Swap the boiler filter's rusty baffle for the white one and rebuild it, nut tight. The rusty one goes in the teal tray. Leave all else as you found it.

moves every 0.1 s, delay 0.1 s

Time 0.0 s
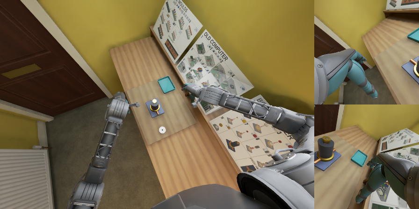C569 R550673329500600500460500592096t515488623i521606624m504606625r487607622e637604262 L453672315500600500540500408096t515512623i521394624m504394625r487393622e435641207

hold
B498500504
B493500513
B485500526
B478500539
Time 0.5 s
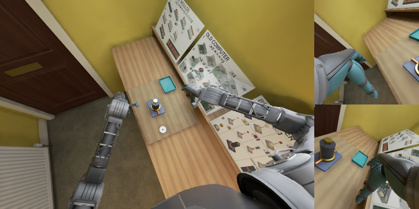C569 R549673329500600500459500591096t515488623i521606624m504606625r487607622e637604262 L452672314500600500541500409096t515512623i521394624m504394625r487393622e435641207

B471501552
B465503562
B460504570
B457506575
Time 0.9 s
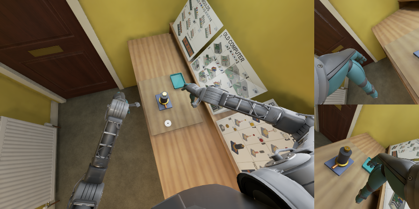C569 R547672329500600500458500591096t515488623i521606624m504606625r487607622e637602263 L451671313500600500542500409096t515512623i521394624m504394625r487393622e434640209

B456509578
B456512579
B458514578
B461516573
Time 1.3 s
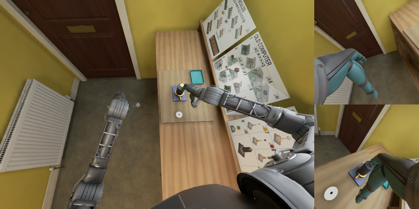C569 R548671329501600500457501590096t515488623i521606624m504606625r487607622e639601264 L452670312500600500543500410096t515512623i521394624m504394625r487393622e437639209

B466516567
B471515558
B478513548
B484511536
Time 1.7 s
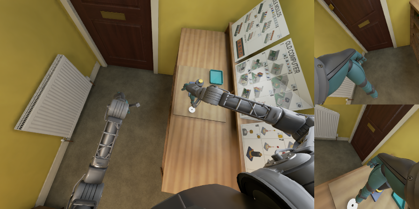C570 R549675326501600500457501591096t515488623i521606624m504606625r487607622e639605261 L452673310500600500543500410096t515512623i521394624m504394625r487393622e437643205

B490507524
hold
hold
hold
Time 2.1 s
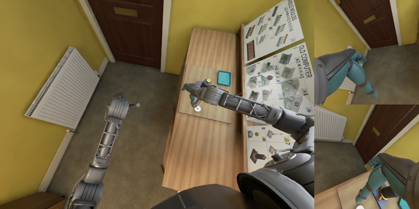C568 R549670331501600500461501592096t515488623i521606624m504606625r487607622e634600263 L452668318500600500539500408096t515512623i521394624m504394625r487393622e432638211

hold
hold
hold
hold
hold
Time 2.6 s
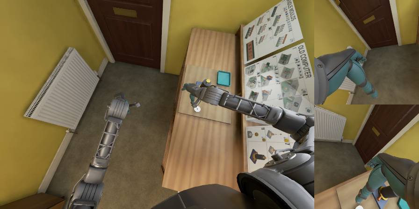C568 R548670331500600500461500592096t515488623i521606624m504606625r487607622e634600263 L451668318500600500539500408096t515512623i521394624m504394625r487393622e432638211

R499500500
R498499501e499499503
R496499501e499497506
R495499501e499496508
R494498502500499501500e498495509
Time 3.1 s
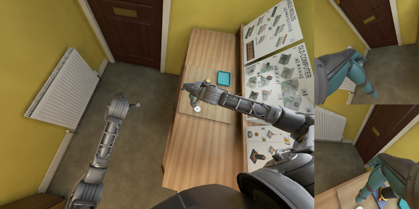C568 R547669331500600500461500592096t515488623i521606624m504606625r487607622e634600264 L451668318500600500539500408096t515512623i521394624m504394625r487393622e432638211

R494498502e498494510
R494498503e498493511
R494498503e497492513
R496497504e497489514
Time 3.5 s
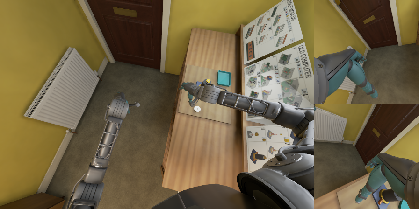C568 R545669332500600500460500592096t515488623i521606624m504606625r487607622e633597268 L451668318500600500539500408096t515512623i521394624m504394625r487393622e432638211

R498497505500501499500e498487514
R501496506e498486513
R503496507500502499500e499485512
R506497508500503499500e499484511
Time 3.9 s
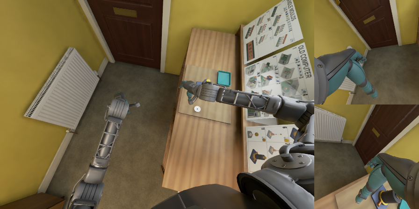C568 R544667335501600500461500592096t515488623i521606624m504606625r487607622e633592274 L451668318500600500539500408096t515512623i521394624m504394625r487393622e432638211

R510496509500504498500e500482510
R513496510500505498500e501480509
R517496511500506498500e502480507
R519495511501506498500e503481504
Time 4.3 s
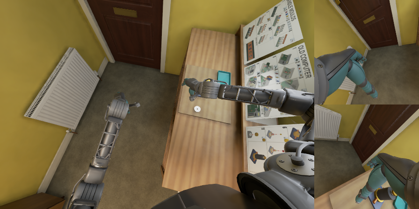C568 R549666339503600500467501594096t515488623i521606624m504606625r487607622e633585278 L451668318500600500539500408096t515512623i521394624m504394625r487393622e432638211

R522495511501507498500e504482501
R524496511500508499500e504482500
R526496511500509499500e505483498
R527495510501510499500e506485496
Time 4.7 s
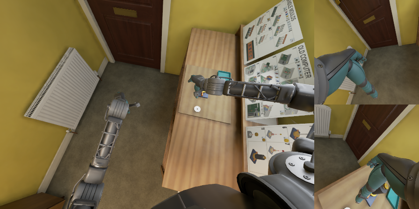C568 R558664343505600500478501597096t515488623i521606624m504606625r487607622e634577279 L451668318500600500539500408096t515512623i521394624m504394625r487393622e432638211

R527495508501510500500e506487494
R527496507500510501500e507488493
R526497506500510501500e507489493
R524497505500510501500
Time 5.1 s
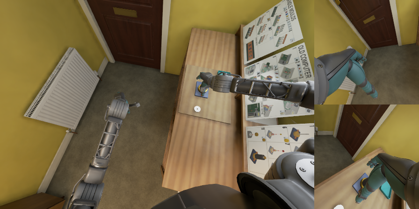C568 R568662346505600500490500600096t515488623i521606624m504606625r487607622e637571277 L451668318500600500539500408096t515512623i521394624m504394625r487393622e432638211

R522497503500509501500
R521498502500509501500
R518499502500508502500
R516500501500507502500
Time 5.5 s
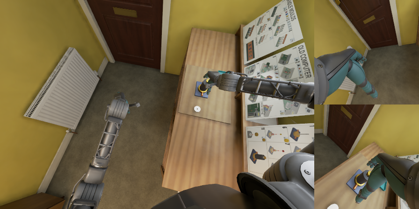C568 R579661347503600500505500600096t515488623i521606624m504606625r487607622e639569273 L451668318500600500539500408096t515512623i521394624m504394625r487393622e432638211

R513500501500506501500
R510500500500505501500
R508500500500504501500
R506500499
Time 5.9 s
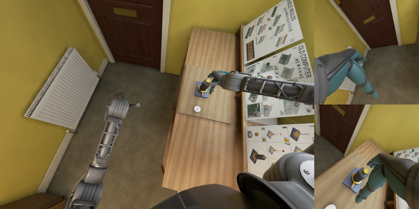C568 R583661348501600500513500599096t515488623i521606624m504606625r487607622e640567271 L451668318500600500539500408096t515512623i521394624m504394625r487393622e432638211

R503500500500501500500
hold
R500500500
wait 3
L500499500
Re502504497 Le499506502
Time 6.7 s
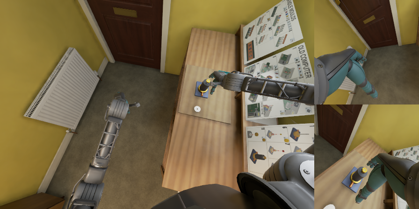C568 R585661348500600500515500599096t515488623i521606624m504606625r487607622e640567270 L451668318500600500539500408096t515512623i521394624m504394625r487393622e432638211

Re503508495 Le499510503
Re503510494 Le499513504
R500498501e503510493 Le499513504
Re504513493 Le499516505
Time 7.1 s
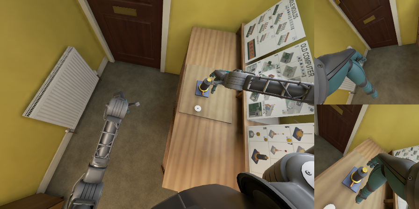C569 R587661349500600500513500599096t515488623i521606624m504606625r487607622e644570271 L454669318500600500541500409096t515512623i521394624m504394625r487393622e435641211

Re504515492 Le499517506
Re504515492 Le499518507
Re503515492 Le499518508
R500500500500500500500e503517492 Le499518508
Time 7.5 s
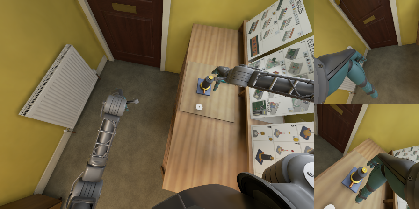C569 R585652347500600500514500599096t515488623i521606624m504606625r487607622e644567266 L452659316500600500540500409096t515512623i521394624m504394625r487393622e433639211

Re503517492 Le499518508
Re503517493 Le499518509
Re502517494 Le500517508
Re502515494 L500500500e500514508
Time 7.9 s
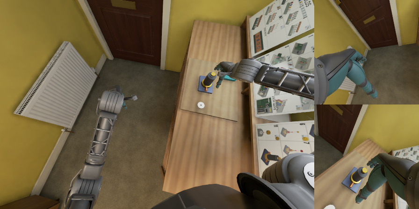C568 R588648351500600500514500599096t515488623i521606624m504606625r487607622e648570267 L455656321500600500540500408096t515512623i521394624m504394625r487393622e435643219

R500500500e502513496 Le500511506
Re501511497 Le499510505
L500501500
R501501500e500505499 Le500505502
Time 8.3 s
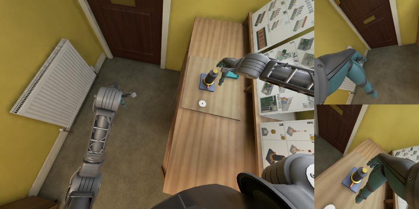C568 R584635349500600500514500599096t515488623i521606624m504606625r487607622e644562263 L451642318500600500540500409096t515512623i521394624m504394625r487393622e431635220

hold
R500501500
hold
hold
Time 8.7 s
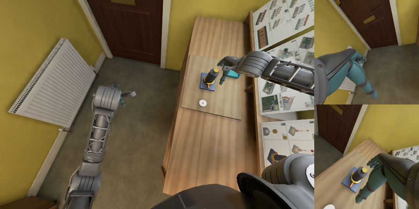C569 R585634349500600500514500599096t515488623i521606624m504606625r487607622e645563263 L451642319500600500540500409096t515512623i521394624m504394625r487393622e432636221

hold
Rr500499500
Ri501500500m501500500r500480501
Ri502500500m502500500r501448487
Rr502436457
Ri502500500r502456447
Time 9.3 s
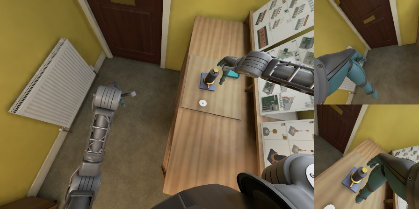C569 R585635349500600500514500599096t515488623i522605624m505606625r488584622e645563263 L451642319500600500540500409096t515512623i521394624m504394625r487393622e432636221

Rr502484459
Rr501498485
Rr500500494
R500500500500501500500t500505501i500493501m500494500
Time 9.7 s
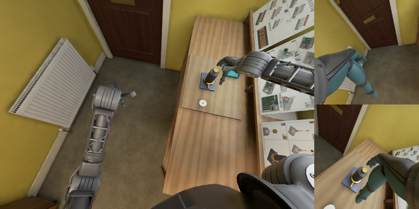C569 R585635349500600500514500599096t515488623i524605624m506606625r490540569e645563263 L451642319500600500540500409096t515512623i521394624m504394625r487393622e432636221

R500501501500506500500t500512501i500485501m500488500r500501497
R500501503500512500500t500512501i500486501m500488500
R501502506500521500500t500513500i500489500m500488500
R502503508500530500500t500512500i500489500m500488500
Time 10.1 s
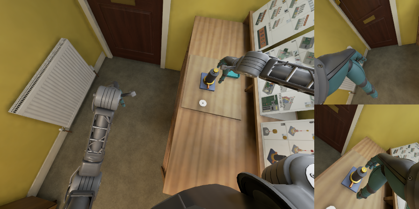C569 R585635350500600500522500598082t515498624i524592626m506596625r490540566e645564265 L451642319500600500540500409096t515512623i521394624m504394625r487393622e432636221

R502504509500535500500t500513500i500489500m500488500
R501505509500537500500t500513500i500489500m500488500
R501505509500538499500t500510500i500495500m500493500
R502504509500538499500t500503500i500496500m500495500
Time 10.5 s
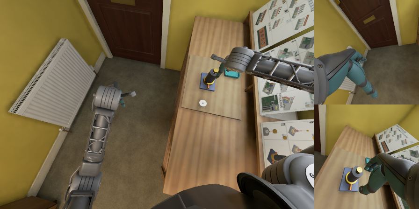C569 R586637353499600500564500577054t515512624i524580626m506582625r490540566e639569277 L451642319500600500540500409096t515512623i521394624m504394625r487393622e432636221

R502504509500537500500t500502500m500496500
R502504509500537500500t500507499i500494499m500495499r500500499
R501504509499538499500t500502500i500499500m500498500r500499500e475510527
R501504509499538499500t501510499i499495499m500495499r500500499
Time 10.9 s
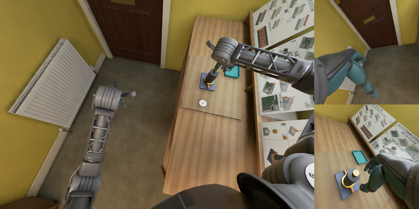C569 R586638357499600501594501533043t515518624i524575626m506576625r490540566e630575289 L451642319500600500540500409096t515512623i521394624m504394625r487393622e432636221

R502504510500537500500t500497500i500502500m501501500r500500501
R503505509500537500500
R502504509500536500500e477502518
R501503508500534499500e478493518
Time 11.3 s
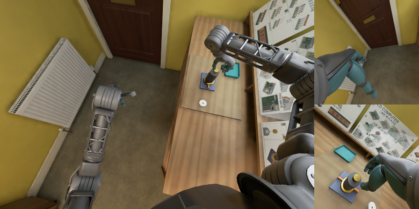C569 R587640361500600500598500479039t515521624i524574625m506574625r490540566e620578298 L451642319500600500540500409096t515512623i521394624m504394625r487393622e432636221

R501502507500525499500e483491514
R501502504500516500500e490495508
R501501501500508500500
R501501500500504500500
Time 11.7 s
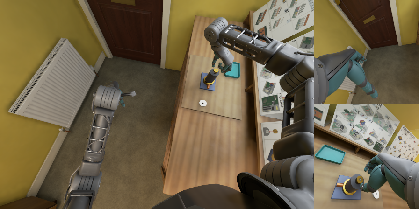C569 R587641363500600500584499446042t515518624i524575625m507575625r490540566e613576303 L451642319500600500540500409096t515512623i521394624m504394625r487393622e432636221

hold
hold
hold
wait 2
R500503503i500501500m500501500
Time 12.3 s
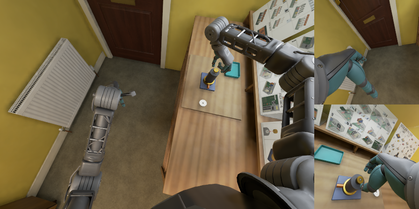C569 R587641363500600500581500441042t515518624i524575625m507575625r490540566e612576304 L451642319500600500540500409096t515512623i521394624m504394625r487393622e432636221

R501508505
R501513505
R501515503t500504500i500496500m500496500
R500513502501499500500
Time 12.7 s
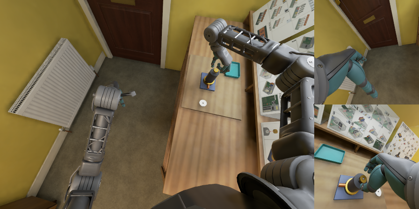C569 R588645365500600499581500441043t515518624i524576625m507576625r490540566e611577304 L451642319500600500540500409096t515512623i521394624m504394625r487393622e432636221

R500509501i500496500m500496500
R499505500500500500500t500504500i500496500m500496500
R500502500500501500500i500496500m500496500
Ri500496500m500496500
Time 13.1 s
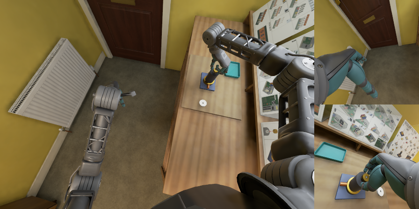C569 R588648365500600500581500442035t515522624i524571625m507571625r490540566e610578305 L451642319500600500540500409096t515512623i521394624m504394625r487393622e432636221

Rt500503500i500496500m500496500
Rt500503500i500496500m500496500
Rt500503500i500496500m500496500
Rt500503500i500496500m500501500
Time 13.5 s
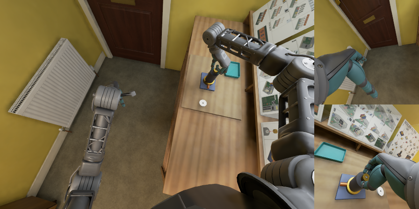C569 R588648365500600500581500441026t515526624i524566625m507567625r490540566e610578305 L451642319500600500540500409096t515512623i521394624m504394625r487393622e432636221

Rt500503500i500496500
Rt500503500i500496500
Rt500504500i500501500
Rt499500500i500499500
R499500500t500509498i499494499m499495499r500500498
Rt501513496i498491497m499493498r500500497
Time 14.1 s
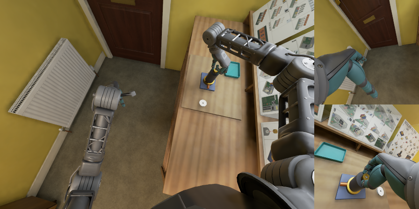C569 R588648365500600500581500441022t515529624i524563626m507568625r490540566e610578305 L451642319500600500540500409096t515512623i521394624m504394625r487393622e432636221

hold
R500500500500494500500t502516495i498491496m500493497r500500497
R500500499500485500500t502518494i498489497m500491497r500500497
R500500499500479500500t502521492i498487496m500490496
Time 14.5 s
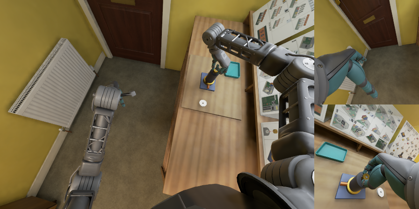C569 R588648365500600500584500446018t516531624i523562625m506566625r490540563e610578305 L451642319500600500540500409096t515512623i521394624m504394625r487393622e432636221

R500499499500477500500r500500497
R500500499500477500500t500524491i498486495m500490496
R501500499500477500500t500525490i498485494r500501497
R501499499500468500500t501528488i498484494m499488495r500501497e518490488
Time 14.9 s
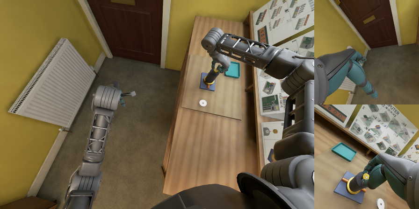C569 R588648365500600501596500472017t517531624i524561625m506565624r490540560e615577302 L451642319500600500540500409096t515512623i521394624m504394625r487393622e432636221

R501499499500455500500
R501499500500446500500t501528488i497485494r500501498
R501499500500443500500
R501499500500442500500
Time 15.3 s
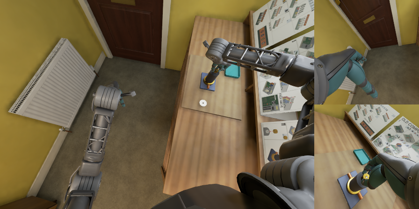C569 R587648365500600500592500540016t517532624i525560625m505565624r490542556e624574295 L451642319500600500540500409096t515512623i521394624m504394625r487393622e432636221

R502499500500442500500
R502499500501443500500
R501499501501445500500
R501499501501450500500
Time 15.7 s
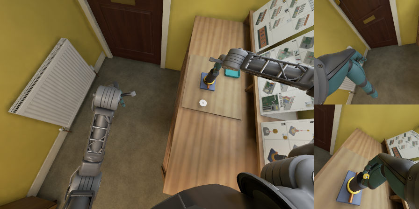C569 R587648365500600500542500591016t517532624i524560625m505564624r490542556e637570280 L451642319500600500540500409096t515512623i521394624m504394625r487393622e432636221

R501499502500458501500t500528488r500501500
R501499502500464501500
R501499502501467501500
R501499503501469500500
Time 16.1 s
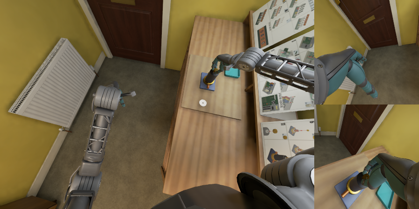C569 R587648365500600499475501597016t516531624i524560625m505564624r490543556e642568272 L451642319500600500540500409096t515512623i521394624m504394625r487393622e432636221

R501499503501470500500
R501499503500470501500
R500499504500470501500
R500499504500468500500
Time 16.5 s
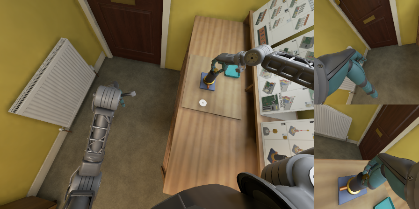C569 R587648365501600500440501580016t516531624i524560625m505564624r490543556e641568272 L451642319500600500540500409096t515512623i521394624m504394625r487393622e432636221

R500499504501466500500t499529488
R499499504501464501500
R499499504500457501500e482507529
R499499504500448500500e473507538
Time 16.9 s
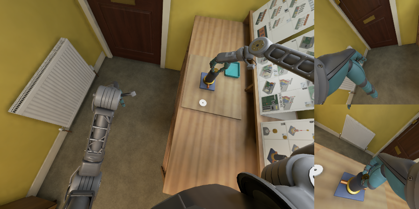C569 R588648364501600500407501537016t516531624i524560625m505564624r490543556e638570278 L452642318500600500540500409096t515512623i521394624m504394625r487393622e432636221

R498499504500443500500e465508543
R498499503500442501500e459511545
R498500503500442501500
R497500503500442500500
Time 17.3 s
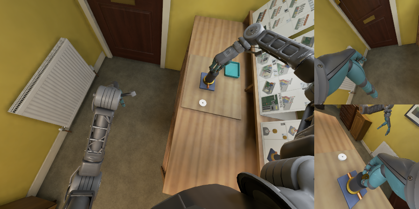C569 R588648364500600501409500459016t516531624i524560625m505564624r490543556e626573293 L452642319500600500540500409096t515512623i521394624m504394625r487393622e432636221

R497500502500442499500e455503533
R497500502499442499500t498528488m501489496
R496499501499441499500
R496500500499443500500t498525490i497488496m500491496
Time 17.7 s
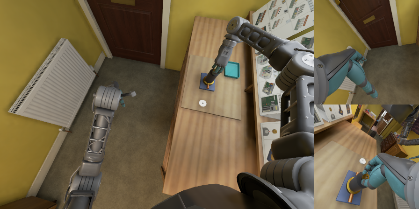C569 R588648365500600501459501409016t516531624i524560625m506564624r490543556e609575306 L452642319500600500540500409096t515512623i521394624m504394625r487393622e432636221

R497500500499460500500t499511497i499495499m499496499
Rt501499500i500501500m499500500
Rt501497500i500503500m499502500
R497500499500501500500t500496500i500505500m500505500
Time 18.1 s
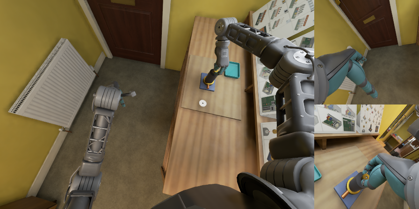C569 R588648365500600500514500401019t516529624i525561625m506565625r490543556e604575308 L452642319500600500540500409096t515512623i521394624m504394625r487393622e432636221

R497500500500518500500t499493500i500509500m500509500r500499504e500498500
R499500500500541500500t498493500i499510500m501505500r500498506
R501500500500555500500t499496500i499507500m501501500r500497507
R501500499500558500500i499502500r500499505
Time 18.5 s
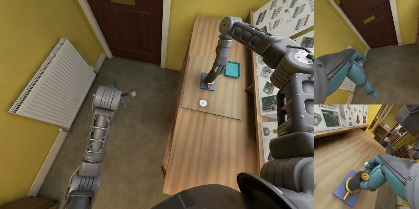C569 R587648365500600501477501403035t516522624i524571625m506572625r490541560e605575308 L451642319500600500540500409096t515512623i521394624m504394625r487393622e432636221

R500500500500558501500i500499500r500499504
R499500501500559501500e542494470
R500500501500559501500r500500502
R500499500501559501500
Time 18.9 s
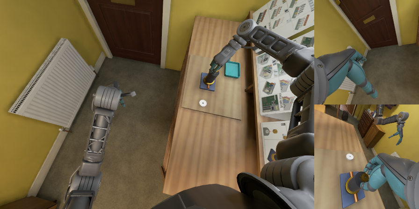C569 R587648365501600500413501451034t515522624i524571625m506571625r490540565e619575299 L451642319500600500540500409096t515512623i521394624m504394625r487393622e432636221

R500499500501559501500
R500499500501558501500
R500499500501551501500
R500499500501542501500
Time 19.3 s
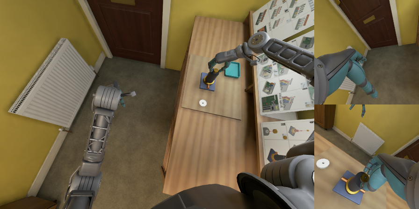C569 R587648365501600500405501531034t515522624i524571625m506571625r490540566e635571283 L451642319500600500540500409096t515512623i521394624m504394625r487393622e432636221

R500500500501537501500
R499499500501534501500
R499499500501532501500
R500500500500530501500
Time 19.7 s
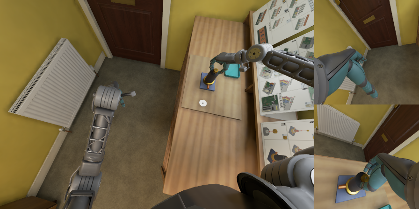C569 R588648365501600500433500574034t515522624i524571625m506571625r490540566e641568274 L451642319500600500540500409096t515512623i521394624m504394625r487393622e432636221

R500500500500530501500
R500500500500531500500
R500500500500532500500
R500499501500533500500
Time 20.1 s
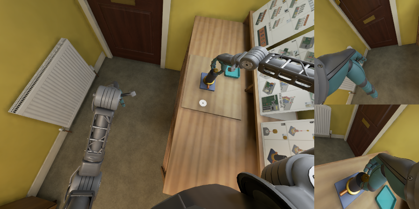C569 R588648365500600500466500594034t515522624i524571625m506571625r490540566e642568271 L451642319500600500540500409096t515512623i521394624m504394625r487393622e432636221

R500499501500535500500
R501500501500542500500
R500500501501549500500
R500500501501554500500e479508533
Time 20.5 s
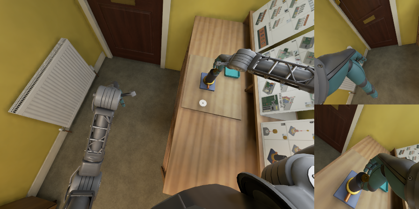C569 R588648365500600499517501599034t515522624i524571625m506571625r490540566e640569275 L451642319500600500540500409096t515512623i521394624m504394625r487393622e432636221

R500500500500557500500
R501500500499559500500e468507540
R501501499499559500500
R501499500499558499500
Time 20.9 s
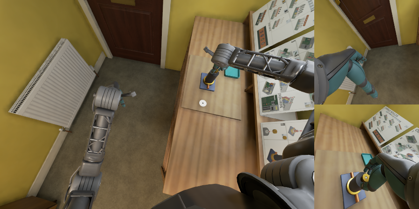C569 R588649365499600501588500548034t515522624i524571625m506571625r490540566e630573289 L451643319500600500540500409096t515512623i521394624m504394625r487393622e432636220

R500500499498558499500
R499501499499559500500e465510526
R499501499499557500500t500504500i500496500m500496500
R499500499499540500500
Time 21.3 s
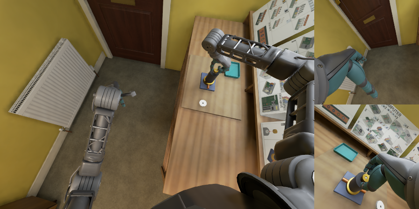C569 R588648365500600501594500467034t515522624i524571625m506571625r490540566e616577301 L451642319500600500540500409096t515512623i521394624m504394625r487393622e432636221

R499501499499520500500i500495500m500496500
R500500499500507500500t500503500i500495500m500496500
Rt500503500i500495500m500496500
Ri500495500m500496500
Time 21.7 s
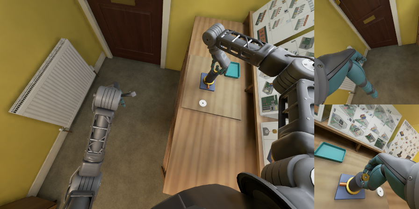C569 R588648365500600500581500442025t516526624i524566625m506566625r490540566e610579304 L451643319500600500540500409096t515512623i521394624m504394625r487393622e432636221

Rt499503500i500495500m500501500
Rt500503499i499498499m500498499
R500500500500497500500t501515496i499494498m500493497r500500498
R500501500500492500500t502518495i498492497m499490497r500500497
R500500500500474500500t501515495m499492497
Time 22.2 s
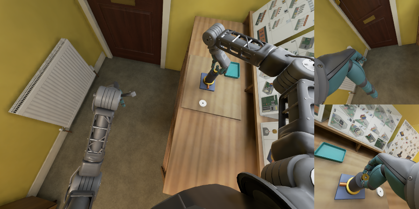C569 R588648365500600500582500443020t515529624i524563625m506564625r490540566e610579304 L451643319500600500540500409096t515512623i521394624m504394625r487393622e432636221

R500499500500455500500t501515496r500500497e523490486
R500499500500444500500i499491497m500492497r500500497
R500499500500442500500t500517495i499490497m500491497
R500499500500442500500t500519494r500500497
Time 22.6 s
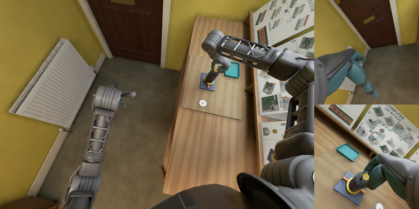C569 R588648365500600500600500494018t517530624i523562625m506563625r490540562e618576299 L451642319500600500540500409096t515512623i521394624m504394625r487393622e432636221

R500499501500443500500t500520493m500490496
R500500501500442500500r500501497
R499500501500442500500
R499500500500443501500
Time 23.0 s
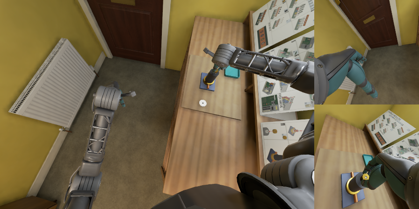C569 R588648365500600500571500570018t516530624i524561625m506563625r490541559e632572286 L451642319500600500540500409096t515512623i521394624m504394625r487393622e432636221

R499500500500445501500t500519494m500491496r500501498
R499500500501452501500
R499500501501460501500
R499500501500465501500
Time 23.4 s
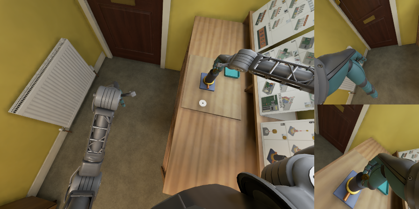C569 R588648365501600500502500600018t516530624i524561625m506563625r490542556e641569274 L452642319500600500540500409096t515512623i521394624m504394625r487393622e432636221

R499500501500468500500
R499500501500469500500
R499500501500470500500
R499500501500470500500
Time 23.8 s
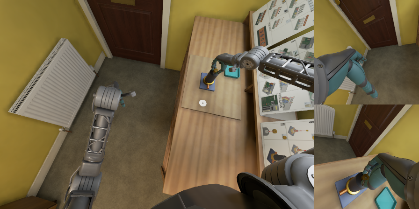C569 R588648365501600500456501590018t516529624i524561625m506562625r490542556e642568271 L451642319500600500540500409096t515512623i521394624m504394625r487393622e432636221

R499500501500469500500
R499500501500467500500
R499500501500465500500
R499500501500462501500
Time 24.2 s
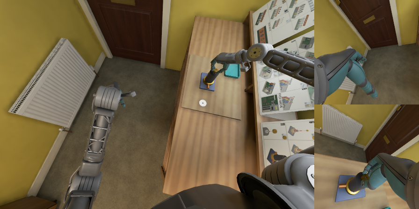C569 R588648365501600500422501562018t516529624i524560625m506562624r490542556e640569275 L451642319500600500540500409096t515512623i521394624m504394625r487393622e432636221

R499500501499454500500t499520493m500492497r500501500e480508531
R499500501499446500500
R498500501499442500500e463509544
R498501500500441500500
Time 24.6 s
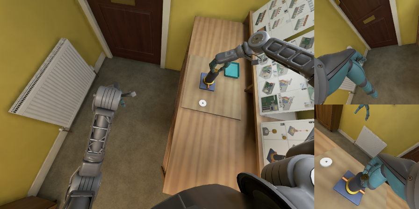C569 R588648365500600500400500504018t517529624i524561625m506562625r490543556e632572286 L452643319500600500540500409096t515512623i521394624m504394625r487393622e432636221

R499500500500441499500
R499500500499441499500
R499500500499441499500e456503531
R499500500499441498500t497519494
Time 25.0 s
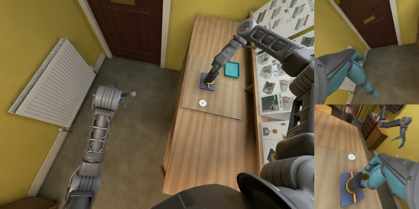C569 R588648365499600501430500429018t517529624i524561625m506562625r490543556e616576301 L451642319500600500540500409096t515512623i521394624m504394625r487393622e432636221

R499500500499441498500
R499500500499447498500t498514496i499494498m500494498e482496510
R499500500499467499500t500504499i500498499m500498499
Rt501499500i500501500m500501500
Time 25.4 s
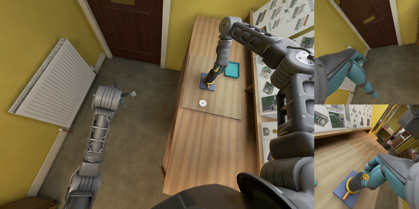C569 R588648365499600501503501400018t516529624i524561625m506563625r490543556e605575308 L451642319500600500540500409096t515512623i521394624m504394625r487393622e432636221

R499500499500497499500t501497500i500503500m500503500
R499500499500504498500t500495500i500506500m500505500
R499501500500525499500t498493500i499509500m500507500r500498505
R500501500500546500500r500497506
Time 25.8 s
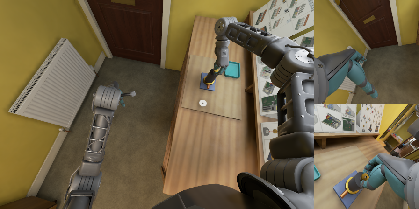C569 R587648365500600501512501401025t517526624i524565625m506566625r490543556e604574308 L451642319500600500540500409096t515512623i521394624m504394625r487393622e432636221

R501500500500557500500t498498500i499504500r500498507e521501488
R501499500499559500500r500499505
R500499500500559501500i500499500r500500504
R500500500500558501500
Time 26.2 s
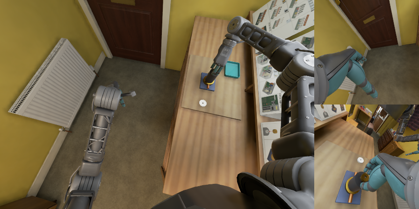C569 R587648365501600500443501418035t515522624i523572625m506571625r490540563e611575304 L451642319500600500540500408096t515512623i521394624m504394625r487393622e432636221

R500499499500558501500
R500499500500559501500r500500501
R500499500500559501500
R500499500501557501500
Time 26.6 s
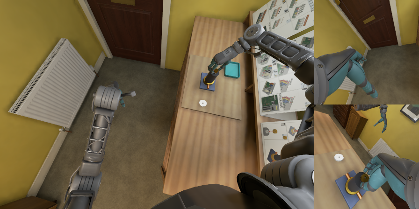C569 R587648365501600500401501487034t515522624i523571625m506571625r490540566e629573290 L451642319500600500540500409096t515512623i521394624m504394625r487393622e432636221

R500499499501548501500
R500499499501540501500
R500500500500536501500
R499500500500533501500
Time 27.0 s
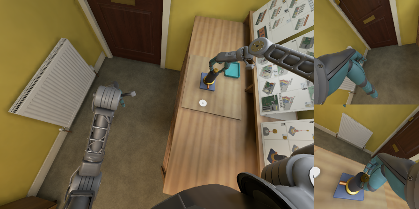C569 R588648365501600500416501554034t515522624i523571625m506571625r490540566e639569276 L451642319500600500540500409096t515512623i521394624m504394625r487393622e432636221

R499500500501531500500
R499499500501530500500
R499499500500530500500
R500500500500531501500
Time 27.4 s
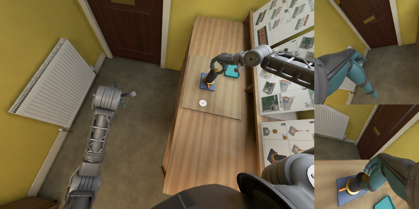C569 R587648365500600500449500586034t515522624i523571625m506571625r490540566e642568272 L451642319500600500540500409096t515512623i521394624m504394625r487393622e432636221

R500500500500533500500
R501500500500533500500
R500499501500537500500
R501500501500545500500
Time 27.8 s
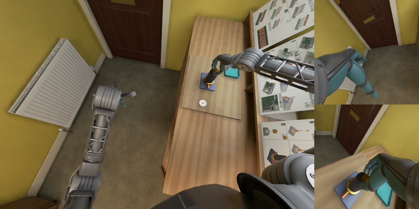C569 R587648365500600500492500600034t515522624i523571625m506571625r490540566e641568272 L451642319500600500540500409096t515512623i521394624m504394625r487393622e432636221

R500500501501551500500e483508528 Le500500500
R500500500500555500500
R501498501500558499500
R501501500499559499500
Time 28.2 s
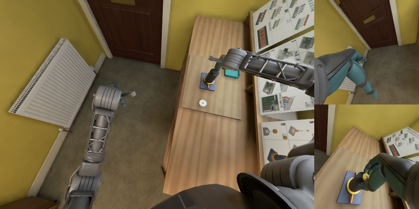C569 R588648365499600501557500582034t515522624i523571625m506571625r490540566e635571282 L451642319500600500540500409096t515512623i521394624m504394625r487393622e432636221

R500501499499559500500
R500500499499558500500e465507533
R500500499499558500500
R499499500499559500500
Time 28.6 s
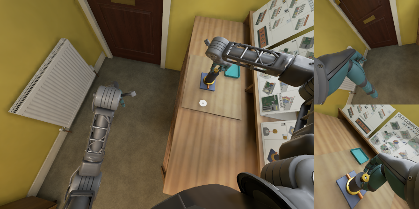C569 R588648365499600501599501512034t515522624i523571625m506571625r490540566e622575296 L451642319499600500540500409096t515512623i521394624m504394625r487393622e432636221

R499501499499553500500t500504500i500496500m500496500
R499501499499534500500
R500500499499516500500i500496500m500496500
Rt500503500i500495500m500495500
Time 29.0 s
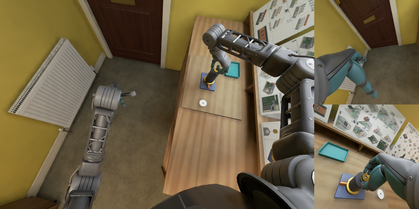C569 R588647365500600501585501448031t515524624i524569625m506570625r490540566e611578304 L451642319499600500540500409096t515512623i521394624m504394625r487393622e432636221

Rt500503500
Rt500503500i500495500m500495500
Rt500499500i500495500m500495500
R500500500500499500500t500501500i500499500m500499500
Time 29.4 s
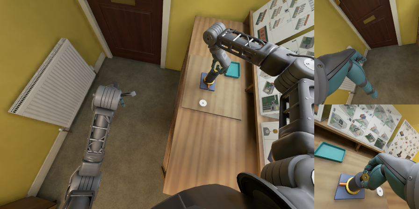C569 R588647365500600500581500442022t515527624i524563626m506564625r490540566e611578304 L451642319500600500540500409096t515512623i521394624m504394625r487393622e432636221

R500501500500496500500t501509498i499497499m500497499r500500499
R500501501500487500500t502519495i499494497m499494497r500500497
R500500501500468500500t502522493i499490497m499491496
R501499500500451500500i499490497r500500497e524489485
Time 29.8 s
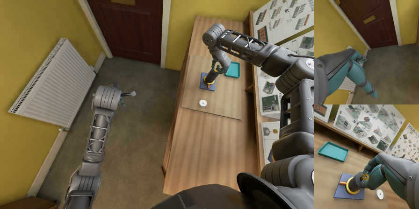C569 R588648365500600500588500453019t516529624i524562625m506563625r490540564e612578304 L451642319500600500540500409096t515512623i521394624m504394625r487393622e432636221

R501499500500443500500i498490497m500490496r500500497
R501499501500442500500t501520494
R500499501501442500500r500500497
R500499500501442500500r500501497
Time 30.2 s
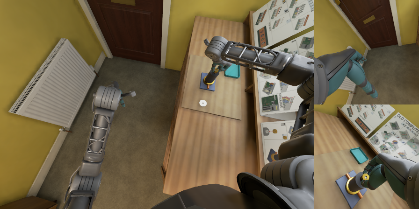C569 R588648365500600500598500521018t516529624i523562625m506562625r490540561e623575296 L451642319500600500540500409096t515512623i521394624m504394625r487393622e432636221

R500499501500442500500
R500500501500443500500r500501497
R499499501500444501500
R499499500500446501500
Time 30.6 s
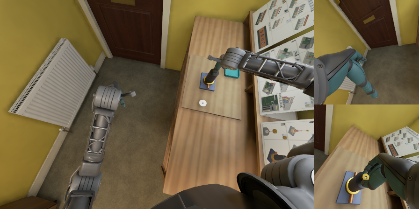C569 R588648365501600499541500591018t516529624i523562625m506562625r490542557e636571281 L451642319500600500540500409096t515512623i521394624m504394625r487393622e432636221

R499500500501454501500t500520493r500501499
R499500501501462501500
R499500501500466501500
R500500501500468501500
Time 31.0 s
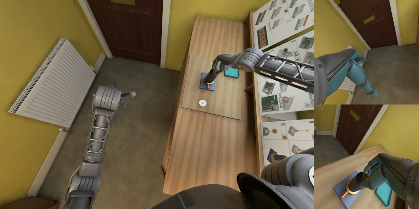C569 R588648365501600500479500598018t515529624i523561625m506562625r490542556e641568272 L452642319500600500540500409096t515512623i521394624m504394625r487393622e432636221

R500500501500470500500
R500500501500470500500
R499500501500470500500
R500500501500469500500
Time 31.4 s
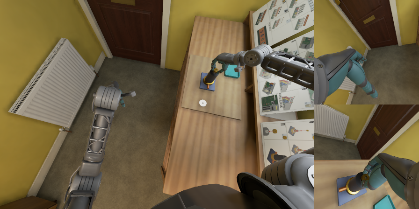C569 R588648365500600500440500580018t515528624i523561625m506562625r490543556e642568272 L451642319500600500540500409096t515512623i521394624m504394625r487393622e432636221

R500500501500466500500
R499500501500464500500
R499500501500460500500
R499500501499452500500e478507534
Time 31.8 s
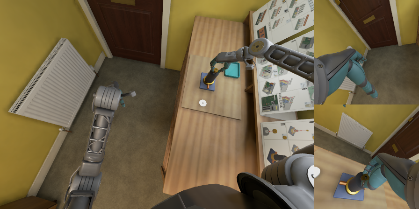C569 R588648365500600501410500543018t515528624i523561625m506562625r490543556e639570277 L452642319500600500540500409096t515512623i521394624m504394625r487393622e432636221

R499500501499445500500
R499500501500441499500
R499500500499441499500
R499500500499441499500
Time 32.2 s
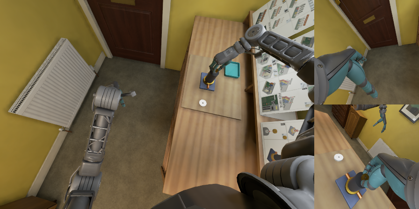C569 R588648365500600501406500467018t516529624i523561625m506562625r490543556e628573291 L452642319500600500540500409096t515512623i521394624m504394625r487393622e432636221

R499500500499441499500e454505536
R499500500499441499500
R500500500499441498500
R500500500499441498500t498520494r500501500e474496515
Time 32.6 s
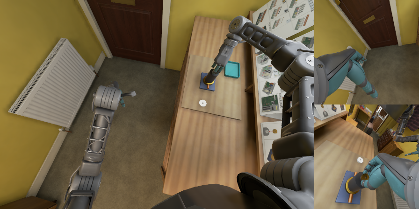C569 R588647365499600501461501408018t516529624i523562625m506562625r490543556e611575305 L451642319500600500540500409096t515512623i521394624m504394625r487393622e432636221

R500500500499452498500t499511497i499495498m500495498
R499500500499474499500t500501500i500499500m500499500r500499500
Rt500498500i500502500m500502500r500499500
R500500499500498499500t500496500i500504500m500504500
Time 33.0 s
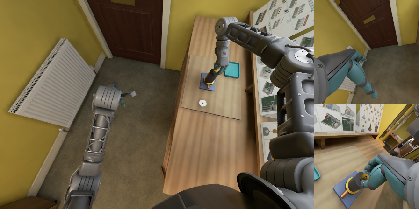C569 R588648365499600500513501401020t516528624i523562625m506563625r490543556e604574308 L451642319500600500540500409096t515512623i521394624m504394625r487393622e432636221

R500500499500510499500t499494500i500508500m500508500r500499502
R500500500500532499500t499494500i500508500r500499505
R501500500500550499500t499497500i500505500r500499506
R500500500500557500500t499500500r500499506e523501488
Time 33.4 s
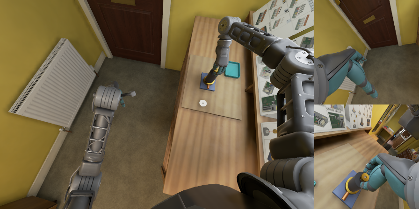C569 R587648365500600501486501401034t516522624i523571625m506570625r490541559e605575308 L451642319500600500540500409096t515512623i521394624m504394625r487393622e432636221

R500500500500559501500r500499505
R500500500500559501500
R501500500500558501500r500500502
R500499500500558501500r500500501
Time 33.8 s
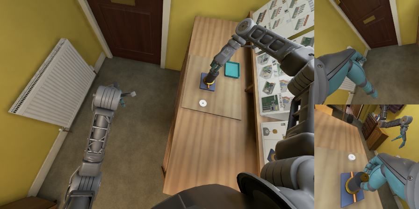C569 R587648365501600500423501436034t515522624i523571625m506571625r490540565e617575300 L451642319500600500540500409096t515512623i521394624m504394625r487393622e432636221

R500499500500559501500
R500499499500559501500
R500500499501554501500
R499500499501545500500
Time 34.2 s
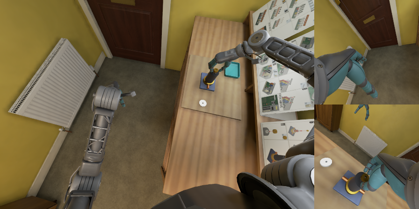C569 R588648365501600499403501524034t515522624i523571625m506571625r490540566e634572284 L451642319500600500540500409096t515512623i521394624m504394625r487393622e432636221

R499500500501538500500
R499499500501535501500
R500499500501533501500
R500499499500531501500
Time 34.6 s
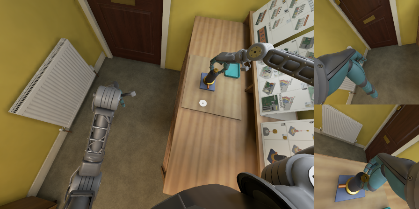C569 R588648365501600500430500571034t515522624i523571625m506571625r490540566e640569274 L451642319500600500540500409096t515512623i521394624m504394625r487393622e432636221

R499500500500530501500
R499500500500530500500
R500500500500531500500
R500500501500533500500
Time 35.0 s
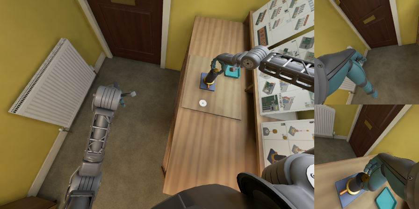C569 R588648365500600500466501594034t515522624i523571625m506571625r490540566e642567271 L451642319500600500540500409096t515512623i521394624m504394625r487393622e432636221

R500500501500534500500
R500499501501539500500
R501500500501546500500
R501500500500553500500e482509530
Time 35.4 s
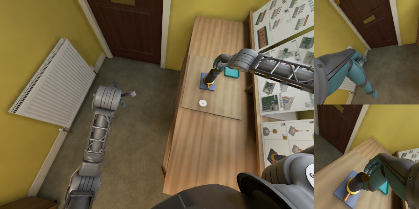C569 R588648365500600500518500598034t515522624i523571625m506571625r490540566e640569274 L451642319500600500540500409096t515512623i521394624m504394625r487393622e432636221

R500500500500556500500
R500499501500558499500e470507540
R501501500499559499500
R500499500499559500500
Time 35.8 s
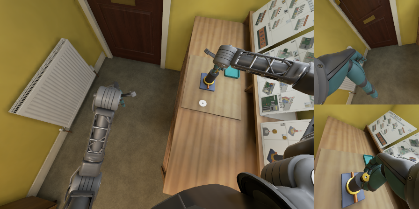C569 R588648365499600501583500555034t515522624i523571625m506571625r490540566e631573287 L451643319500600500540500409096t515512623i521394624m504394625r487393622e432636220

R500501499499558500500
R500501499499558500500e466509527
R499500499499559500500
R499500499499548500500t500504500i500496500m500495500
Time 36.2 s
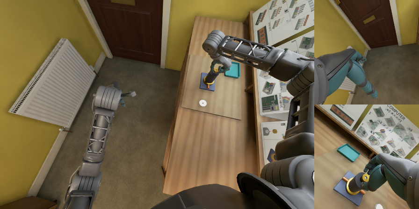C569 R588648365500600501597501475034t515522624i523571625m506571625r490540566e618576300 L451642319499600500540500409096t515512623i521394624m504394625r487393622e432636221

R499501499499528500500
R500500499499511500500t500504500i500496500m500495500
R500500500500503500500t500504500i500495500m500495500
Rm500495500
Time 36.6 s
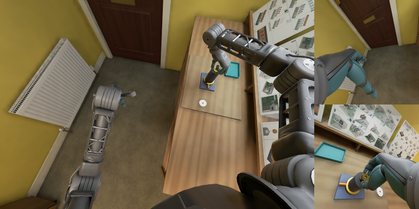C569 R588648365500600500581500442026t515526624i523567625m506566625r490540566e611579304 L451642319500600500540500409096t515512623i521394624m504394625r487393622e432636221

Rt500498500i500495500m500495500
Ri500495500m500499500
Rt500498500i500495500
Rt501506499i500498499m500497498
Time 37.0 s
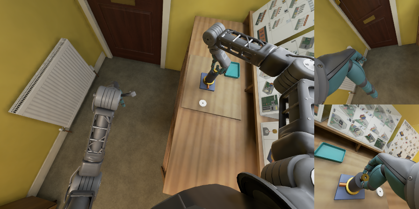C569 R588648365500600500581500442023t515525624i524562626m506563626r490540566e611579304 L451642319500600500540500409096t515512623i521394624m504394625r487393622e432636221

R500500501500497500500t501514497i499495498m500493497r500500498
R500500501500490500500r500500497
R500499501500472500500t501514497i499494498m500493498
R500499501500454500500i499493497m500492497r500500497e523489486
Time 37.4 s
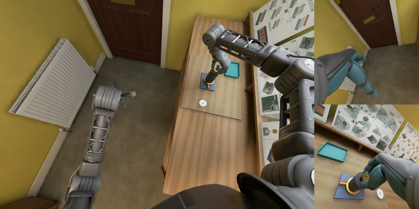C569 R588648365500600500587500451020t515528624i524562625m506562625r490540564e611579304 L451642319500600500540500409096t515512623i521394624m504394625r487393622e432636221

R500499501500444500500t501515496r500500497
R500498501500442500500t501517495i499492497m499491496
R500498501500442500500t501519494i499491497m499490496r500500497
R500499501500442500500t502520493
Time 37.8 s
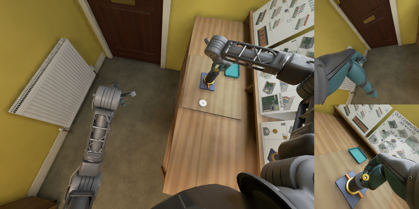C569 R588647365500600500596500527019t515528624i524562625m506562625r490540560e622574296 L451642319500600500540500409096t515512623i521394624m504394625r487393622e432636221

R499499501500442500500r500501497
R499499501500443501500t501520494
R499499501500444501500
R498499501501445501500r500501499
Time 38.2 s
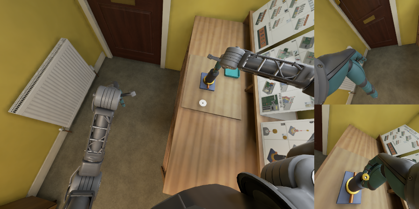C569 R588648365500600499545500589019t515528624i524562625m506561625r490541557e635571282 L451642319500600500540500409096t515512623i521394624m504394625r487393622e432636221

R498499500501452501500
R499499500500461501500
R498499501500466501500m500489495r500501499
R498499501500467500500
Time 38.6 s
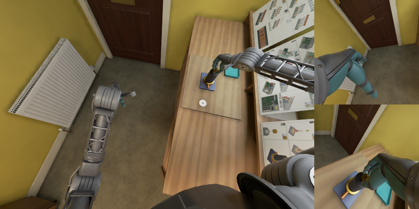C569 R588647365500600500488501599019t515528624i524561625m506561625r490542557e641568272 L452642319500600500540500409096t515512623i521394624m504394625r487393622e432636221

R499499501500469500500
R499499500500470500500
R499499500500470500500
R499500500500468500500
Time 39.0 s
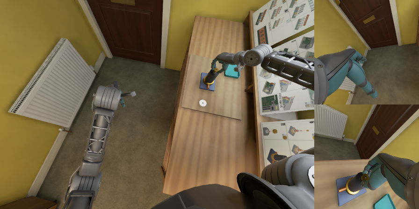C569 R588647365501600500442501581019t515528624i524561625m506561625r490543556e642568272 L451642319500600500540500409096t515512623i521394624m504394625r487393622e432636221

R499500500500466500500
R499500500500464501500
R499500500500460501500
R499500500500452500500e479507532
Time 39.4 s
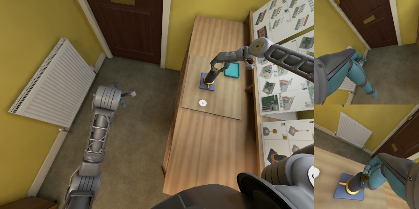C569 R588647365500600500410500544018t515528624i524561625m506560625r490543556e639570277 L451642319500600500540500409096t515512623i521394624m504394625r487393622e432636221

R499500499500445500500
R499499499500442499500m500492496
R500500499499442499500e458509543
R500500499499441499500
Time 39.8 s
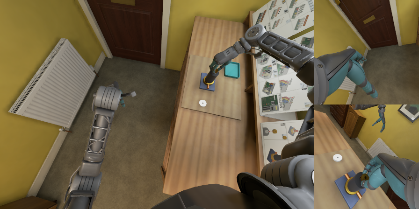C569 R587648365500600501405500469018t515528624i524561625m506560625r490543556e628574291 L451642319500600500540500409096t515512623i521394624m504394625r487393622e432636221

R500500499500441499500
R501500499500441499500e460501527
R501500500499441498500
R501500500499441498500
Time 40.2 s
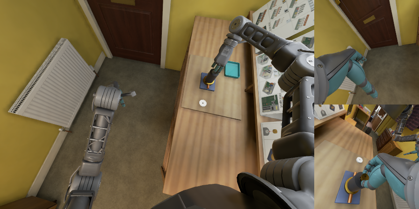C569 R587647365499600501460500409018t515528624i524562625m507560625r490543556e611575305 L451642319500600500540500409096t515512623i521394624m504394625r487393622e432636221

R501499500500450498500t501512497i499494499m499495498
R502499500500472498500t500502500i500499500m500499500
Rt500498500i500501500m500502500
R501500500500499499500t499496500i500503500m501504500
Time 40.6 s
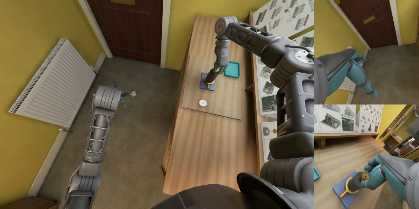C569 R587647365499600500514500401020t516527624i525563625m506561625r490543556e604574308 L451642319500600500540500409096t515512623i521394624m504394625r487393622e432636221

R501500500500508499500t499493500i500506500m500509500r500499502
R501500500500530500500i499508500m500510500r500499505e504501498
R500501500500549500500t500498500i499505500m500507500r500499505
R501500501500557500500m500502500r500499506
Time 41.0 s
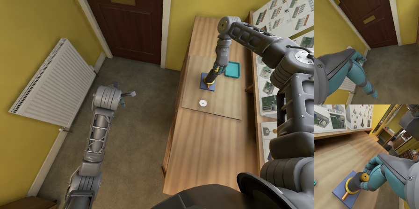C569 R587647365500600500487500401034t515521624i524570625m507570625r490542559e605575308 L451642319500600500540500409096t515512623i521394624m504394625r487393622e432636221

R500501500500558500500r500499505
R500500500500558500500r500499505e540496473
R500500500500559501500
R500499500501559501500
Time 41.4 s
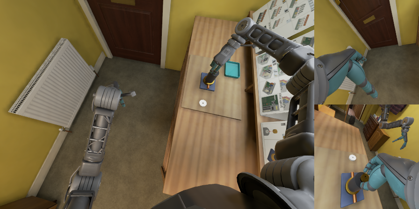C569 R587647365501600500419501442034t515522624i524571625m507571625r490540565e616575301 L451642319500600500540500409096t515512623i521394624m504394625r487393622e432636221

R500500500501559501500
R500500500501559501500
R500499500501555501500
R500499500501546501500
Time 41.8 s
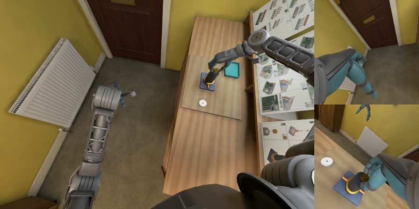C569 R587648365501600500401501512034t515522624i524571625m507571625r490540566e633572285 L451642319500600500540500409096t515512623i521394624m504394625r487393622e432636221

R499499500501539501500
R499500500501536501500
R499499500501533501500
R500499499500531501500
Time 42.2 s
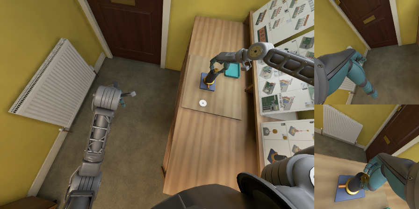C569 R588647365501600500425501566034t515522624i524571625m507571625r490540566e640569274 L451642319500600500540500409096t515512623i521394624m504394625r487393622e432636221

R499500499500530500500
R500500500500530500500
R500500501500531500500
R500500501500532500500
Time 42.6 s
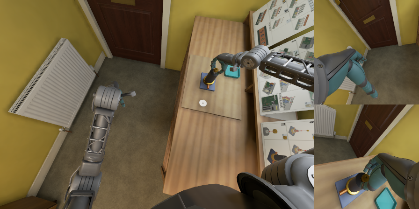C569 R588647365500600500465500594034t515522624i524571625m507571625r490540566e642567271 L451642319500600500540500409096t515512623i521394624m504394625r487393622e432636221

R499499501500533500500
R500499500501539500500
R501500500501546500500
R501500501500552500500e483508529
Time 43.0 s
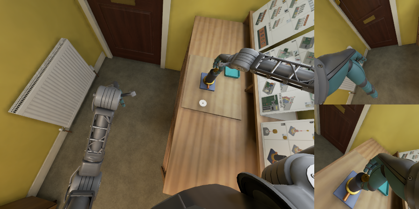C569 R588647365500600500517500599034t515522624i524571625m507571625r490540566e640568274 L451642319500600500540500409096t515512623i521394624m504394625r487393622e432636221

R500500501500556500500
R500499501500558500500e471508539
R501501499499559500500
R501499500499559499500
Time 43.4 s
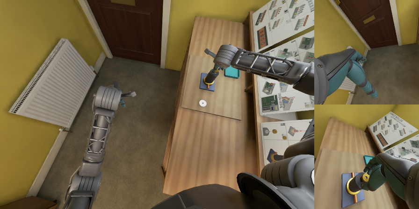C569 R588648365499600501582500557034t515522624i524571625m507571625r490540566e632573287 L451643319500600500540500409096t515512623i521394624m504394625r487393622e432636220

R500501499499558499500e464508533
R499501499499558500500
R500500499499559500500
R499501498499550500500t500505500i500495500m500495500
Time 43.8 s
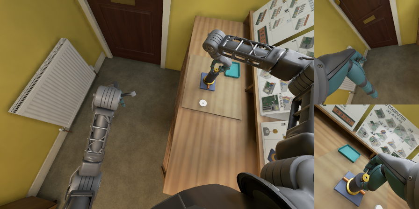C569 R588647365500600501597501477034t515522624i524571625m507571625r490540566e618575300 L451642319500600500540500409096t515512623i521394624m504394625r487393622e432636221

R499500499499530500500
R500500500499513500500t500505500i500495500
Rt500504500i500495500m500495500
R500500500t500499500i500495500m500495500
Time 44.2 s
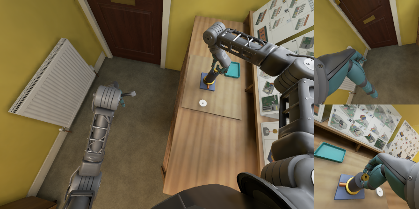C569 R588647365500600500581500442025t515527624i524566625m507566625r490540566e611579304 L451642319500600500540500409096t515512623i521394624m504394625r487393622e432636221

Rt500499500i500495500
Rt500504499i500498499m500499499
R500500500500498500500t501514496i499496498m499497498r500500498
R500500500501495500500t502522494i499493497m499494497r500500497
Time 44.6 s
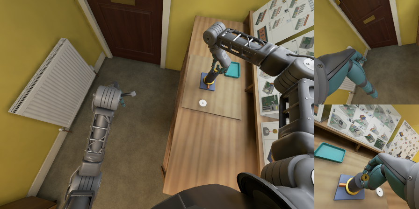C569 R588647365500600500581500442022t515527624i524563625m507563625r490540566e610579304 L451642319500600500540500409096t515512623i521394624m504394625r487393622e432636221

R501500500501484500500t502522493i498490497m499492497
R501499501500464500500m500492497r500500497e517491490
R501499501500449500500m500492497r500500497
R501499501500443500500
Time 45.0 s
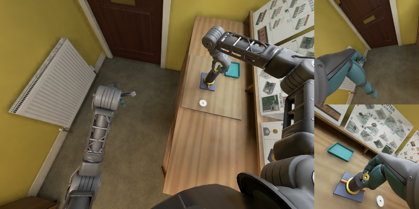C569 R588647365500600500597500474018t515530624i524563625m506562625r490540562e614577302 L451642319500600500540500408096t515512623i521394624m504394625r487393622e432636221

R501499501500442500500r500500497
R501499501500442500500
R500499501500442500500
R500499501500442500500r500501497
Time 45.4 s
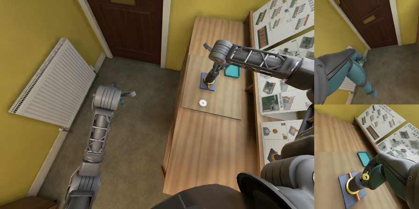C569 R588647365500600500584500553018t515529624i524563625m506562624r490540559e627573292 L451642319500600500540500409096t515512623i521394624m504394625r487393622e432636221

R500499501501442500500
R499499501501443501500
R499499501500448501500t501520493r500501499
R499499501500456501500
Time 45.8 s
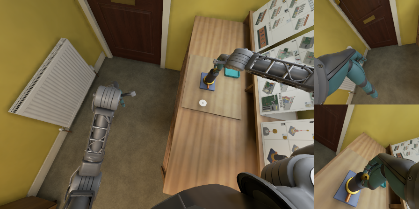C569 R588647365501600500519500598018t516530624i524563625m506562625r490541556e639569277 L452642319500600500540500409096t515512623i521394624m504394625r487393622e432636221

R499499501500463501500
R499499501500466501500
R499499501500468501500
R499499501501469500500
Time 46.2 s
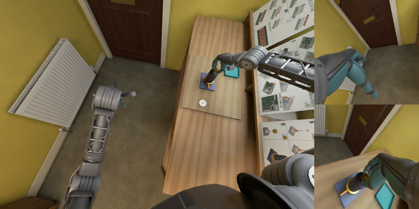C569 R588647365500600499466501594018t516530624i524563625m506562625r490542556e642567271 L452642319500600500540500409096t515512623i521394624m504394625r487393622e432636221

R499500501501469500500
R499500501500469500500t500520493r500501500
R499500501500467500500
R499500501500465500500
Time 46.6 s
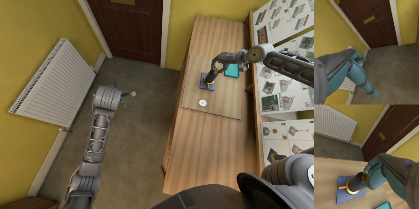C569 R588647365500600500429500571018t516529624i524563625m506562624r490543556e641568273 L451642319500600500540500409096t515512623i521394624m504394625r487393622e432636221

R499499501500463500500
R499500500499456500500e482507529
R499500500499447500500
R499500500500442499500e466508544
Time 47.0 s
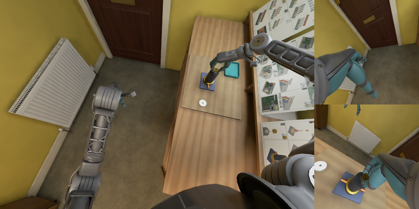C569 R588647365500600500402500520018t516529624i524563625m506562624r490543556e636571280 L452642319500600500540500409096t515512623i521394624m504394625r487393622e432636221

R499500500500441499500
R499499500499441499500t499520494i498489497
R499500499499441499500
R500500499499441499500e456504532
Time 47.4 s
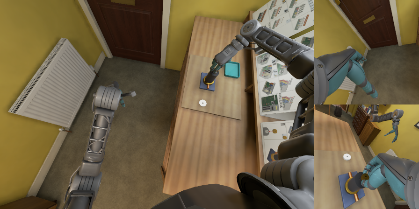C569 R588647365499600501419500441018t515530624i524563625m506562625r490543556e622574297 L451642319500600500540500409096t515512623i521394624m504394625r487393622e432636221

R500500499499441498500
R500500500499441498500
R500500499499443498500e480495511
R500497499499460498500
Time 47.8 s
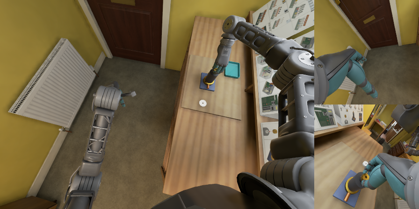C569 R588647365498600501489501401018t514530624i524563626m506562625r490543556e607575307 L451642319500600500540500409096t515512623i521394624m504394625r487393622e432636221

R500493499499482498500
R500490499
R500488500
R500492500500500499500
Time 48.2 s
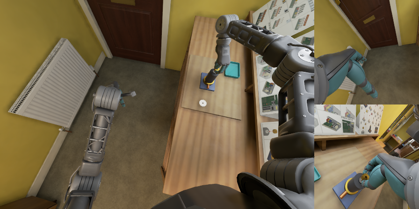C569 R588644365499600500515500401018t513530624i524563626m506563625r490543556e605573308 L451642319500600500540500409096t515512623i521394624m504394625r487393622e432636221

hold
R501499499
hold
R500500500500501500500
R500500500500518500500
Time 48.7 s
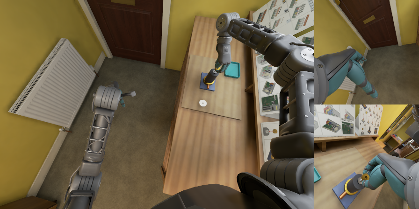C569 R588643364500600500515500401018t513530624i524563626m506563625r490543556e605572308 L451642319500600500540500409096t515512623i521394624m504394625r487393622e432636221

R500499500500540500500
R501499500500554500500e517503491
R500499500500557500500t503520494i498489496
R500499500500557500500
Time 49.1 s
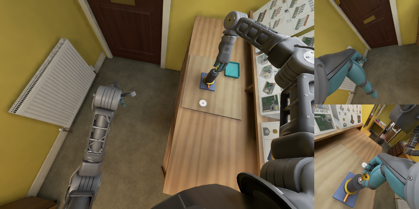C569 R588643365500600500468500405018t513530624i524563626m506563625r490543556e609574306 L451642319500600500540500409096t515512623i521394624m504394625r487393622e432636221

R500499500500558501500
R500499500501558501500e544492464
R500498501501558501500
R500499501501557501500t504520494
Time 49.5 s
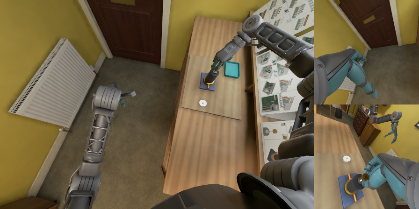C569 R588642365501600500409501458018t513530624i523562625m506563625r490543556e624573295 L451642319500600500540500408096t515512623i521394624m504394625r487393622e432636221

R500499500501557501500
R499499499501552501500
R499499500501545501500
R499500500501540501500
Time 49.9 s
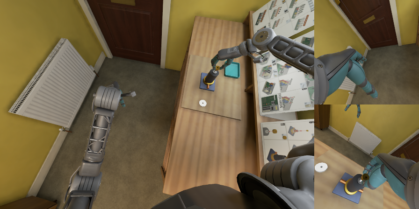C569 R588642365501600499407501536018t514530624i523563625m506563625r490543556e638569279 L451643319500600500540500409096t515512623i521394624m504394625r487393622e432636221

R500499500501537501500
R500499499500534501500
R500499500500533500500
R499500500500533500500
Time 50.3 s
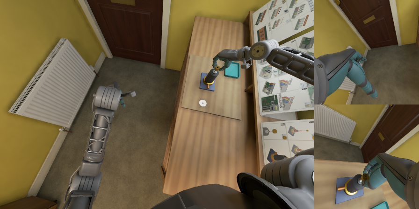C569 R588642365500600500438501579018t514530624i523563625m506563625r490543556e642567271 L451642319500600500540500409096t515512623i521394624m504394625r487393622e432636221

R499499500501533500500
R500500500501533500500
R502499501501532500500
R508498499500522501500e500503499
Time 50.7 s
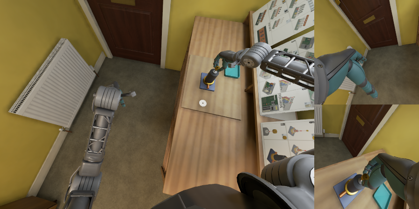C569 R588643365500600500481500598018t514530624i523563625m506563625r490543556e642567270 L451642319500600500540500409096t515512623i521394624m504394625r487393622e432636221

R517498495500511501500e505501491
R530506490500506500500e508499481 Le500501501
R539515487500507499500e509496480
R539529487500507500500e506497485
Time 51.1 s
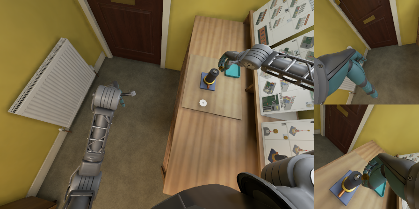C569 R594642363500600500503500600018t514530624i523563625m506563625r490543556e644566267 L451641319500600500540500409096t515512623i521394624m504394625r487393622e432635221

R534540488500505500500e503499493
R527547490500504500500e500503502
R522548493500504500500e496505508
R514544495
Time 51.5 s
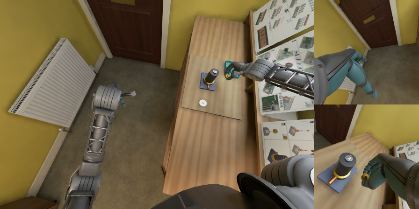C569 R609657358500600500511500599018t514530624i523563625m506563625r490543556e645566263 L451642319500600500540500409096t515512623i521394624m504394625r487393622e432636221

R508537497500501500500
R504528498
R502520499
R500514500
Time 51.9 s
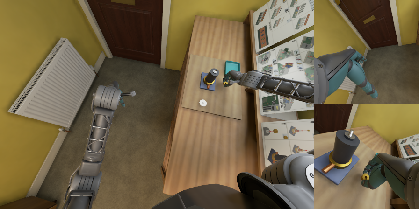C569 R613673357500600500513500599018t514530624i523563625m506563625r490543556e643569268 L451641319500600500540500409096t515512623i521394624m504394625r487393622e432635221

R500510501
R499506500
R500503500
hold
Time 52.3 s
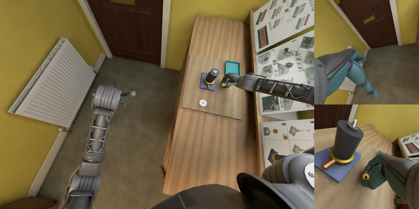C569 R613677357500600500513500599018t514530624i523563625m506563625r490543556e642570271 L451641319500600500540500409096t515512623i521394624m504394625r487393622e432636221

hold
hold
R500500500500501500500t501510497i499494498m500496499
Rt500499500i500499500m500499500
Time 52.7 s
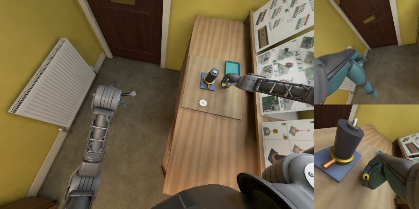C569 R613678357500600500514500599018t514530624i523563625m506563625r490543556e642570271 L451641319500600500540500409096t515512623i521394624m504394625r487393622e432635221

Rt500498500i500502500m500502500
Rt500496500i500504500m500504500
R500501500t500491500i500511500m500511500r500499502
R500502500t501484500i500517500m500518500r500498506
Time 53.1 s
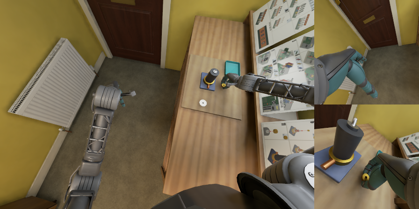C569 R613678357500600500514500599025t514526624i524566626m506566625r490543556e642570271 L451641319500600500540500409096t515512623i521394624m504394625r487393622e432635221

R500502500t501488500i500513500m500513500r500497507
R500502500r500498506
Ri500503500r500499504
Rm501500500r500500503
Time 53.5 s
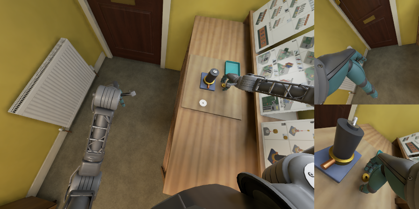C569 R613678357500600500514500599052t515513624i524579625m506580625r490540563e642570271 L451641319500600500540500409096t515512623i521394624m504394625r487393622e432635221

Ri500503500
Rm501501500
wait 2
R500502499m500501501
R500503499
hold
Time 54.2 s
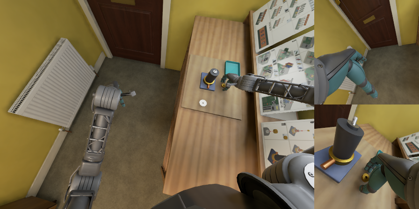C569 R613678357500600500514500599053t515513624i524581625m507580625r490540566e642570271 L451641319500600500540500409096t515512623i521394624m504394625r487393622e432636221

Rt500501501
Ri500499500
Rt500501500
hold
R500502499t500494499i500506500m499509500
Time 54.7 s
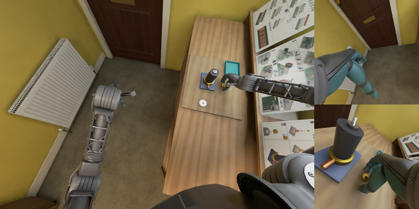C569 R613678357500600500514500599053t515513625i524581625m507580625r490540566e642570271 L451642319500600500540500409096t515512623i521394624m504394625r487393622e432636221

R500495499t500492500m499511500
R500486499t500491500m499512500
R499479501t500496500m500504500
R496476502t501500500m501498500
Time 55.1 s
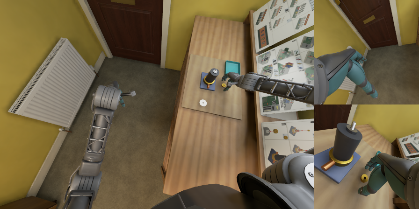C569 R613674357500600500514500599069t515505624i524587625m506591625r490540566e642569270 L451641319500600500540500409096t515512623i521394624m504394625r487393622e432635221

R488468505t500501500
R479460508t500501500
R472455511m500499500
R467456512
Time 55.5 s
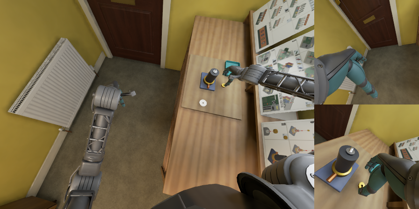C569 R609663359500600500514500599067t515506624i524587625m507588625r490540566e644567266 L451641319500600500540500409096t515512623i521394624m504394625r487393622e432635221

R462458513
R461463513
R468474512
R479485508
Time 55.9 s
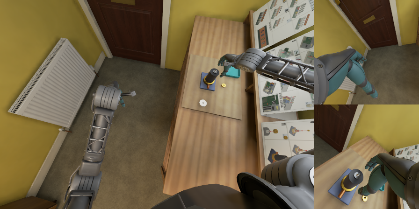C569 R594645364500600500514500599067t515506624i524587625m506588625r490540566e643567270 L451641319500600500540500409096t515512623i521394624m504394625r487393622e432635221

R489493504
R495496502
hold
hold
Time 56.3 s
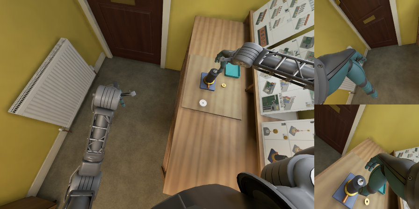C569 R587641366500600500514500599067t515506624i524587625m506588625r490540566e641568273 L451641319500600500540500409096t515512623i521394624m504394625r487393622e432635221

hold
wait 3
R500508498
R500517496
R500527496
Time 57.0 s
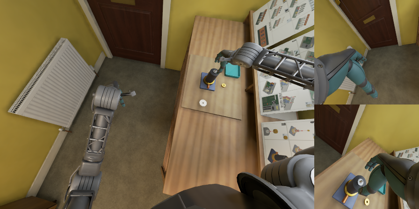C569 R588642366500600500514500599067t515506624i524587625m506588625r490540566e641568273 L451641319500600500540500409096t515512623i521394624m504394625r487393622e432636221

R500530498t500505500i500495500m500495500
R500526499
R500517499t500505500m500495500
R500508500t500504500i500495500m500495500
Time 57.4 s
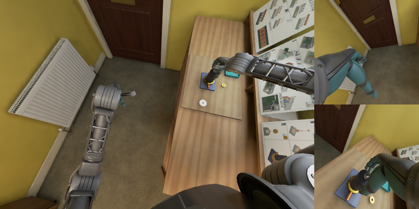C569 R588653365500600500514500599060t515509624i524583625m506584625r490540566e639570276 L451641319500600500540500409096t515512623i521394624m504394625r487393622e432635221

Rt500504500i500495500m500495500
Rt500504500i500495500m500495500
Rt500504500i500501500m500500499
Rt500506500i500497500m500497499
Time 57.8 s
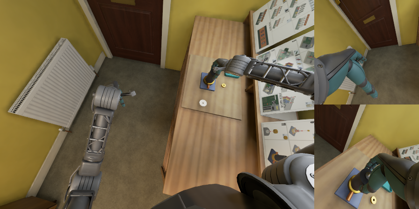C569 R588655365500600500514500599052t515514624i524580626m506581625r490540566e639570276 L451641319500600500540500409096t515512623i521394624m504394625r487393622e432636221

Rt501519497i499490499m500490498r500500498
Rt502531493i498482497m499483496r500500497
Rt503534491i498481496m499481495
Rt503535490i498480496m499480495r500500497
Ri498480496r500500497
hold
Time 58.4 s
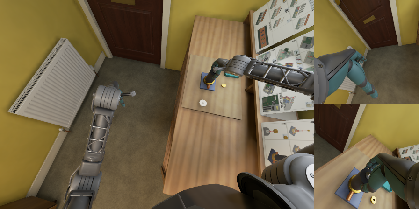C569 R588655365500600500514500599048t515516624i524578625m505579625r490540563e639570276 L451641319500600500540500409096t515512623i521394624m504394625r487393622e432635221

Rr500500497
R500499500
R500495500t502535490m501481494r500501497
R500489500
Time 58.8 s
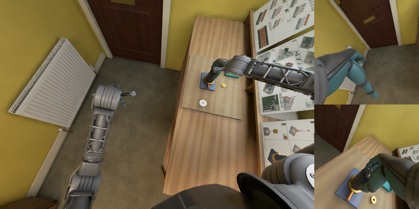C569 R588655365500600500514500599048t516516624i524578625m505579625r490540559e639570276 L451641319500600500540500409096t515512623i521394624m504394625r487393622e432636221

R500478500
R500468500r500501499
R500461500
R501459500
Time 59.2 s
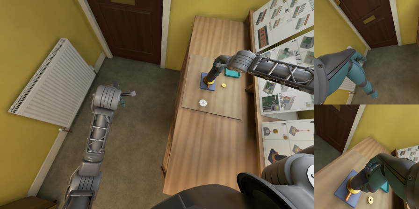C569 R588647365500600500514500599048t516516625i524578625m506579625r490541557e640569274 L451641319500600500540500409096t515512623i521394624m504394625r487393622e432635221

R500466500r499501499
R500476501
R500487500
R500494500
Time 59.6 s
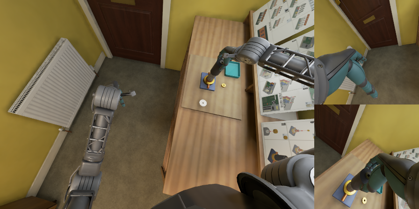C569 R588633365500600500514500599048t516516625i524578625m506579625r489543556e642566271 L451641319500600500540500409096t515512623i521394624m504394625r487393622e432635221

hold
hold
R500494501
R500488501
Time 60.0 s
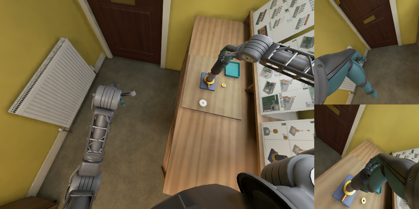C569 R588632364500600500514500599048t516516625i524578625m506579625r489543556e642566271 L451641319500600500540500409096t515512623i521394624m504394625r487393622e432635221

R500485502
R498487505
R495491516
R491496528
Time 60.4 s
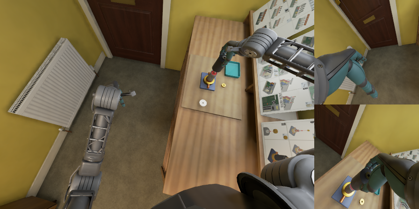C569 R587626366500600500514500599048t516516625i524578625m506579625r489543556e642566271 L451641319500600500540500409096t515512623i521394624m504394625r487393622e432635221

R488507539
R487519544
R486529543e474510536
R487535539e472512533
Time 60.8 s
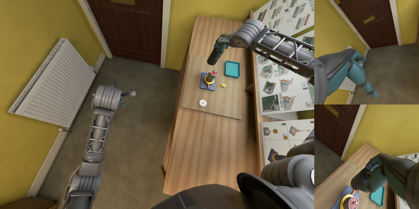C569 R582631382499600499514501599048t516516625i524578625m506579625r489543556e635570283 L451641319500600500540500409096t515512623i521394624m504394625r487393622e432635221

R489539536e472514529
R491545530
R493544523
R496542516
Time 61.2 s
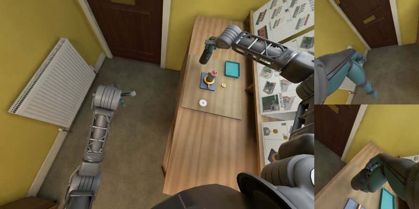C569 R578648396499600499514501599048t516516625i524578625m506579625r489543556e623576296 L451641319499600500540500409096t515512623i521394624m504394625r487393622e432635221

R498533509
R499523503
R501514501
R501510500
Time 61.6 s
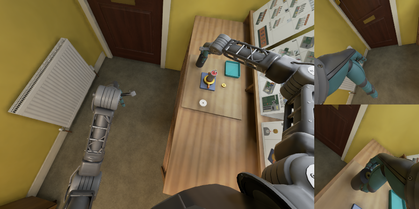C569 R577660399500600500514500599048t516516625i524578625m506579625r489543556e616581300 L451642319500600500540500409096t515512623i521394624m504394625r487393622e432635221

R501507500t501535490m500481495
R500506500
hold
R500501500
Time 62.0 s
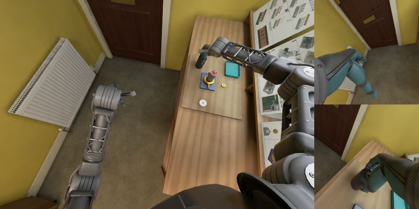C569 R577663399500600500514500599048t515516625i524578625m506579625r489543556e616583300 L451642319500600500540500409096t515512623i521394624m504394625r487393622e432636221

hold
R500501500
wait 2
Rt501519497i499490499m500490498
Rt501500500i500500501m500499500
Rt500498500i500502500m500502500
R500500499t500496500i500504500m500504500
R500494499t500490499i500510499m500510499r500499502
R500485500t500490499i499512499m500511499r500499505
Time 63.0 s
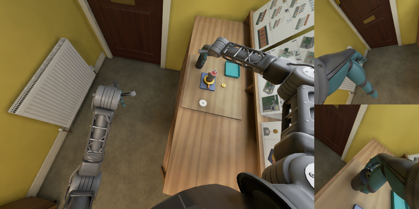C569 R577663399500600500514500599053t515513625i524580626m506581626r489543556e615583300 L451642319500600500540500409096t515512623i521394624m504394625r487393622e432636221

R500478501t500494500i499507500m500506500r500499506
R500475500t500505500i500495500m500495500r501498508
R501477495i500494500m500495500
R504479488m500495500
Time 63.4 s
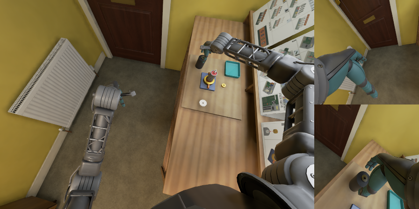C569 R577657399500600500514500599072t515504624i523591625m506590625r489542561e618580299 L451641319500600500540500409096t515512623i521394624m504394625r487393622e432636221

R508481475t500503500i500499500
R512481464t501513499i500493500m500493499r500501499
R515484455t500505500i500497500m500497500r500501500
R515487453t501515499i499491500m500492499r500500498
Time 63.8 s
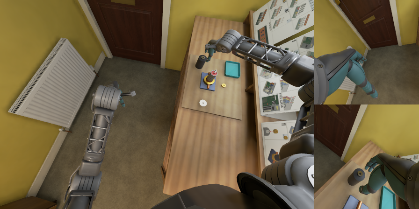C569 R580647390500600500514500599055t515513624i524583625m506583625r490540565e627576292 L451641319500600500540500409096t515512623i521394624m504394625r487393622e432636221

R514489452t500493501i500502500m500501501r500500501
R513491455i500502500
R511494465
R507497478m500502500r500500501
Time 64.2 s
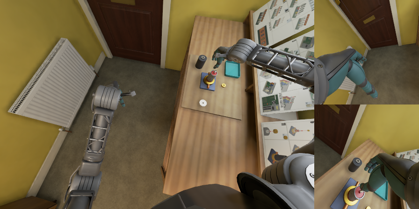C569 R586642371500600501514499599050t515516625i523580625m506580625r490540565e638569277 L451642319500600500540500409096t515512623i521394624m504394625r487393622e432636221

R503499490
R501500496
hold
hold
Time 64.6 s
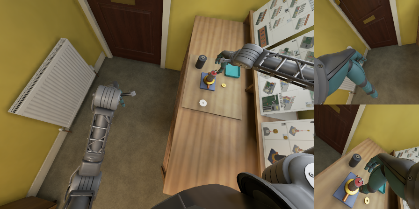C569 R588641365500600500514500599055t515512625i524581625m506582625r490540566e641567273 L451642319500600500540500409096t515512623i521394624m504394625r487393622e432636221

hold
R500500500
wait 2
R500506500
R500513500
R500524500
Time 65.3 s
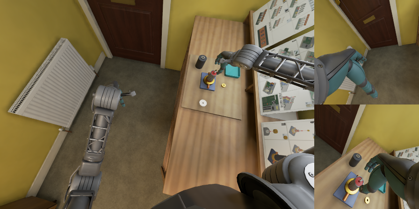C569 R588642364500600500514500599056t515512625i524581625m506582625r490540566e641567273 L451641319500600500540500409096t515512623i521394624m504394625r487393622e432636221

R499531500
R499531500
R500525500t500505500i500495500m500495500
R501518500
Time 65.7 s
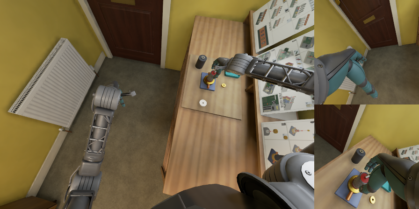C569 R587654365500600500514500599055t515512625i524581625m506582625r490540566e639570276 L451641319500600500540500409096t515512623i521394624m504394625r487393622e432636221

R500512500t500505500i500495500m500495500
R499506500t500505500i500495500m500495500
R500502500i500495500m500495500
Rt500504500i500495500m500495500
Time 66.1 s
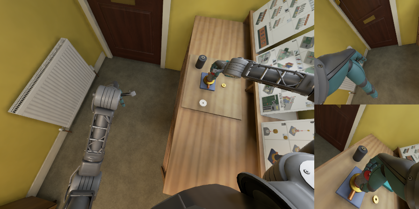C569 R587659365500600500514500599043t515518625i524575625m506575625r490540566e638571277 L451641319500600500540500409096t515512623i521394624m504394625r487393622e432636221

Rt500505500i500495500m500501500
Rt500505500i500495500m500502500
Rt500503499i500499500m500498499
Rt500510498i499495499m500493499r500500498
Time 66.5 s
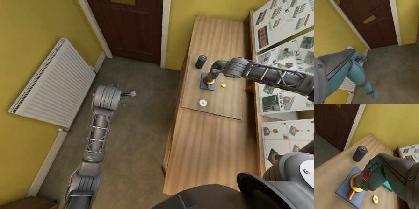C569 R588659364500600500514500599038t515521625i524571626m506575625r490540566e638571277 L451641319500600500540500409096t515512623i521394624m504394625r487393622e432636221

Rt501518496i499492498m500489498r500500497
Rt501520495i499490497m500490497
Rt501515497i499492498m500492498r500500497
R500499500r500500497
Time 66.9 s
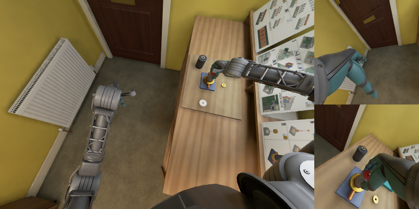C569 R588659364500600500514500599034t515522624i524571625m506572625r490541563e638571277 L451642319500600500540500409096t515512623i521394624m504394625r487393622e432636221

R500496500
R500491500r500500497
R500482500
R500473500
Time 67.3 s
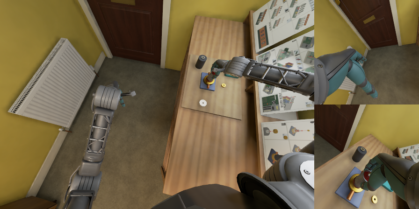C569 R588656364500600500514500599034t515522625i524571625m506571625r490541560e639571277 L451642319500600500540500409096t515512623i521394624m504394625r487393622e432636221

R500465500r500501497
R500463501
R500470500
R500480500r500501499
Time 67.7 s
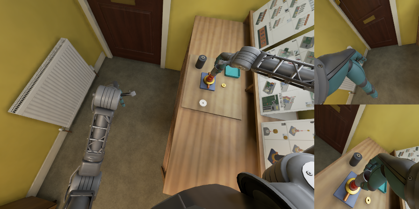C569 R588642365500600500514500599034t515522625i524571625m506571625r490542557e641568273 L451642319500600500540500409096t515512623i521394624m504394625r487393622e432636221

R500489500
R500495500
hold
hold
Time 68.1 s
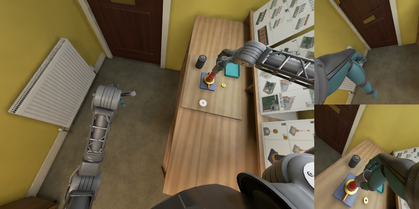C569 R588638364500600500514500599034t515522625i524571625m506571625r490542556e641567272 L451642319500600500540500409096t515512623i521394624m504394625r487393622e432636221

hold
R500495500
R500489500
R501485499
R503487496
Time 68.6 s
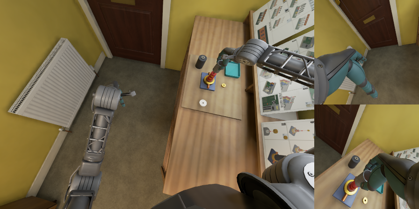C569 R588636364500600500514500599034t515522625i524571625m506571625r490542556e642566272 L451642319500600500540500409096t515512623i521394624m504394625r487393622e432636221

R510492487
R517499478
R523512470
R525524466
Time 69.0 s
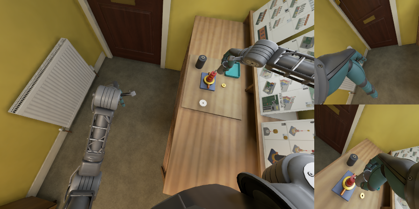C569 R593633358500600500514500599034t515522625i524571625m506571625r490542556e644563265 L451642319500600500540500409096t515512623i521394624m504394625r487393622e432636221

R524534467
R521539471
R518544475
R515546479
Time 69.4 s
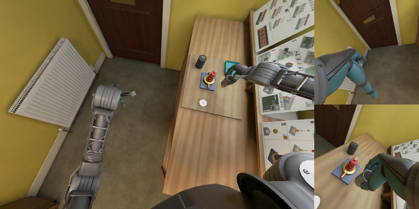C569 R602647345500600500514500599034t515522625i524571625m506571625r490542556e647558255 L451642319500600500540500409096t515512623i521394624m504394625r487393622e432635221

R510542486e499509506
R506535492e499511508
R502526497
R501520499
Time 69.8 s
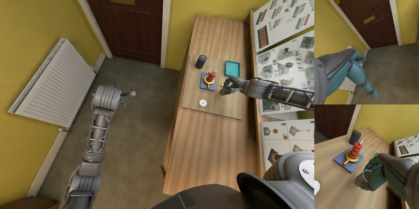C569 R606664340500600500514500599034t515522625i524571625m506571625r490542556e647560257 L451641319500600500540500409096t515512623i521394624m504394625r487393622e432635221

R500514500
R500510500
R500506500
hold
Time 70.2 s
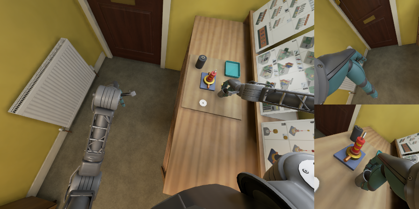C569 R606669340500600500514500599034t515522625i524571625m506571625r490542556e646563260 L451642319500600500540500409096t515512623i521394624m504394625r487393622e432635221

hold
R501501500500499500500t501512497i499494499m500494498r500501500
Rt500504500i500498500m500498500r500501500
Rt500499500i500501500m500501500r500499500
R500499500t500497500i500503500m500504500r500499500
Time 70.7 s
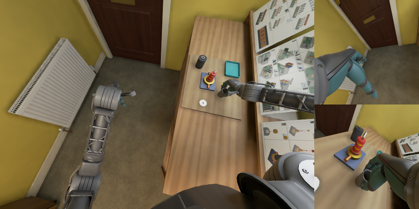C569 R606669340500600500513500599036t516521625i524571625m506571625r490543556e646563260 L451642319500600500540500409096t515512623i521394624m504394625r487393622e432636221

R500491499t500496500i500505500m500506500
R500482500t499491500i500511500m500510500r500499504
R500477501t499493500i500507500m500507500r500499505
R499476502t499498500i500502500m500501500r500499505
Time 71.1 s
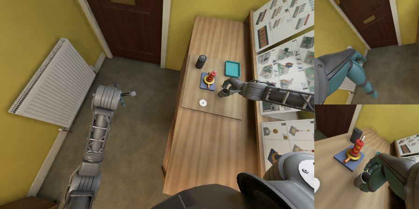C569 R606666340500600500513500599046t516517625i524576625m506577625r490542557e647561258 L451642319500600500540500409096t515512623i521394624m504394625r487393622e432636221

R494472507r500499506
R488467516t500503500
R480465526501500500500r500500504
R474467534
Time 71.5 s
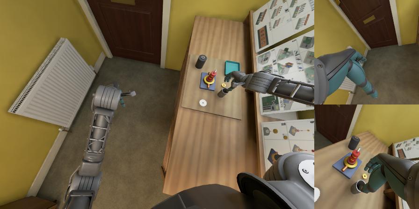C569 R603652344500600500513500599049t515515625i524579625m506579625r490540565e647559256 L451642319500600500540500409096t515512623i521394624m504394625r487393622e432635221

R471473539502500499500r500500501
R470479540
R476487532
R483494522501500500500
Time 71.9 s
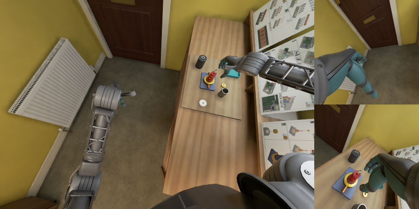C569 R591642360500600502513498599049t515515625i524578625m506579625r490540566e644564266 L451642319500600500540500409096t515512623i521394624m504394625r487393622e432636221

R492498511
R497499505
hold
hold
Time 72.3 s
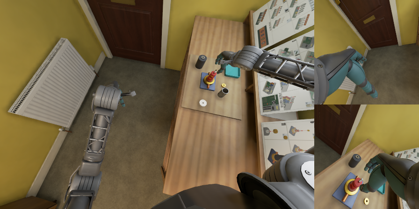C569 R588641364501600503513497599048t515515625i524578625m506579625r490540566e642567272 L451642319500600500540500409096t515512623i521394624m504394625r487393622e432635221

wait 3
R500507500
R500516500
R499527499
R500535499
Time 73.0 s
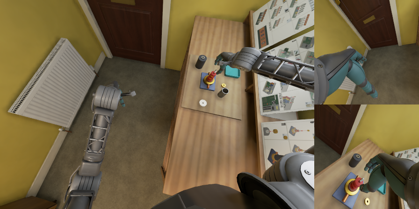C569 R588643364501600503513497599048t515515625i524578625m506579625r490540566e641567273 L451642319500600500540500409096t515512623i521394624m504394625r487393622e432636221

R499535499
R500530500t500505500i500495500m500495500
R500521500
R501514500t500505500i500495500m500495500
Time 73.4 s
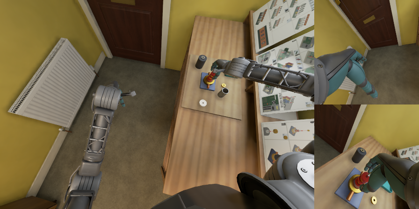C569 R588656364501600503513497599048t515515625i524578625m506578625r490540566e639571276 L451642319500600500540500409096t515512623i521394624m504394625r487393622e432635221

R500507500t500505500i500495500m500495500
Rt500505500i500495500m500495500
R500500500t500505500i500495500m500495500
Rt500505500i500495500m500495500
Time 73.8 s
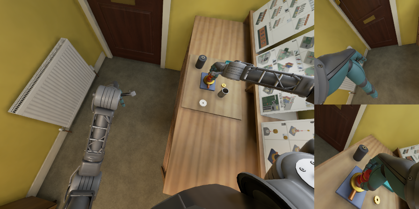C569 R588661364501600503513497599034t515523625i524571625m506571625r490540566e638572277 L451641319500600500540500409096t515512623i521394624m504394625r487393622e432635221

Rt500506500i500495500m500500499
Rt500506500i500499500m500501500
Rt500504499i500498499m500497499
Rt501508498i499496499m500493499r500500498
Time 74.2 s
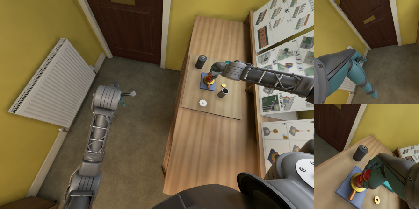C569 R588661364501600503513497599028t515526625i524568626m506570625r490540566e638572277 L451641319500600500540500409096t515512623i521394624m504394625r487393622e432636221

Rt501508497i499494498m500493498r500500497
R500500501t501509497m500493498
R500500501i499494499r500500497
R500500501r500500497
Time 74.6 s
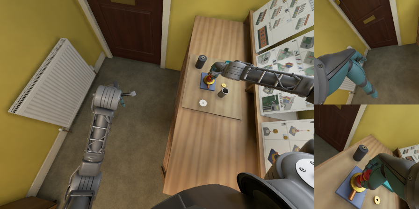C569 R588661365501600503513497599026t515527624i524567625m506568625r490540563e638572277 L451642319500600500540500409096t515512623i521394624m504394625r487393622e432636221

R500499501t501511498
R500496500r500500497
R500492500
R500486500t501512497r500501497
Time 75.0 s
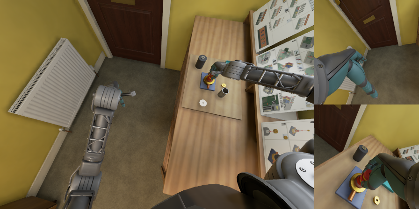C569 R588660365501600503513497599026t515527625i524567626m506568625r490540560e638572277 L451642319500600500540500409096t515512623i521394624m504394625r487393622e432636221

R500480500
R500476500t501513497r500501498
R500476500i499493498m500493498r500501498
R500480500t501513497
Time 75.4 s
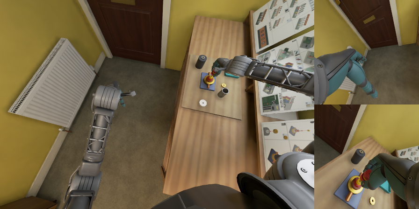C569 R588653365501600503513497599026t515527625i524567626m506568625r490541557e640570275 L451642319500600500540500409096t515512623i521394624m504394625r487393622e432636221

R500485500r499501499
R500491500
hold
hold
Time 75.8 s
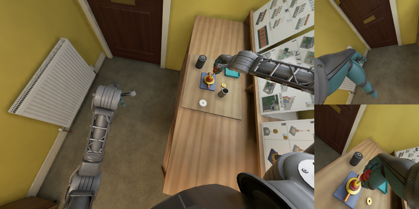C569 R588647365501600503513497599026t515527625i524566625m506568625r489543556e641568273 L451642319500600500540500409096t515512623i521394624m504394625r487393622e432636221

R500499501
hold
hold
hold
R500494499
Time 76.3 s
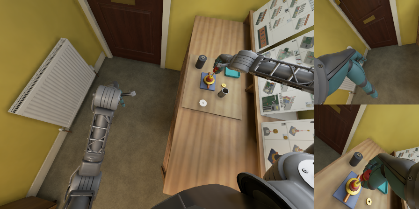C569 R588646365501600503513497599026t515527625i524566625m506567625r489543556e641568274 L451642319500600500540500409096t515512623i521394624m504394625r487393622e432636221

R500489499
R500487500
R498490499
R493493497
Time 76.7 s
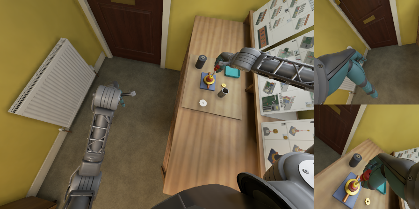C569 R588643365501600503513497599026t515527625i524566625m506567625r489543556e641567273 L451642319500600500540500409096t515512623i521394624m504394625r487393622e432635221

R486496494
R477505489
R470516485
R465528483
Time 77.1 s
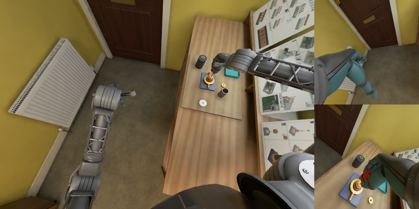C569 R581643361501600503513497599026t515527625i524566625m506567625r489543556e641568274 L451642319500600500540500409096t515512623i521394624m504394625r487393622e432636221

R465534483
R467540483e484516523
R470542485e482519522
R476539489e483518519
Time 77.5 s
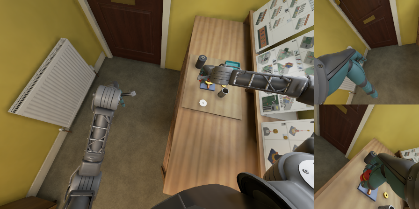C569 R566658354501600503513497599026t515527625i524566625m506567625r489543556e635574281 L451642319500600500540500409096t515512623i521394624m504394625r487393622e432635221

R482537490e485520514
R488527494e489513510
R494520497t502514497i499494499r500501500e493509506
R498515500
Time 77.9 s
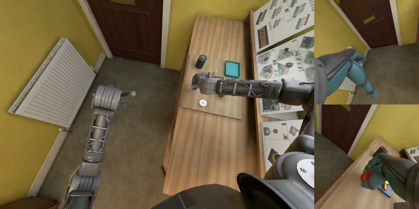C569 R560671351501600503513497599026t515527625i524566625m506567625r489543556e629581288 L451641319500600500540500409096t515512623i521394624m504394625r487393622e432635221

R500514500
R500511500
R500509500
R500506500
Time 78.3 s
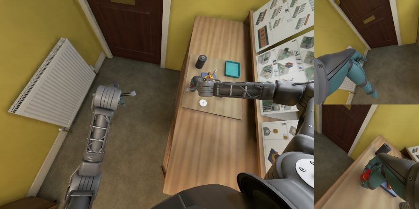C569 R559677351501600503513497599026t516527625i524567626m507568626r489543556e627584289 L451641319500600500540500409096t515512623i521394624m504394625r487393622e432635221

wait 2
Rt501510497i499495498m500495498
Rt500503499i500498499m500498499
Rt500499500i500501500m500501500
R500499500t500497500i500503500m500503500
R500492500t500495500i500505500m500505500
R500484500t500488500i500512500m500512500r500498504
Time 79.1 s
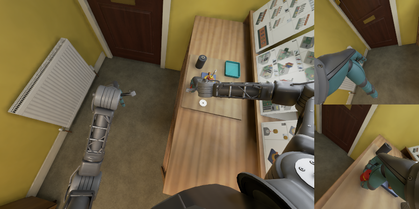C569 R559678351501600503513497599029t516525625i524568626m507569626r489543556e627585289 L451641319500600500540500409096t515512623i521394624m504394625r487393622e432636221

R500476500t500491500i500509500m500508500r501497506
R501472500t500496500i500504500m500503500r501497507
R504473502t500499500i500501500m500501500r500499506
R508475504r500500504
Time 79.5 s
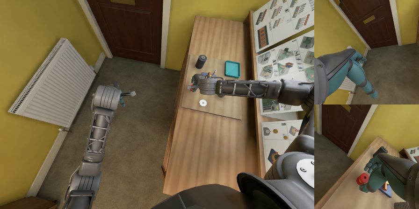C569 R559669351501600503513497599048t515515625i524578626m507578626r490541561e630581288 L451641319500600500540500409096t515512623i521394624m504394625r487393622e432636221

R518472509m500501500r500500503
R528467514
R536466517
R539468518
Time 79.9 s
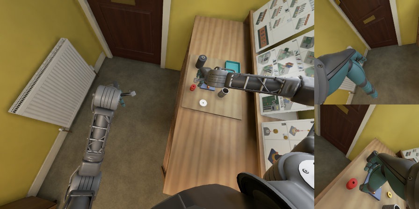C569 R566657354501600503513497599049t515515625i524578626m507579626r490540566e635575282 L451641319500600500540500409096t515512623i521394624m504394625r487393622e432636221

R539471519
R537474518
R529480514
R519487509
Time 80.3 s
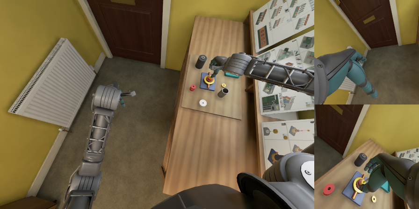C569 R582645362501600503513497599049t515515625i524578626m507579626r490540566e640568274 L451641319500600500540500409096t515512623i521394624m504394625r487393622e432635221

R509494505
R504498502
hold
hold
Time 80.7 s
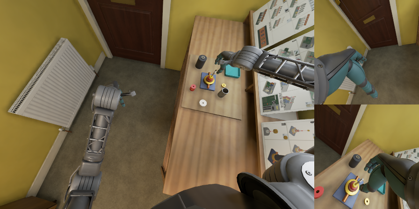C569 R588641364500600503513497599049t515515625i524578626m507579626r490540566e642567272 L451641319500600500540500409096t515512623i521394624m504394625r487393622e432636221

hold
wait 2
R500509500
R499520501
R499534500
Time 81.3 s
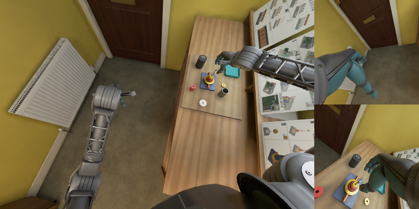C569 R588642364501600503513497599049t515515625i524578626m507579626r490540566e641567272 L451641319500600500540500409096t515512623i521394624m504394625r487393622e432635221

R500541501
R500544500
R500540500t500506500i500495500m500495500
R500530499
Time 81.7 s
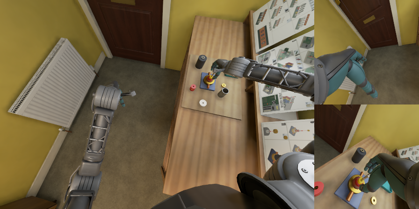C569 R588658365501600503513497599049t515515625i524578626m507579626r490540566e639571277 L451641319500600500540500409096t515512623i521394624m504394625r487393622e432635221

R500518500i500494500m500495500
R500508500t499506500i500494500m500495500
Ri500494500m500495500
Rt500505500i500494500m500494500
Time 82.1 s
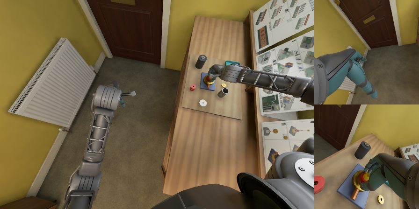C569 R588667365501600503513497599036t515521625i524572626m507573626r490540566e637574279 L451641319500600500540500409096t515512623i521394624m504394625r487393622e432635221

R500500500t500506500i500494500m500494500
Rt500506500i500497500m500499500
Rt500504499m500498499
Rt501508497i499496498m500496498r500500499
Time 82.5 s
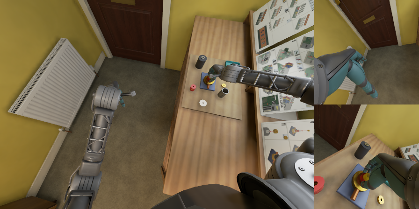C569 R588667365501600503513497599028t515525625i524567626m507568626r490540566e637574279 L451641319500600500540500409096t515512623i521394624m504394625r487393622e432635221

Rt501512496i499493498m499493497r500500497
Rt501513497
R500496500t501511498i499494499r500500497
R500491500t501508498i499495499m500495499r500500497
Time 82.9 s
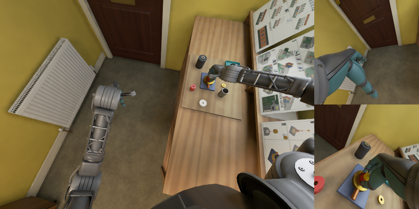C569 R588667365501600503513497599026t515527624i524566625m506568625r490540564e637574279 L451641319500600500540500409096t515512623i521394624m504394625r487393622e432635221

R500484500
R500480500r500500497
R500476500r500501497
R500475500
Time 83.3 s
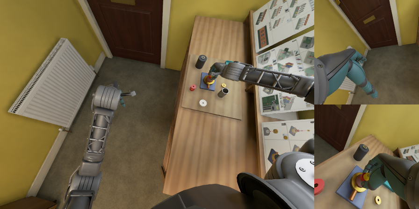C569 R588662365501600503513497599026t515526624i524567626m506568625r490540561e638572278 L451641319500600500540500409096t515512623i521394624m504394625r487393622e432636221

R500475500
R500475500r500501498
R500479499
R500484499t500509498i499495498
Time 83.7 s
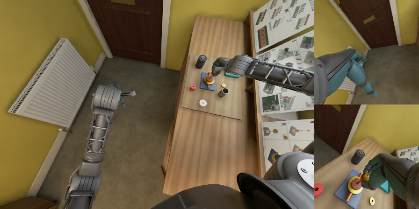C569 R587651365501600503513497599025t515527624i524566626m506568626r490541558e640569275 L451641319500600500540500409096t515512623i521394624m504394625r487393622e432636221

R501491500t501510498i499494498m500494498r500501499
Rt501511497m500493497
R500499500
hold
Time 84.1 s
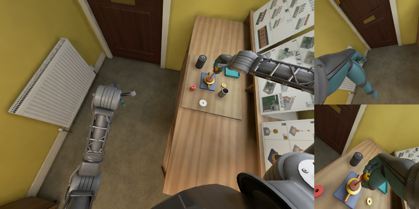C569 R588647365501600503513497599025t515528624i524565625m506568626r490542556e641568273 L451641319500600500540500409096t515512623i521394624m504394625r487393622e432636221

Rt500511498
hold
hold
R500494499
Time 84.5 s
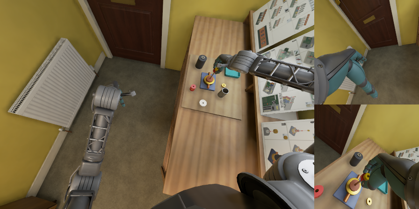C569 R588646365501600503513497599024t515527624i524565625m506568625r490543556e641568273 L451641319500600500540500409096t515512623i521394624m504394625r487393622e432636221

R500488500
R501487501
R502490503
R503493510
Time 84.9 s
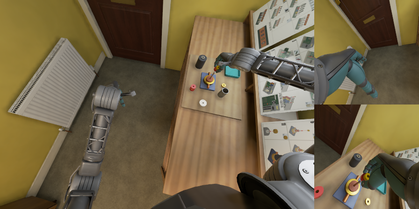C569 R587643365500600503513497599024t515527624i524565625m506568625r490543556e641567273 L451641319500600500540500409096t515512623i521394624m504394625r487393622e432635221

R505496520
R506505532
R508515540t501510497i499495499m500495498
R510525544t500509498i499496499m500495499e481515529
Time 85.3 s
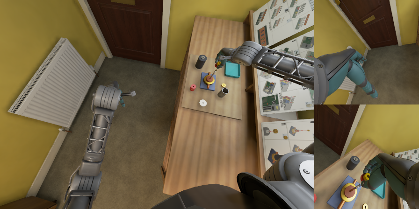C569 R589642372501600503513497599024t515527624i524565625m506568625r490543556e639569276 L451641319500600500540500409096t515512623i521394624m504394625r487393622e432635221

R511532545t501510498
R510536545t501511497i499495499m500494498
R509541540t501512497
R508541534
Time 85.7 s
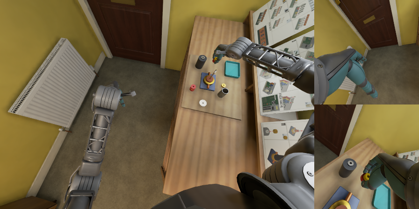C569 R594654391500600502513498599025t514527624i524565625m506568625r490543556e630577288 L451642319500600500540500409096t515512623i521394624m504394625r487393622e432636221

R507539528
R505531519
R502523511
R502518504
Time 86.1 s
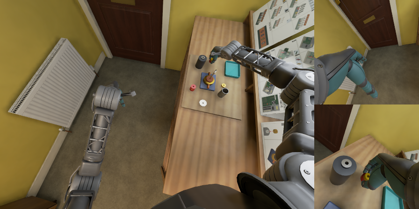C569 R596670402500600502513498599024t514527624i524565625m506568625r490543556e618586297 L451642319499600500540500409096t515512623i521394624m504394625r487393622e432636221

R501516501t501508498i500496499m500495499
R500513500
R500510500
R500506501
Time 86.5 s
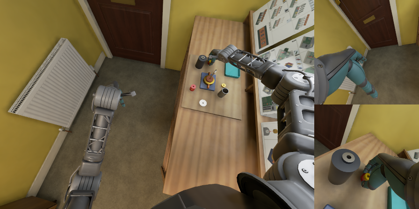C569 R596676403500600503513497599025t515527624i524565625m506568625r490543556e614589299 L451642319500600500540500409096t515512623i521394624m504394625r487393622e432636221

hold
hold
hold
R500501499500501500500t500504499i499498499m500498499
Rt500499500i500499500m500499500
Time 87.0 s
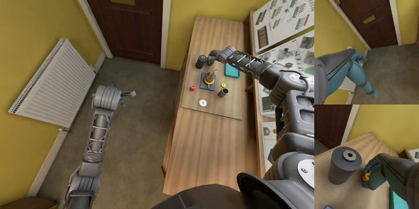C569 R597678404500600503513497599025t515527624i524565625m506568626r490543556e614590299 L451642319500600500540500409096t515512623i521394624m504394625r487393622e432636221

Rt500498500i500502500m500502500
R500499500t500496500i500504500m500504500
R500491500t500490500i500513500m500511500r500499502
R500482500r500499505
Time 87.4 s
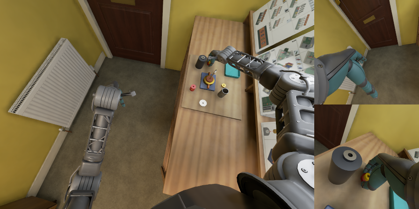C569 R597678404501600503514497599028t515525624i524566625m506569626r490543556e614590299 L451642319500600500540500409096t515512623i521394624m504394625r487393622e432636221

R500477500i500508500m500506500r500499505
R500476498500501501500t501496500i500503500m500502500r500499506e511485497
R498471489500504504500i500502500m500501500r500499505
R498463480501508506500r500499504
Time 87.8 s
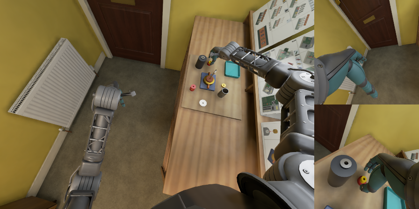C569 R596671403500600503514497599048t514516624i524578625m506579626r490542561e617586298 L451642319500600500540500409096t515512623i521394624m504394625r487393622e432636221

R497459471502512508500t500499500
R494460467503514510500
R493465464503515511500r500500501
R493470463503515512500
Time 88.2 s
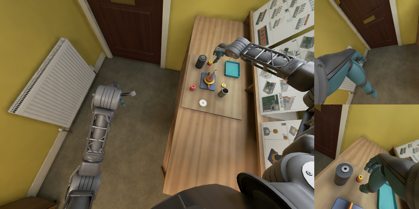C569 R594653393490599507530496595051t515514624i524580625m506580626r490540565e630577288 L451641319500600500540500409096t515512623i521394624m504394625r487393622e432635221

R494476463504515511500
R494482463505515511500
R493488463505515511500
R493492464505514510500
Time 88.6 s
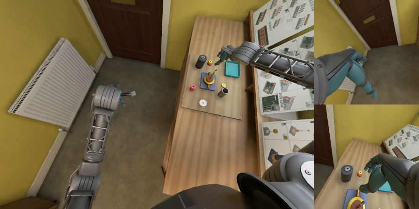C569 R591643378477596518551496586051t515514624i524580625m506580626r490540566e639569276 L451641319500600500540500409096t515512623i521394624m504394625r487393622e432635221

R494496469505512508500
R495498477504510506500
R497499487502506504500
R499500494
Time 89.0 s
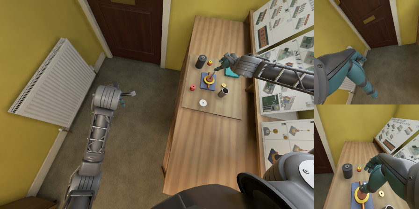C569 R589640366471591530566497575051t515514624i524580625m506580626r490540566e643565269 L451641319500600500540500409096t515512623i521394624m504394625r487393622e432635221

R501501498500501500500
hold
hold
hold
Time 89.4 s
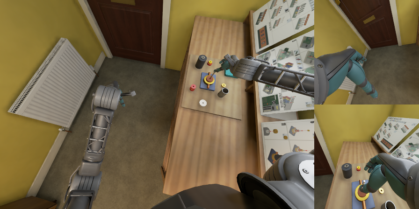C569 R589640364470590531568497573051t515514624i524580625m506580626r490540566e643565268 L451641319500600500540500409096t515512623i521394624m504394625r487393622e432635221

hold
Rt500499500i499502500m500499499
Rt500493501i498508501m499490495
Rt500484501i495517501m499473480
Rt500478499i494522499m499467462
Rt500480498i493518497m500476457
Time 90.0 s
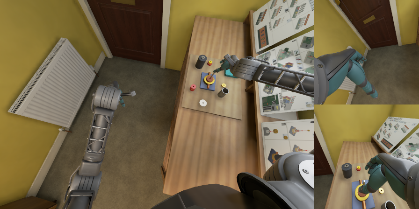C569 R588640364470590531568497574054t515511625i523585626m506574623r490540566e643565268 L451641319500600500540500409096t515512623i521394624m504394625r487393622e432635221

Ri498509498m501490469
Ri497503499m501497489
Rm501499495
Rm500500498
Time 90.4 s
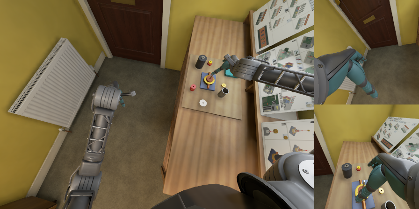C569 R588640364470590531568497574071t515488623i517605624m506544577r490540566e643565268 L451641319500600500540500409096t515512623i521394624m504394625r487393622e432635221

R500503500t500516501i500489501
R500508501i500488501
R501512502t500515501i500487501
R501515502t500512500i500488500
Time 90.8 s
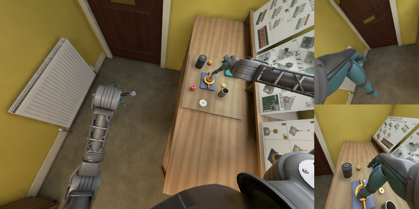C569 R588641364470590531568497574055t515500624i515595625m506544575r490540566e643565269 L451641319500600500540500409096t515512623i521394624m504394625r487393622e432635221

R501516501t500507500i500488500
R500516501t500507500i500490500
R501516500t500505500i500495500
R500516500i500497500m500500499
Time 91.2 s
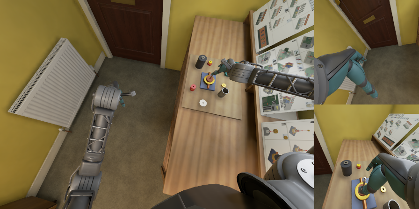C569 R589648365470590531568497574038t515510624i515582625m506544575r490540566e642567271 L451641319500600500540500409096t515512623i521394624m504394625r487393622e432635221

R499516500t500508499i500493499m500500497r500500498
R500516500t500501500i500498500m500500499r500499500
R501516500i500502500m500500501
R500517500r500500501
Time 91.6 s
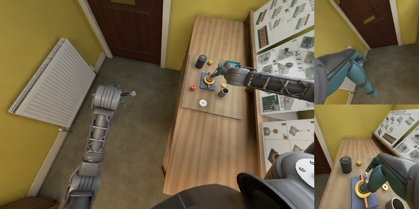C569 R589655365470590531568497574028t515517624i515576625m506544573r490540565e641569273 L451641319500600500540500409096t515512623i521394624m504394625r487393622e432635221

R500516500
R500516500
R500516500
R500516500
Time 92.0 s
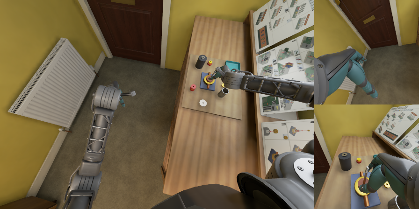C569 R589661365470590531568497574033t515514624i515580625m506544574r490540566e639572275 L451641319500600500540500409096t515512623i521394624m504394625r487393622e432635221

R500516500
R500515500
R500513500
R499510500
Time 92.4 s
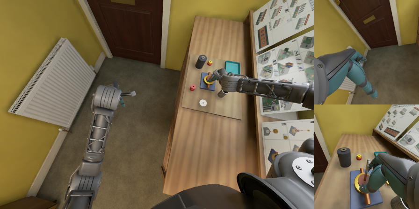C569 R589668365470590531568497574033t515514624i515580625m506544574r490540566e638574278 L451641319500600500540500409096t515512623i521394624m504394625r487393622e432635221

R500507500
hold
hold
R500501500500500500500
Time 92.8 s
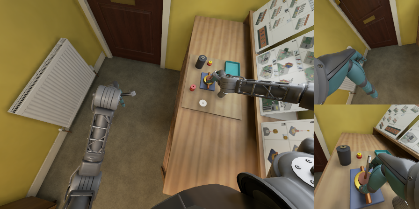C569 R589671365470590531568497574035t516512624i515580625m506544574r490540566e637576278 L452641319500600500540500409096t515512623i521394624m504394625r487393622e432636221

Rt498502500
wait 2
R500500500
R500499500t499501500i500495500
hold
Ri500495500
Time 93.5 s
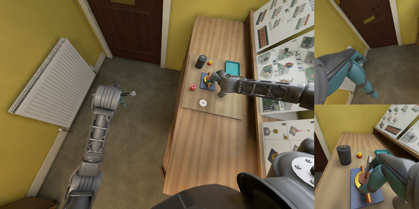C569 R589670365470590530568498574033t515513624i515579625m506544574r490540566e637575278 L451641319500600500540500409096t515512623i521394624m504394625r487393622e432635221

Rt500505500i500497500
R500500500t500511499i501491499m500500497r500500498
Rt500516498i501486498r500500497
Rm500500497
R500499500m500500497r500500497
Rt501516498m500500497r500500497
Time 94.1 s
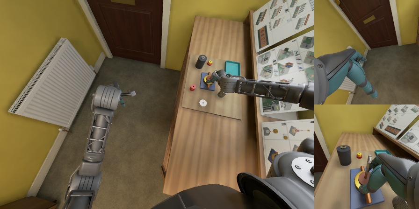C569 R589670365470590531568498574033t515513625i515578626m506544571r490540563e637575278 L451641319500600500540500409096t515512623i521394624m504394625r487393622e432635221

Rm500500497
Rm500500497r500500497
hold
Rm500500497r500501497
R501498500
Rm500500497r500501498
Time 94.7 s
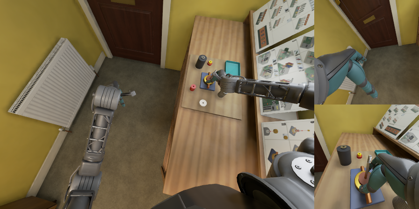C569 R589670365470590531567498574033t515513625i515578626m506544566r490541559e637575278 L451641319500600500540500409096t515512623i521394624m504394625r487393622e432635221

hold
R502498501m500501498r500501499
hold
Rr500501499
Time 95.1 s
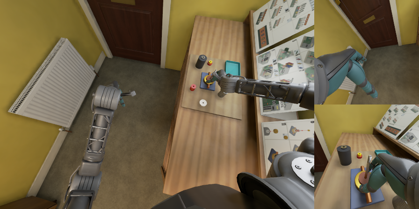C569 R589670365470590531567498574029t515515625i515572625m506544564r490542557e638575278 L451641319500600500540500409096t515512623i521394624m504394625r487393622e432635221

hold
hold
R501500501
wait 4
R501499501
R502498502
hold
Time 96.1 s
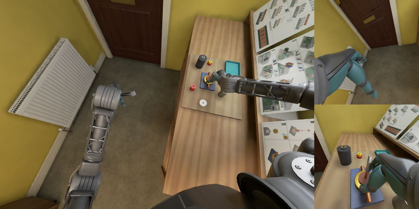C569 R589670365470590530567498574029t515515625i515572625m506545563r490543556e638575278 L451641319500600500540500409096t515512623i521394624m504394625r487393622e432635221

R502499502500501499500
hold
hold
R501499501
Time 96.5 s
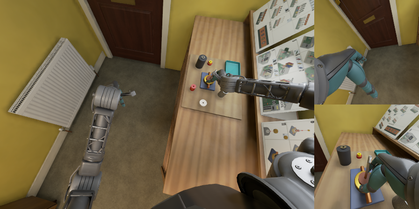C569 R589670365470591530568498573030t515514625i515572625m506545563r490543556e637575278 L451641319500600500540500409096t515512623i521394624m504394625r487393622e432635221

R501498501
hold
R501497501501499500500
R500499500t500514498i501489498
R501500500t500509499i501493499
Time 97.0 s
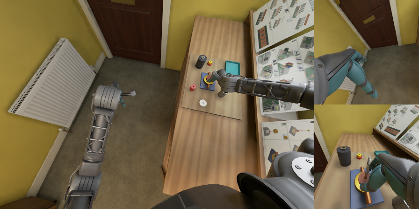C569 R589669365470590531568497574025t516518624i515571625m506545563r490543556e638575278 L451641319500600500540500409096t515512623i521394624m504394625r487393622e432635221

Rt500507499i501495499r500500501
Rm500500501
Rm500500502
Rr500500501
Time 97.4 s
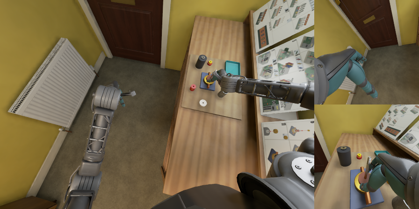C569 R589669365470590531567497574025t516518624i515571625m506545563r490543557e638575278 L451641319500600500540500409096t515512623i521394624m504394625r487393622e432635221

R500495500
R500489500
R500478501
R500469500
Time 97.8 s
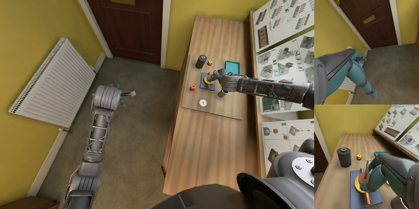C569 R589666365470590531567497574025t516518624i516572625m506545565r490543557e638574277 L451641319500600500540500409096t515512623i521394624m504394625r487393622e432635221

R500461501
R500460500t500508499i500494499
R500466500t500510499i500492499
R500476500t500511499i501491499m500500499r500500499
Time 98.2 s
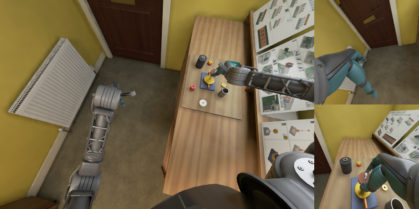C569 R589653365470590531568497574025t516518624i515572625m506545565r490543557e641568272 L451641319500600500540500409096t515512623i521394624m504394625r487393622e432635221

R500488501t500510499i501492499
R500495501t500507499i501494499
hold
Rm500500501r500500501
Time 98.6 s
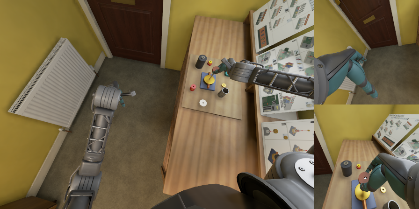C569 R589646365470590531567497574025t515518625i515572625m506545564r490543556e642566270 L451641319500600500540500409096t515512623i521394624m504394625r487393622e432635221

hold
hold
R500494500
R501488500
R502486501
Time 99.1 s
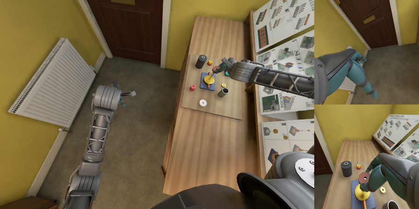C569 R589645365470590531567497574025t515518624i515572625m506545565r490543557e642566270 L451641319500600500540500409096t515512623i521394624m504394625r487393622e432635221

R505490503
R515496507
R528503512
R538512517
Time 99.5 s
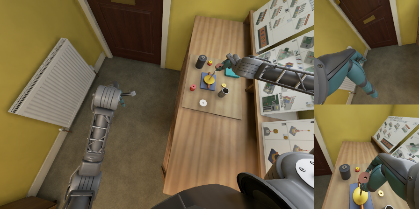C569 R593641367470590531567497574025t515518624i515572625m506545565r490543557e643564268 L451641319500600500540500409096t515512623i521394624m504394625r487393622e432635221

R542520520
R543525520
R543529519t501509499i501493499
R542531518t501510498i501491498m500500499r500500499
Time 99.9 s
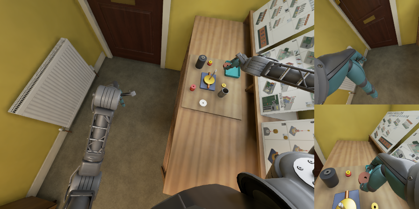C569 R611650375470590531567497574025t515518624i515572625m506545565r490543557e643565269 L451641319500600500540500409096t515512623i521394624m504394625r487393622e432635221

R540533518t501512498i501490498
R538533518t501513498i501488498m500500498
R536533516t501514498i502486497
R527525512
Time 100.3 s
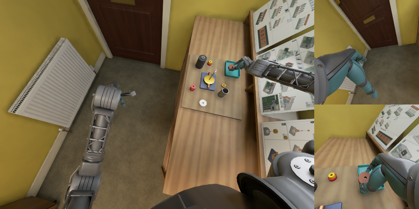C569 R627664383470590530567497574024t516519624i515572625m506545564r490543557e640571274 L451641319500600500540500409096t515512623i521394624m504394625r487393622e432635221

R518516508r500501499
R509508504
R504504502t501510498i501490498
Rt500506499i500494499
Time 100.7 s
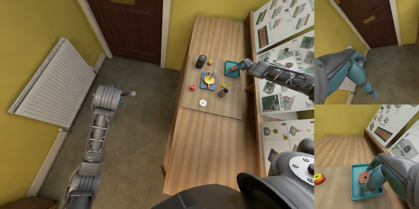C569 R634670386470590531567497574024t516519624i516572625m506545563r490544556e637576278 L451641319500600500540500409096t515512623i521394624m504394625r487393622e432635221

Rm500500501r500499501
Rr500499502
Rm500500502
R500501500
R502504503
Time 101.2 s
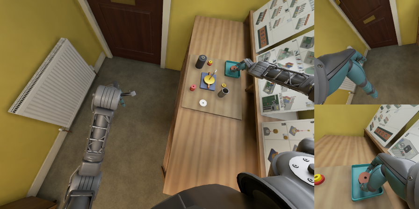C569 R634670386470590531567497574025t516519624i515572625m506545564r490543557e637576278 L451641319500600500540500409096t515512623i521394624m504394625r487393622e432635221

R503507506
R502511505499500500500
R501513502
R500513500
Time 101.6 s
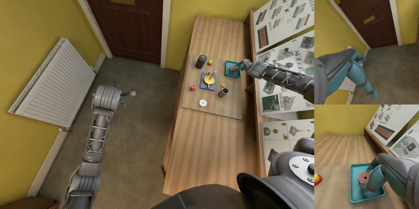C569 R635673387470590530567497574025t516519624i515572625m506545565r490543558e636578280 L451641319500600500540500409096t515512623i521394624m504394625r487393622e432635221

R500510500
R500505500
R500502500
R500502500t500508499i501492499
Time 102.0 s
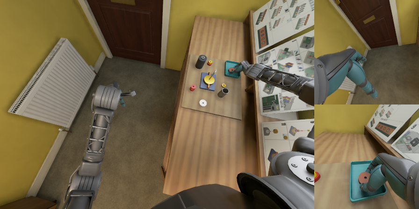C569 R635677387470591530567498574025t516519624i515572625m506545565r490543558e634581282 L451641319500600500540500409096t515512623i521394624m504394625r487393622e432635221

Rt500509499m500500499r500500499
Rt500511498i501490498
Rt500512498i501489497m500500498
Rt500510499i501491498m500500499
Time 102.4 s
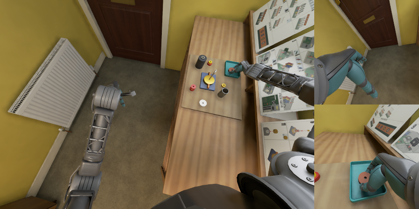C569 R635677387470591530567498574025t516519624i515572625m506545564r490543557e634581282 L451641319500600500540500409096t515512623i521394624m504394625r487393622e432635221

Rt500503500i501497500m500500501
Rt500499500i500501500m500500501
Rt500496500i500504500
R499500500t500494500i500505500
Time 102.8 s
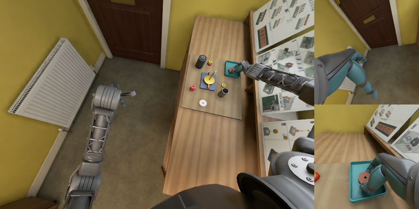C569 R635677387470591530567498574026t517518624i515573625m506545564r490543557e634581282 L451641319500600500540500409096t515512623i521394624m504394625r487393622e432636221

R499493500t499490500i500510500m500499504r500499504
R499485499t498491500i500507500m500499507r500498506
R500481499t499497500i500504500m500499507r500498507
R498483497t499500500i500502500m500500506r500499505
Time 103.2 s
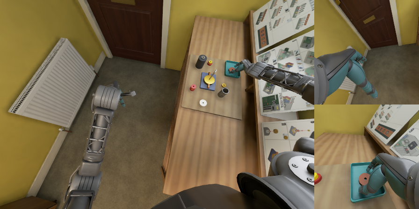C569 R635673387470591530567498574039t516509624i515582625m506544569r490541561e635579281 L451641319500600500540500409096t515512623i521394624m504394625r487393622e432635221

R488484488r500500504
R479483478r500500502
R471484469m500500501
R466487464
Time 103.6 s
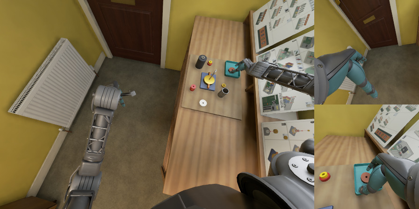C569 R629666381471591530568497574039t515510624i515583625m506544574r490540566e639573276 L451641319500600500540500409096t515512623i521394624m504394625r487393622e432635221

R462491461
R461494459e509487483
R462496459e507491485
R462497460500500501500
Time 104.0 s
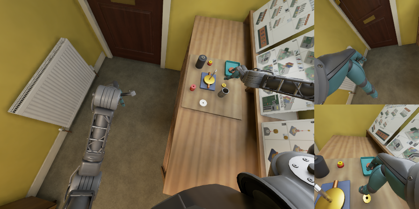C569 R613662365471591530568497574039t515510624i515583625m506544574r490540566e643565268 L451641319500600500540500409096t515512623i521394624m504394625r487393622e432635221

R462499461
R462502460
R462503460
R462504461
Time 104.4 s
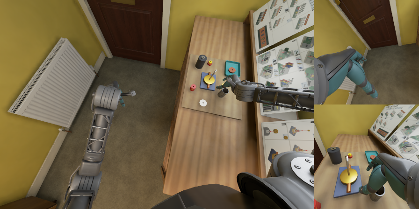C569 R598662348470590531568497573039t515510624i515583625m506544574r490540566e645563265 L451641319500600500540500409096t515512623i521394624m504394625r487393622e432635221

R462507461
R462509461
R463511462
R466514464
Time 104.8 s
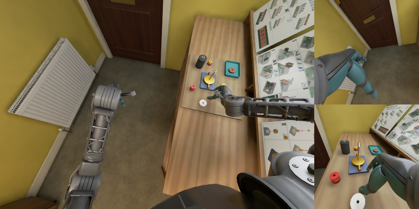C569 R582665332470590531568497574039t515510624i515583625m506544574r490540566e644566267 L451641319500600500540500409096t515512623i521394624m504394625r487393622e432635221

R475514474
R485513484
R493508493
R497504497
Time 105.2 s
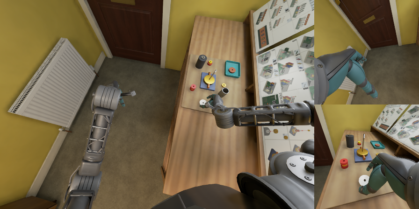C569 R573670322470590531568497574039t515510624i515583625m506544574r490540566e641573273 L451641319500600500540500409096t515512623i521394624m504394625r487393622e432635221

hold
hold
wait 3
R504506505
R507513509
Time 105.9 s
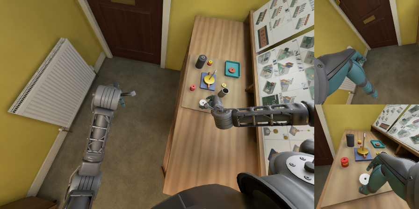C569 R572670322470590530568497574039t515510624i515583625m506544574r490540566e640574274 L451641319500600500540500409096t515512623i521394624m504394625r487393622e432635221

R506517508
R503517503
R501514500
R500510499
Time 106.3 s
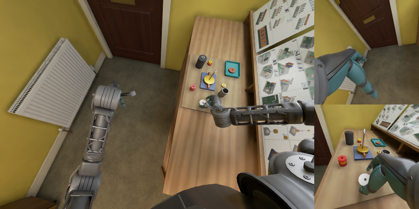C569 R575676325470590530568497574039t515510624i515583625m506544574r490540566e639577275 L451641319500600500540500409096t515512623i521394624m504394625r487393622e432635221

R500506500
hold
hold
Rt498502500
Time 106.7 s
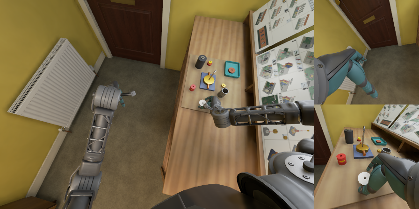C569 R575678324469590530567499574040t516509624i515583625m506544574r490540566e639577275 L452641319500600500540500409096t515512623i521394624m504394625r487393622e432635221

R498504500
R498501500t497503500
R498499500t498506500i500495500
R499499500t499505500
Ri500495500
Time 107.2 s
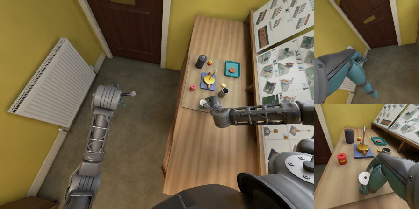C569 R575678324469590530567499574038t515510624i515583625m506544574r490540566e639577276 L451641319500600500540500409096t515512623i521394624m504394625r487393622e432635221

Rt500504500i500495500
R500499500500499500500i500495500
Rt500504500i500495500
R501500500500500500500t500504500i500495500
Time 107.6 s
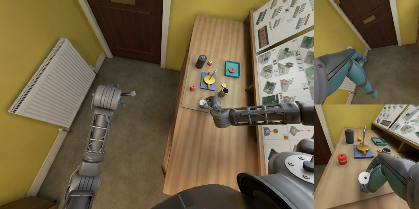C569 R575678324470591530567498574029t515516624i515576625m506544574r490540566e639577276 L451641319500600500540500409096t515512623i521394624m504394625r487393622e432635221

R500500500t500501500i500498500
Rt501507499i501493499m500500499r500500499
Rt501512498i502487497m500500497r500500497
R500499500t501514498i502486497
R500499501500501500500t501515498i502485497m500500497r500500497
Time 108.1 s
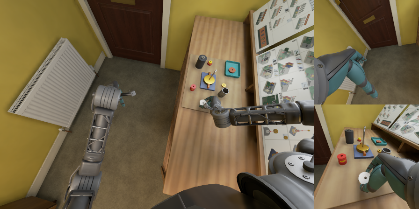C569 R575678324470591530567498574027t515517624i515574625m506544573r490540565e639577275 L451641319500600500540500409096t515512623i521394624m504394625r487393622e432635221

Ri501486497m500500497r500500497
Rm500500497
Rm500500497r500500497
hold
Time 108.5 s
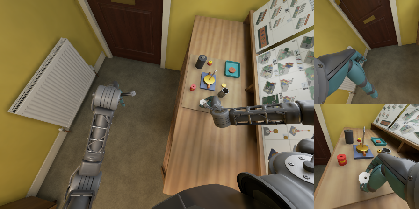C569 R575677325470591530568498573026t515518624i516573625m506544569r490541561e639577276 L451641319500600500540500409096t515512623i521394624m504394625r487393622e432635221

R500498500m500500497r500501497
R500496500
R500492500
R500487500m500501497r500501498
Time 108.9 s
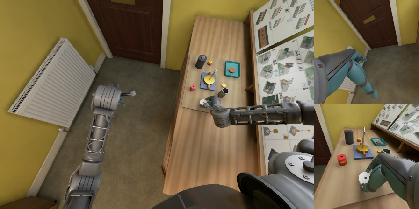C569 R575677325470591530568498574026t515518624i515573625m506544566r490541558e639577275 L451641319500600500540500409096t515512623i521394624m504394625r487393622e432635221

R501483502
R503480506
R505473515
R508466524
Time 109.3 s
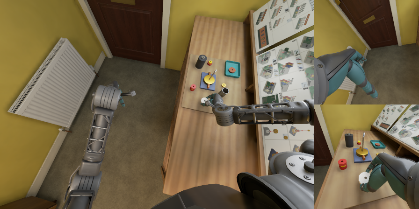C569 R575670326470591530568498573026t515518624i515573625m506545563r490542556e641572273 L451641319500600500540500409096t515512623i521394624m504394625r487393622e432635221

R510462530
R512463534
R513465537
R514468538e504495491
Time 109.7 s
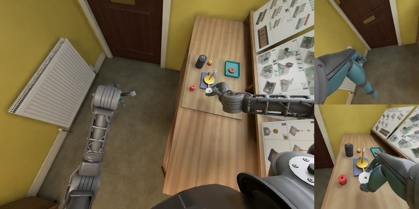C569 R579655337470591530568498573026t515518624i515573625m506545563r490542556e644565267 L451641319500600500540500409096t515512623i521394624m504394625r487393622e432635221

R514471540501499500500
R514475542
R514484540
R512491534
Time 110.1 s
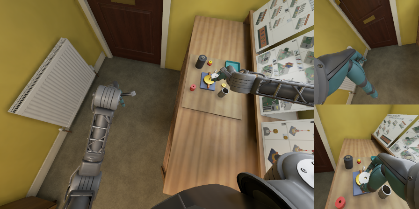C569 R585643354470590530567498574026t515518624i515573625m506545563r490542556e644563265 L451641319500600500540500409096t515512623i521394624m504394625r487393622e432635221

R508500522
R504505512
R501507505
hold
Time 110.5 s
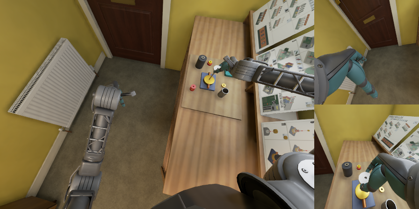C569 R588642364469590530567498574026t515518624i515573625m506545563r490542556e643565268 L451641319500600500540500409096t515512623i521394624m504394625r487393622e432635221

R501501500500501499500
hold
hold
hold
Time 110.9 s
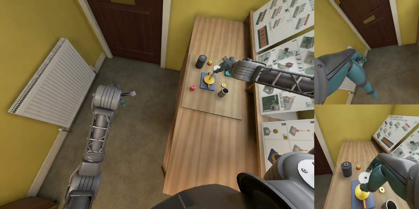C569 R589643364470591530568497573026t515518624i515573625m506545563r490542556e643566269 L451641319500600500540500409096t515512623i521394624m504394625r487393622e432635221

hold
R500501501
R500502503
R500503502
R500503501
R501504500
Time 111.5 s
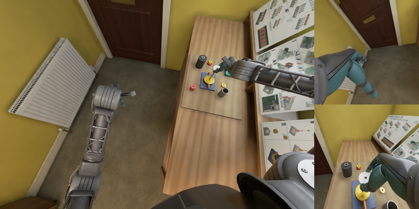C569 R589644365470591530568497573026t515518624i515573625m506545563r490542556e642566270 L451641319500600500540500409096t515512623i521394624m504394625r487393622e432635221

R501504500
hold
R500501500
hold
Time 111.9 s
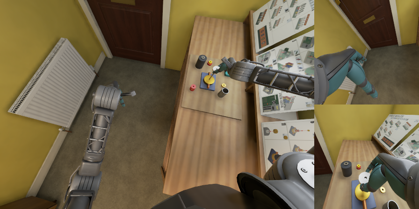C569 R589645365470591530568497573026t515518624i515573625m506545563r490542556e642566270 L451641319500600500540500409096t515512623i521394624m504394625r487393622e432635221

hold
R500505500
R500511500
R500515500
R500513500
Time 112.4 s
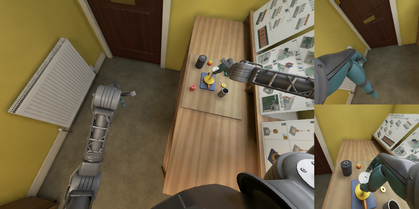C569 R589648365471591530568497573026t515518624i515573625m506545563r490542556e642567271 L451641319500600500540500409096t515512623i521394624m504394625r487393622e432635221

R500508500
R501505499
hold
Rt498514497r500501500
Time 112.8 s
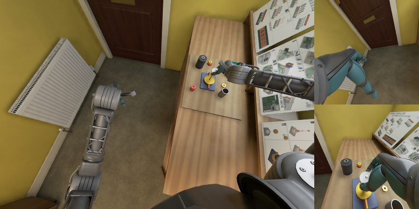C569 R588651365470590531568497574024t517519624i516571625m506545563r490542556e641568272 L451641319500600500540500409096t515512623i521394624m504394625r487393622e432636221

hold
R501502499
R500502500
R500502500
R500502500
R499502501
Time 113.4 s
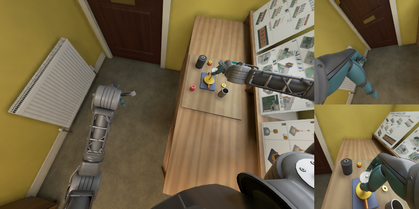C569 R588651366470590531568497574024t516519624i515571625m506545563r490543556e641568272 L451641319500600500540500409096t515512623i521394624m504394625r487393622e432635221

hold
hold
Rt499510498i501491499
R502502498t499512498i501489498
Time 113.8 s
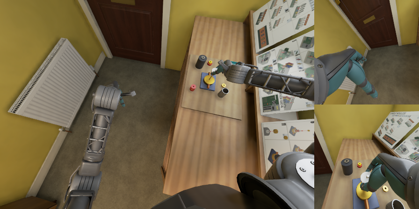C569 R588651366470590531568497573023t515520624i515571625m506545563r490543556e641569273 L451641319500600500540500409096t515512623i521394624m504394625r487393622e432636221

hold
R502502498
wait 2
R502502497
R502502496
R502502496
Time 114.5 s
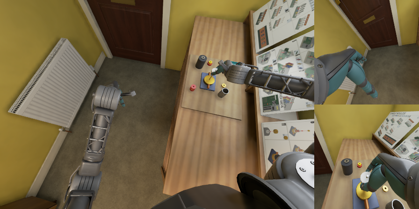C569 R588651366470590531568497574023t515520624i515571625m506545563r490543556e641568273 L451641319500600500540500409096t515512623i521394624m504394625r487393622e432636221

R502502496
R502502495
hold
hold
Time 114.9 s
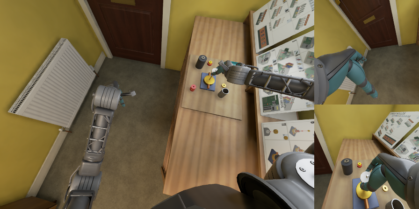C569 R588651365470590531568497574023t516521624i516572625m506545563r490543556e641568272 L451641319500600500540500409096t515512623i521394624m504394625r487393622e432636221

R502502496499500500500
R502502497
R503502498
Ri501486497
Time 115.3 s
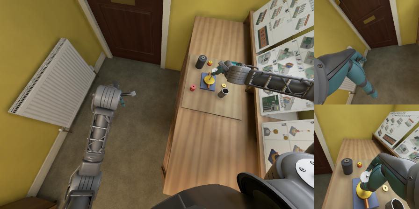C568 R588651365470590531568497574022t516521624i516572625m506545563r490543556e641568272 L451641319500600500540500409096t515512623i521394624m504394625r487393622e432636221

hold
hold
R503510498
R503519498
R503529498
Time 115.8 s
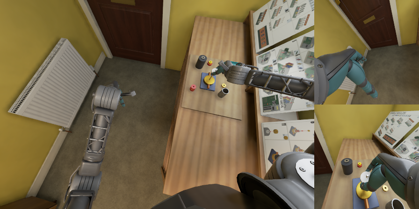C569 R588652366470590531568498574023t516521624i516572625m506545563r490543556e641569273 L451641319500600500540500409096t515512623i521394624m504394625r487393622e432636221

R503533498
R503533497
R503529497
R503521497
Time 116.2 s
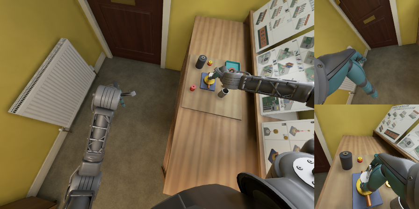C569 R588662366470590530567498574023t516520624i516571625m506545563r490543556e639573277 L451641319500600500540500409096t515512623i521394624m504394625r487393622e432636221

R503514497
hold
hold
hold
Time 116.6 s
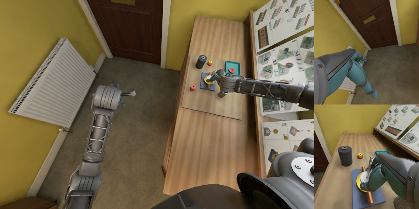C569 R588670366470590531568498574023t516520624i516571625m506545563r490543556e637576278 L451641319500600500540500409096t515512623i521394624m504394625r487393622e432636221

Rt499506499i501494499
Rt499500500i500499500
Rt500498500i500502500
R502500498t499496500i499504500
R502492499t499492500i500509500m500499503r500499502
R501480500t498491500i499510500m500500506r500498506
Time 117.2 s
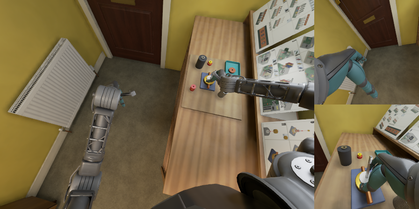C569 R588670365470591530568498574027t517518624i516574625m506545563r490543556e637575278 L451641319500600500540500409096t515512623i521394624m504394625r487393622e432636221

R500467500t499494500i500507500m500500506r500497507
R500458500t499498500i499502500m500500506r500498506
R500453500t500501500i500499500m500500505r500499505
R500454501m500499505
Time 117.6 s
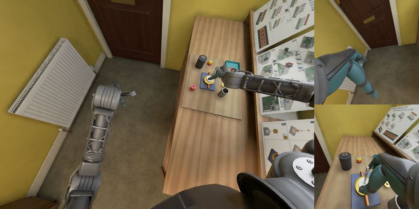C569 R589660365470591530568498573039t515510624i515583625m506544569r490541562e640570274 L451641319500600500540500409096t515512623i521394624m504394625r487393622e432635221

R500463501t500501500
R500473500
R500486500
R499495500
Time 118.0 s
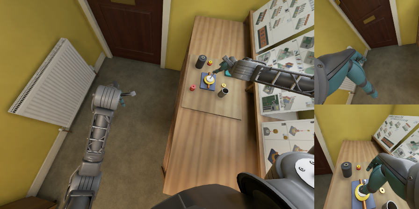C569 R589642365470591530568498573037t515511624i515582625m506543574r490540566e643565269 L451641319500600500540500409096t515512623i521394624m504394625r487393622e432636221

hold
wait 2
Rt500498500i501504500m500500504
Rt500491501i503512501m499504522
Rt500482500i505517500m499527543
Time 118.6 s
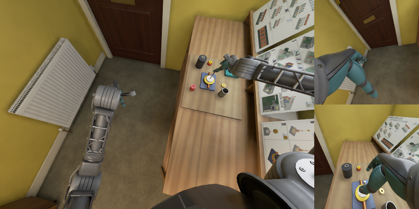C569 R589641365470591530568498574037t515511624i515583625m506543575r490540566e643565269 L451641319500600500540500409096t515512623i521394624m504394625r487393622e432635221

Rt500480498i506516499m500552545
Rt500485498i506513498m501557529
Rm501538508
Rm501519500
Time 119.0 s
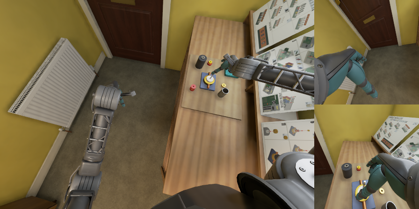C569 R589641365470591530568498574090t515491624i522602625m506588625r490540566e643565269 L451641319500600500540500409096t515512623i521394624m504394625r487393622e432635221

hold
hold
R502499508499496498500t500510501i500495501m500493500
R504499518497493496500t500517501i500488501m500488500
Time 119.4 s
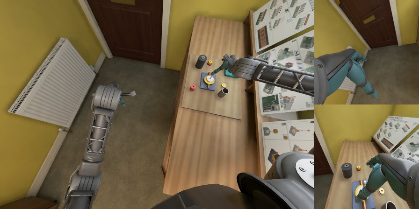C569 R589641365470591530568498574096t515488623i524606624m506606625r490540566e643565269 L451641319500600500540500409096t515512623i521394624m504394625r487393622e432635221

R505500527495489494500i500487501m500488500
R505502531494487492500t500513500i500488500m500488500
R505506533495486491500t500513500i500488500m500488500
R506510534495486491500t500508500i500488500m500488500
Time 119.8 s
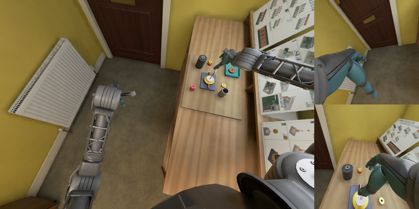C569 R591641374474594520556498583073t515505624i524592625m506593625r490540566e640568274 L451641319500600500540500409096t515512623i521394624m504394625r487393622e432635221

R506515534496486490500t500504500i500499500m500497500
R506519534496486490500t500507500i500499500m500499500
R505525533497486490500t500502500i500496500m500495500e478515527
R505530532497486490500t500503500i500496500m500497500
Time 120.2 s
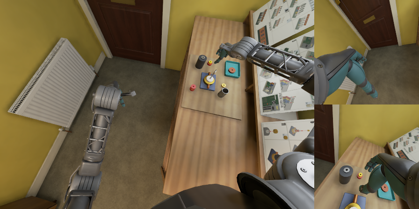C569 R593647388484598509538498592056t515514624i524585626m506584625r490540566e634575284 L451641319500600500540500409096t515512623i521394624m504394625r487393622e432635221

R505535531498486489500t500507499i500493499m500493499r500501498
R505539528499487490500t500501500i500499500m500499500r500500501
R504533520500491493500t500506500i500497500m500496500r500500499
R503523510500495496500t500495501i500500501m500500501r500500501
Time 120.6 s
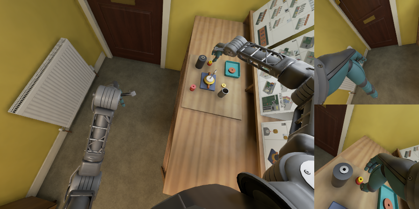C569 R596661401497600503519498598044t515520624i523578625m506578625r490541565e622583295 L451641319500600500540500409096t515512623i521394624m504394625r487393622e432636221

R502512504
R501506501m500501500r500500501
R500502501
hold
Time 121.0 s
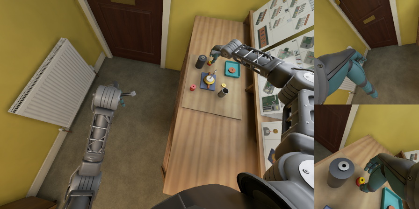C569 R597668404500600503514497599048t515516625i523578626m506578626r490540566e618586297 L451641319500600500540500409096t515512623i521394624m504394625r487393622e432635221

hold
hold
hold
R500505499
R501512498
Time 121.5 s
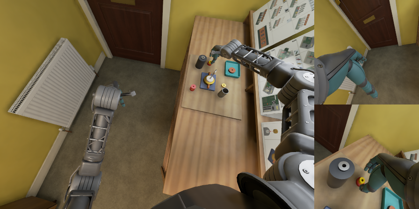C569 R597668404500600503514497599048t515515625i523578626m506578625r490540566e618586297 L451641319500600500540500409096t515512623i521394624m504394625r487393622e432635221

R501518498
R500520499t500506500i500494500m500495500
R500517500
R500513500i500493499m500495500
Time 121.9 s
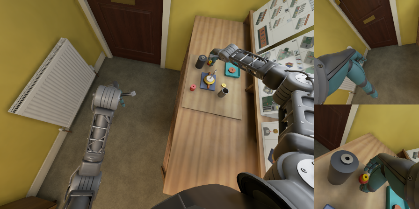C569 R597674403500600503514497599047t515516625i523577626m506578625r490540566e616589298 L451641319500600500540500409096t515512623i521394624m504394625r487393622e432635221

Rt500506499i500493499m500495500
Ri500494500m500495500
R500500501t500505500m500495500
Ri500495500m500495500
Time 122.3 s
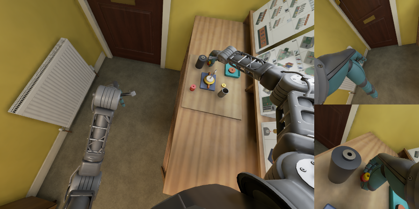C569 R597678403500600503514497599030t515524624i524568626m506570625r490540566e614591298 L451641319500600500540500409096t515512623i521394624m504394625r487393622e432636221

Rt500503500i500494500m500495500
Rt500499500i500494500m500499500
Rt500505499i500498499m500499499
Rt500511497i499498498m500497498r500500498
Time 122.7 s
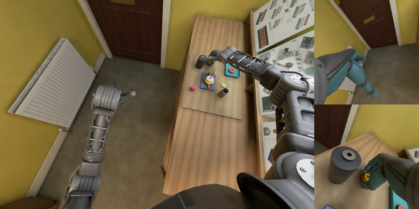C569 R597678403500600503514497599027t515524625i524563626m506567626r490540566e614591298 L451641319500600500540500409096t515512623i521394624m504394625r487393622e432636221

R500500499t501512497r500500497
R500498500t501508498m500497499
R500496500t501507499i500496499m500496499r500500497
R500492500i500495499r500500497
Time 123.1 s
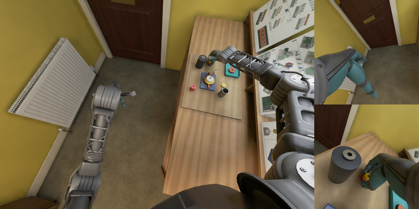C569 R597677403500600503514497599025t515527624i523565625m506567625r490540563e614590298 L451641319500600500540500409096t515512623i521394624m504394625r487393622e432635221

R500488500t500508498
R500485499t501509498m500495499r500500497
R499483496
R497477489i499495499r500501497
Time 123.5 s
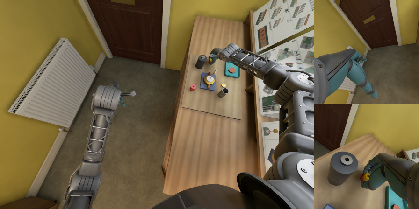C569 R597673403500600503514497599025t515526624i524565625m506567625r490540560e617588298 L451641319500600500540500409096t515512623i521394624m504394625r487393622e432635221

R496468481t501510498
R494461472m499495498r500501498
R492459465t501511498i499494499m499494498r500501498
R490460459t501512497
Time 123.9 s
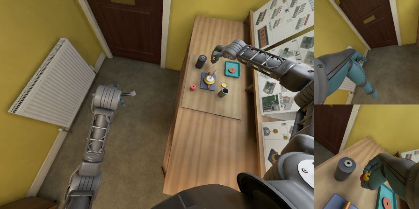C569 R595659394500600504514496599024t516526624i524564625m506567625r490541557e626582291 L451641319500600500540500409096t515512623i521394624m504394625r487393622e432636221

R490462457r500501499
R490467455i499494498
R489474455
R490484461
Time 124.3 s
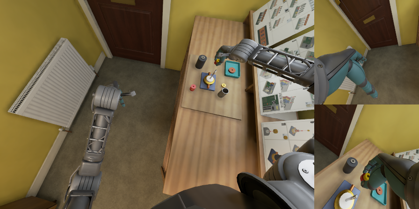C569 R591644376500600504515496599024t516527624i524564626m506567625r490542556e637572280 L451641319500600500540500409096t515512623i521394624m504394625r487393622e432635221

R492494469
R495502481
R498506490
R499506497
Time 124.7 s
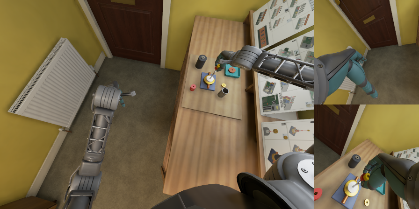C569 R588642365500600503514497599024t516527624i524564625m506567625r490543556e641567273 L451641319500600500540500409096t515512623i521394624m504394625r487393622e432635221

R500503499
hold
hold
R500500500
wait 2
R500501501
R499502502
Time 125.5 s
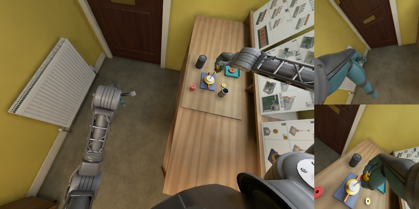C569 R588643364500600503514497599024t516527624i524564625m506567625r490543556e641567273 L451641319500600500540500409096t515512623i521394624m504394625r487393622e432635221

R499503502
R500503501
R500504500
R500504500
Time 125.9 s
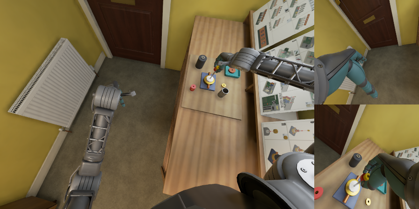C569 R588644365500600503514497599024t516527624i524564625m506567625r490543556e641567273 L451641319500600500540500409096t515512623i521394624m504394625r487393622e432635221

hold
hold
hold
R499503499
R499506499
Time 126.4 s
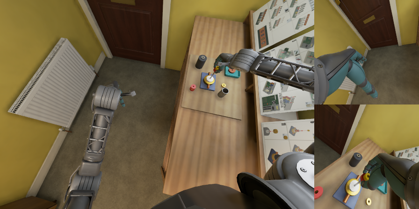C569 R588645365500600503514497599024t516527624i524564625m506567625r490543556e641568273 L451641319500600500540500409096t515512623i521394624m504394625r487393622e432635221

R500508499
R500507500
R500505500
hold
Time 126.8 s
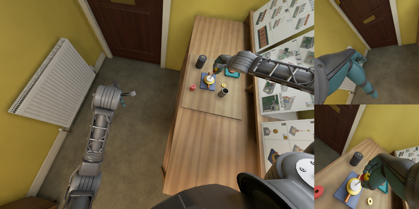C569 R587648365500600503514497599024t516527624i524564625m506567625r490543556e640568274 L451641319500600500540500409096t515512623i521394624m504394625r487393622e432635221

hold
hold
Rt500511497m501494497
hold
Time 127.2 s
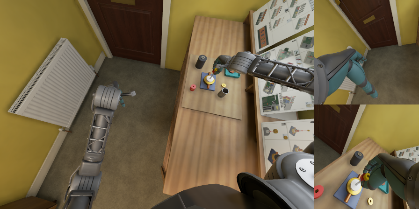C569 R587648365500600503514497599024t516527624i524564625m506567625r490543556e640569274 L451641319500600500540500409096t515512623i521394624m504394625r487393622e432635221

hold
R500502500
R500505500
R500507500
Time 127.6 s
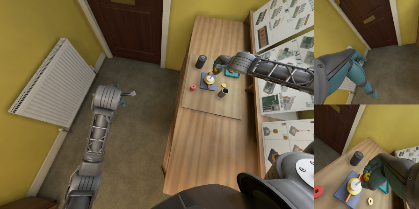C569 R587649365500600503514497599024t515526624i524564625m507567625r490543556e640569274 L451641319500600500540500409096t515512623i521394624m504394625r487393622e432635221

R500506500
hold
R500501500
hold
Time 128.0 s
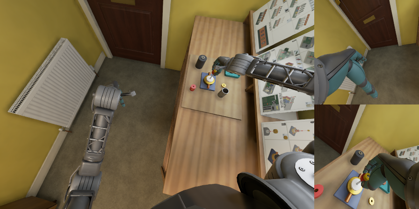C569 R588651365500600503514497599024t515526624i524564625m507567624r490543556e640569275 L451641319500600500540500409096t515512623i521394624m504394625r487393622e432635221

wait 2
R500507500
R500515500
R499524500t502512497m499494498
R500528500
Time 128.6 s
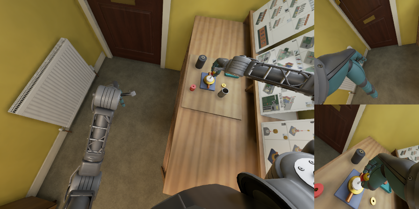C569 R587655365500600503514497599024t515526624i524564625m507567624r490543556e639570276 L451641319500600500540500409096t515512623i521394624m504394625r487393622e432635221

R500527500
R500522500
R500515500
R500510499
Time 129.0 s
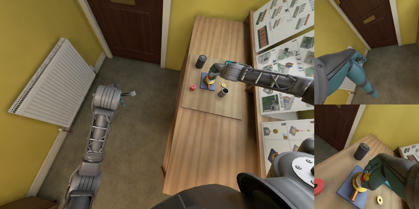C569 R587665365500600503514497599024t516526624i524564625m506566624r490543556e637574279 L451641319500600500540500409096t515512623i521394624m504394625r487393622e432635221

hold
R500501500
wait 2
Rt500506499i499497499m500497499
Rt499500500i500499500m500499500
Rt500498500i500502500m500502500
R500499500t500496500i500504500m500504500
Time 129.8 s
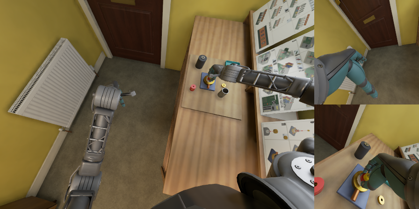C569 R588667365500600503514497599025t515526624i524564625m506567625r490543556e637575279 L451641319500600500540500409096t515512623i521394624m504394625r487393622e432636221

R500491500t500490500i500514500m500511500r500499502
R500480500m500511500r500499505
R501465500t500494500i500509500m500507500r500497506
R501456500r500498506
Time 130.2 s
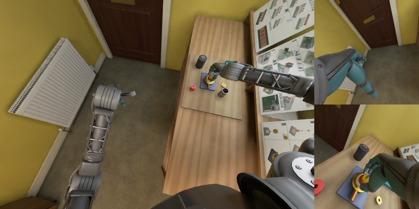C569 R588662365500600503514497599046t515517624i524577626m506578625r490541559e638573278 L451641319500600500540500409096t515512623i521394624m504394625r487393622e432635221

R500454501r500499505
R499459500t500499500r500500504
R496471498
R492486495
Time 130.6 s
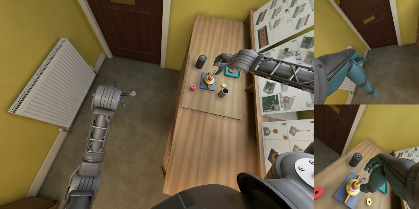C569 R587644365500600503514497599048t515516624i524578625m506578625r490540565e641568274 L451641319500600500540500409096t515512623i521394624m504394625r487393622e432635221

R481504491
R470517486
R463529482
R461534480
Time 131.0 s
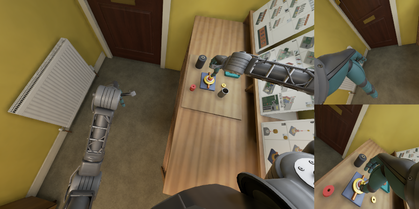C569 R580645361500600503514497599048t515515624i524578625m506578625r490540566e640569275 L451641319500600500540500409096t515512623i521394624m504394625r487393622e432635221

R461537480e484520522
R464537481e483517522
R472528487e485516517
R482519491e490513510
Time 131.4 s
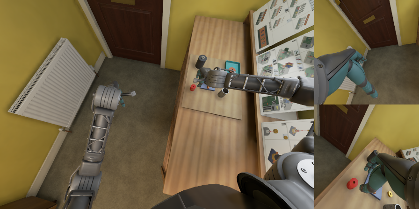C569 R563661353500600503514497599048t515515624i524578625m506578625r490540566e634577284 L451641319500600500540500409096t515512623i521394624m504394625r487393622e432635221

R492510495e495506505
R497504498
R499501500
hold
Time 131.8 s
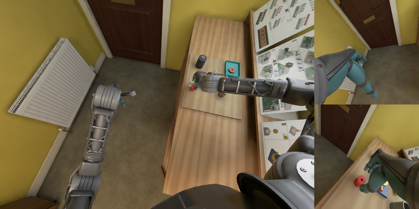C569 R559665351500600503514497599048t515515624i524578625m506578625r490540566e631580287 L451641319500600500540500409096t515512623i521394624m504394625r487393622e432635221

hold
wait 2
R500507500
R499516499
R499524499
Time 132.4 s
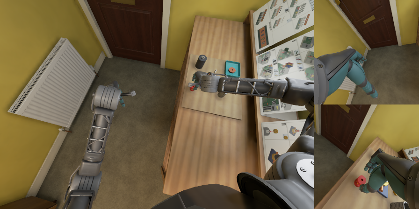C569 R559666351500600503514497599048t515515624i524578625m506578625r490540566e630580287 L451641319500600500540500409096t515512623i521394624m504394625r487393622e432635221

R500527500t500505500i500495500m500496501
R500523500
R500516499t500505500i500495500m500496500
R500508500t500504500i500495500m500495500
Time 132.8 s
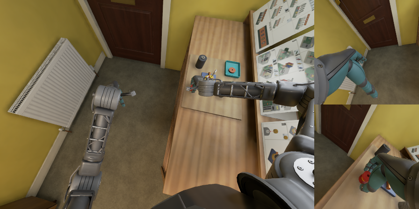C569 R559676351500600503514497599042t515518624i524575625m506576626r490540566e628585289 L451641319500600500540500409096t515512623i521394624m504394625r487393622e432635221

Rt500504500i500495500m500494500
Rt500504500i500495500
Rt500505500i500495500m500495500
Rt500505500i500495500m500494500
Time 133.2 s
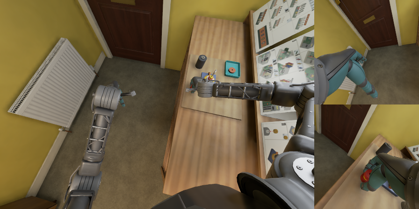C569 R559678351500600503514497599033t515522625i524569625m506570626r490540566e627586289 L451641319500600500540500409096t515512623i521394624m504394625r487393622e432635221

Rt500505500i500494500m500494500
Rt500501500i500494500m500499500
Rt500505499i499498500m500498499
Rt500511498i499497499m500496498r500501498
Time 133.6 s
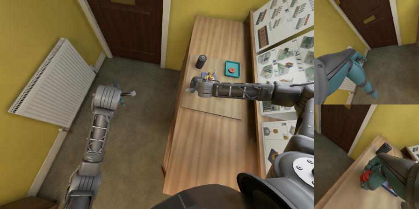C569 R559678351500600503514497599027t515523625i524564626m506566626r490540566e627586289 L451641319500600500540500409096t515512623i521394624m504394625r487393622e432635221

R500499499t501515496i499496498m500494497r500500497
R500498500i499495498
R500494501t501514497i499492498m500492498r500500497
R500489501m500492498r500500497
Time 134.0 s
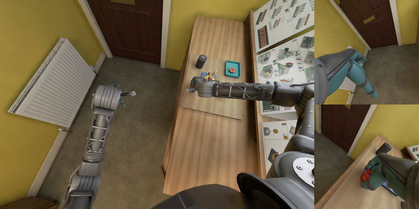C569 R559678350500600503514497599026t515525624i524565626m506566625r490540563e627585289 L451641319500600500540500409096t515512623i521394624m504394625r487393622e432635221

R501486500
R501486501i499493498r500500497
R505480503
R510472506
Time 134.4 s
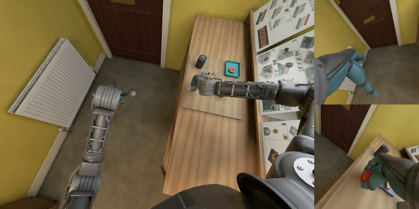C569 R559673351500600503514497599026t515524625i524564626m506565626r490540560e629583288 L451641319500600500540500409096t515512623i521394624m504394625r487393622e432635221

R518463509r500501498
R524459511
R529457514
R532459516r500501499
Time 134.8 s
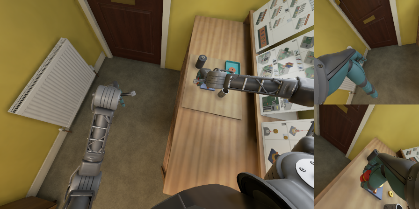C569 R566659354500600503514497599025t515524625i524564626m506565626r490541557e634576283 L451641319500600500540500409096t515512623i521394624m504394625r487393622e432635221

R535464517
R535469517
R531479515t502515497r499501499
R524490512
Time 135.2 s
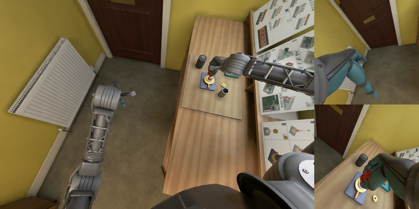C569 R580643361500600503514497599025t515524625i524564626m506565626r490542556e640568274 L451641319500600500540500409096t515512623i521394624m504394625r487393622e432635221

R516500508
R509505504
R503506501
R501504501
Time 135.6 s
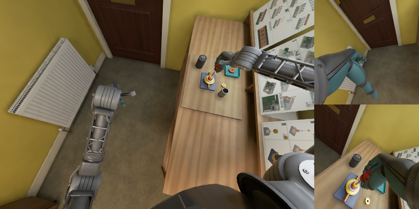C569 R587642364500600503514497599025t515525625i524564626m506565626r489543556e641567272 L451641319500600500540500409096t515512623i521394624m504394625r487393622e432635221

hold
hold
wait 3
R500500501
R500502502
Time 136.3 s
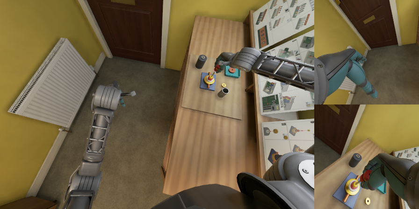C569 R588643364500600503514497599025t515525625i524564626m506565626r489543556e641567272 L451641319500600500540500409096t515512623i521394624m504394625r487393622e432635221

R500503502
R500503501
R499503500
R499503500
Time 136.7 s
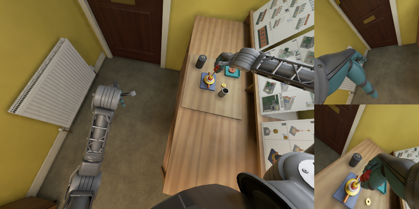C569 R588644365500600503514497599025t515525625i524564626m506565626r489543556e641567273 L451641319500600500540500409096t515512623i521394624m504394625r487393622e432635221

R500502500
hold
hold
hold
R500503500
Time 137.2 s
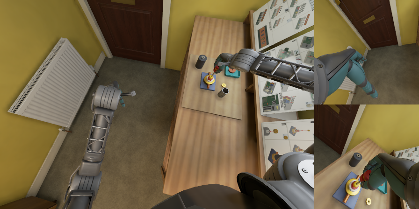C569 R588645365500600503514497599025t515525625i524564626m506565626r489543556e641568273 L451641319500600500540500409096t515512623i521394624m504394625r487393622e432635221

R500507500
R500510499
R500511499
R500511499
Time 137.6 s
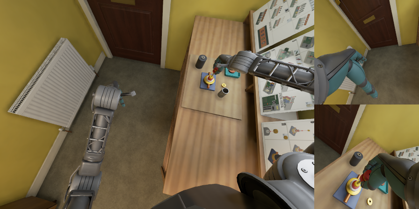C569 R588648365500600503514497599025t515525625i524564626m506565626r489543556e640568274 L451641319500600500540500409096t515512623i521394624m504394625r487393622e432635221

R500510500
hold
hold
hold
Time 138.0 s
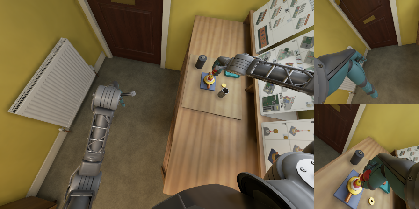C569 R588651365500600503514497599025t516525625i524564626m506566626r489543556e640569275 L451641319500600500540500409096t515512623i521394624m504394625r487393622e432635221

hold
hold
R500507500
R500515500
R499520500
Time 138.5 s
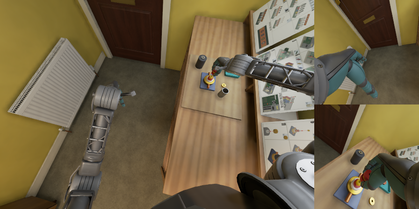C569 R588652365500600503514497599025t516525625i524564626m506566626r489543556e640570275 L451641319500600500540500409096t515512623i521394624m504394625r487393622e432635221

R500520500
R500516500
R500510500
hold
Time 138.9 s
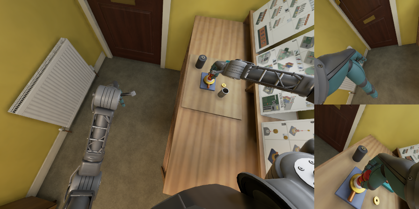C569 R588660365500600503514497599025t515525625i524564626m506566626r489543556e638572277 L451641319500600500540500409096t515512623i521394624m504394625r487393622e432635221

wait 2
Rt501507499i499496499m500496499
Rt500499500i500499500m500499500
Rt500498500i500502500m500502500
Rt500496500i500504500m500504500
R500493499t500491499i500512499m500511499r500499502
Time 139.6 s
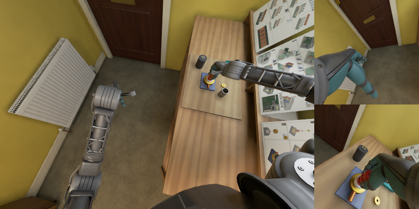C569 R588661365500600503514497599029t515522625i524566626m506567626r489543556e638572278 L451641319500600500540500409096t515512623i521394624m504394625r487393622e432635221

R500484500t500491499i500513499m500512499r500499505
R500470501t500495499i500509499m500508499r500499506
R500462500t500499500i499503500r501499505
R500463500r501499505
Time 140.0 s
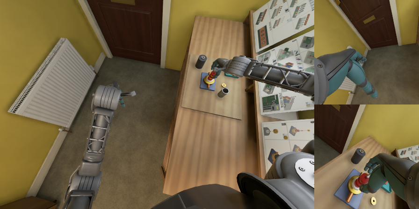C569 R588652365500600503514497599049t515515624i524578625m506578625r489542561e639570276 L451641319500600500540500409096t515512623i521394624m504394625r487393622e432635221

R501472499t500497500i500504500m500504500r501499504
R503481496500502500500i500504500
R506490491499504500500r500500502
R514502481499508500500
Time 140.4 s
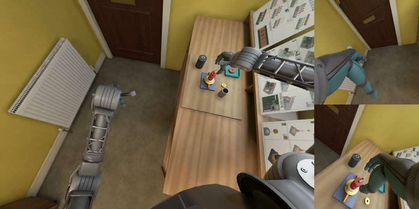C569 R588641364500600503516497599054t515513624i524581625m506581625r490540565e641567272 L451641319500600500540500409096t515512623i521394624m504394625r487393622e432635221

R520513472499512500500e508493483
R524522467499515500500e509495482
R525526466499516501500e506495484
R524527467499516501500
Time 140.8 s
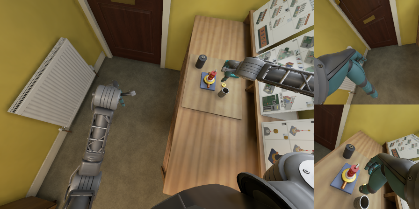C569 R597647352500600502533498594055t515512624i524582625m506582625r490541566e644564266 L451641319500600500540500408096t515512623i521394624m504394625r487393622e432635221

R523528468498514500500
R517521476498510500500
R511514485499507500500
R505507494
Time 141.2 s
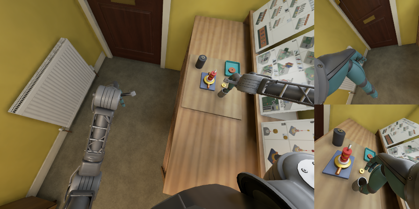C569 R605657341500600500550500587055t515512624i524582625m506582625r490541566e646562261 L451642319500600500540500409096t515512623i521394624m504394625r487393622e432636221

R502503497
R501501499500501500500
hold
hold
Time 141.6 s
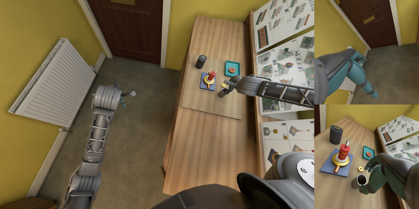C569 R606659340500600500552500585055t515512624i524582625m506582625r490541566e646562261 L451642319500600500540500409096t515512623i521394624m504394625r487393622e432636221

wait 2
R499506500
R499513500
R499520500
R499522500t500506500i500495500m500495500
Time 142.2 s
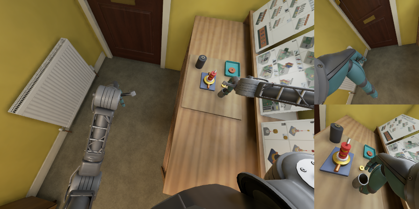C569 R606662340500600500552500585055t515512624i524582625m506582625r490541566e645562262 L451642319500600500540500409096t515512623i521394624m504394625r487393622e432635221

R499519499
R500513500i500495500m500495500
R501506500t500504500i500495500m500495500
Rt500503500i500496500m500495500
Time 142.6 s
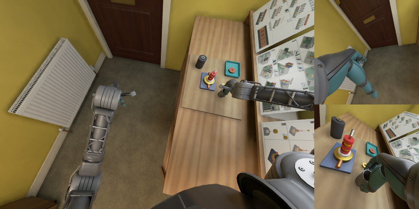C569 R606669340500600500552500585045t515517624i524577625m506577625r490541566e644565266 L451642319500600500540500409096t515512623i521394624m504394625r487393622e432636221

Rt500503500i500496500m500495500
Rt500503500i500496500m500495500
Rt500503500i500496500m500495500
Rt500499500i500496500m500501500
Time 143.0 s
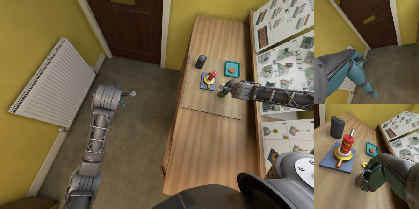C569 R606669340500600500552500585037t515520624i524572625m506572625r490541566e644565266 L451642319500600500540500409096t515512623i521394624m504394625r487393622e432636221

Rt500501500i500501500m500499500
Rt500509499i500498500m500496499r500500499
Rt501516497i499495499m500492498r500500497
Rt501512498i499495499m500494498
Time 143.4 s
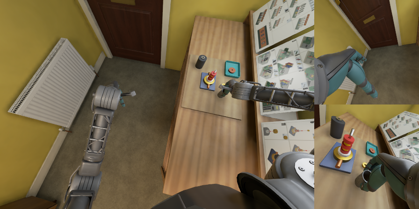C569 R606669340500600500552500585036t515520624i524571625m506571625r490541566e644565266 L451642319500600500540500409096t515512623i521394624m504394625r487393622e432636221

Rt501512498i499494499m500493498r500500497
R500499500t500513498r500500497
R500497500t500513497
R500491500t500514497i499494498r500500497
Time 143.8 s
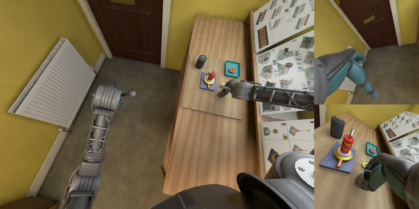C569 R606669340500600500552500585035t516521624i523570625m506571625r490541562e644565266 L451642319500600500540500409096t515512623i521394624m504394625r487393622e432636221

R500486501i499493498m500492497r500500497
R498481503500499500500
R496476506500497500500t501514497r500501497
R491466512499494500500t501515497
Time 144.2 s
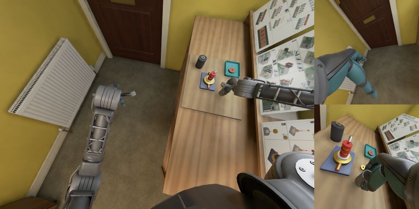C569 R605663340500600500551500586034t515521624i523570625m507571625r490541559e645564264 L451642319500600500540500409096t515512623i521394624m504394625r487393622e432635221

R487458518500492500500
R483455524500489500500r499501499
R481457526500488500500t501516497
R479459529500487500500t501516496r500501499
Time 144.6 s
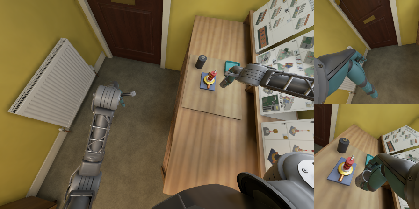C569 R600646348500600500539500592034t515521624i523570625m507571625r490542556e646561262 L451642319500600500540500409096t515512623i521394624m504394625r487393622e432636221

R478463531500486500500t501517496i499492498m499492497
R478472531500486500500m499491497
R480482527500487500500t501517496
R486494518501491500500
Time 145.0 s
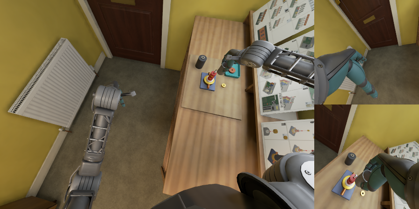C569 R592633359500600500523500597034t515522624i523570625m506571625r490543556e644563267 L451642319500600500540500409096t515512623i521394624m504394625r487393622e432636221

R493504510501495500500
R498507504
hold
hold
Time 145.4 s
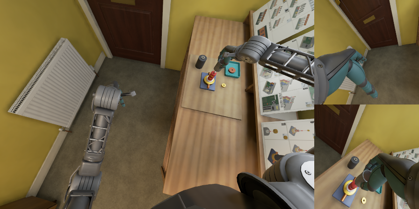C569 R588633365500600500514500599034t515522624i523570625m506570625r490543556e642565271 L451642319500600500540500409096t515512623i521394624m504394625r487393622e432635221

R499500500500499500500
hold
R500500500500500500500
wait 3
R500507501
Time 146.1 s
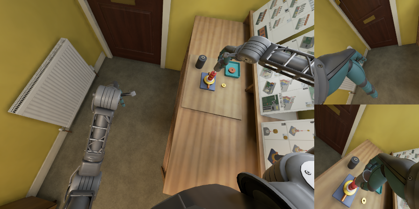C569 R588633364500600500514500599034t515522624i523570625m506570625r490543556e642565271 L451642319500600500540500409096t515512623i521394624m504394625r487393622e432636221

R500514502
R500521501
R500522500
R500518499
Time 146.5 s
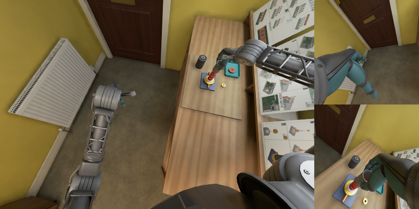C569 R588638365500600500514500599034t515522624i523570625m506570625r490543556e641566272 L451642319500600500540500409096t515512623i521394624m504394625r487393622e432635221

R500510500
R500506500t500517496
R500505500
R500504500
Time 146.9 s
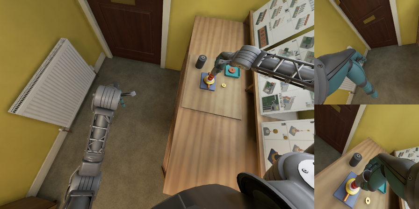C569 R588643365500600500514500599034t515522624i523570625m506570625r490543556e641568274 L451642319500600500540500409096t515512623i521394624m504394625r487393622e432636221

hold
hold
hold
R500505500
R500510500
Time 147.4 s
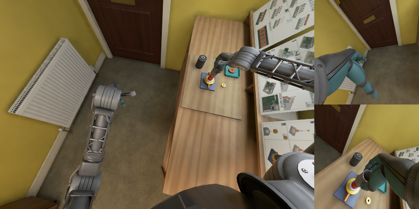C569 R588644365500600500514500599034t515522624i523570625m506571625r490543556e641568274 L451642319500600500540500409096t515512623i521394624m504394625r487393622e432636221

R500514500
R500515500
R500516500
R500516500
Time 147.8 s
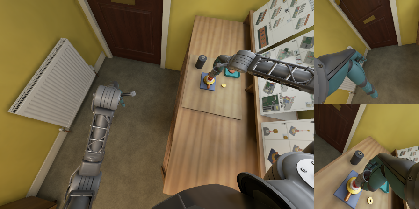C569 R588650365500600500514500599034t515522624i523570625m506571625r490543556e640569275 L451642319500600500540500409096t515512623i521394624m504394625r487393622e432636221

R500516500
R500516500
R500512500
R500508500
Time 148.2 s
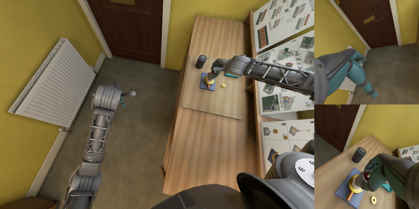C569 R588656365500600500514500599034t515522624i523570625m506571625r490543556e639571277 L451642319500600500540500409096t515512623i521394624m504394625r487393622e432636221

R500504500
hold
hold
hold
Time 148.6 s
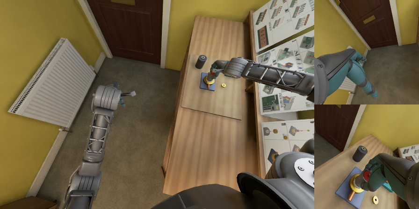C569 R588659365500600500514500599034t515522624i523570625m506571625r490543556e638572277 L451642319500600500540500409096t515512623i521394624m504394625r487393622e432636221

Rt500509498i500496499m500496499
Rt500501500i500499500m500499500
Rt500498500i500502500m500502500
R500498500t500496500i500504500m500504500
R500491500t500492500i500510500m500510500r500499502
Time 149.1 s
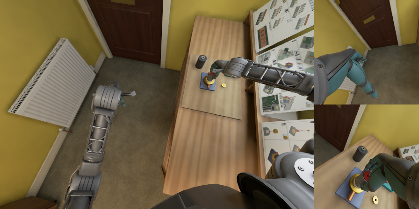C569 R588659365500600500514500599038t515519624i524571625m506572625r490543556e638572277 L451642319500600500540500409096t515512623i521394624m504394625r487393622e432636221

R500481500t500492500r500499505
R500468501t500495500r500499506
R500461501m500501500r500499505
R500466503r500499505
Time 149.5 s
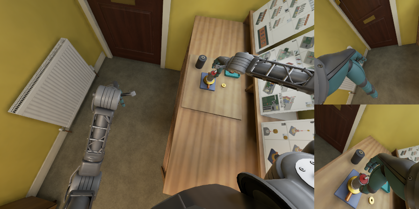C569 R588649365500600500514500599054t515512624i524580625m506581625r490542561e640570275 L451642319500600500540500409096t515512623i521394624m504394625r487393622e432636221

R498478506t500495500i500505500m501505500r500499504
R494490518t500494500i500507500m501507500
R490499532r500500502
R486509543
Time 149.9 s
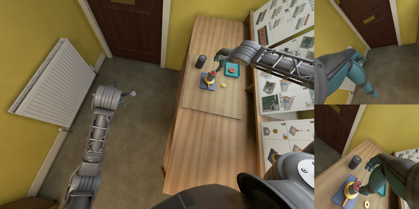C569 R586641370500600500514500599063t514508624i524586625m507586625r490540565e640569276 L451642319500600500540500409096t515512623i521394624m504394625r487393622e432636221

R484515549e471520538
R483520551
R485520549
R489518537
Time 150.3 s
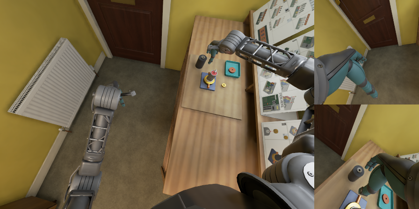C569 R580647390500600499514501599067t514506624i524587625m507588625r490541566e628576290 L451641319500600500540500409096t515512623i521394624m504394625r487393622e432635221

R493512524
R497507512
R499503505
R499501502
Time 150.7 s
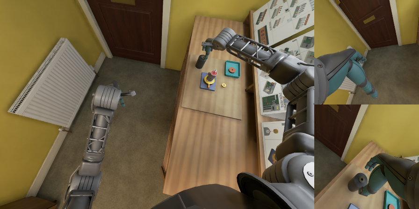C569 R577651399500600500514500599067t514506624i524587625m507588625r490541566e619581298 L451641319500600500540500409096t515512623i521394624m504394625r487393622e432635221

hold
hold
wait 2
R501507500
R500514499
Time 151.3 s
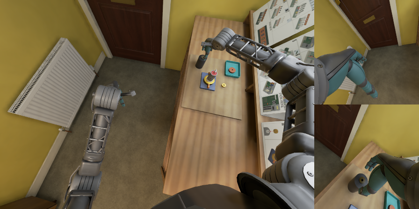C569 R577651399500600500514500599067t514506624i524587625m507588625r490541566e618582298 L451641319500600500540500409096t515512623i521394624m504394625r487393622e432635221

R500521499
R499523500t501506500i500494500m500495500
R500520500
R500513500t500506500i500494500m500495500
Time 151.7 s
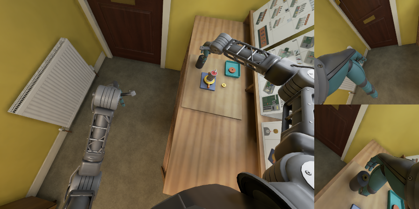C569 R577659399500600500514500599065t515507624i524587625m507587625r490541566e617584299 L451641319500600500540500409096t515512623i521394624m504394625r487393622e432635221

R501506500t500505500i500494500m500495500
Rt500504500m500495500
Rt500504500i500499500m500495500
Rt500501500m500499500
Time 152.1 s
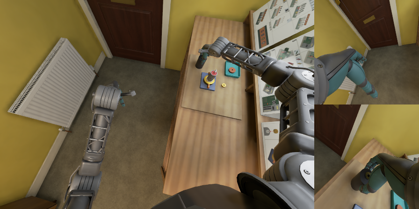C569 R577663399500600500514500599053t515513624i524580625m507581625r490541566e616586299 L451641319500600500540500409096t515512623i521394624m504394625r487393622e432635221

Rt501514499i499494500m500494499r500500498
Rt502527495i499486499m499488497r500500497
Rt503536490i498482497m499483495
Rr500500497
Rt503536490i498480496m500481495r500500497
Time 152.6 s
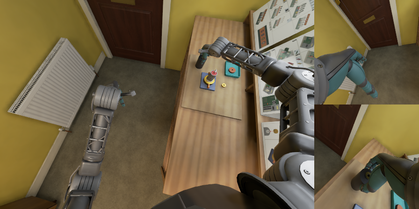C569 R577663399500600500514500599048t515516624i524578625m506579625r490541563e616586299 L451641319500600500540500409096t515512623i521394624m504394625r487393622e432635221

hold
Rr500500497
R500499500t502536489
R500497500
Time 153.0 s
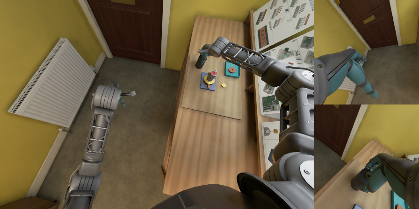C569 R577663399500600500514500599048t515516625i524578625m506579625r490541561e616586299 L451641319500600500540500409096t515512623i521394624m504394625r487393622e432635221

R500491500r500501497
R500485500
R501479497
R503473492m500481494r500501499e513485493
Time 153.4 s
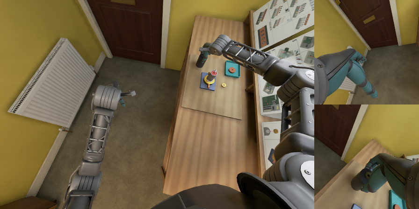C569 R577659399500600500514500599048t515516624i524578625m506579625r490542557e617585299 L451641319500600500540500409096t515512623i521394624m504394625r487393622e432635221

R506464483
R509457474
R511456467
R511457464
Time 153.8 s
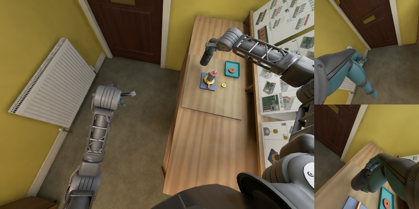C569 R580644391500600501514499599048t515516624i524578625m506579625r490542556e625578293 L451641319500600500540500409096t515512623i521394624m504394625r487393622e432636221

R512460461
R512464459
R513473459
R512482462
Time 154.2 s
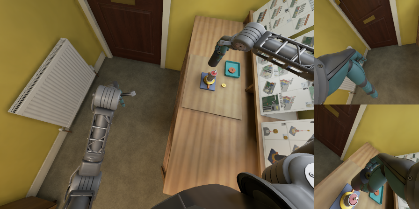C569 R585628375500600501514499599048t515516624i524578625m506579625r490542556e637570280 L451641319500600500540500409096t515512623i521394624m504394625r487393622e432636221

R508495473
R504504485
R501506495
R501503499
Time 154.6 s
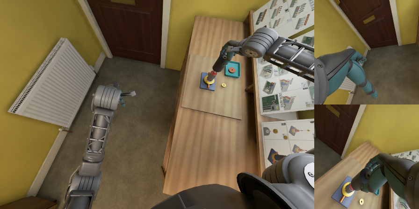C569 R587626365500600500514500599048t515516624i524578625m506579625r490542556e642565271 L451642319500600500540500409096t515512623i521394624m504394625r487393622e432635221

R501500500499501500500
hold
hold
hold
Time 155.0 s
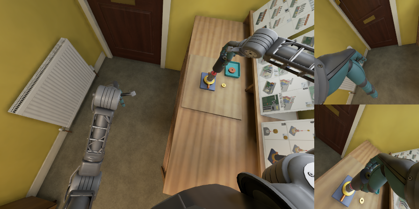C569 R588627365500600499515501599048t515516624i524578625m506579625r490542556e642565271 L451641319500600500540500409096t515512623i521394624m504394625r487393622e432635221

R500500500
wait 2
R500505500
R500513500500499501500
R500523500
R500531500501500501500
R500535500
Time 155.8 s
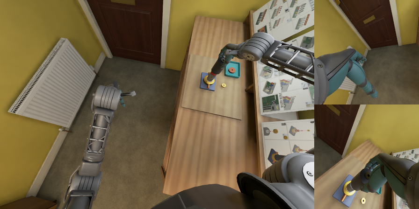C569 R588632365499600499514501599048t515516624i524578625m506579625r490542556e642565271 L451641319500600500540500409096t515512623i521394624m504394625r487393622e432635221

R500534500500500501500
R500526500
R500517500
R500509500
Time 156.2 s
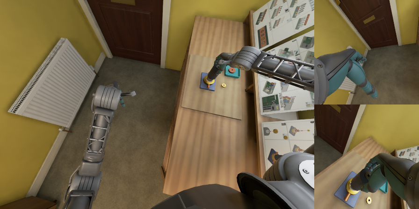C569 R588645365498600500514501599048t515516624i524578625m506579625r490542556e641568273 L451641319500600500540500409096t515512623i521394624m504394625r487393622e432635221

hold
hold
R500499500500501500500
hold
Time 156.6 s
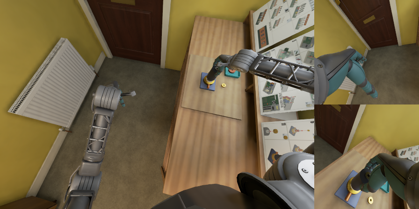C569 R588648365498600500514500599048t515516624i524578625m506579625r490542556e640568274 L451641319500600500540500409096t515512623i521394624m504394625r487393622e432635221

R500499500500500500500
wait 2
R500500500
R501502501
R501503501
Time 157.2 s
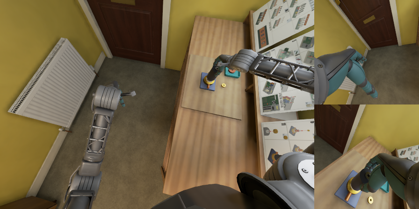C569 R588648365498600500514500599048t515516624i524578625m506579625r490542556e640568274 L451641319500600500540500409096t515512623i521394624m504394625r487393622e432635221

R501503500
R500503500
R500504500
R500504500
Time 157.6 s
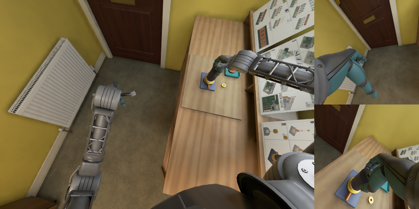C569 R588649365498600500514501599048t515516624i524578625m506579625r490542556e640569274 L451641319500600500540500409096t515512623i521394624m504394625r487393622e432635221

R500503500
hold
hold
hold
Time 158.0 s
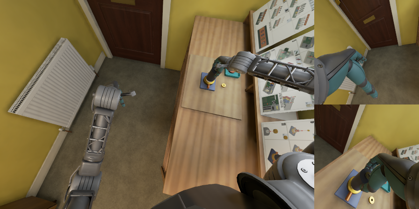C569 R588650365498600500514500599048t515516624i524578625m506579625r490542556e640569275 L451641319500600500540500409096t515512623i521394624m504394625r487393622e432635221

R500503500
R500507500
R500509500
R500509500
R500507500
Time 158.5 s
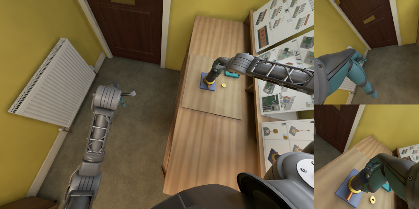C569 R588653365498600500514501599048t515516624i524578625m506579625r490542556e640570275 L451641319500600500540500409096t515512623i521394624m504394625r487393622e432635221

R500505500
R500503500
hold
hold
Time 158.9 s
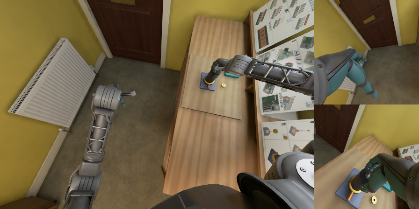C569 R588655365498600500514500599049t515515624i524577625m506578625r490542556e639570276 L451642319500600500540500409096t515512623i521394624m504394625r487393622e432635221

R500502500t501519496i499490498m500491498
Rt500501500i500500501m500499500
Rt500498500i500503500m500502500
R500501499t500497500i500505500m500505500
R500493499t500490499i500511499m500511500r500499502
R501482500t500490500m500511500r500499505
R501471501t500494500i500505500m500505500r500499505
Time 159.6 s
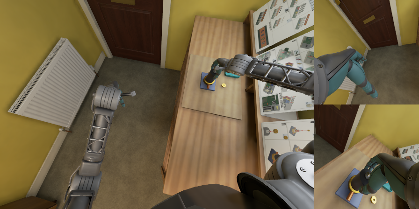C569 R588654365498600500514501599058t515511624i524583625m506584625r490542557e639570276 L451641319500600500540500409096t515512623i521394624m504394625r487393622e432636221

R501468500t500508500i500492500m500493500r500499508
R504477498t500513500i500488500m500488500
R509491497m500488500
R518509494t501509500i499496500m500496500r500500501
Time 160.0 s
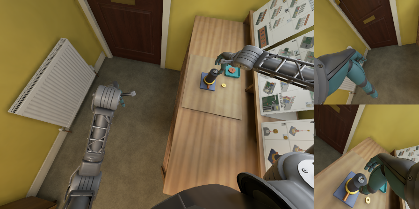C569 R589643365498600500514500599057t515511624i524581625m506583625r490540565e641567272 L451641319500600500540500409096t515512623i521394624m504394625r487393622e432636221

R527524491500500499500t500502500i500498500m500497500
R533536489t501508499i499495500m500495499r500500499
R534541489t501519496i499488498m500488497r500500497
R534543489t500499500i500501500m501500500r500500501e503503496
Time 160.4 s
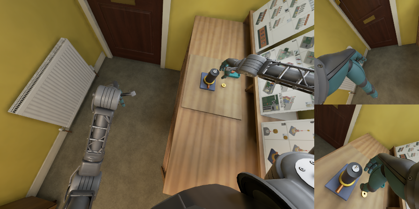C569 R600653361499600500514500599040t515520624i524575625m506575625r490541565e643565269 L451641319500600500540500409096t515512623i521394624m504394625r487393622e432635221

R532542489500500499500i500504500m500504501r500500501
R524532492i501507501
R515521495
R508511498
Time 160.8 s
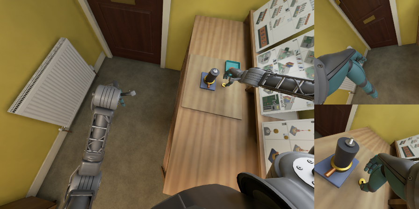C569 R612668357500600500514500599043t515518624i524576625m506576625r490540566e643565268 L451641319500600500540500409096t515512623i521394624m504394625r487393622e432635221

R504505499
hold
hold
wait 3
R499508500
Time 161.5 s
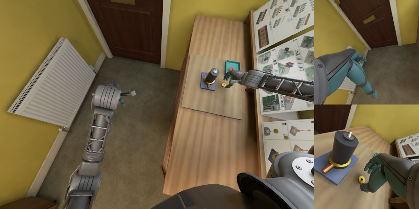C569 R614670357500600500514500599044t515518624i524576625m506576625r490540566e643566268 L451641319500600500540500409096t515512623i521394624m504394625r487393622e432635221

R499515500t500505500i500495500m500495500
R499518499
R500514500t500505500m500495500
R500509500t500504500i500495500m500495500
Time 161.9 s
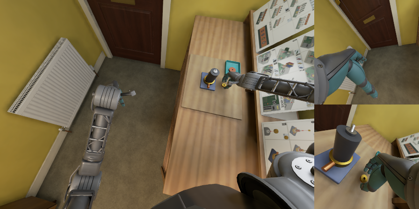C569 R613675357500600500514500599037t515521624i524573625m506573625r490540566e642568270 L451641319500600500540500409096t515512623i521394624m504394625r487393622e432635221

Rt500503500m500495500
R500500500t500503500i500496500m500495500
Rt500503500i500495500m500495500
Rt500504500m500495500
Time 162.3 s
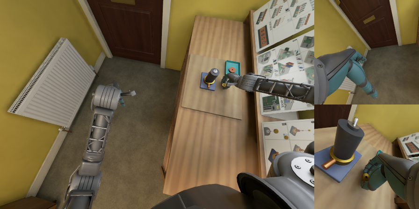C569 R613677357500600500514500599028t515525624i524568625m506567625r490540566e642569271 L451641319500600500540500409096t515512623i521394624m504394625r487393622e432635221

Ri500495500m500495500
Rt500504500i500495500m500495500
Rt500499500i500495500m500500499
Rt500507498i499498499m500497498
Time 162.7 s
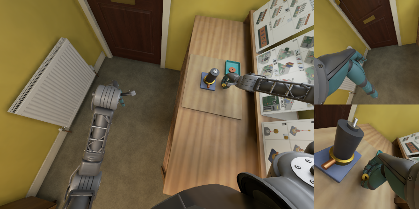C569 R613677357500600500514500599022t515527625i524563626m506563626r490540566e642569271 L451641319500600500540500409096t515512623i521394624m504394625r487393622e432635221

Rt501515496i498495498m500494497r500500497
Rt501516496
R500499500r500500497
R500496500i499493498m500493498r500500497
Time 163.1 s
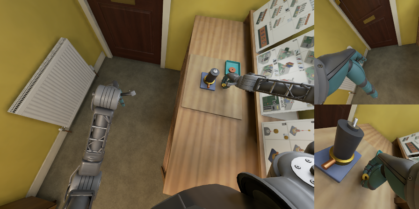C569 R613677357500600500514500599019t515529624i523563625m506562625r490541564e642569271 L451641319500600500540500409096t515512623i521394624m504394625r487393622e432635221

R500491500r500500497
R500486500
R499480501r500500497
R496474502
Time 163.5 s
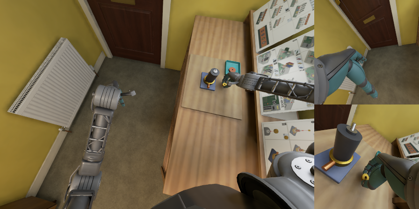C569 R613674356500600500514500599019t515529624i524563625m506562625r490541560e642568270 L451641319500600500540500409096t515512623i521394624m504394625r487393622e432635221

R491465503
R485457505t501515496r500501498
R479455507
R475456508i499492498
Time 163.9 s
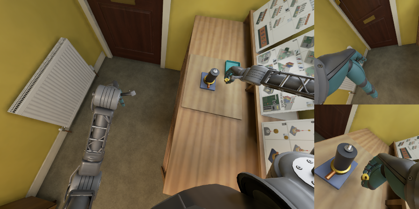C569 R610660358500600500514500599019t515529624i524563625m506562625r490541558e644563266 L451641319500600500540500409096t515512623i521394624m504394625r487393622e432635221

R469461510t501516496m499492497r500501499
R466465511t501516495i499492497
R465477511
R469487510
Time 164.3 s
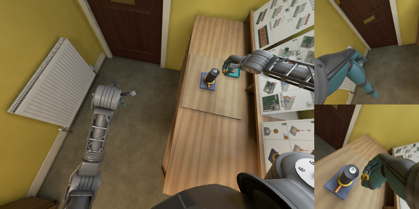C569 R597643361500600500514500599019t515529624i524563626m506562625r490542556e644563267 L451641319500600500540500409096t515512623i521394624m504394625r487393622e432635221

R478499507t501513496i499493498m500494497r499501499
R489506504
R496507501
hold
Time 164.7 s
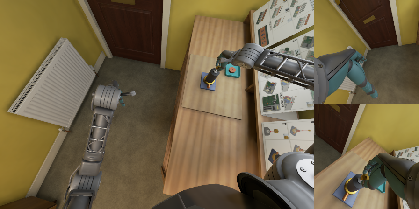C569 R588641365500600500514500599019t515529624i524563625m506562625r490543555e641567273 L451641319500600500540500409096t515512623i521394624m504394625r487393622e432635221

hold
R500500500500499500500
hold
R500500500500500500500
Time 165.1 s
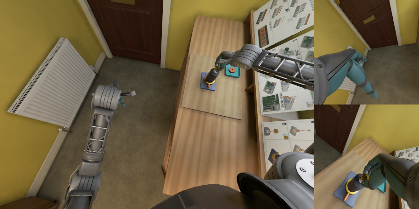C569 R588642364500600500514500599019t515529624i524563625m506562625r489543555e641567273 L451641319500600500540500409096t515512623i521394624m504394625r487393622e432635221

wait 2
R500502501
R501503502
R501503501
R500503500
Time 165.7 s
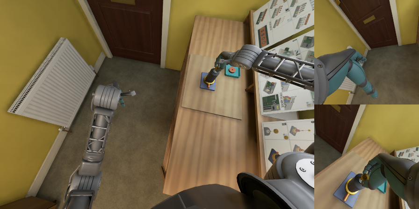C569 R588643365500600500514500599019t515529624i524563625m506562625r489543555e641567273 L451641319500600500540500409096t515512623i521394624m504394625r487393622e432635221

R500504500
R500504500
hold
R500501500
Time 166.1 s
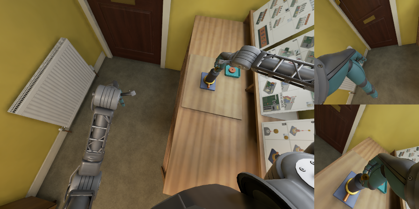C569 R588644365500600500514500599019t515529624i524563625m506562625r489543555e641568274 L451641319500600500540500409096t515512623i521394624m504394625r487393622e432635221

hold
hold
R500502500
R500504500
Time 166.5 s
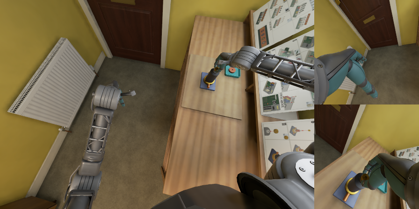C569 R588644365500600500514500599019t515529624i524563625m506562625r489543555e641568274 L451641319500600500540500409096t515512623i521394624m504394625r487393622e432635221

R500505500
R500505500500501500500
R500503500500506500500
R500502499500513500500t501515496i498492498
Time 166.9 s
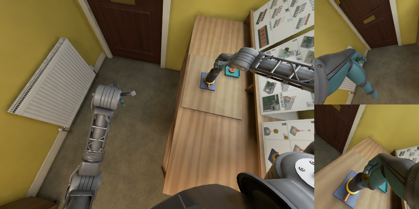C569 R588646365500600500514500599019t515529624i524563625m506562625r489543555e640568274 L451641319500600500540500409096t515512623i521394624m504394625r487393622e432635221

R500502499500529500500t501518495i498491497m500493498
R501502499500545500500t502520494i498490497m500492498
R501501499500554500500i498489496m500491497
R501501499500555500500
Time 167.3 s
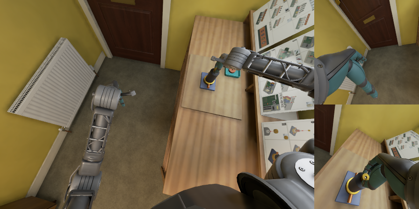C569 R588646365499600500550500586018t514529624i524562625m506562625r489543555e637572279 L451641319500600500540500409096t515512623i521394624m504394625r487393622e432635221

R501501498499555499500
R501501498499555499500e467518532
R501501498499555499500
R501501497499554499500
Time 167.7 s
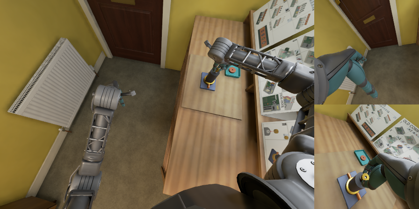C569 R588646365499600500594501535018t514529624i524562625m506561625r489543555e625581292 L451641319500600500540500409096t515512623i521394624m504394625r487393622e432635221

R500502497499552500500e471504522
R500502497499549500500t502518494i499491497m500494497e476489520
R501501498500534499500t501508498i499496499m500498499
Rt500499500i500501500m500501500e494495505
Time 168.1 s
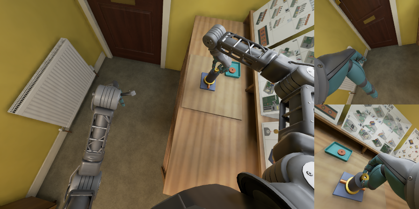C569 R588646364499600500588501453018t515529624i524562625m506560625r489543555e613583302 L452641319500600500540500409096t515512623i521394624m504394625r487393622e432635221

R501501498t500498500i500503500m500503500
Rt500496500i500505500m500506500
R501500500500482500500t500495500i500507501m500509501r500498504
R500500501500461500500t500495500m500508501r501497506
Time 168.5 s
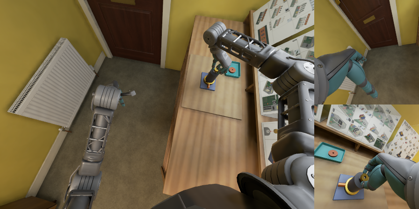C569 R588646364500600500581500442023t515525624i524564625m506562625r489543555e612581303 L451641319500600500540500409096t515512623i521394624m504394625r487393622e432635221

R500500501500448500500t500498500i500504500r501498507
R500500501500445500500t500501500r500499506e529485480
R499499501500445500500r500500505
R499499501500446501500
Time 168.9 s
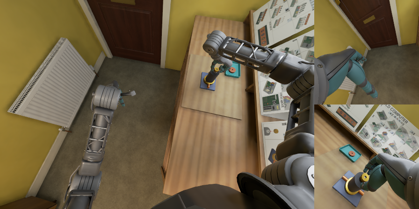C569 R588646364500600500600500503035t515521624i524570625m506571626r490541563e621577297 L451641319500600500540500409096t515512623i521394624m504394625r487393622e432635221

R499500500499446500500
R500500500500445500500
R499499501500445501500
R500499500500446501500
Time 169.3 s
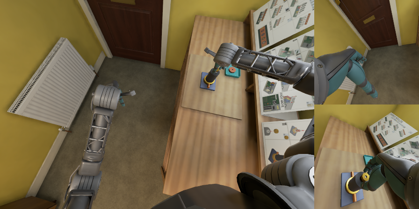C569 R588646365501600499568500573034t515523624i524571625m506571626r490541566e633572285 L451640319500600500540500409096t515512623i521394624m504394625r487393622e432635221

R499499501500450501500
R500500500500454501500
R500500501500459501500
R501500501500464501500
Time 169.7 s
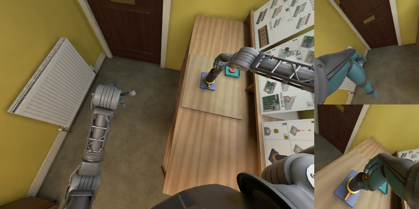C569 R587646365501600499502501600034t515523624i524571625m506571626r490541566e641568273 L451641319500600500540500409096t515512623i521394624m504394625r487393622e432635221

R501500501500468501500
R500499501501470501500
R500500501500470501500
R501500501500470501500
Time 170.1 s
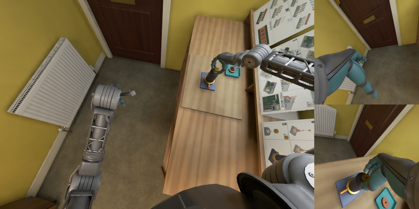C569 R587646365501600500455501589034t515523624i524571625m506571626r490541566e642567271 L451641319500600500540500409096t515512623i521394624m504394625r487393622e432635221

R500500501500469500500
R500500500500468500500
R499500500500464500500
R499500500500459500500
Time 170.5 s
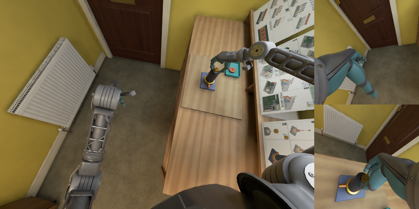C569 R588646365501600499421501562034t515523624i524571625m506571626r490541566e640568274 L451641319500600500540500409096t515512623i521394624m504394625r487393622e432635221

R499500500500454500500e481509530
R500500499500449500500
R500499500500446500500
R500501500499445500500
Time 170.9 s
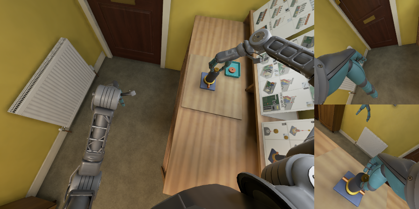C569 R587646365500600500400500502034t515523624i524571625m506571626r490541566e633572285 L451641319500600500540500409096t515512623i521394624m504394625r487393622e432635221

R500501500500445500500
R500500500500445499500e458505535
R501500499500445498500
R501499500500445498500
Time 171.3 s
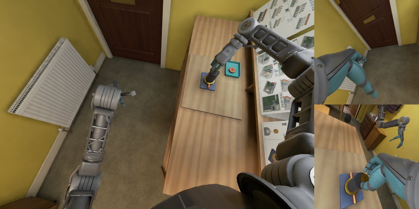C569 R587646364499600500428499431034t515523624i524571625m506571626r490541566e617577300 L451641319500600500540500409096t515512623i521394624m504394625r487393622e432635221

R501501500500455498500t500505500i500496500m500494500
R501501500500473498500
R502501500500488499500t500505500i500496500
R501500500t500499500i500496500m500494500
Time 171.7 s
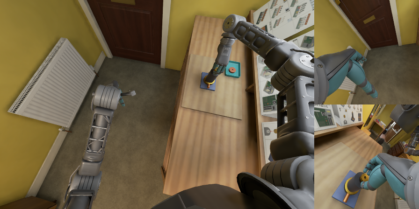C569 R587646364499600500481500402028t515525625i524568625m506567626r490541566e607577306 L451641319500600500540500409096t515512623i521394624m504394625r487393622e432635221

Ri500496500m500494500
R500501500500500499500i500496501m500494500
Ri500496500
R500500500i500495500m500500499
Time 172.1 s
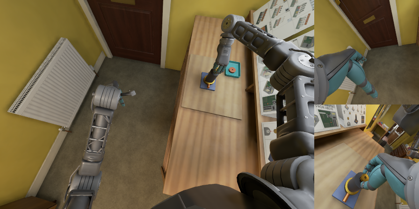C569 R587646364500600500484500401024t515524625i524564625m506561626r490541566e607577307 L451641319500600500540500409096t515512623i521394624m504394625r487393622e432635221

Ri500493500
Rt500503500i500499500m500498499
R500500501500502500500t501511498i499496498m500493498r500500499
R500500501500505500500t501518496i498493497m500490497r500500497
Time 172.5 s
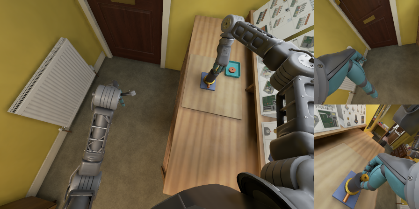C569 R587646364500600500484500401022t515524625i525560626m506561625r490541566e607577307 L451641319500600500540500409096t515512623i521394624m504394625r487393622e432635221

R500500501500517500500i498492497
R500500501500536500500t501514496r500500497e516498490
R500501501500550500500r500500497
R500501501500555500500t502516495i498492497m499490495
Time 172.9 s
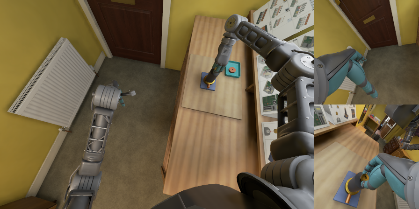C569 R587646364500600500459500409019t515527624i524560625m506560626r490541563e609577305 L451641319500600500540500409096t515512623i521394624m504394625r487393622e432635221

R500500501501555500500t502518495i498491497m499488495r500500497
R500500501501555500500t502520494i498490496m499488494r500501497
R501500501501555501500
R501500500501555501500r500501497
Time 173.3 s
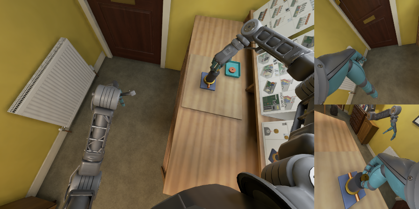C569 R587646365501600500407501464018t515527624i524560625m506560625r490541559e625576294 L451641319500600500540500409096t515512623i521394624m504394625r487393622e432635221

R501500500500553501500m500489495r500501498
R501500500500548501500
R501500500501543500500
R500500499501538500500
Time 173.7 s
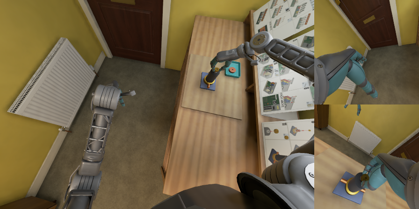C569 R587646365500600499407501536018t514527624i524560625m505560625r490542556e637571279 L451641319500600500540500409096t515512623i521394624m504394625r487393622e432635221

R500500499500534500500
R500500499500531500500
R500500499500530500500
R500500499501530500500
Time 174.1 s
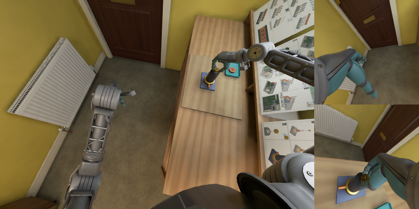C569 R588646365500600499436501577018t514527624i524560625m505560625r490542556e641567272 L451641319500600500540500409096t515512623i521394624m504394625r487393622e432635221

R500500498500530500500
R499500498500531500500
R499500499500534500500
R499500499500538500500t504519494i498491497m500487494r500501499
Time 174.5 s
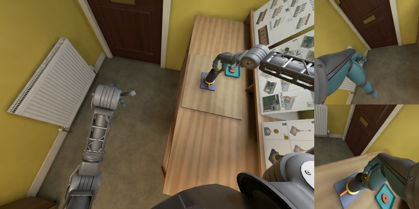C569 R588646365500600499475501597018t513528624i524560625m505560625r490542556e642567271 L451641319500600500540500409096t515512623i521394624m504394625r487393622e432635221

R499500499500542499500
R499499499500548499500
R499499499500553499500e481512531
R499499499500555500500
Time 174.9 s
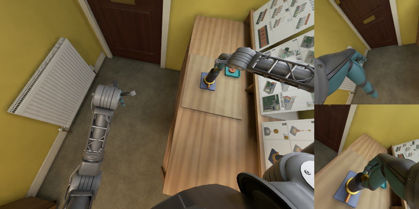C569 R588646365500600499534501594018t514528624i524560625m505560625r490543555e639570277 L451641319500600500540500409096t515512623i521394624m504394625r487393622e432635221

R499499499500555499500e471511537
R499500499500555499500
R499499500500555499500
R499499500499555499500
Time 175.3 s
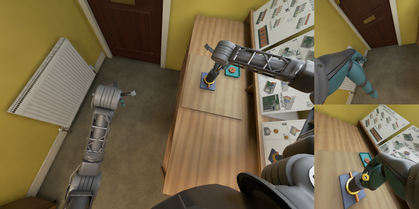C569 R588646365499600500590501543018t515527624i524560625m505560625r490543555e628575291 L451641319500600500540500409096t515512623i521394624m504394625r487393622e432635221

R499499500499555499500
R499499500499555500500e469509522
R499499500500550500500t502514497i499493498m500491496
R499499500500531499500t501504499i500498499m500497499
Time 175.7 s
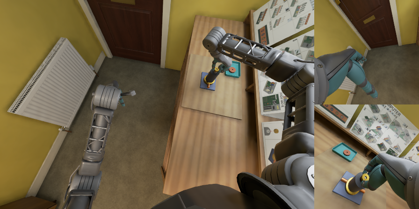C569 R588646365499600500594501466018t515527624i524560625m505560625r490543555e615580301 L451641319500600500540500409096t515512623i521394624m504394625r487393622e432635221

Rt500499500i500501500m500501500
R499499501t500497500i500504500m500503500
R499499501500495500500t500495500i500507500m500506500r500500501
R500499501500477500500t501493500i500510500m500510500r500498505
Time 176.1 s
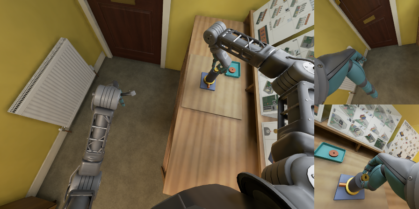C569 R588646364500600500581500442022t514525624i524562625m505562626r490543555e611581303 L451641319500600500540500409096t515512623i521394624m504394625r487393622e432635221

R501500500500457500500t501498500m501510499r500499505
R501500500500447500500i500504500m501505499r500499505
R500500500500445500500m501501500r500499505e530487478
R499500500500445500500m500498500r500499505
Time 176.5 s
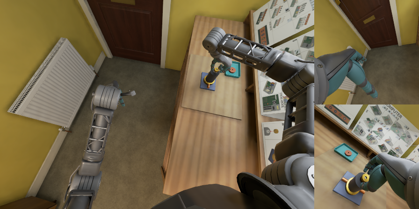C569 R588646365500600500599500489036t515521624i524572625m506573625r490542560e618579299 L451641319500600500540500409096t515512623i521394624m504394625r487393622e432635221

R499500500500445500500r500499504
R500501499500446500500m500499500
R500500500500446500500
R500500500500446501500
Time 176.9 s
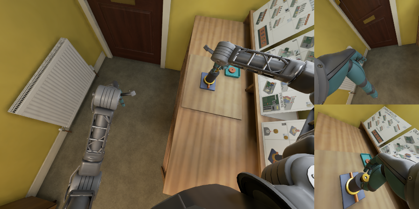C569 R588647365500600500578500563034t515522624i524571625m506571625r490541565e631574287 L451641319500600500540500409096t515512623i521394624m504394625r487393622e432635221

R500500500500446501500
R500500500500451501500
R500499501500456501500
R500500501500460501500
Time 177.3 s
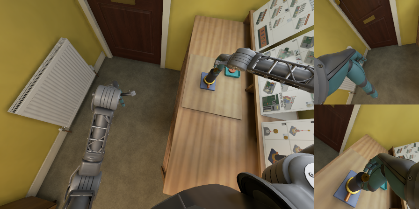C569 R588647365501600499513500599034t515522624i524571625m506571625r490541566e640569274 L451641319500600500540500409096t515512623i521394624m504394625r487393622e432635221

R500500501500465501500
R501500501500469501500
R500499501500470501500
R501500501500470501500
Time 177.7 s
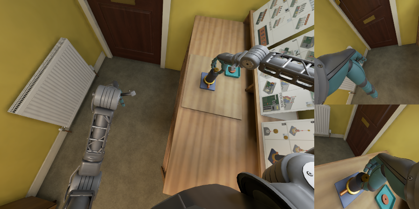C569 R588647365501600499462501592034t515522624i524571625m506571625r490541566e642567271 L451641319500600500540500409096t515512623i521394624m504394625r487393622e432635221

R500500501500470500500
R500500500500470500500
R500500500500467500500
R499500500500462500500
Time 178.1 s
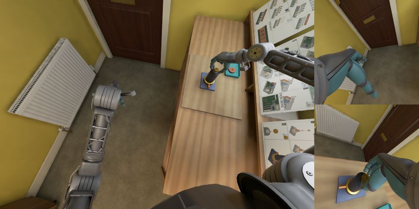C569 R588647365501600499427501568034t515522624i524571625m506571625r490541566e641568273 L451641319500600500540500409096t515512623i521394624m504394625r487393622e432635221

R499499500500458501500
R499500500500453501500e479512532
R500500500500448500500
R500499501501445499500
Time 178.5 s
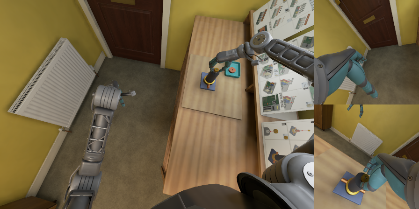C569 R588647365500600499401500516034t515522624i524571625m506571625r490541566e635572283 L451641319500600500540500409096t515512623i521394624m504394625r487393622e432635221

R500501500500445499500e461510539
R500501499499445499500
R501500500500445499500
R501501499500445499500
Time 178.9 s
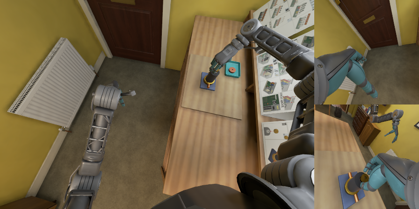C569 R587646365499600501414500450034t515522624i524571625m506571625r490541566e620576298 L451641319500600500540500409096t515512623i521394624m504394625r487393622e432635221

R501501499500446498500t500503500i500496500m500497500e468499521
R501500500500460498500t500504500i500495500m500495500
R502499501500478498500i500495500
R502500500500491498500t500503500i500495500m500495500
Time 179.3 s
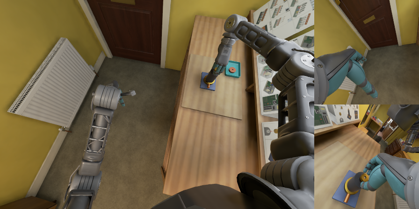C569 R587646364499600500477500403030t515524624i524569625m506569625r490541566e607577306 L451641319499600500540500409096t515512623i521394624m504394625r487393622e432635221

Rt500503500i500495500m500495500
R500501500t500503500i500495500m500495500
Rt500498500i500495500m500495500
Rt499500500i499499500m499500500
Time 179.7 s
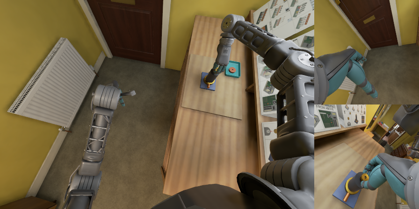C569 R588646364500600500485500401022t515527624i524563626m506563625r490541566e606576307 L451640319500600500540500409096t515512623i521394624m504394625r487393622e432635221

Rt500507499i499496499m500497499
R501500501500502500500t501516496i498493497m500494497r500500497
R500500500500505500500t502522494i498489496m500490496
R500501500500514500500r500500497
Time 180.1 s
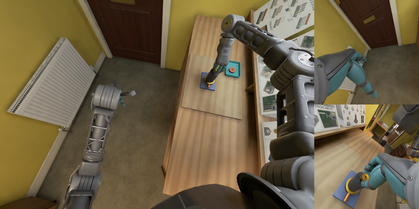C569 R588646364500600500483500402019t514528624i524562625m507562625r490541564e606577307 L451641319500600500540500409096t515512623i521394624m504394625r487393622e432635221

R500501500500532500500t503521494i498488497m499490496r500500497
R500501500500547500500
R500501500500554500500i498488496r500500497e534497478
R500502500500555501500r500501497
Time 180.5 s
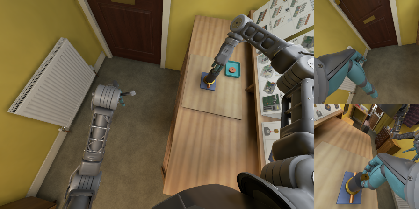C569 R588646365501600500438500422018t514529624i524562626m506561625r490541561e612578304 L451641319500600500540500409096t515512623i521394624m504394625r487393622e432635221

R500502500501555501500
R500502500501555500500t504521493r500501497
R500501500500555500500
R500501500500553501500
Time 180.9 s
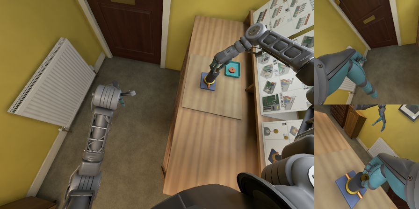C569 R587646365501600500402501479018t514528624i523561625m506560625r490542558e628575291 L451641319500600500540500409096t515512623i521394624m504394625r487393622e432635221

R500501500501549501500r500501499
R500501499501544500500
R500501499501539500500
R500501499501534500500
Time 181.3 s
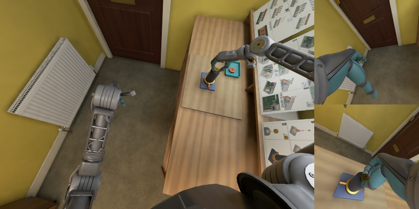C569 R588646365501600499416501554018t514529624i523562625m506560625r490543556e639570277 L451641319500600500540500409096t515512623i521394624m504394625r487393622e432635221

R500501499501531500500
R499501499500530500500
R499501499500530501500
R499501499500530500500
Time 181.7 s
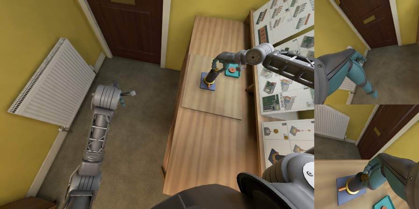C569 R588646365500600499448501585018t514529624i523562625m506561625r490543556e642567272 L451641319500600500540500409096t515512623i521394624m504394625r487393622e432635221

R499501499500530500500
R499501499500533500500
R499501500500538500500
R499501500500542499500
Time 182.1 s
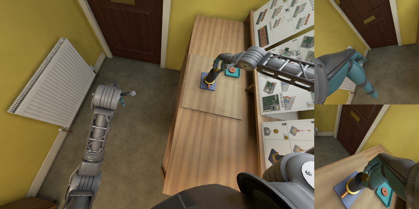C569 R588646365499600499484500599018t514529624i523562625m506561625r490543556e642567271 L451641319500600500540500409096t515512623i521394624m504394625r487393622e432635221

R500501500500547499500
R500501500500551499500e482512531
R500501500500554499500
R500500500500555499500
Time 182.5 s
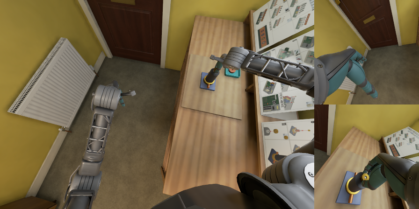C569 R588647365499600500556500583018t514529624i523562625m506560625r490543556e637571279 L451641319500600500540500409096t515512623i521394624m504394625r487393622e432635221

R500501500499555499500
R500501500499555499500e466512535
R500500500499556499500
R500500500499556499500t506521493
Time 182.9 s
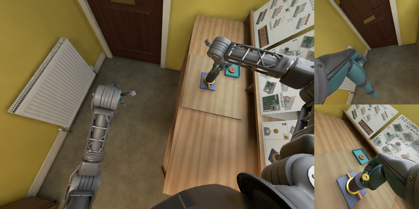C569 R588647365499600501598501519018t513528624i523561625m506560625r490543556e625576293 L451641319500600500540500409096t515512623i521394624m504394625r487393622e432635221

R500500500499555499500
R500500500499552499500t505517495i499491497m500493497
R500500500499535500500t501507499i500497499m500497499
R500500500499515500500t499499500i500501500m500501500
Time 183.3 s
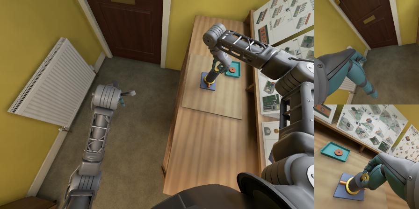C569 R588646364500600500585500447018t514528624i524561625m506560625r490543556e613581302 L451641319499600500540500409096t515512623i521394624m504394625r487393622e432635221

Rt500497500i499503500m500503500
R500500501500498500500t500496500i499505500m500505500
R500500501500480500500t501493500i500509500m500510500r500498504e508493496
R500500500500460500500t501496500m500508500r500499505
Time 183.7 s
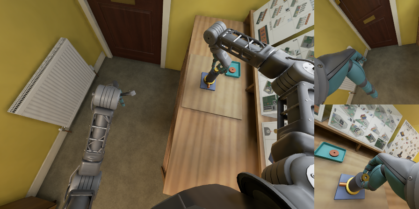C569 R588646365500600500583500445026t513524624i523565625m506565625r490543556e611582303 L451641319500600500540500409096t515512623i521394624m504394625r487393622e432635221

R500500500500448500500t501499500i501504500r500499506
R500501499500445500500t501501500i500501500r500499506
R500500500500445500500r500499505
R500500500500446500500
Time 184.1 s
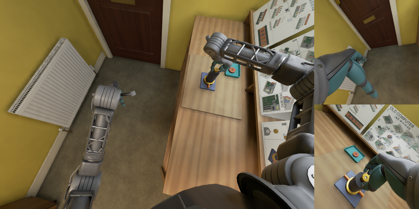C569 R588647365500600500599500515035t514522624i524571625m506571625r490541563e621578297 L451641319500600500540500409096t515512623i521394624m504394625r487393622e432635221

R500500500500446500500
R500500500500445500500r500500501
R500500500500445501500
R499499500500446501500
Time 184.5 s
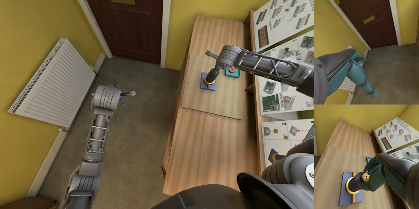C569 R588647365501600499559500581035t515522624i523571625m506571625r490540566e634573284 L451641319500600500540500409096t515512623i521394624m504394625r487393622e432635221

R499499501501450501500
R500499501501455501500
R501500501500460501500
R501500501500465501500
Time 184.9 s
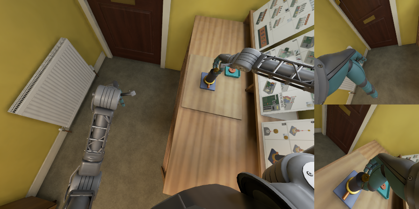C569 R588647365501600500493500600035t515522624i523571625m506571625r490540566e641568273 L451641319500600500540500409096t515512623i521394624m504394625r487393622e432635221

R500499501500468501500
R500500501500470501500
R501500501500470501500
R501500501500470500500
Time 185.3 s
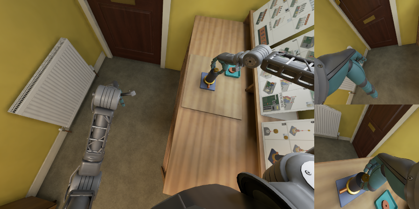C569 R588647365500600500450500586035t515522624i523571625m506571625r490540566e642567271 L451641319500600500540500409096t515512623i521394624m504394625r487393622e432635221

R500500501500469500500
R499500500500468500500
R499500500500463500500
R499500500500459500500
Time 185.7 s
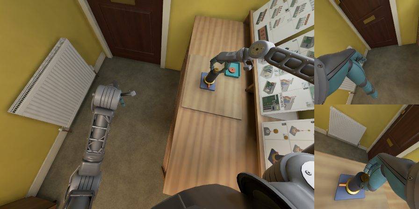C569 R588647365500600500417500556035t515522624i523571625m506571625r490540566e640569275 L451641319500600500540500409096t515512623i521394624m504394625r487393622e432635221

R499500500500454500500e481510530
R500500499500449500500
R500498501500445500500
R500501500499445500500
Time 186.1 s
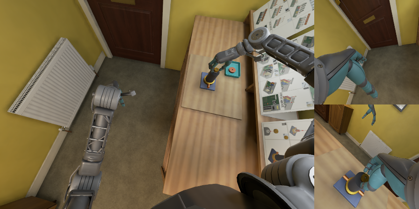C569 R588646365500600500400500491035t515522624i523571625m506571625r490540566e632573286 L451641319500600500540500409096t515512623i521394624m504394625r487393622e432635221

R500501499500445499500
R501501499500445499500e459506532
R501501500500445499500
R501500501500445498500t500501500i500499500m500499500
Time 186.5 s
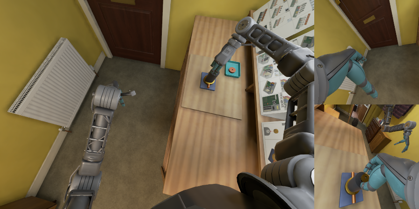C569 R588647364499600500436499423035t515522624i523571625m506571625r490540566e616577301 L451641319500600500540500409096t515512623i521394624m504394625r487393622e432635221

R501500500500457498500t500505500i500495500m500496500
R501500500500475498500
R502501500500489498500t500504500i500495500m500496500
Rt500504500i500495500m500496500
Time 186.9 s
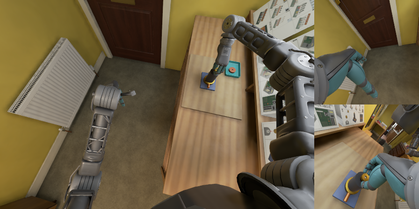C569 R588646365499600500483500402027t515526624i523567625m506568625r490540566e607578307 L452641319500600500540500409096t515512623i521394624m504394625r487393622e432635221

Rt500504500i500495500m500496500
Rt500499500i500495500m500496500
Ri500499500m500496500
R500500500500502500500t500503500i500498500m501500500
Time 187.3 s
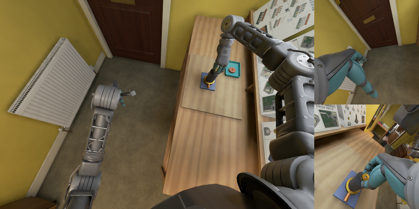C569 R588647364500600500484500401022t515527625i524563626m506564625r490540566e606578307 L451641319500600500540500409096t515512623i521394624m504394625r487393622e432635221

R500500500500506500500t501512497i499495498m500497498r500500498
R500500500500519500500t502519495i499491497m500493497r500500497e507498496
R499501500500538500500t502516495i499492497
R498500500500551500500t502516496i499492498r500500497
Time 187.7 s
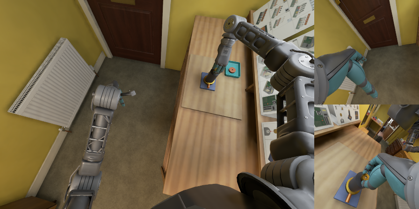C569 R588647365501600500466500406019t514529624i524561625m506563625r490541564e607578306 L451641319500600500540500409096t515512623i521394624m504394625r487393622e432635221

R498500499500554501500t502516495i498491497m499492497r500500497
R498500499501554501500t502518495e542492469
R499500500501555501500t502516496i498493498m500493498r500500497
R499500500500555501500t502519494i498492497m500493497
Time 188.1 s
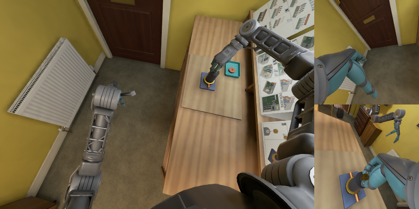C569 R587647365501600500410501457018t515528624i524561625m506562625r490541561e621577297 L452641319500600500540500409096t515512623i521394624m504394625r487393622e432635221

R499500500500555501500t503521494i498491497m500492497r500501497
R499500500500552501500t502519494i499492497m500493497r500501497
R499500501501547501500t503521494i499491497m500492497
R499500501501542500500t503522493m500491496r500501498
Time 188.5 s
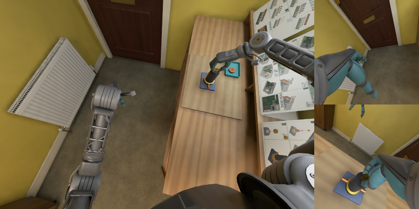C569 R588647365501600499403501523018t514529624i523560625m506563625r490541558e636572282 L452641319500600500540500409096t515512623i521394624m504394625r487393622e432635221

R499500500500537500500t504522493
R499500500500533501500i498491497r500502499
R499500500500531500500
R499500500500530500500
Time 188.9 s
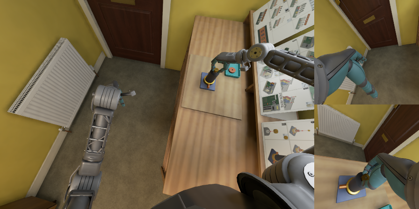C569 R588647365500600499433500574018t513529624i524560625m506563625r490543556e641568273 L451641319500600500540500409096t515512623i521394624m504394625r487393622e432635221

R499500500500530500500
R500500500500530500500
R500500500500531499500
R500500500500534499500t506521493m499489495
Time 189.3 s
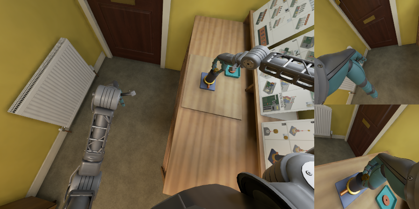C569 R588647365499600499470500595018t513530624i524561625m506564625r490544555e642567271 L451641319500600500540500409096t515512623i521394624m504394625r487393622e432635221

R500500501500539499500
R500500501500543499500
R500500501500549499500
R501500500500553499500e481514531
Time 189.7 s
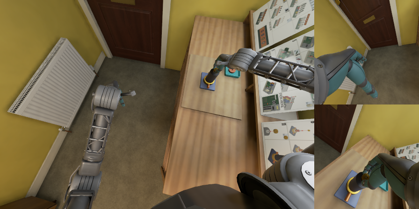C569 R588647365499600500526501596018t514530624i524561625m506564625r490544555e640569275 L451641319500600500540500409096t515512623i521394624m504394625r487393622e432635221

R501499500500555499500i498489496m500489496
R501499500499556498500
R501500500499556498500e467511537
R501499500499556498500
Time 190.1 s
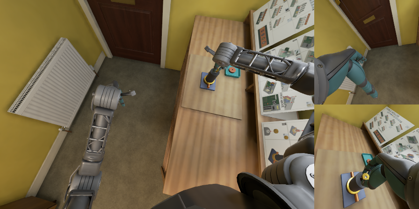C569 R588647365498600500587501550018t516530624i524562625m506563625r490544555e631574287 L451641319500600500540500409096t515512623i521394624m504394625r487393622e432635221

R501499500499555499500
R501499499499555499500
R500499499499555499500
R500499499499549499500t501514496i498493498m500494498
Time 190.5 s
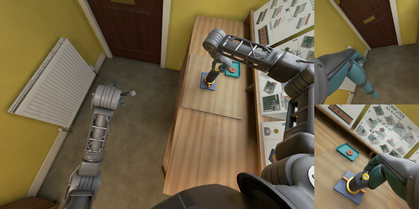C569 R588647365499600501596501474018t517530624i524561625m506563625r490544555e618579299 L451641319499600500540500409096t515512623i521394624m504394625r487393622e432635221

R500499499499529499500t500503499i500498499m500499499
Rt500499500i500502500m500502500
Rt500497500i500504500m500504500
R500500500500493500500t500495500i500508500m500507500r500499501
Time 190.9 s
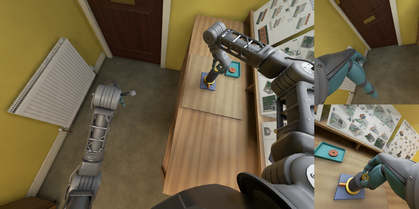C569 R588647364500600500581500441022t517527625i525563625m506564625r490544555e611582303 L451641319500600500540500409096t515512623i521394624m504394625r487393622e432635221

R501500501500474500500t499494500i499509500r500498505
R501500501500455500500t499496500i499506500m500504500e523489486
R501500500500446500500t499499500i499502500r500499505
R500500500500445500500r500499505
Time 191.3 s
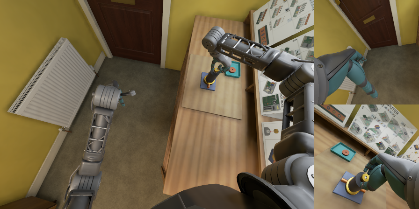C569 R588647365500600500598500481035t516522625i524572625m506570625r490542560e615580301 L451641319500600500540500409096t515512623i521394624m504394625r487393622e432635221

R499500500500446500500r500499505
R499500500500446501500r500499504
R500500500500445501500
R500500500500445500500
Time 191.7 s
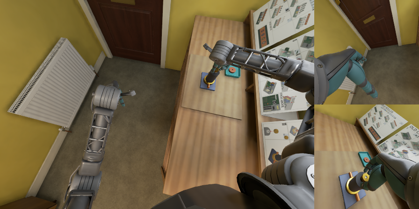C569 R588647365500600500588500548034t515522625i523571625m506571625r490540565e628575290 L451641319500600500540500409096t515512623i521394624m504394625r487393622e432635221

R500500500500445500500
R499500500500447501500
R500499500500452502500
R500499500500456502500
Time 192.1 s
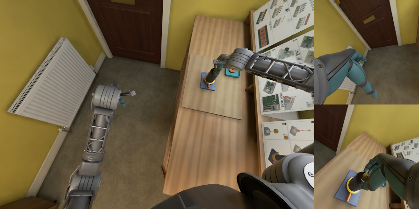C569 R588647365501600499520501598034t515522625i523571625m506571625r490540566e639570277 L451641319500600500540500409096t515512623i521394624m504394625r487393622e432635221

R500499501501461501500
R500500501501466501500
R501500501500469501500
R501500502500470501500
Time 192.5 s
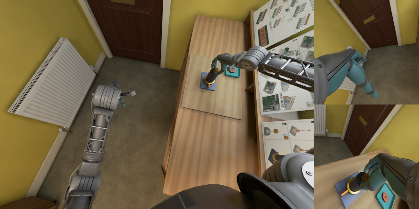C569 R587647365500600500466500594034t515522625i523571625m506571625r490540566e642567271 L451641319500600500540500409096t515512623i521394624m504394625r487393622e432635221

R501500502500470500500
R500500501500470500500
R499500500500469500500
R500500500500467500500
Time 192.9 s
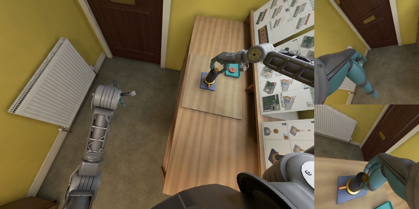C569 R588647365500600499434501575034t515522625i523571625m506571625r490540566e641567273 L451641319500600500540500409096t515512623i521394624m504394625r487393622e432635221

R499500500500462500500
R499499500500457500500
R499499500500452500500e479510531
R500500499500448500500
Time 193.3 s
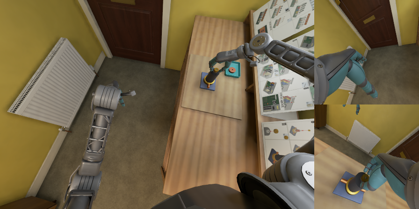C569 R587647365500600500403500523034t515522625i523571625m506571625r490540566e637571280 L451641319500600500540500409096t515512623i521394624m504394625r487393622e432635221

R500499500500445500500
R500501499499444500500
R500501500500445499500e458508538
R501501500500445499500
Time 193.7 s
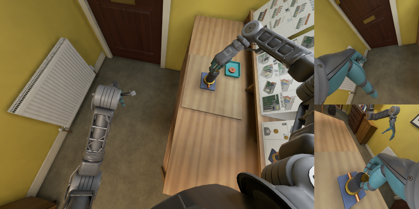C569 R587647364499600500410499456034t515522625i523571625m506571625r490540566e624576295 L451641319500600500540500409096t515512623i521394624m504394625r487393622e432635221

R501500500500445498500
R501500500500447498500t500505500i500495500m500496500
R501500500500462498500
R501500500499480498500t500505500i500495500m500496500
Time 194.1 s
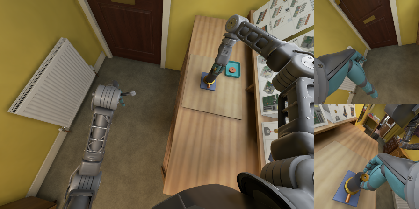C569 R587646364499600500473500404030t515525625i523569625m506569625r490540566e609578305 L451641319499600500540500409096t515512623i521394624m504394625r487393622e432635221

R501501500500492499500t499500500i500495500m500496500
Ri500495500m500496500
Ri500495500m500496500
R501500500i500495500m500496500
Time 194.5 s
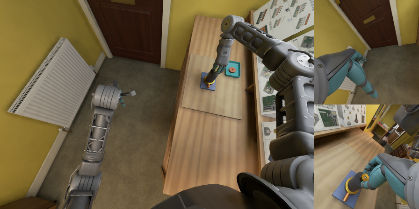C569 R587647364499600500484500401023t515525625i524563626m506564625r490540566e606578307 L451641319500600500540500409096t515512623i521394624m504394625r487393622e432635221

Ri500500499m500496501
Ri500501500m500496501
R500500500500502500500m500498500
R500500500500505500500t501509498i499494499m500497498
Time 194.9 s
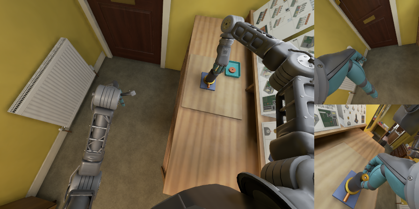C569 R587647364500600500484500401022t514525625i524563626m506561626r490540566e606578307 L451641319500600500540500409096t515512623i521394624m504394625r487393622e432635221

R500500500500516500500t502514497i499491498m500495497r500500497e505498498
R500501501500534500500t501511497i499493498m500496497
R500501501500548500500t502513497i499494498m500495498r500500497
R500501501500554500500t502514496i499492497m500494497r500500497
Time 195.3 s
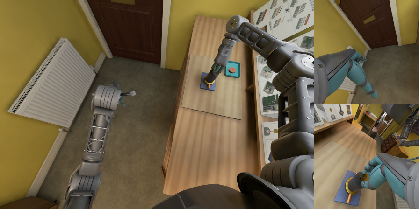C569 R587647364500600500452500412019t514528624i524561626m506560625r490540563e609578305 L451641319500600500540500409096t515512623i521394624m504394625r487393622e432635221

R500500500500555500500t503516496i499491497m500493497
R500500500500556500500t504518495i498490497m499492497r500500497e542489466
R500500500500556501500t504520494i498489497m499491496r500501497
R500500500501555501500t505521493
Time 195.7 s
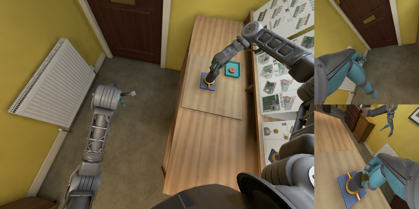C569 R587647365501600500404501471018t513528624i524561625m506560625r490540560e624576294 L451641319500600500540500409096t515512623i521394624m504394625r487393622e432635221

R500500499501553501500i498489496r500501497
R500500499501548501500r500501498
R500500499500544501500
R499500499500539500500
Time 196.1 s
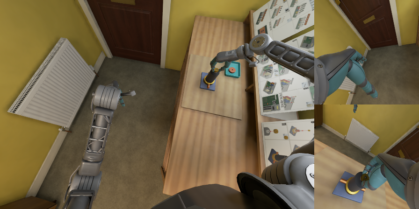C569 R588647365501600500409501542017t513528624i524561625m506559625r490542557e637571280 L451641319500600500540500409096t515512623i521394624m504394625r487393622e432635221

R499500499500534500500i498488496r500501499
R499500499501531500500
R499500498501530501500
R498500498500530501500
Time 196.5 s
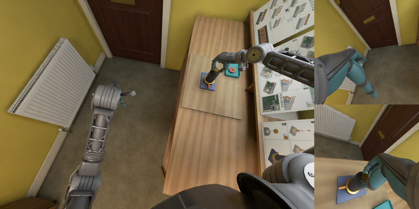C569 R588647365501600499436501576017t513528624i525561625m506559625r490543556e641568273 L451641319500600500540500409096t515512623i521394624m504394625r487393622e432635221

R498500499500530500500
R498500499500531500500t506520494
R498500499500534500500
R498500499500538500500
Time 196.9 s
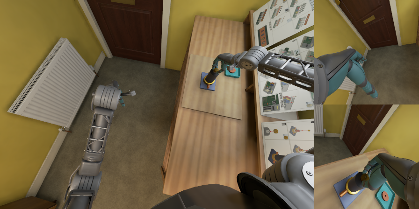C569 R588647365500600499480500598017t513529624i525561626m506560625r490543556e642567271 L451641319500600500540500409096t515512623i521394624m504394625r487393622e432635221

R498499499500542499500
R498499500500547499500
R498500500500552500500t506520494i497487495
R498499500501554500500e475513536
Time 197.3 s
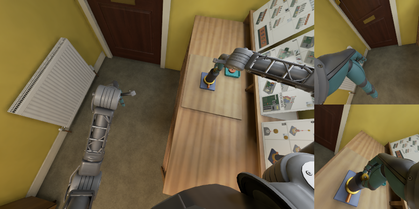C569 R589647365500600499541501591017t514528624i525561626m506560625r490543556e639570277 L451641319500600500540500409096t515512623i521394624m504394625r487393622e432635221

R498499500500555499500
R498499501500555499500m500493497
R498499501500555499500
R498499501500555499500
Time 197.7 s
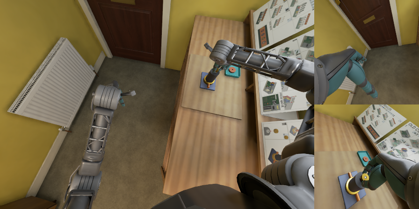C569 R588647365499600500593501536017t514528624i524561625m506559625r490543556e628575291 L451641319500600500540500409096t515512623i521394624m504394625r487393622e432635221

R499499501499555499500
R499499501500556500500e468510523
R499499501500552500500t505516496i498490497m500495498
R499499501500533499500t502505499i499497499m500498499
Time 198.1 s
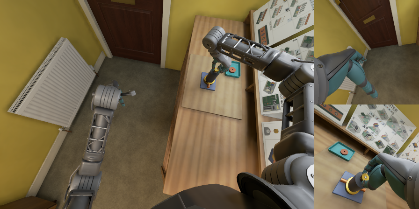C569 R588647364499600500591501459017t514528624i524561625m506559625r490543556e615580301 L451641319499600500540500409096t515512623i521394624m504394625r487393622e432635221

Rt500499500i500501500m500501500
R500499502500502500500t500497500i500503500m500503500
R500499502500497500500t500495500i500505500m500505500
R500499501500479500500t501493500i500510500m500510500r500498504
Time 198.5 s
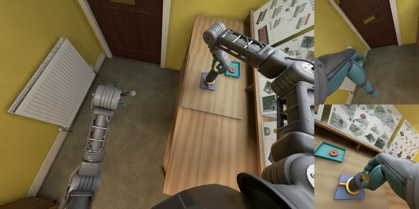C569 R588647365500600500582500442023t513526624i524563626m506562625r490543556e611582303 L451641319500600500540500409096t515512623i521394624m504394625r487393622e432635221

R500500500500458500500t501496500i500507500m500511500r500499505
R501500500500447500500t501499500m500507500r500499505
R500500500500445500500m500502500r500499506
R499500500500446500500i499500500m500498500r500499505e531484476
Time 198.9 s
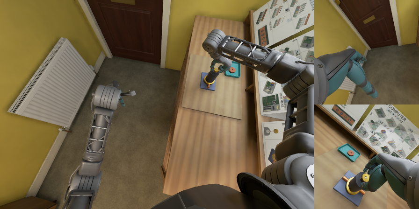C569 R588647365500600500600500497036t514521624i524571626m506573625r490542561e618580299 L451641319500600500540500409096t515512623i521394624m504394625r487393622e432635221

R499500500500446500500r500499504
R500500500500446500500
R500500499500445500500r500500501
R500500500500445501500t500501500
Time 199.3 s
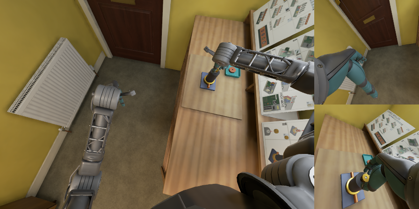C568 R588648364501600500574500568035t515522624i523571626m506571625r490540565e630574286 L451641319500600500539500408096t515512623i521394624m504394625r487393622e430636222

R500500501500446501500
R500500501500451501500
R499499500500455501500
R500499500500460501500
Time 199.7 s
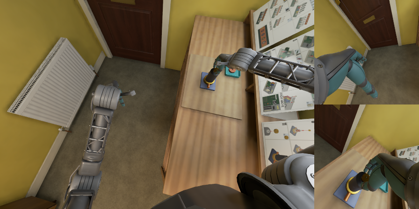C568 R588648364501600499508501600034t515523624i523571626m506571625r490541566e639570273 L451641319500600500539500408096t515512623i521394624m504394625r487393622e430636222

R501500501500466501500
R501500501500470501500
R500500501500471501500
R501500501500470501500
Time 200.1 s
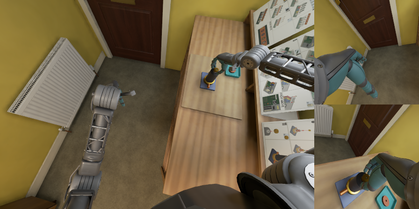C568 R588648364501600499460501592034t515523624i523571626m506571625r490541566e641568269 L451641319500600500539500408096t515512623i521394624m504394625r487393622e430636222

R501500501500470500500
R500500501500470500500
R499500500500468500500
R499500500500463500500
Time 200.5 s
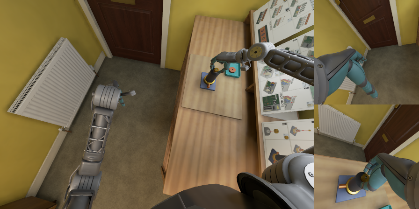C568 R588648364500600499426501567034t515523624i523571626m506571625r490541566e640569271 L451641319500600500539500408096t515512623i521394624m504394625r487393622e430636222

R500500500500458500500
R499500500500453501500e480509530
R500500499500449500500
R500499500500446500500
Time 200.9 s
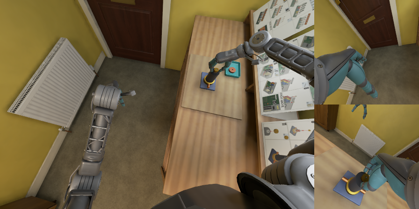C569 R587647365500600500400500510034t515523624i523571626m506571625r490541566e635572282 L451641319500600500540500409096t515512623i521394624m504394625r487393622e432635221

R500501500500445499500
R500501500500445499500
R500500500500445499500
R501500499499445499500e459502530
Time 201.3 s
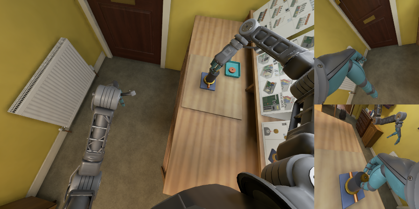C569 R587647365499600501423500437034t515523624i523571626m506571625r490541566e620577297 L451641319499600500540500409096t515512623i521394624m504394625r487393622e432635221

R501500500500445498500i500498500m500499500
R501500501500457498500t500504500i500494500m500495500
R501500500500475498500
R502501500500489499500t500504500i500494500m500495500
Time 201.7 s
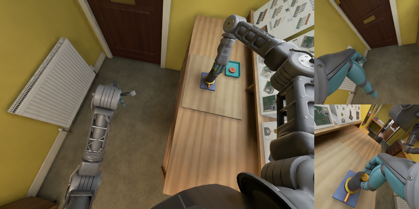C569 R587647365499600500479500402029t515524624i523568626m506568625r490541566e607577306 L451641319500600500540500409096t515512623i521394624m504394625r487393622e432635221

Rt500504500i500494500m500495500
Ri500494500m500495500
Rt500499500i500499499m500495500
R500500500t501504499i500496499m500499499
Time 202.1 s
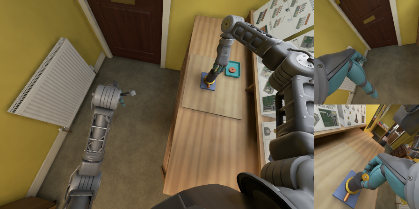C569 R588647365499600500484500401021t515527624i524563626m506563625r490541566e606577307 L451641319500600500540500409096t515512623i521394624m504394625r487393622e432635221

R500500500500502499500t501513497i499493498m500496498r500500498
R500500500500506499500t502517496i499491498m500495497r500500497
R500500500500519500500t501515496m500494498
R499501500500538500500t502515496i498491497m500493497r500500497
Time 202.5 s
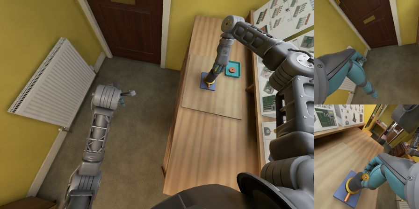C569 R588647365500600500478500402019t515528624i524562626m506563625r490541564e606578307 L451641319500600500540500409096t515512623i521394624m504394625r487393622e432635221

R499501500500550500500r500500497e528498482
R499501500501554500500m500493498
R499501500501555501500t503517495i498491497m500493498r500500497
R499501500500555501500t503520494i498489497m500492497
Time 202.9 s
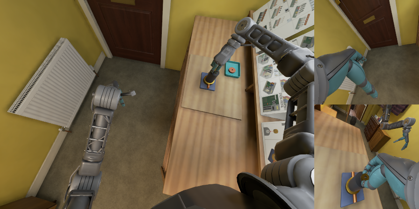C569 R587647365501600500420501440019t515528624i524561626m506562625r490541560e616577300 L451641319500600500540500409096t515512623i521394624m504394625r487393622e432635221

R499501500500554501500t503522493i498489496m499491496r500501497
R499501500501554501500
R499501500501552501500r500501498
R499500500500548501500m500492497r500501499
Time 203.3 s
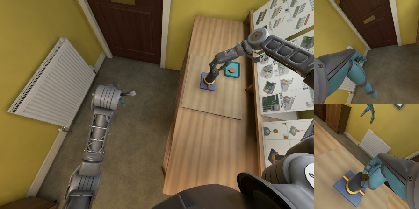C569 R587647365501600500401501514018t514528624i524561625m505561624r490542557e633574285 L452641319500600500540500409096t515512623i521394624m504394625r487393622e432635221

R499501500500543500500
R499501500501537500500
R499500500501533500500
R499500500500531501500
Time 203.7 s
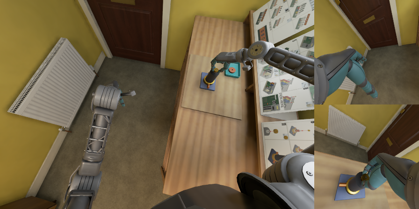C569 R588647365501600500425501566018t513529624i524560625m506561625r490542556e640569275 L451641319500600500540500409096t515512623i521394624m504394625r487393622e432635221

R499501500500530501500t506522493r500501499
R499500500500530500500
R499500500500530500500
R499501500500531500500
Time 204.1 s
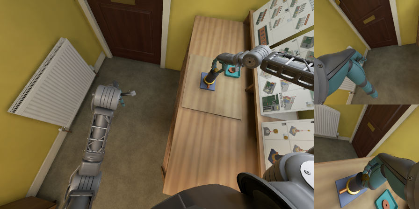C569 R588647365500600500460500592018t513529624i524561625m506562625r490543556e642567271 L451641319500600500540500409096t515512623i521394624m504394625r487393622e432635221

R499501500500535500500
R499500500500539499500
R499500500500543499500t507521493i498489496m500490496
R499500501500549499500
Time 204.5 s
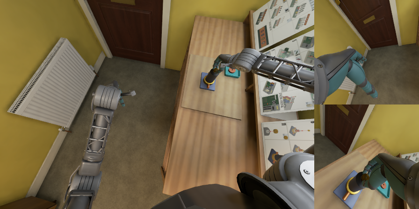C569 R588647365500600500503500600018t513530624i524561625m506562625r490543556e641568273 L452641319500600500540500409096t515512623i521394624m504394625r487393622e432635221

R500500501500553500500e480513533
R500500501500555500500
R500499500499552499500
R500500500499545498500
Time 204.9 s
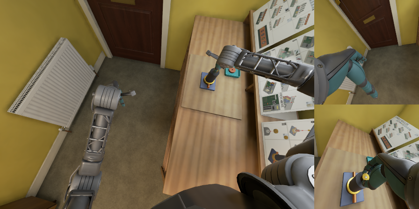C569 R588647365498600501575501566017t513530624i525561625m506562625r490543556e634572284 L451641319500600500540500409096t515512623i521394624m504394625r487393622e432635221

R500500500499538498500t508520493i497488496
R500500500499535499500
R501500500499534499500
R501500499499534499500
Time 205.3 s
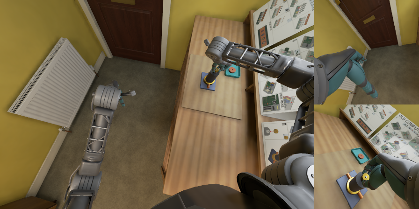C569 R588647365499600501598501518017t513530624i525561625m506563625r490543556e624577294 L451641319500600500540500409096t515512623i521394624m504394625r487393622e432635221

R500500499499534500500
R500500499499534500500t510521493e481503514
R500500498500534500500
R500499499500534499500
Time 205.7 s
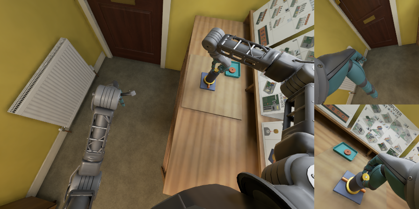C569 R588647365500600500596500471017t512530624i525561625m506562625r490543556e616580300 L451641319500600500540500409096t515512623i521394624m504394625r487393622e432635221

R500500500500529500500t513521493i496487495
R501500501500516500500
hold
hold
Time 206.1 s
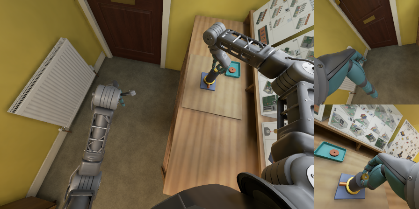C569 R588647364500600500582500442017t517529624i524561625m506561625r490543556e611582303 L451641319500600500540500409096t515512623i521394624m504394625r487393622e432635221

hold
R500500500500501500500t505518494i497489496m500493497
Rt502508498i499495499m500497499
Rt500499500i500501500m500501500
R500498500
R500492500t501497500i500503500m500503500e501493501
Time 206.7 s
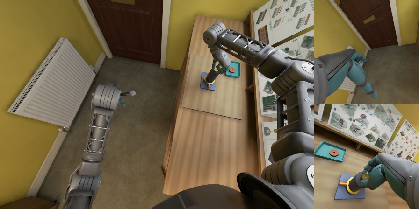C569 R588647365500600500582500442019t517528624i525562626m505562625r490543556e611582303 L451641319500600500540500409096t515512623i521394624m504394625r487393622e432635221

R500485500500500500500t500496500i500505500m500505500e503486500
R498481500500497500500t499483500i501519499m500520500r500498505e503483501
R496482499499494500500t498473500i499529499m500529500r500499505e503485500
R491484498499489500500m501526500r500499506e502488501
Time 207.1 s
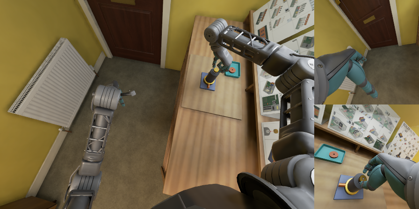C569 R588642365500600500582500443032t517522624i525569626m506569625r490543556e612577304 L451641319500600500540500409096t515512623i521394624m504394625r487393622e432635221

R487485497500485500500i499514500r500499505e503489500
R485487497500482500500t499496500r500499505
R485489497500481500500m500501500r500499504
R485490497500481500500
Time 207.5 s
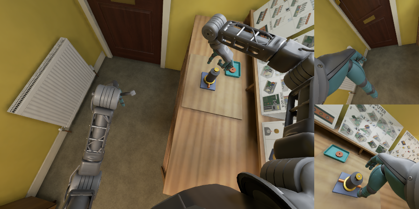C568 R584637362500600500590500456080t516500624i524594625m506594625r490541563e613573302 L451641319500600500539500408096t515512623i521394624m504394625r487393622e430636222

R484491497500482500500
R485491497500482500500
R485491497500482500500
R485492497500482500500
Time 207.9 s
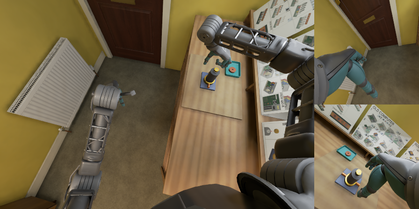C568 R577632361500600500599500485080t515499625i524594626m506594625r490541566e614572301 L451641319500600500539500408096t515512623i521394624m504394625r487393622e430636222

R485493497500482500500
R488494498500485500500
R491495498500488500500
R494497499500493500500
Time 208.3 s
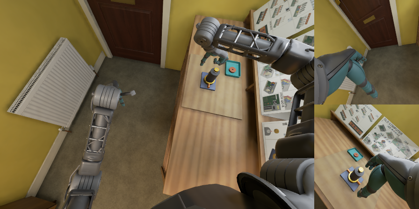C568 R571629360500600500599500510080t515499625i524594626m506594625r490541566e615571300 L451641319500600500539500408096t515512623i521394624m504394625r487393622e430636222

hold
hold
hold
hold
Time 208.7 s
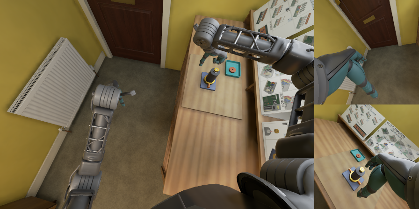C568 R569628360500600500599500516080t515499625i524594626m506594625r490541566e615570300 L451641319500600500539500408096t515512623i521394624m504394625r487393622e430636222

hold
hold
hold
hold
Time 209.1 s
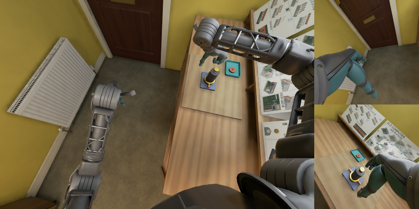C568 R569628360500600500599500516080t515499625i524594626m506594625r490541566e615570300 L451641319500600500539500408096t515512623i521394624m504394625r487393622e430636222

hold
hold
hold
hold
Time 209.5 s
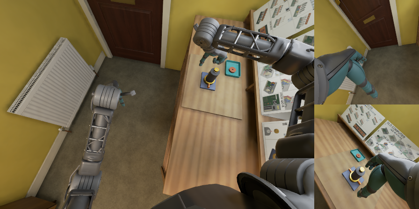C568 R569628360500600500599500516080t515499625i524594626m506594625r490541566e615570300 L451641319500600500539500408096t515512623i521394624m504394625r487393622e430636222

done
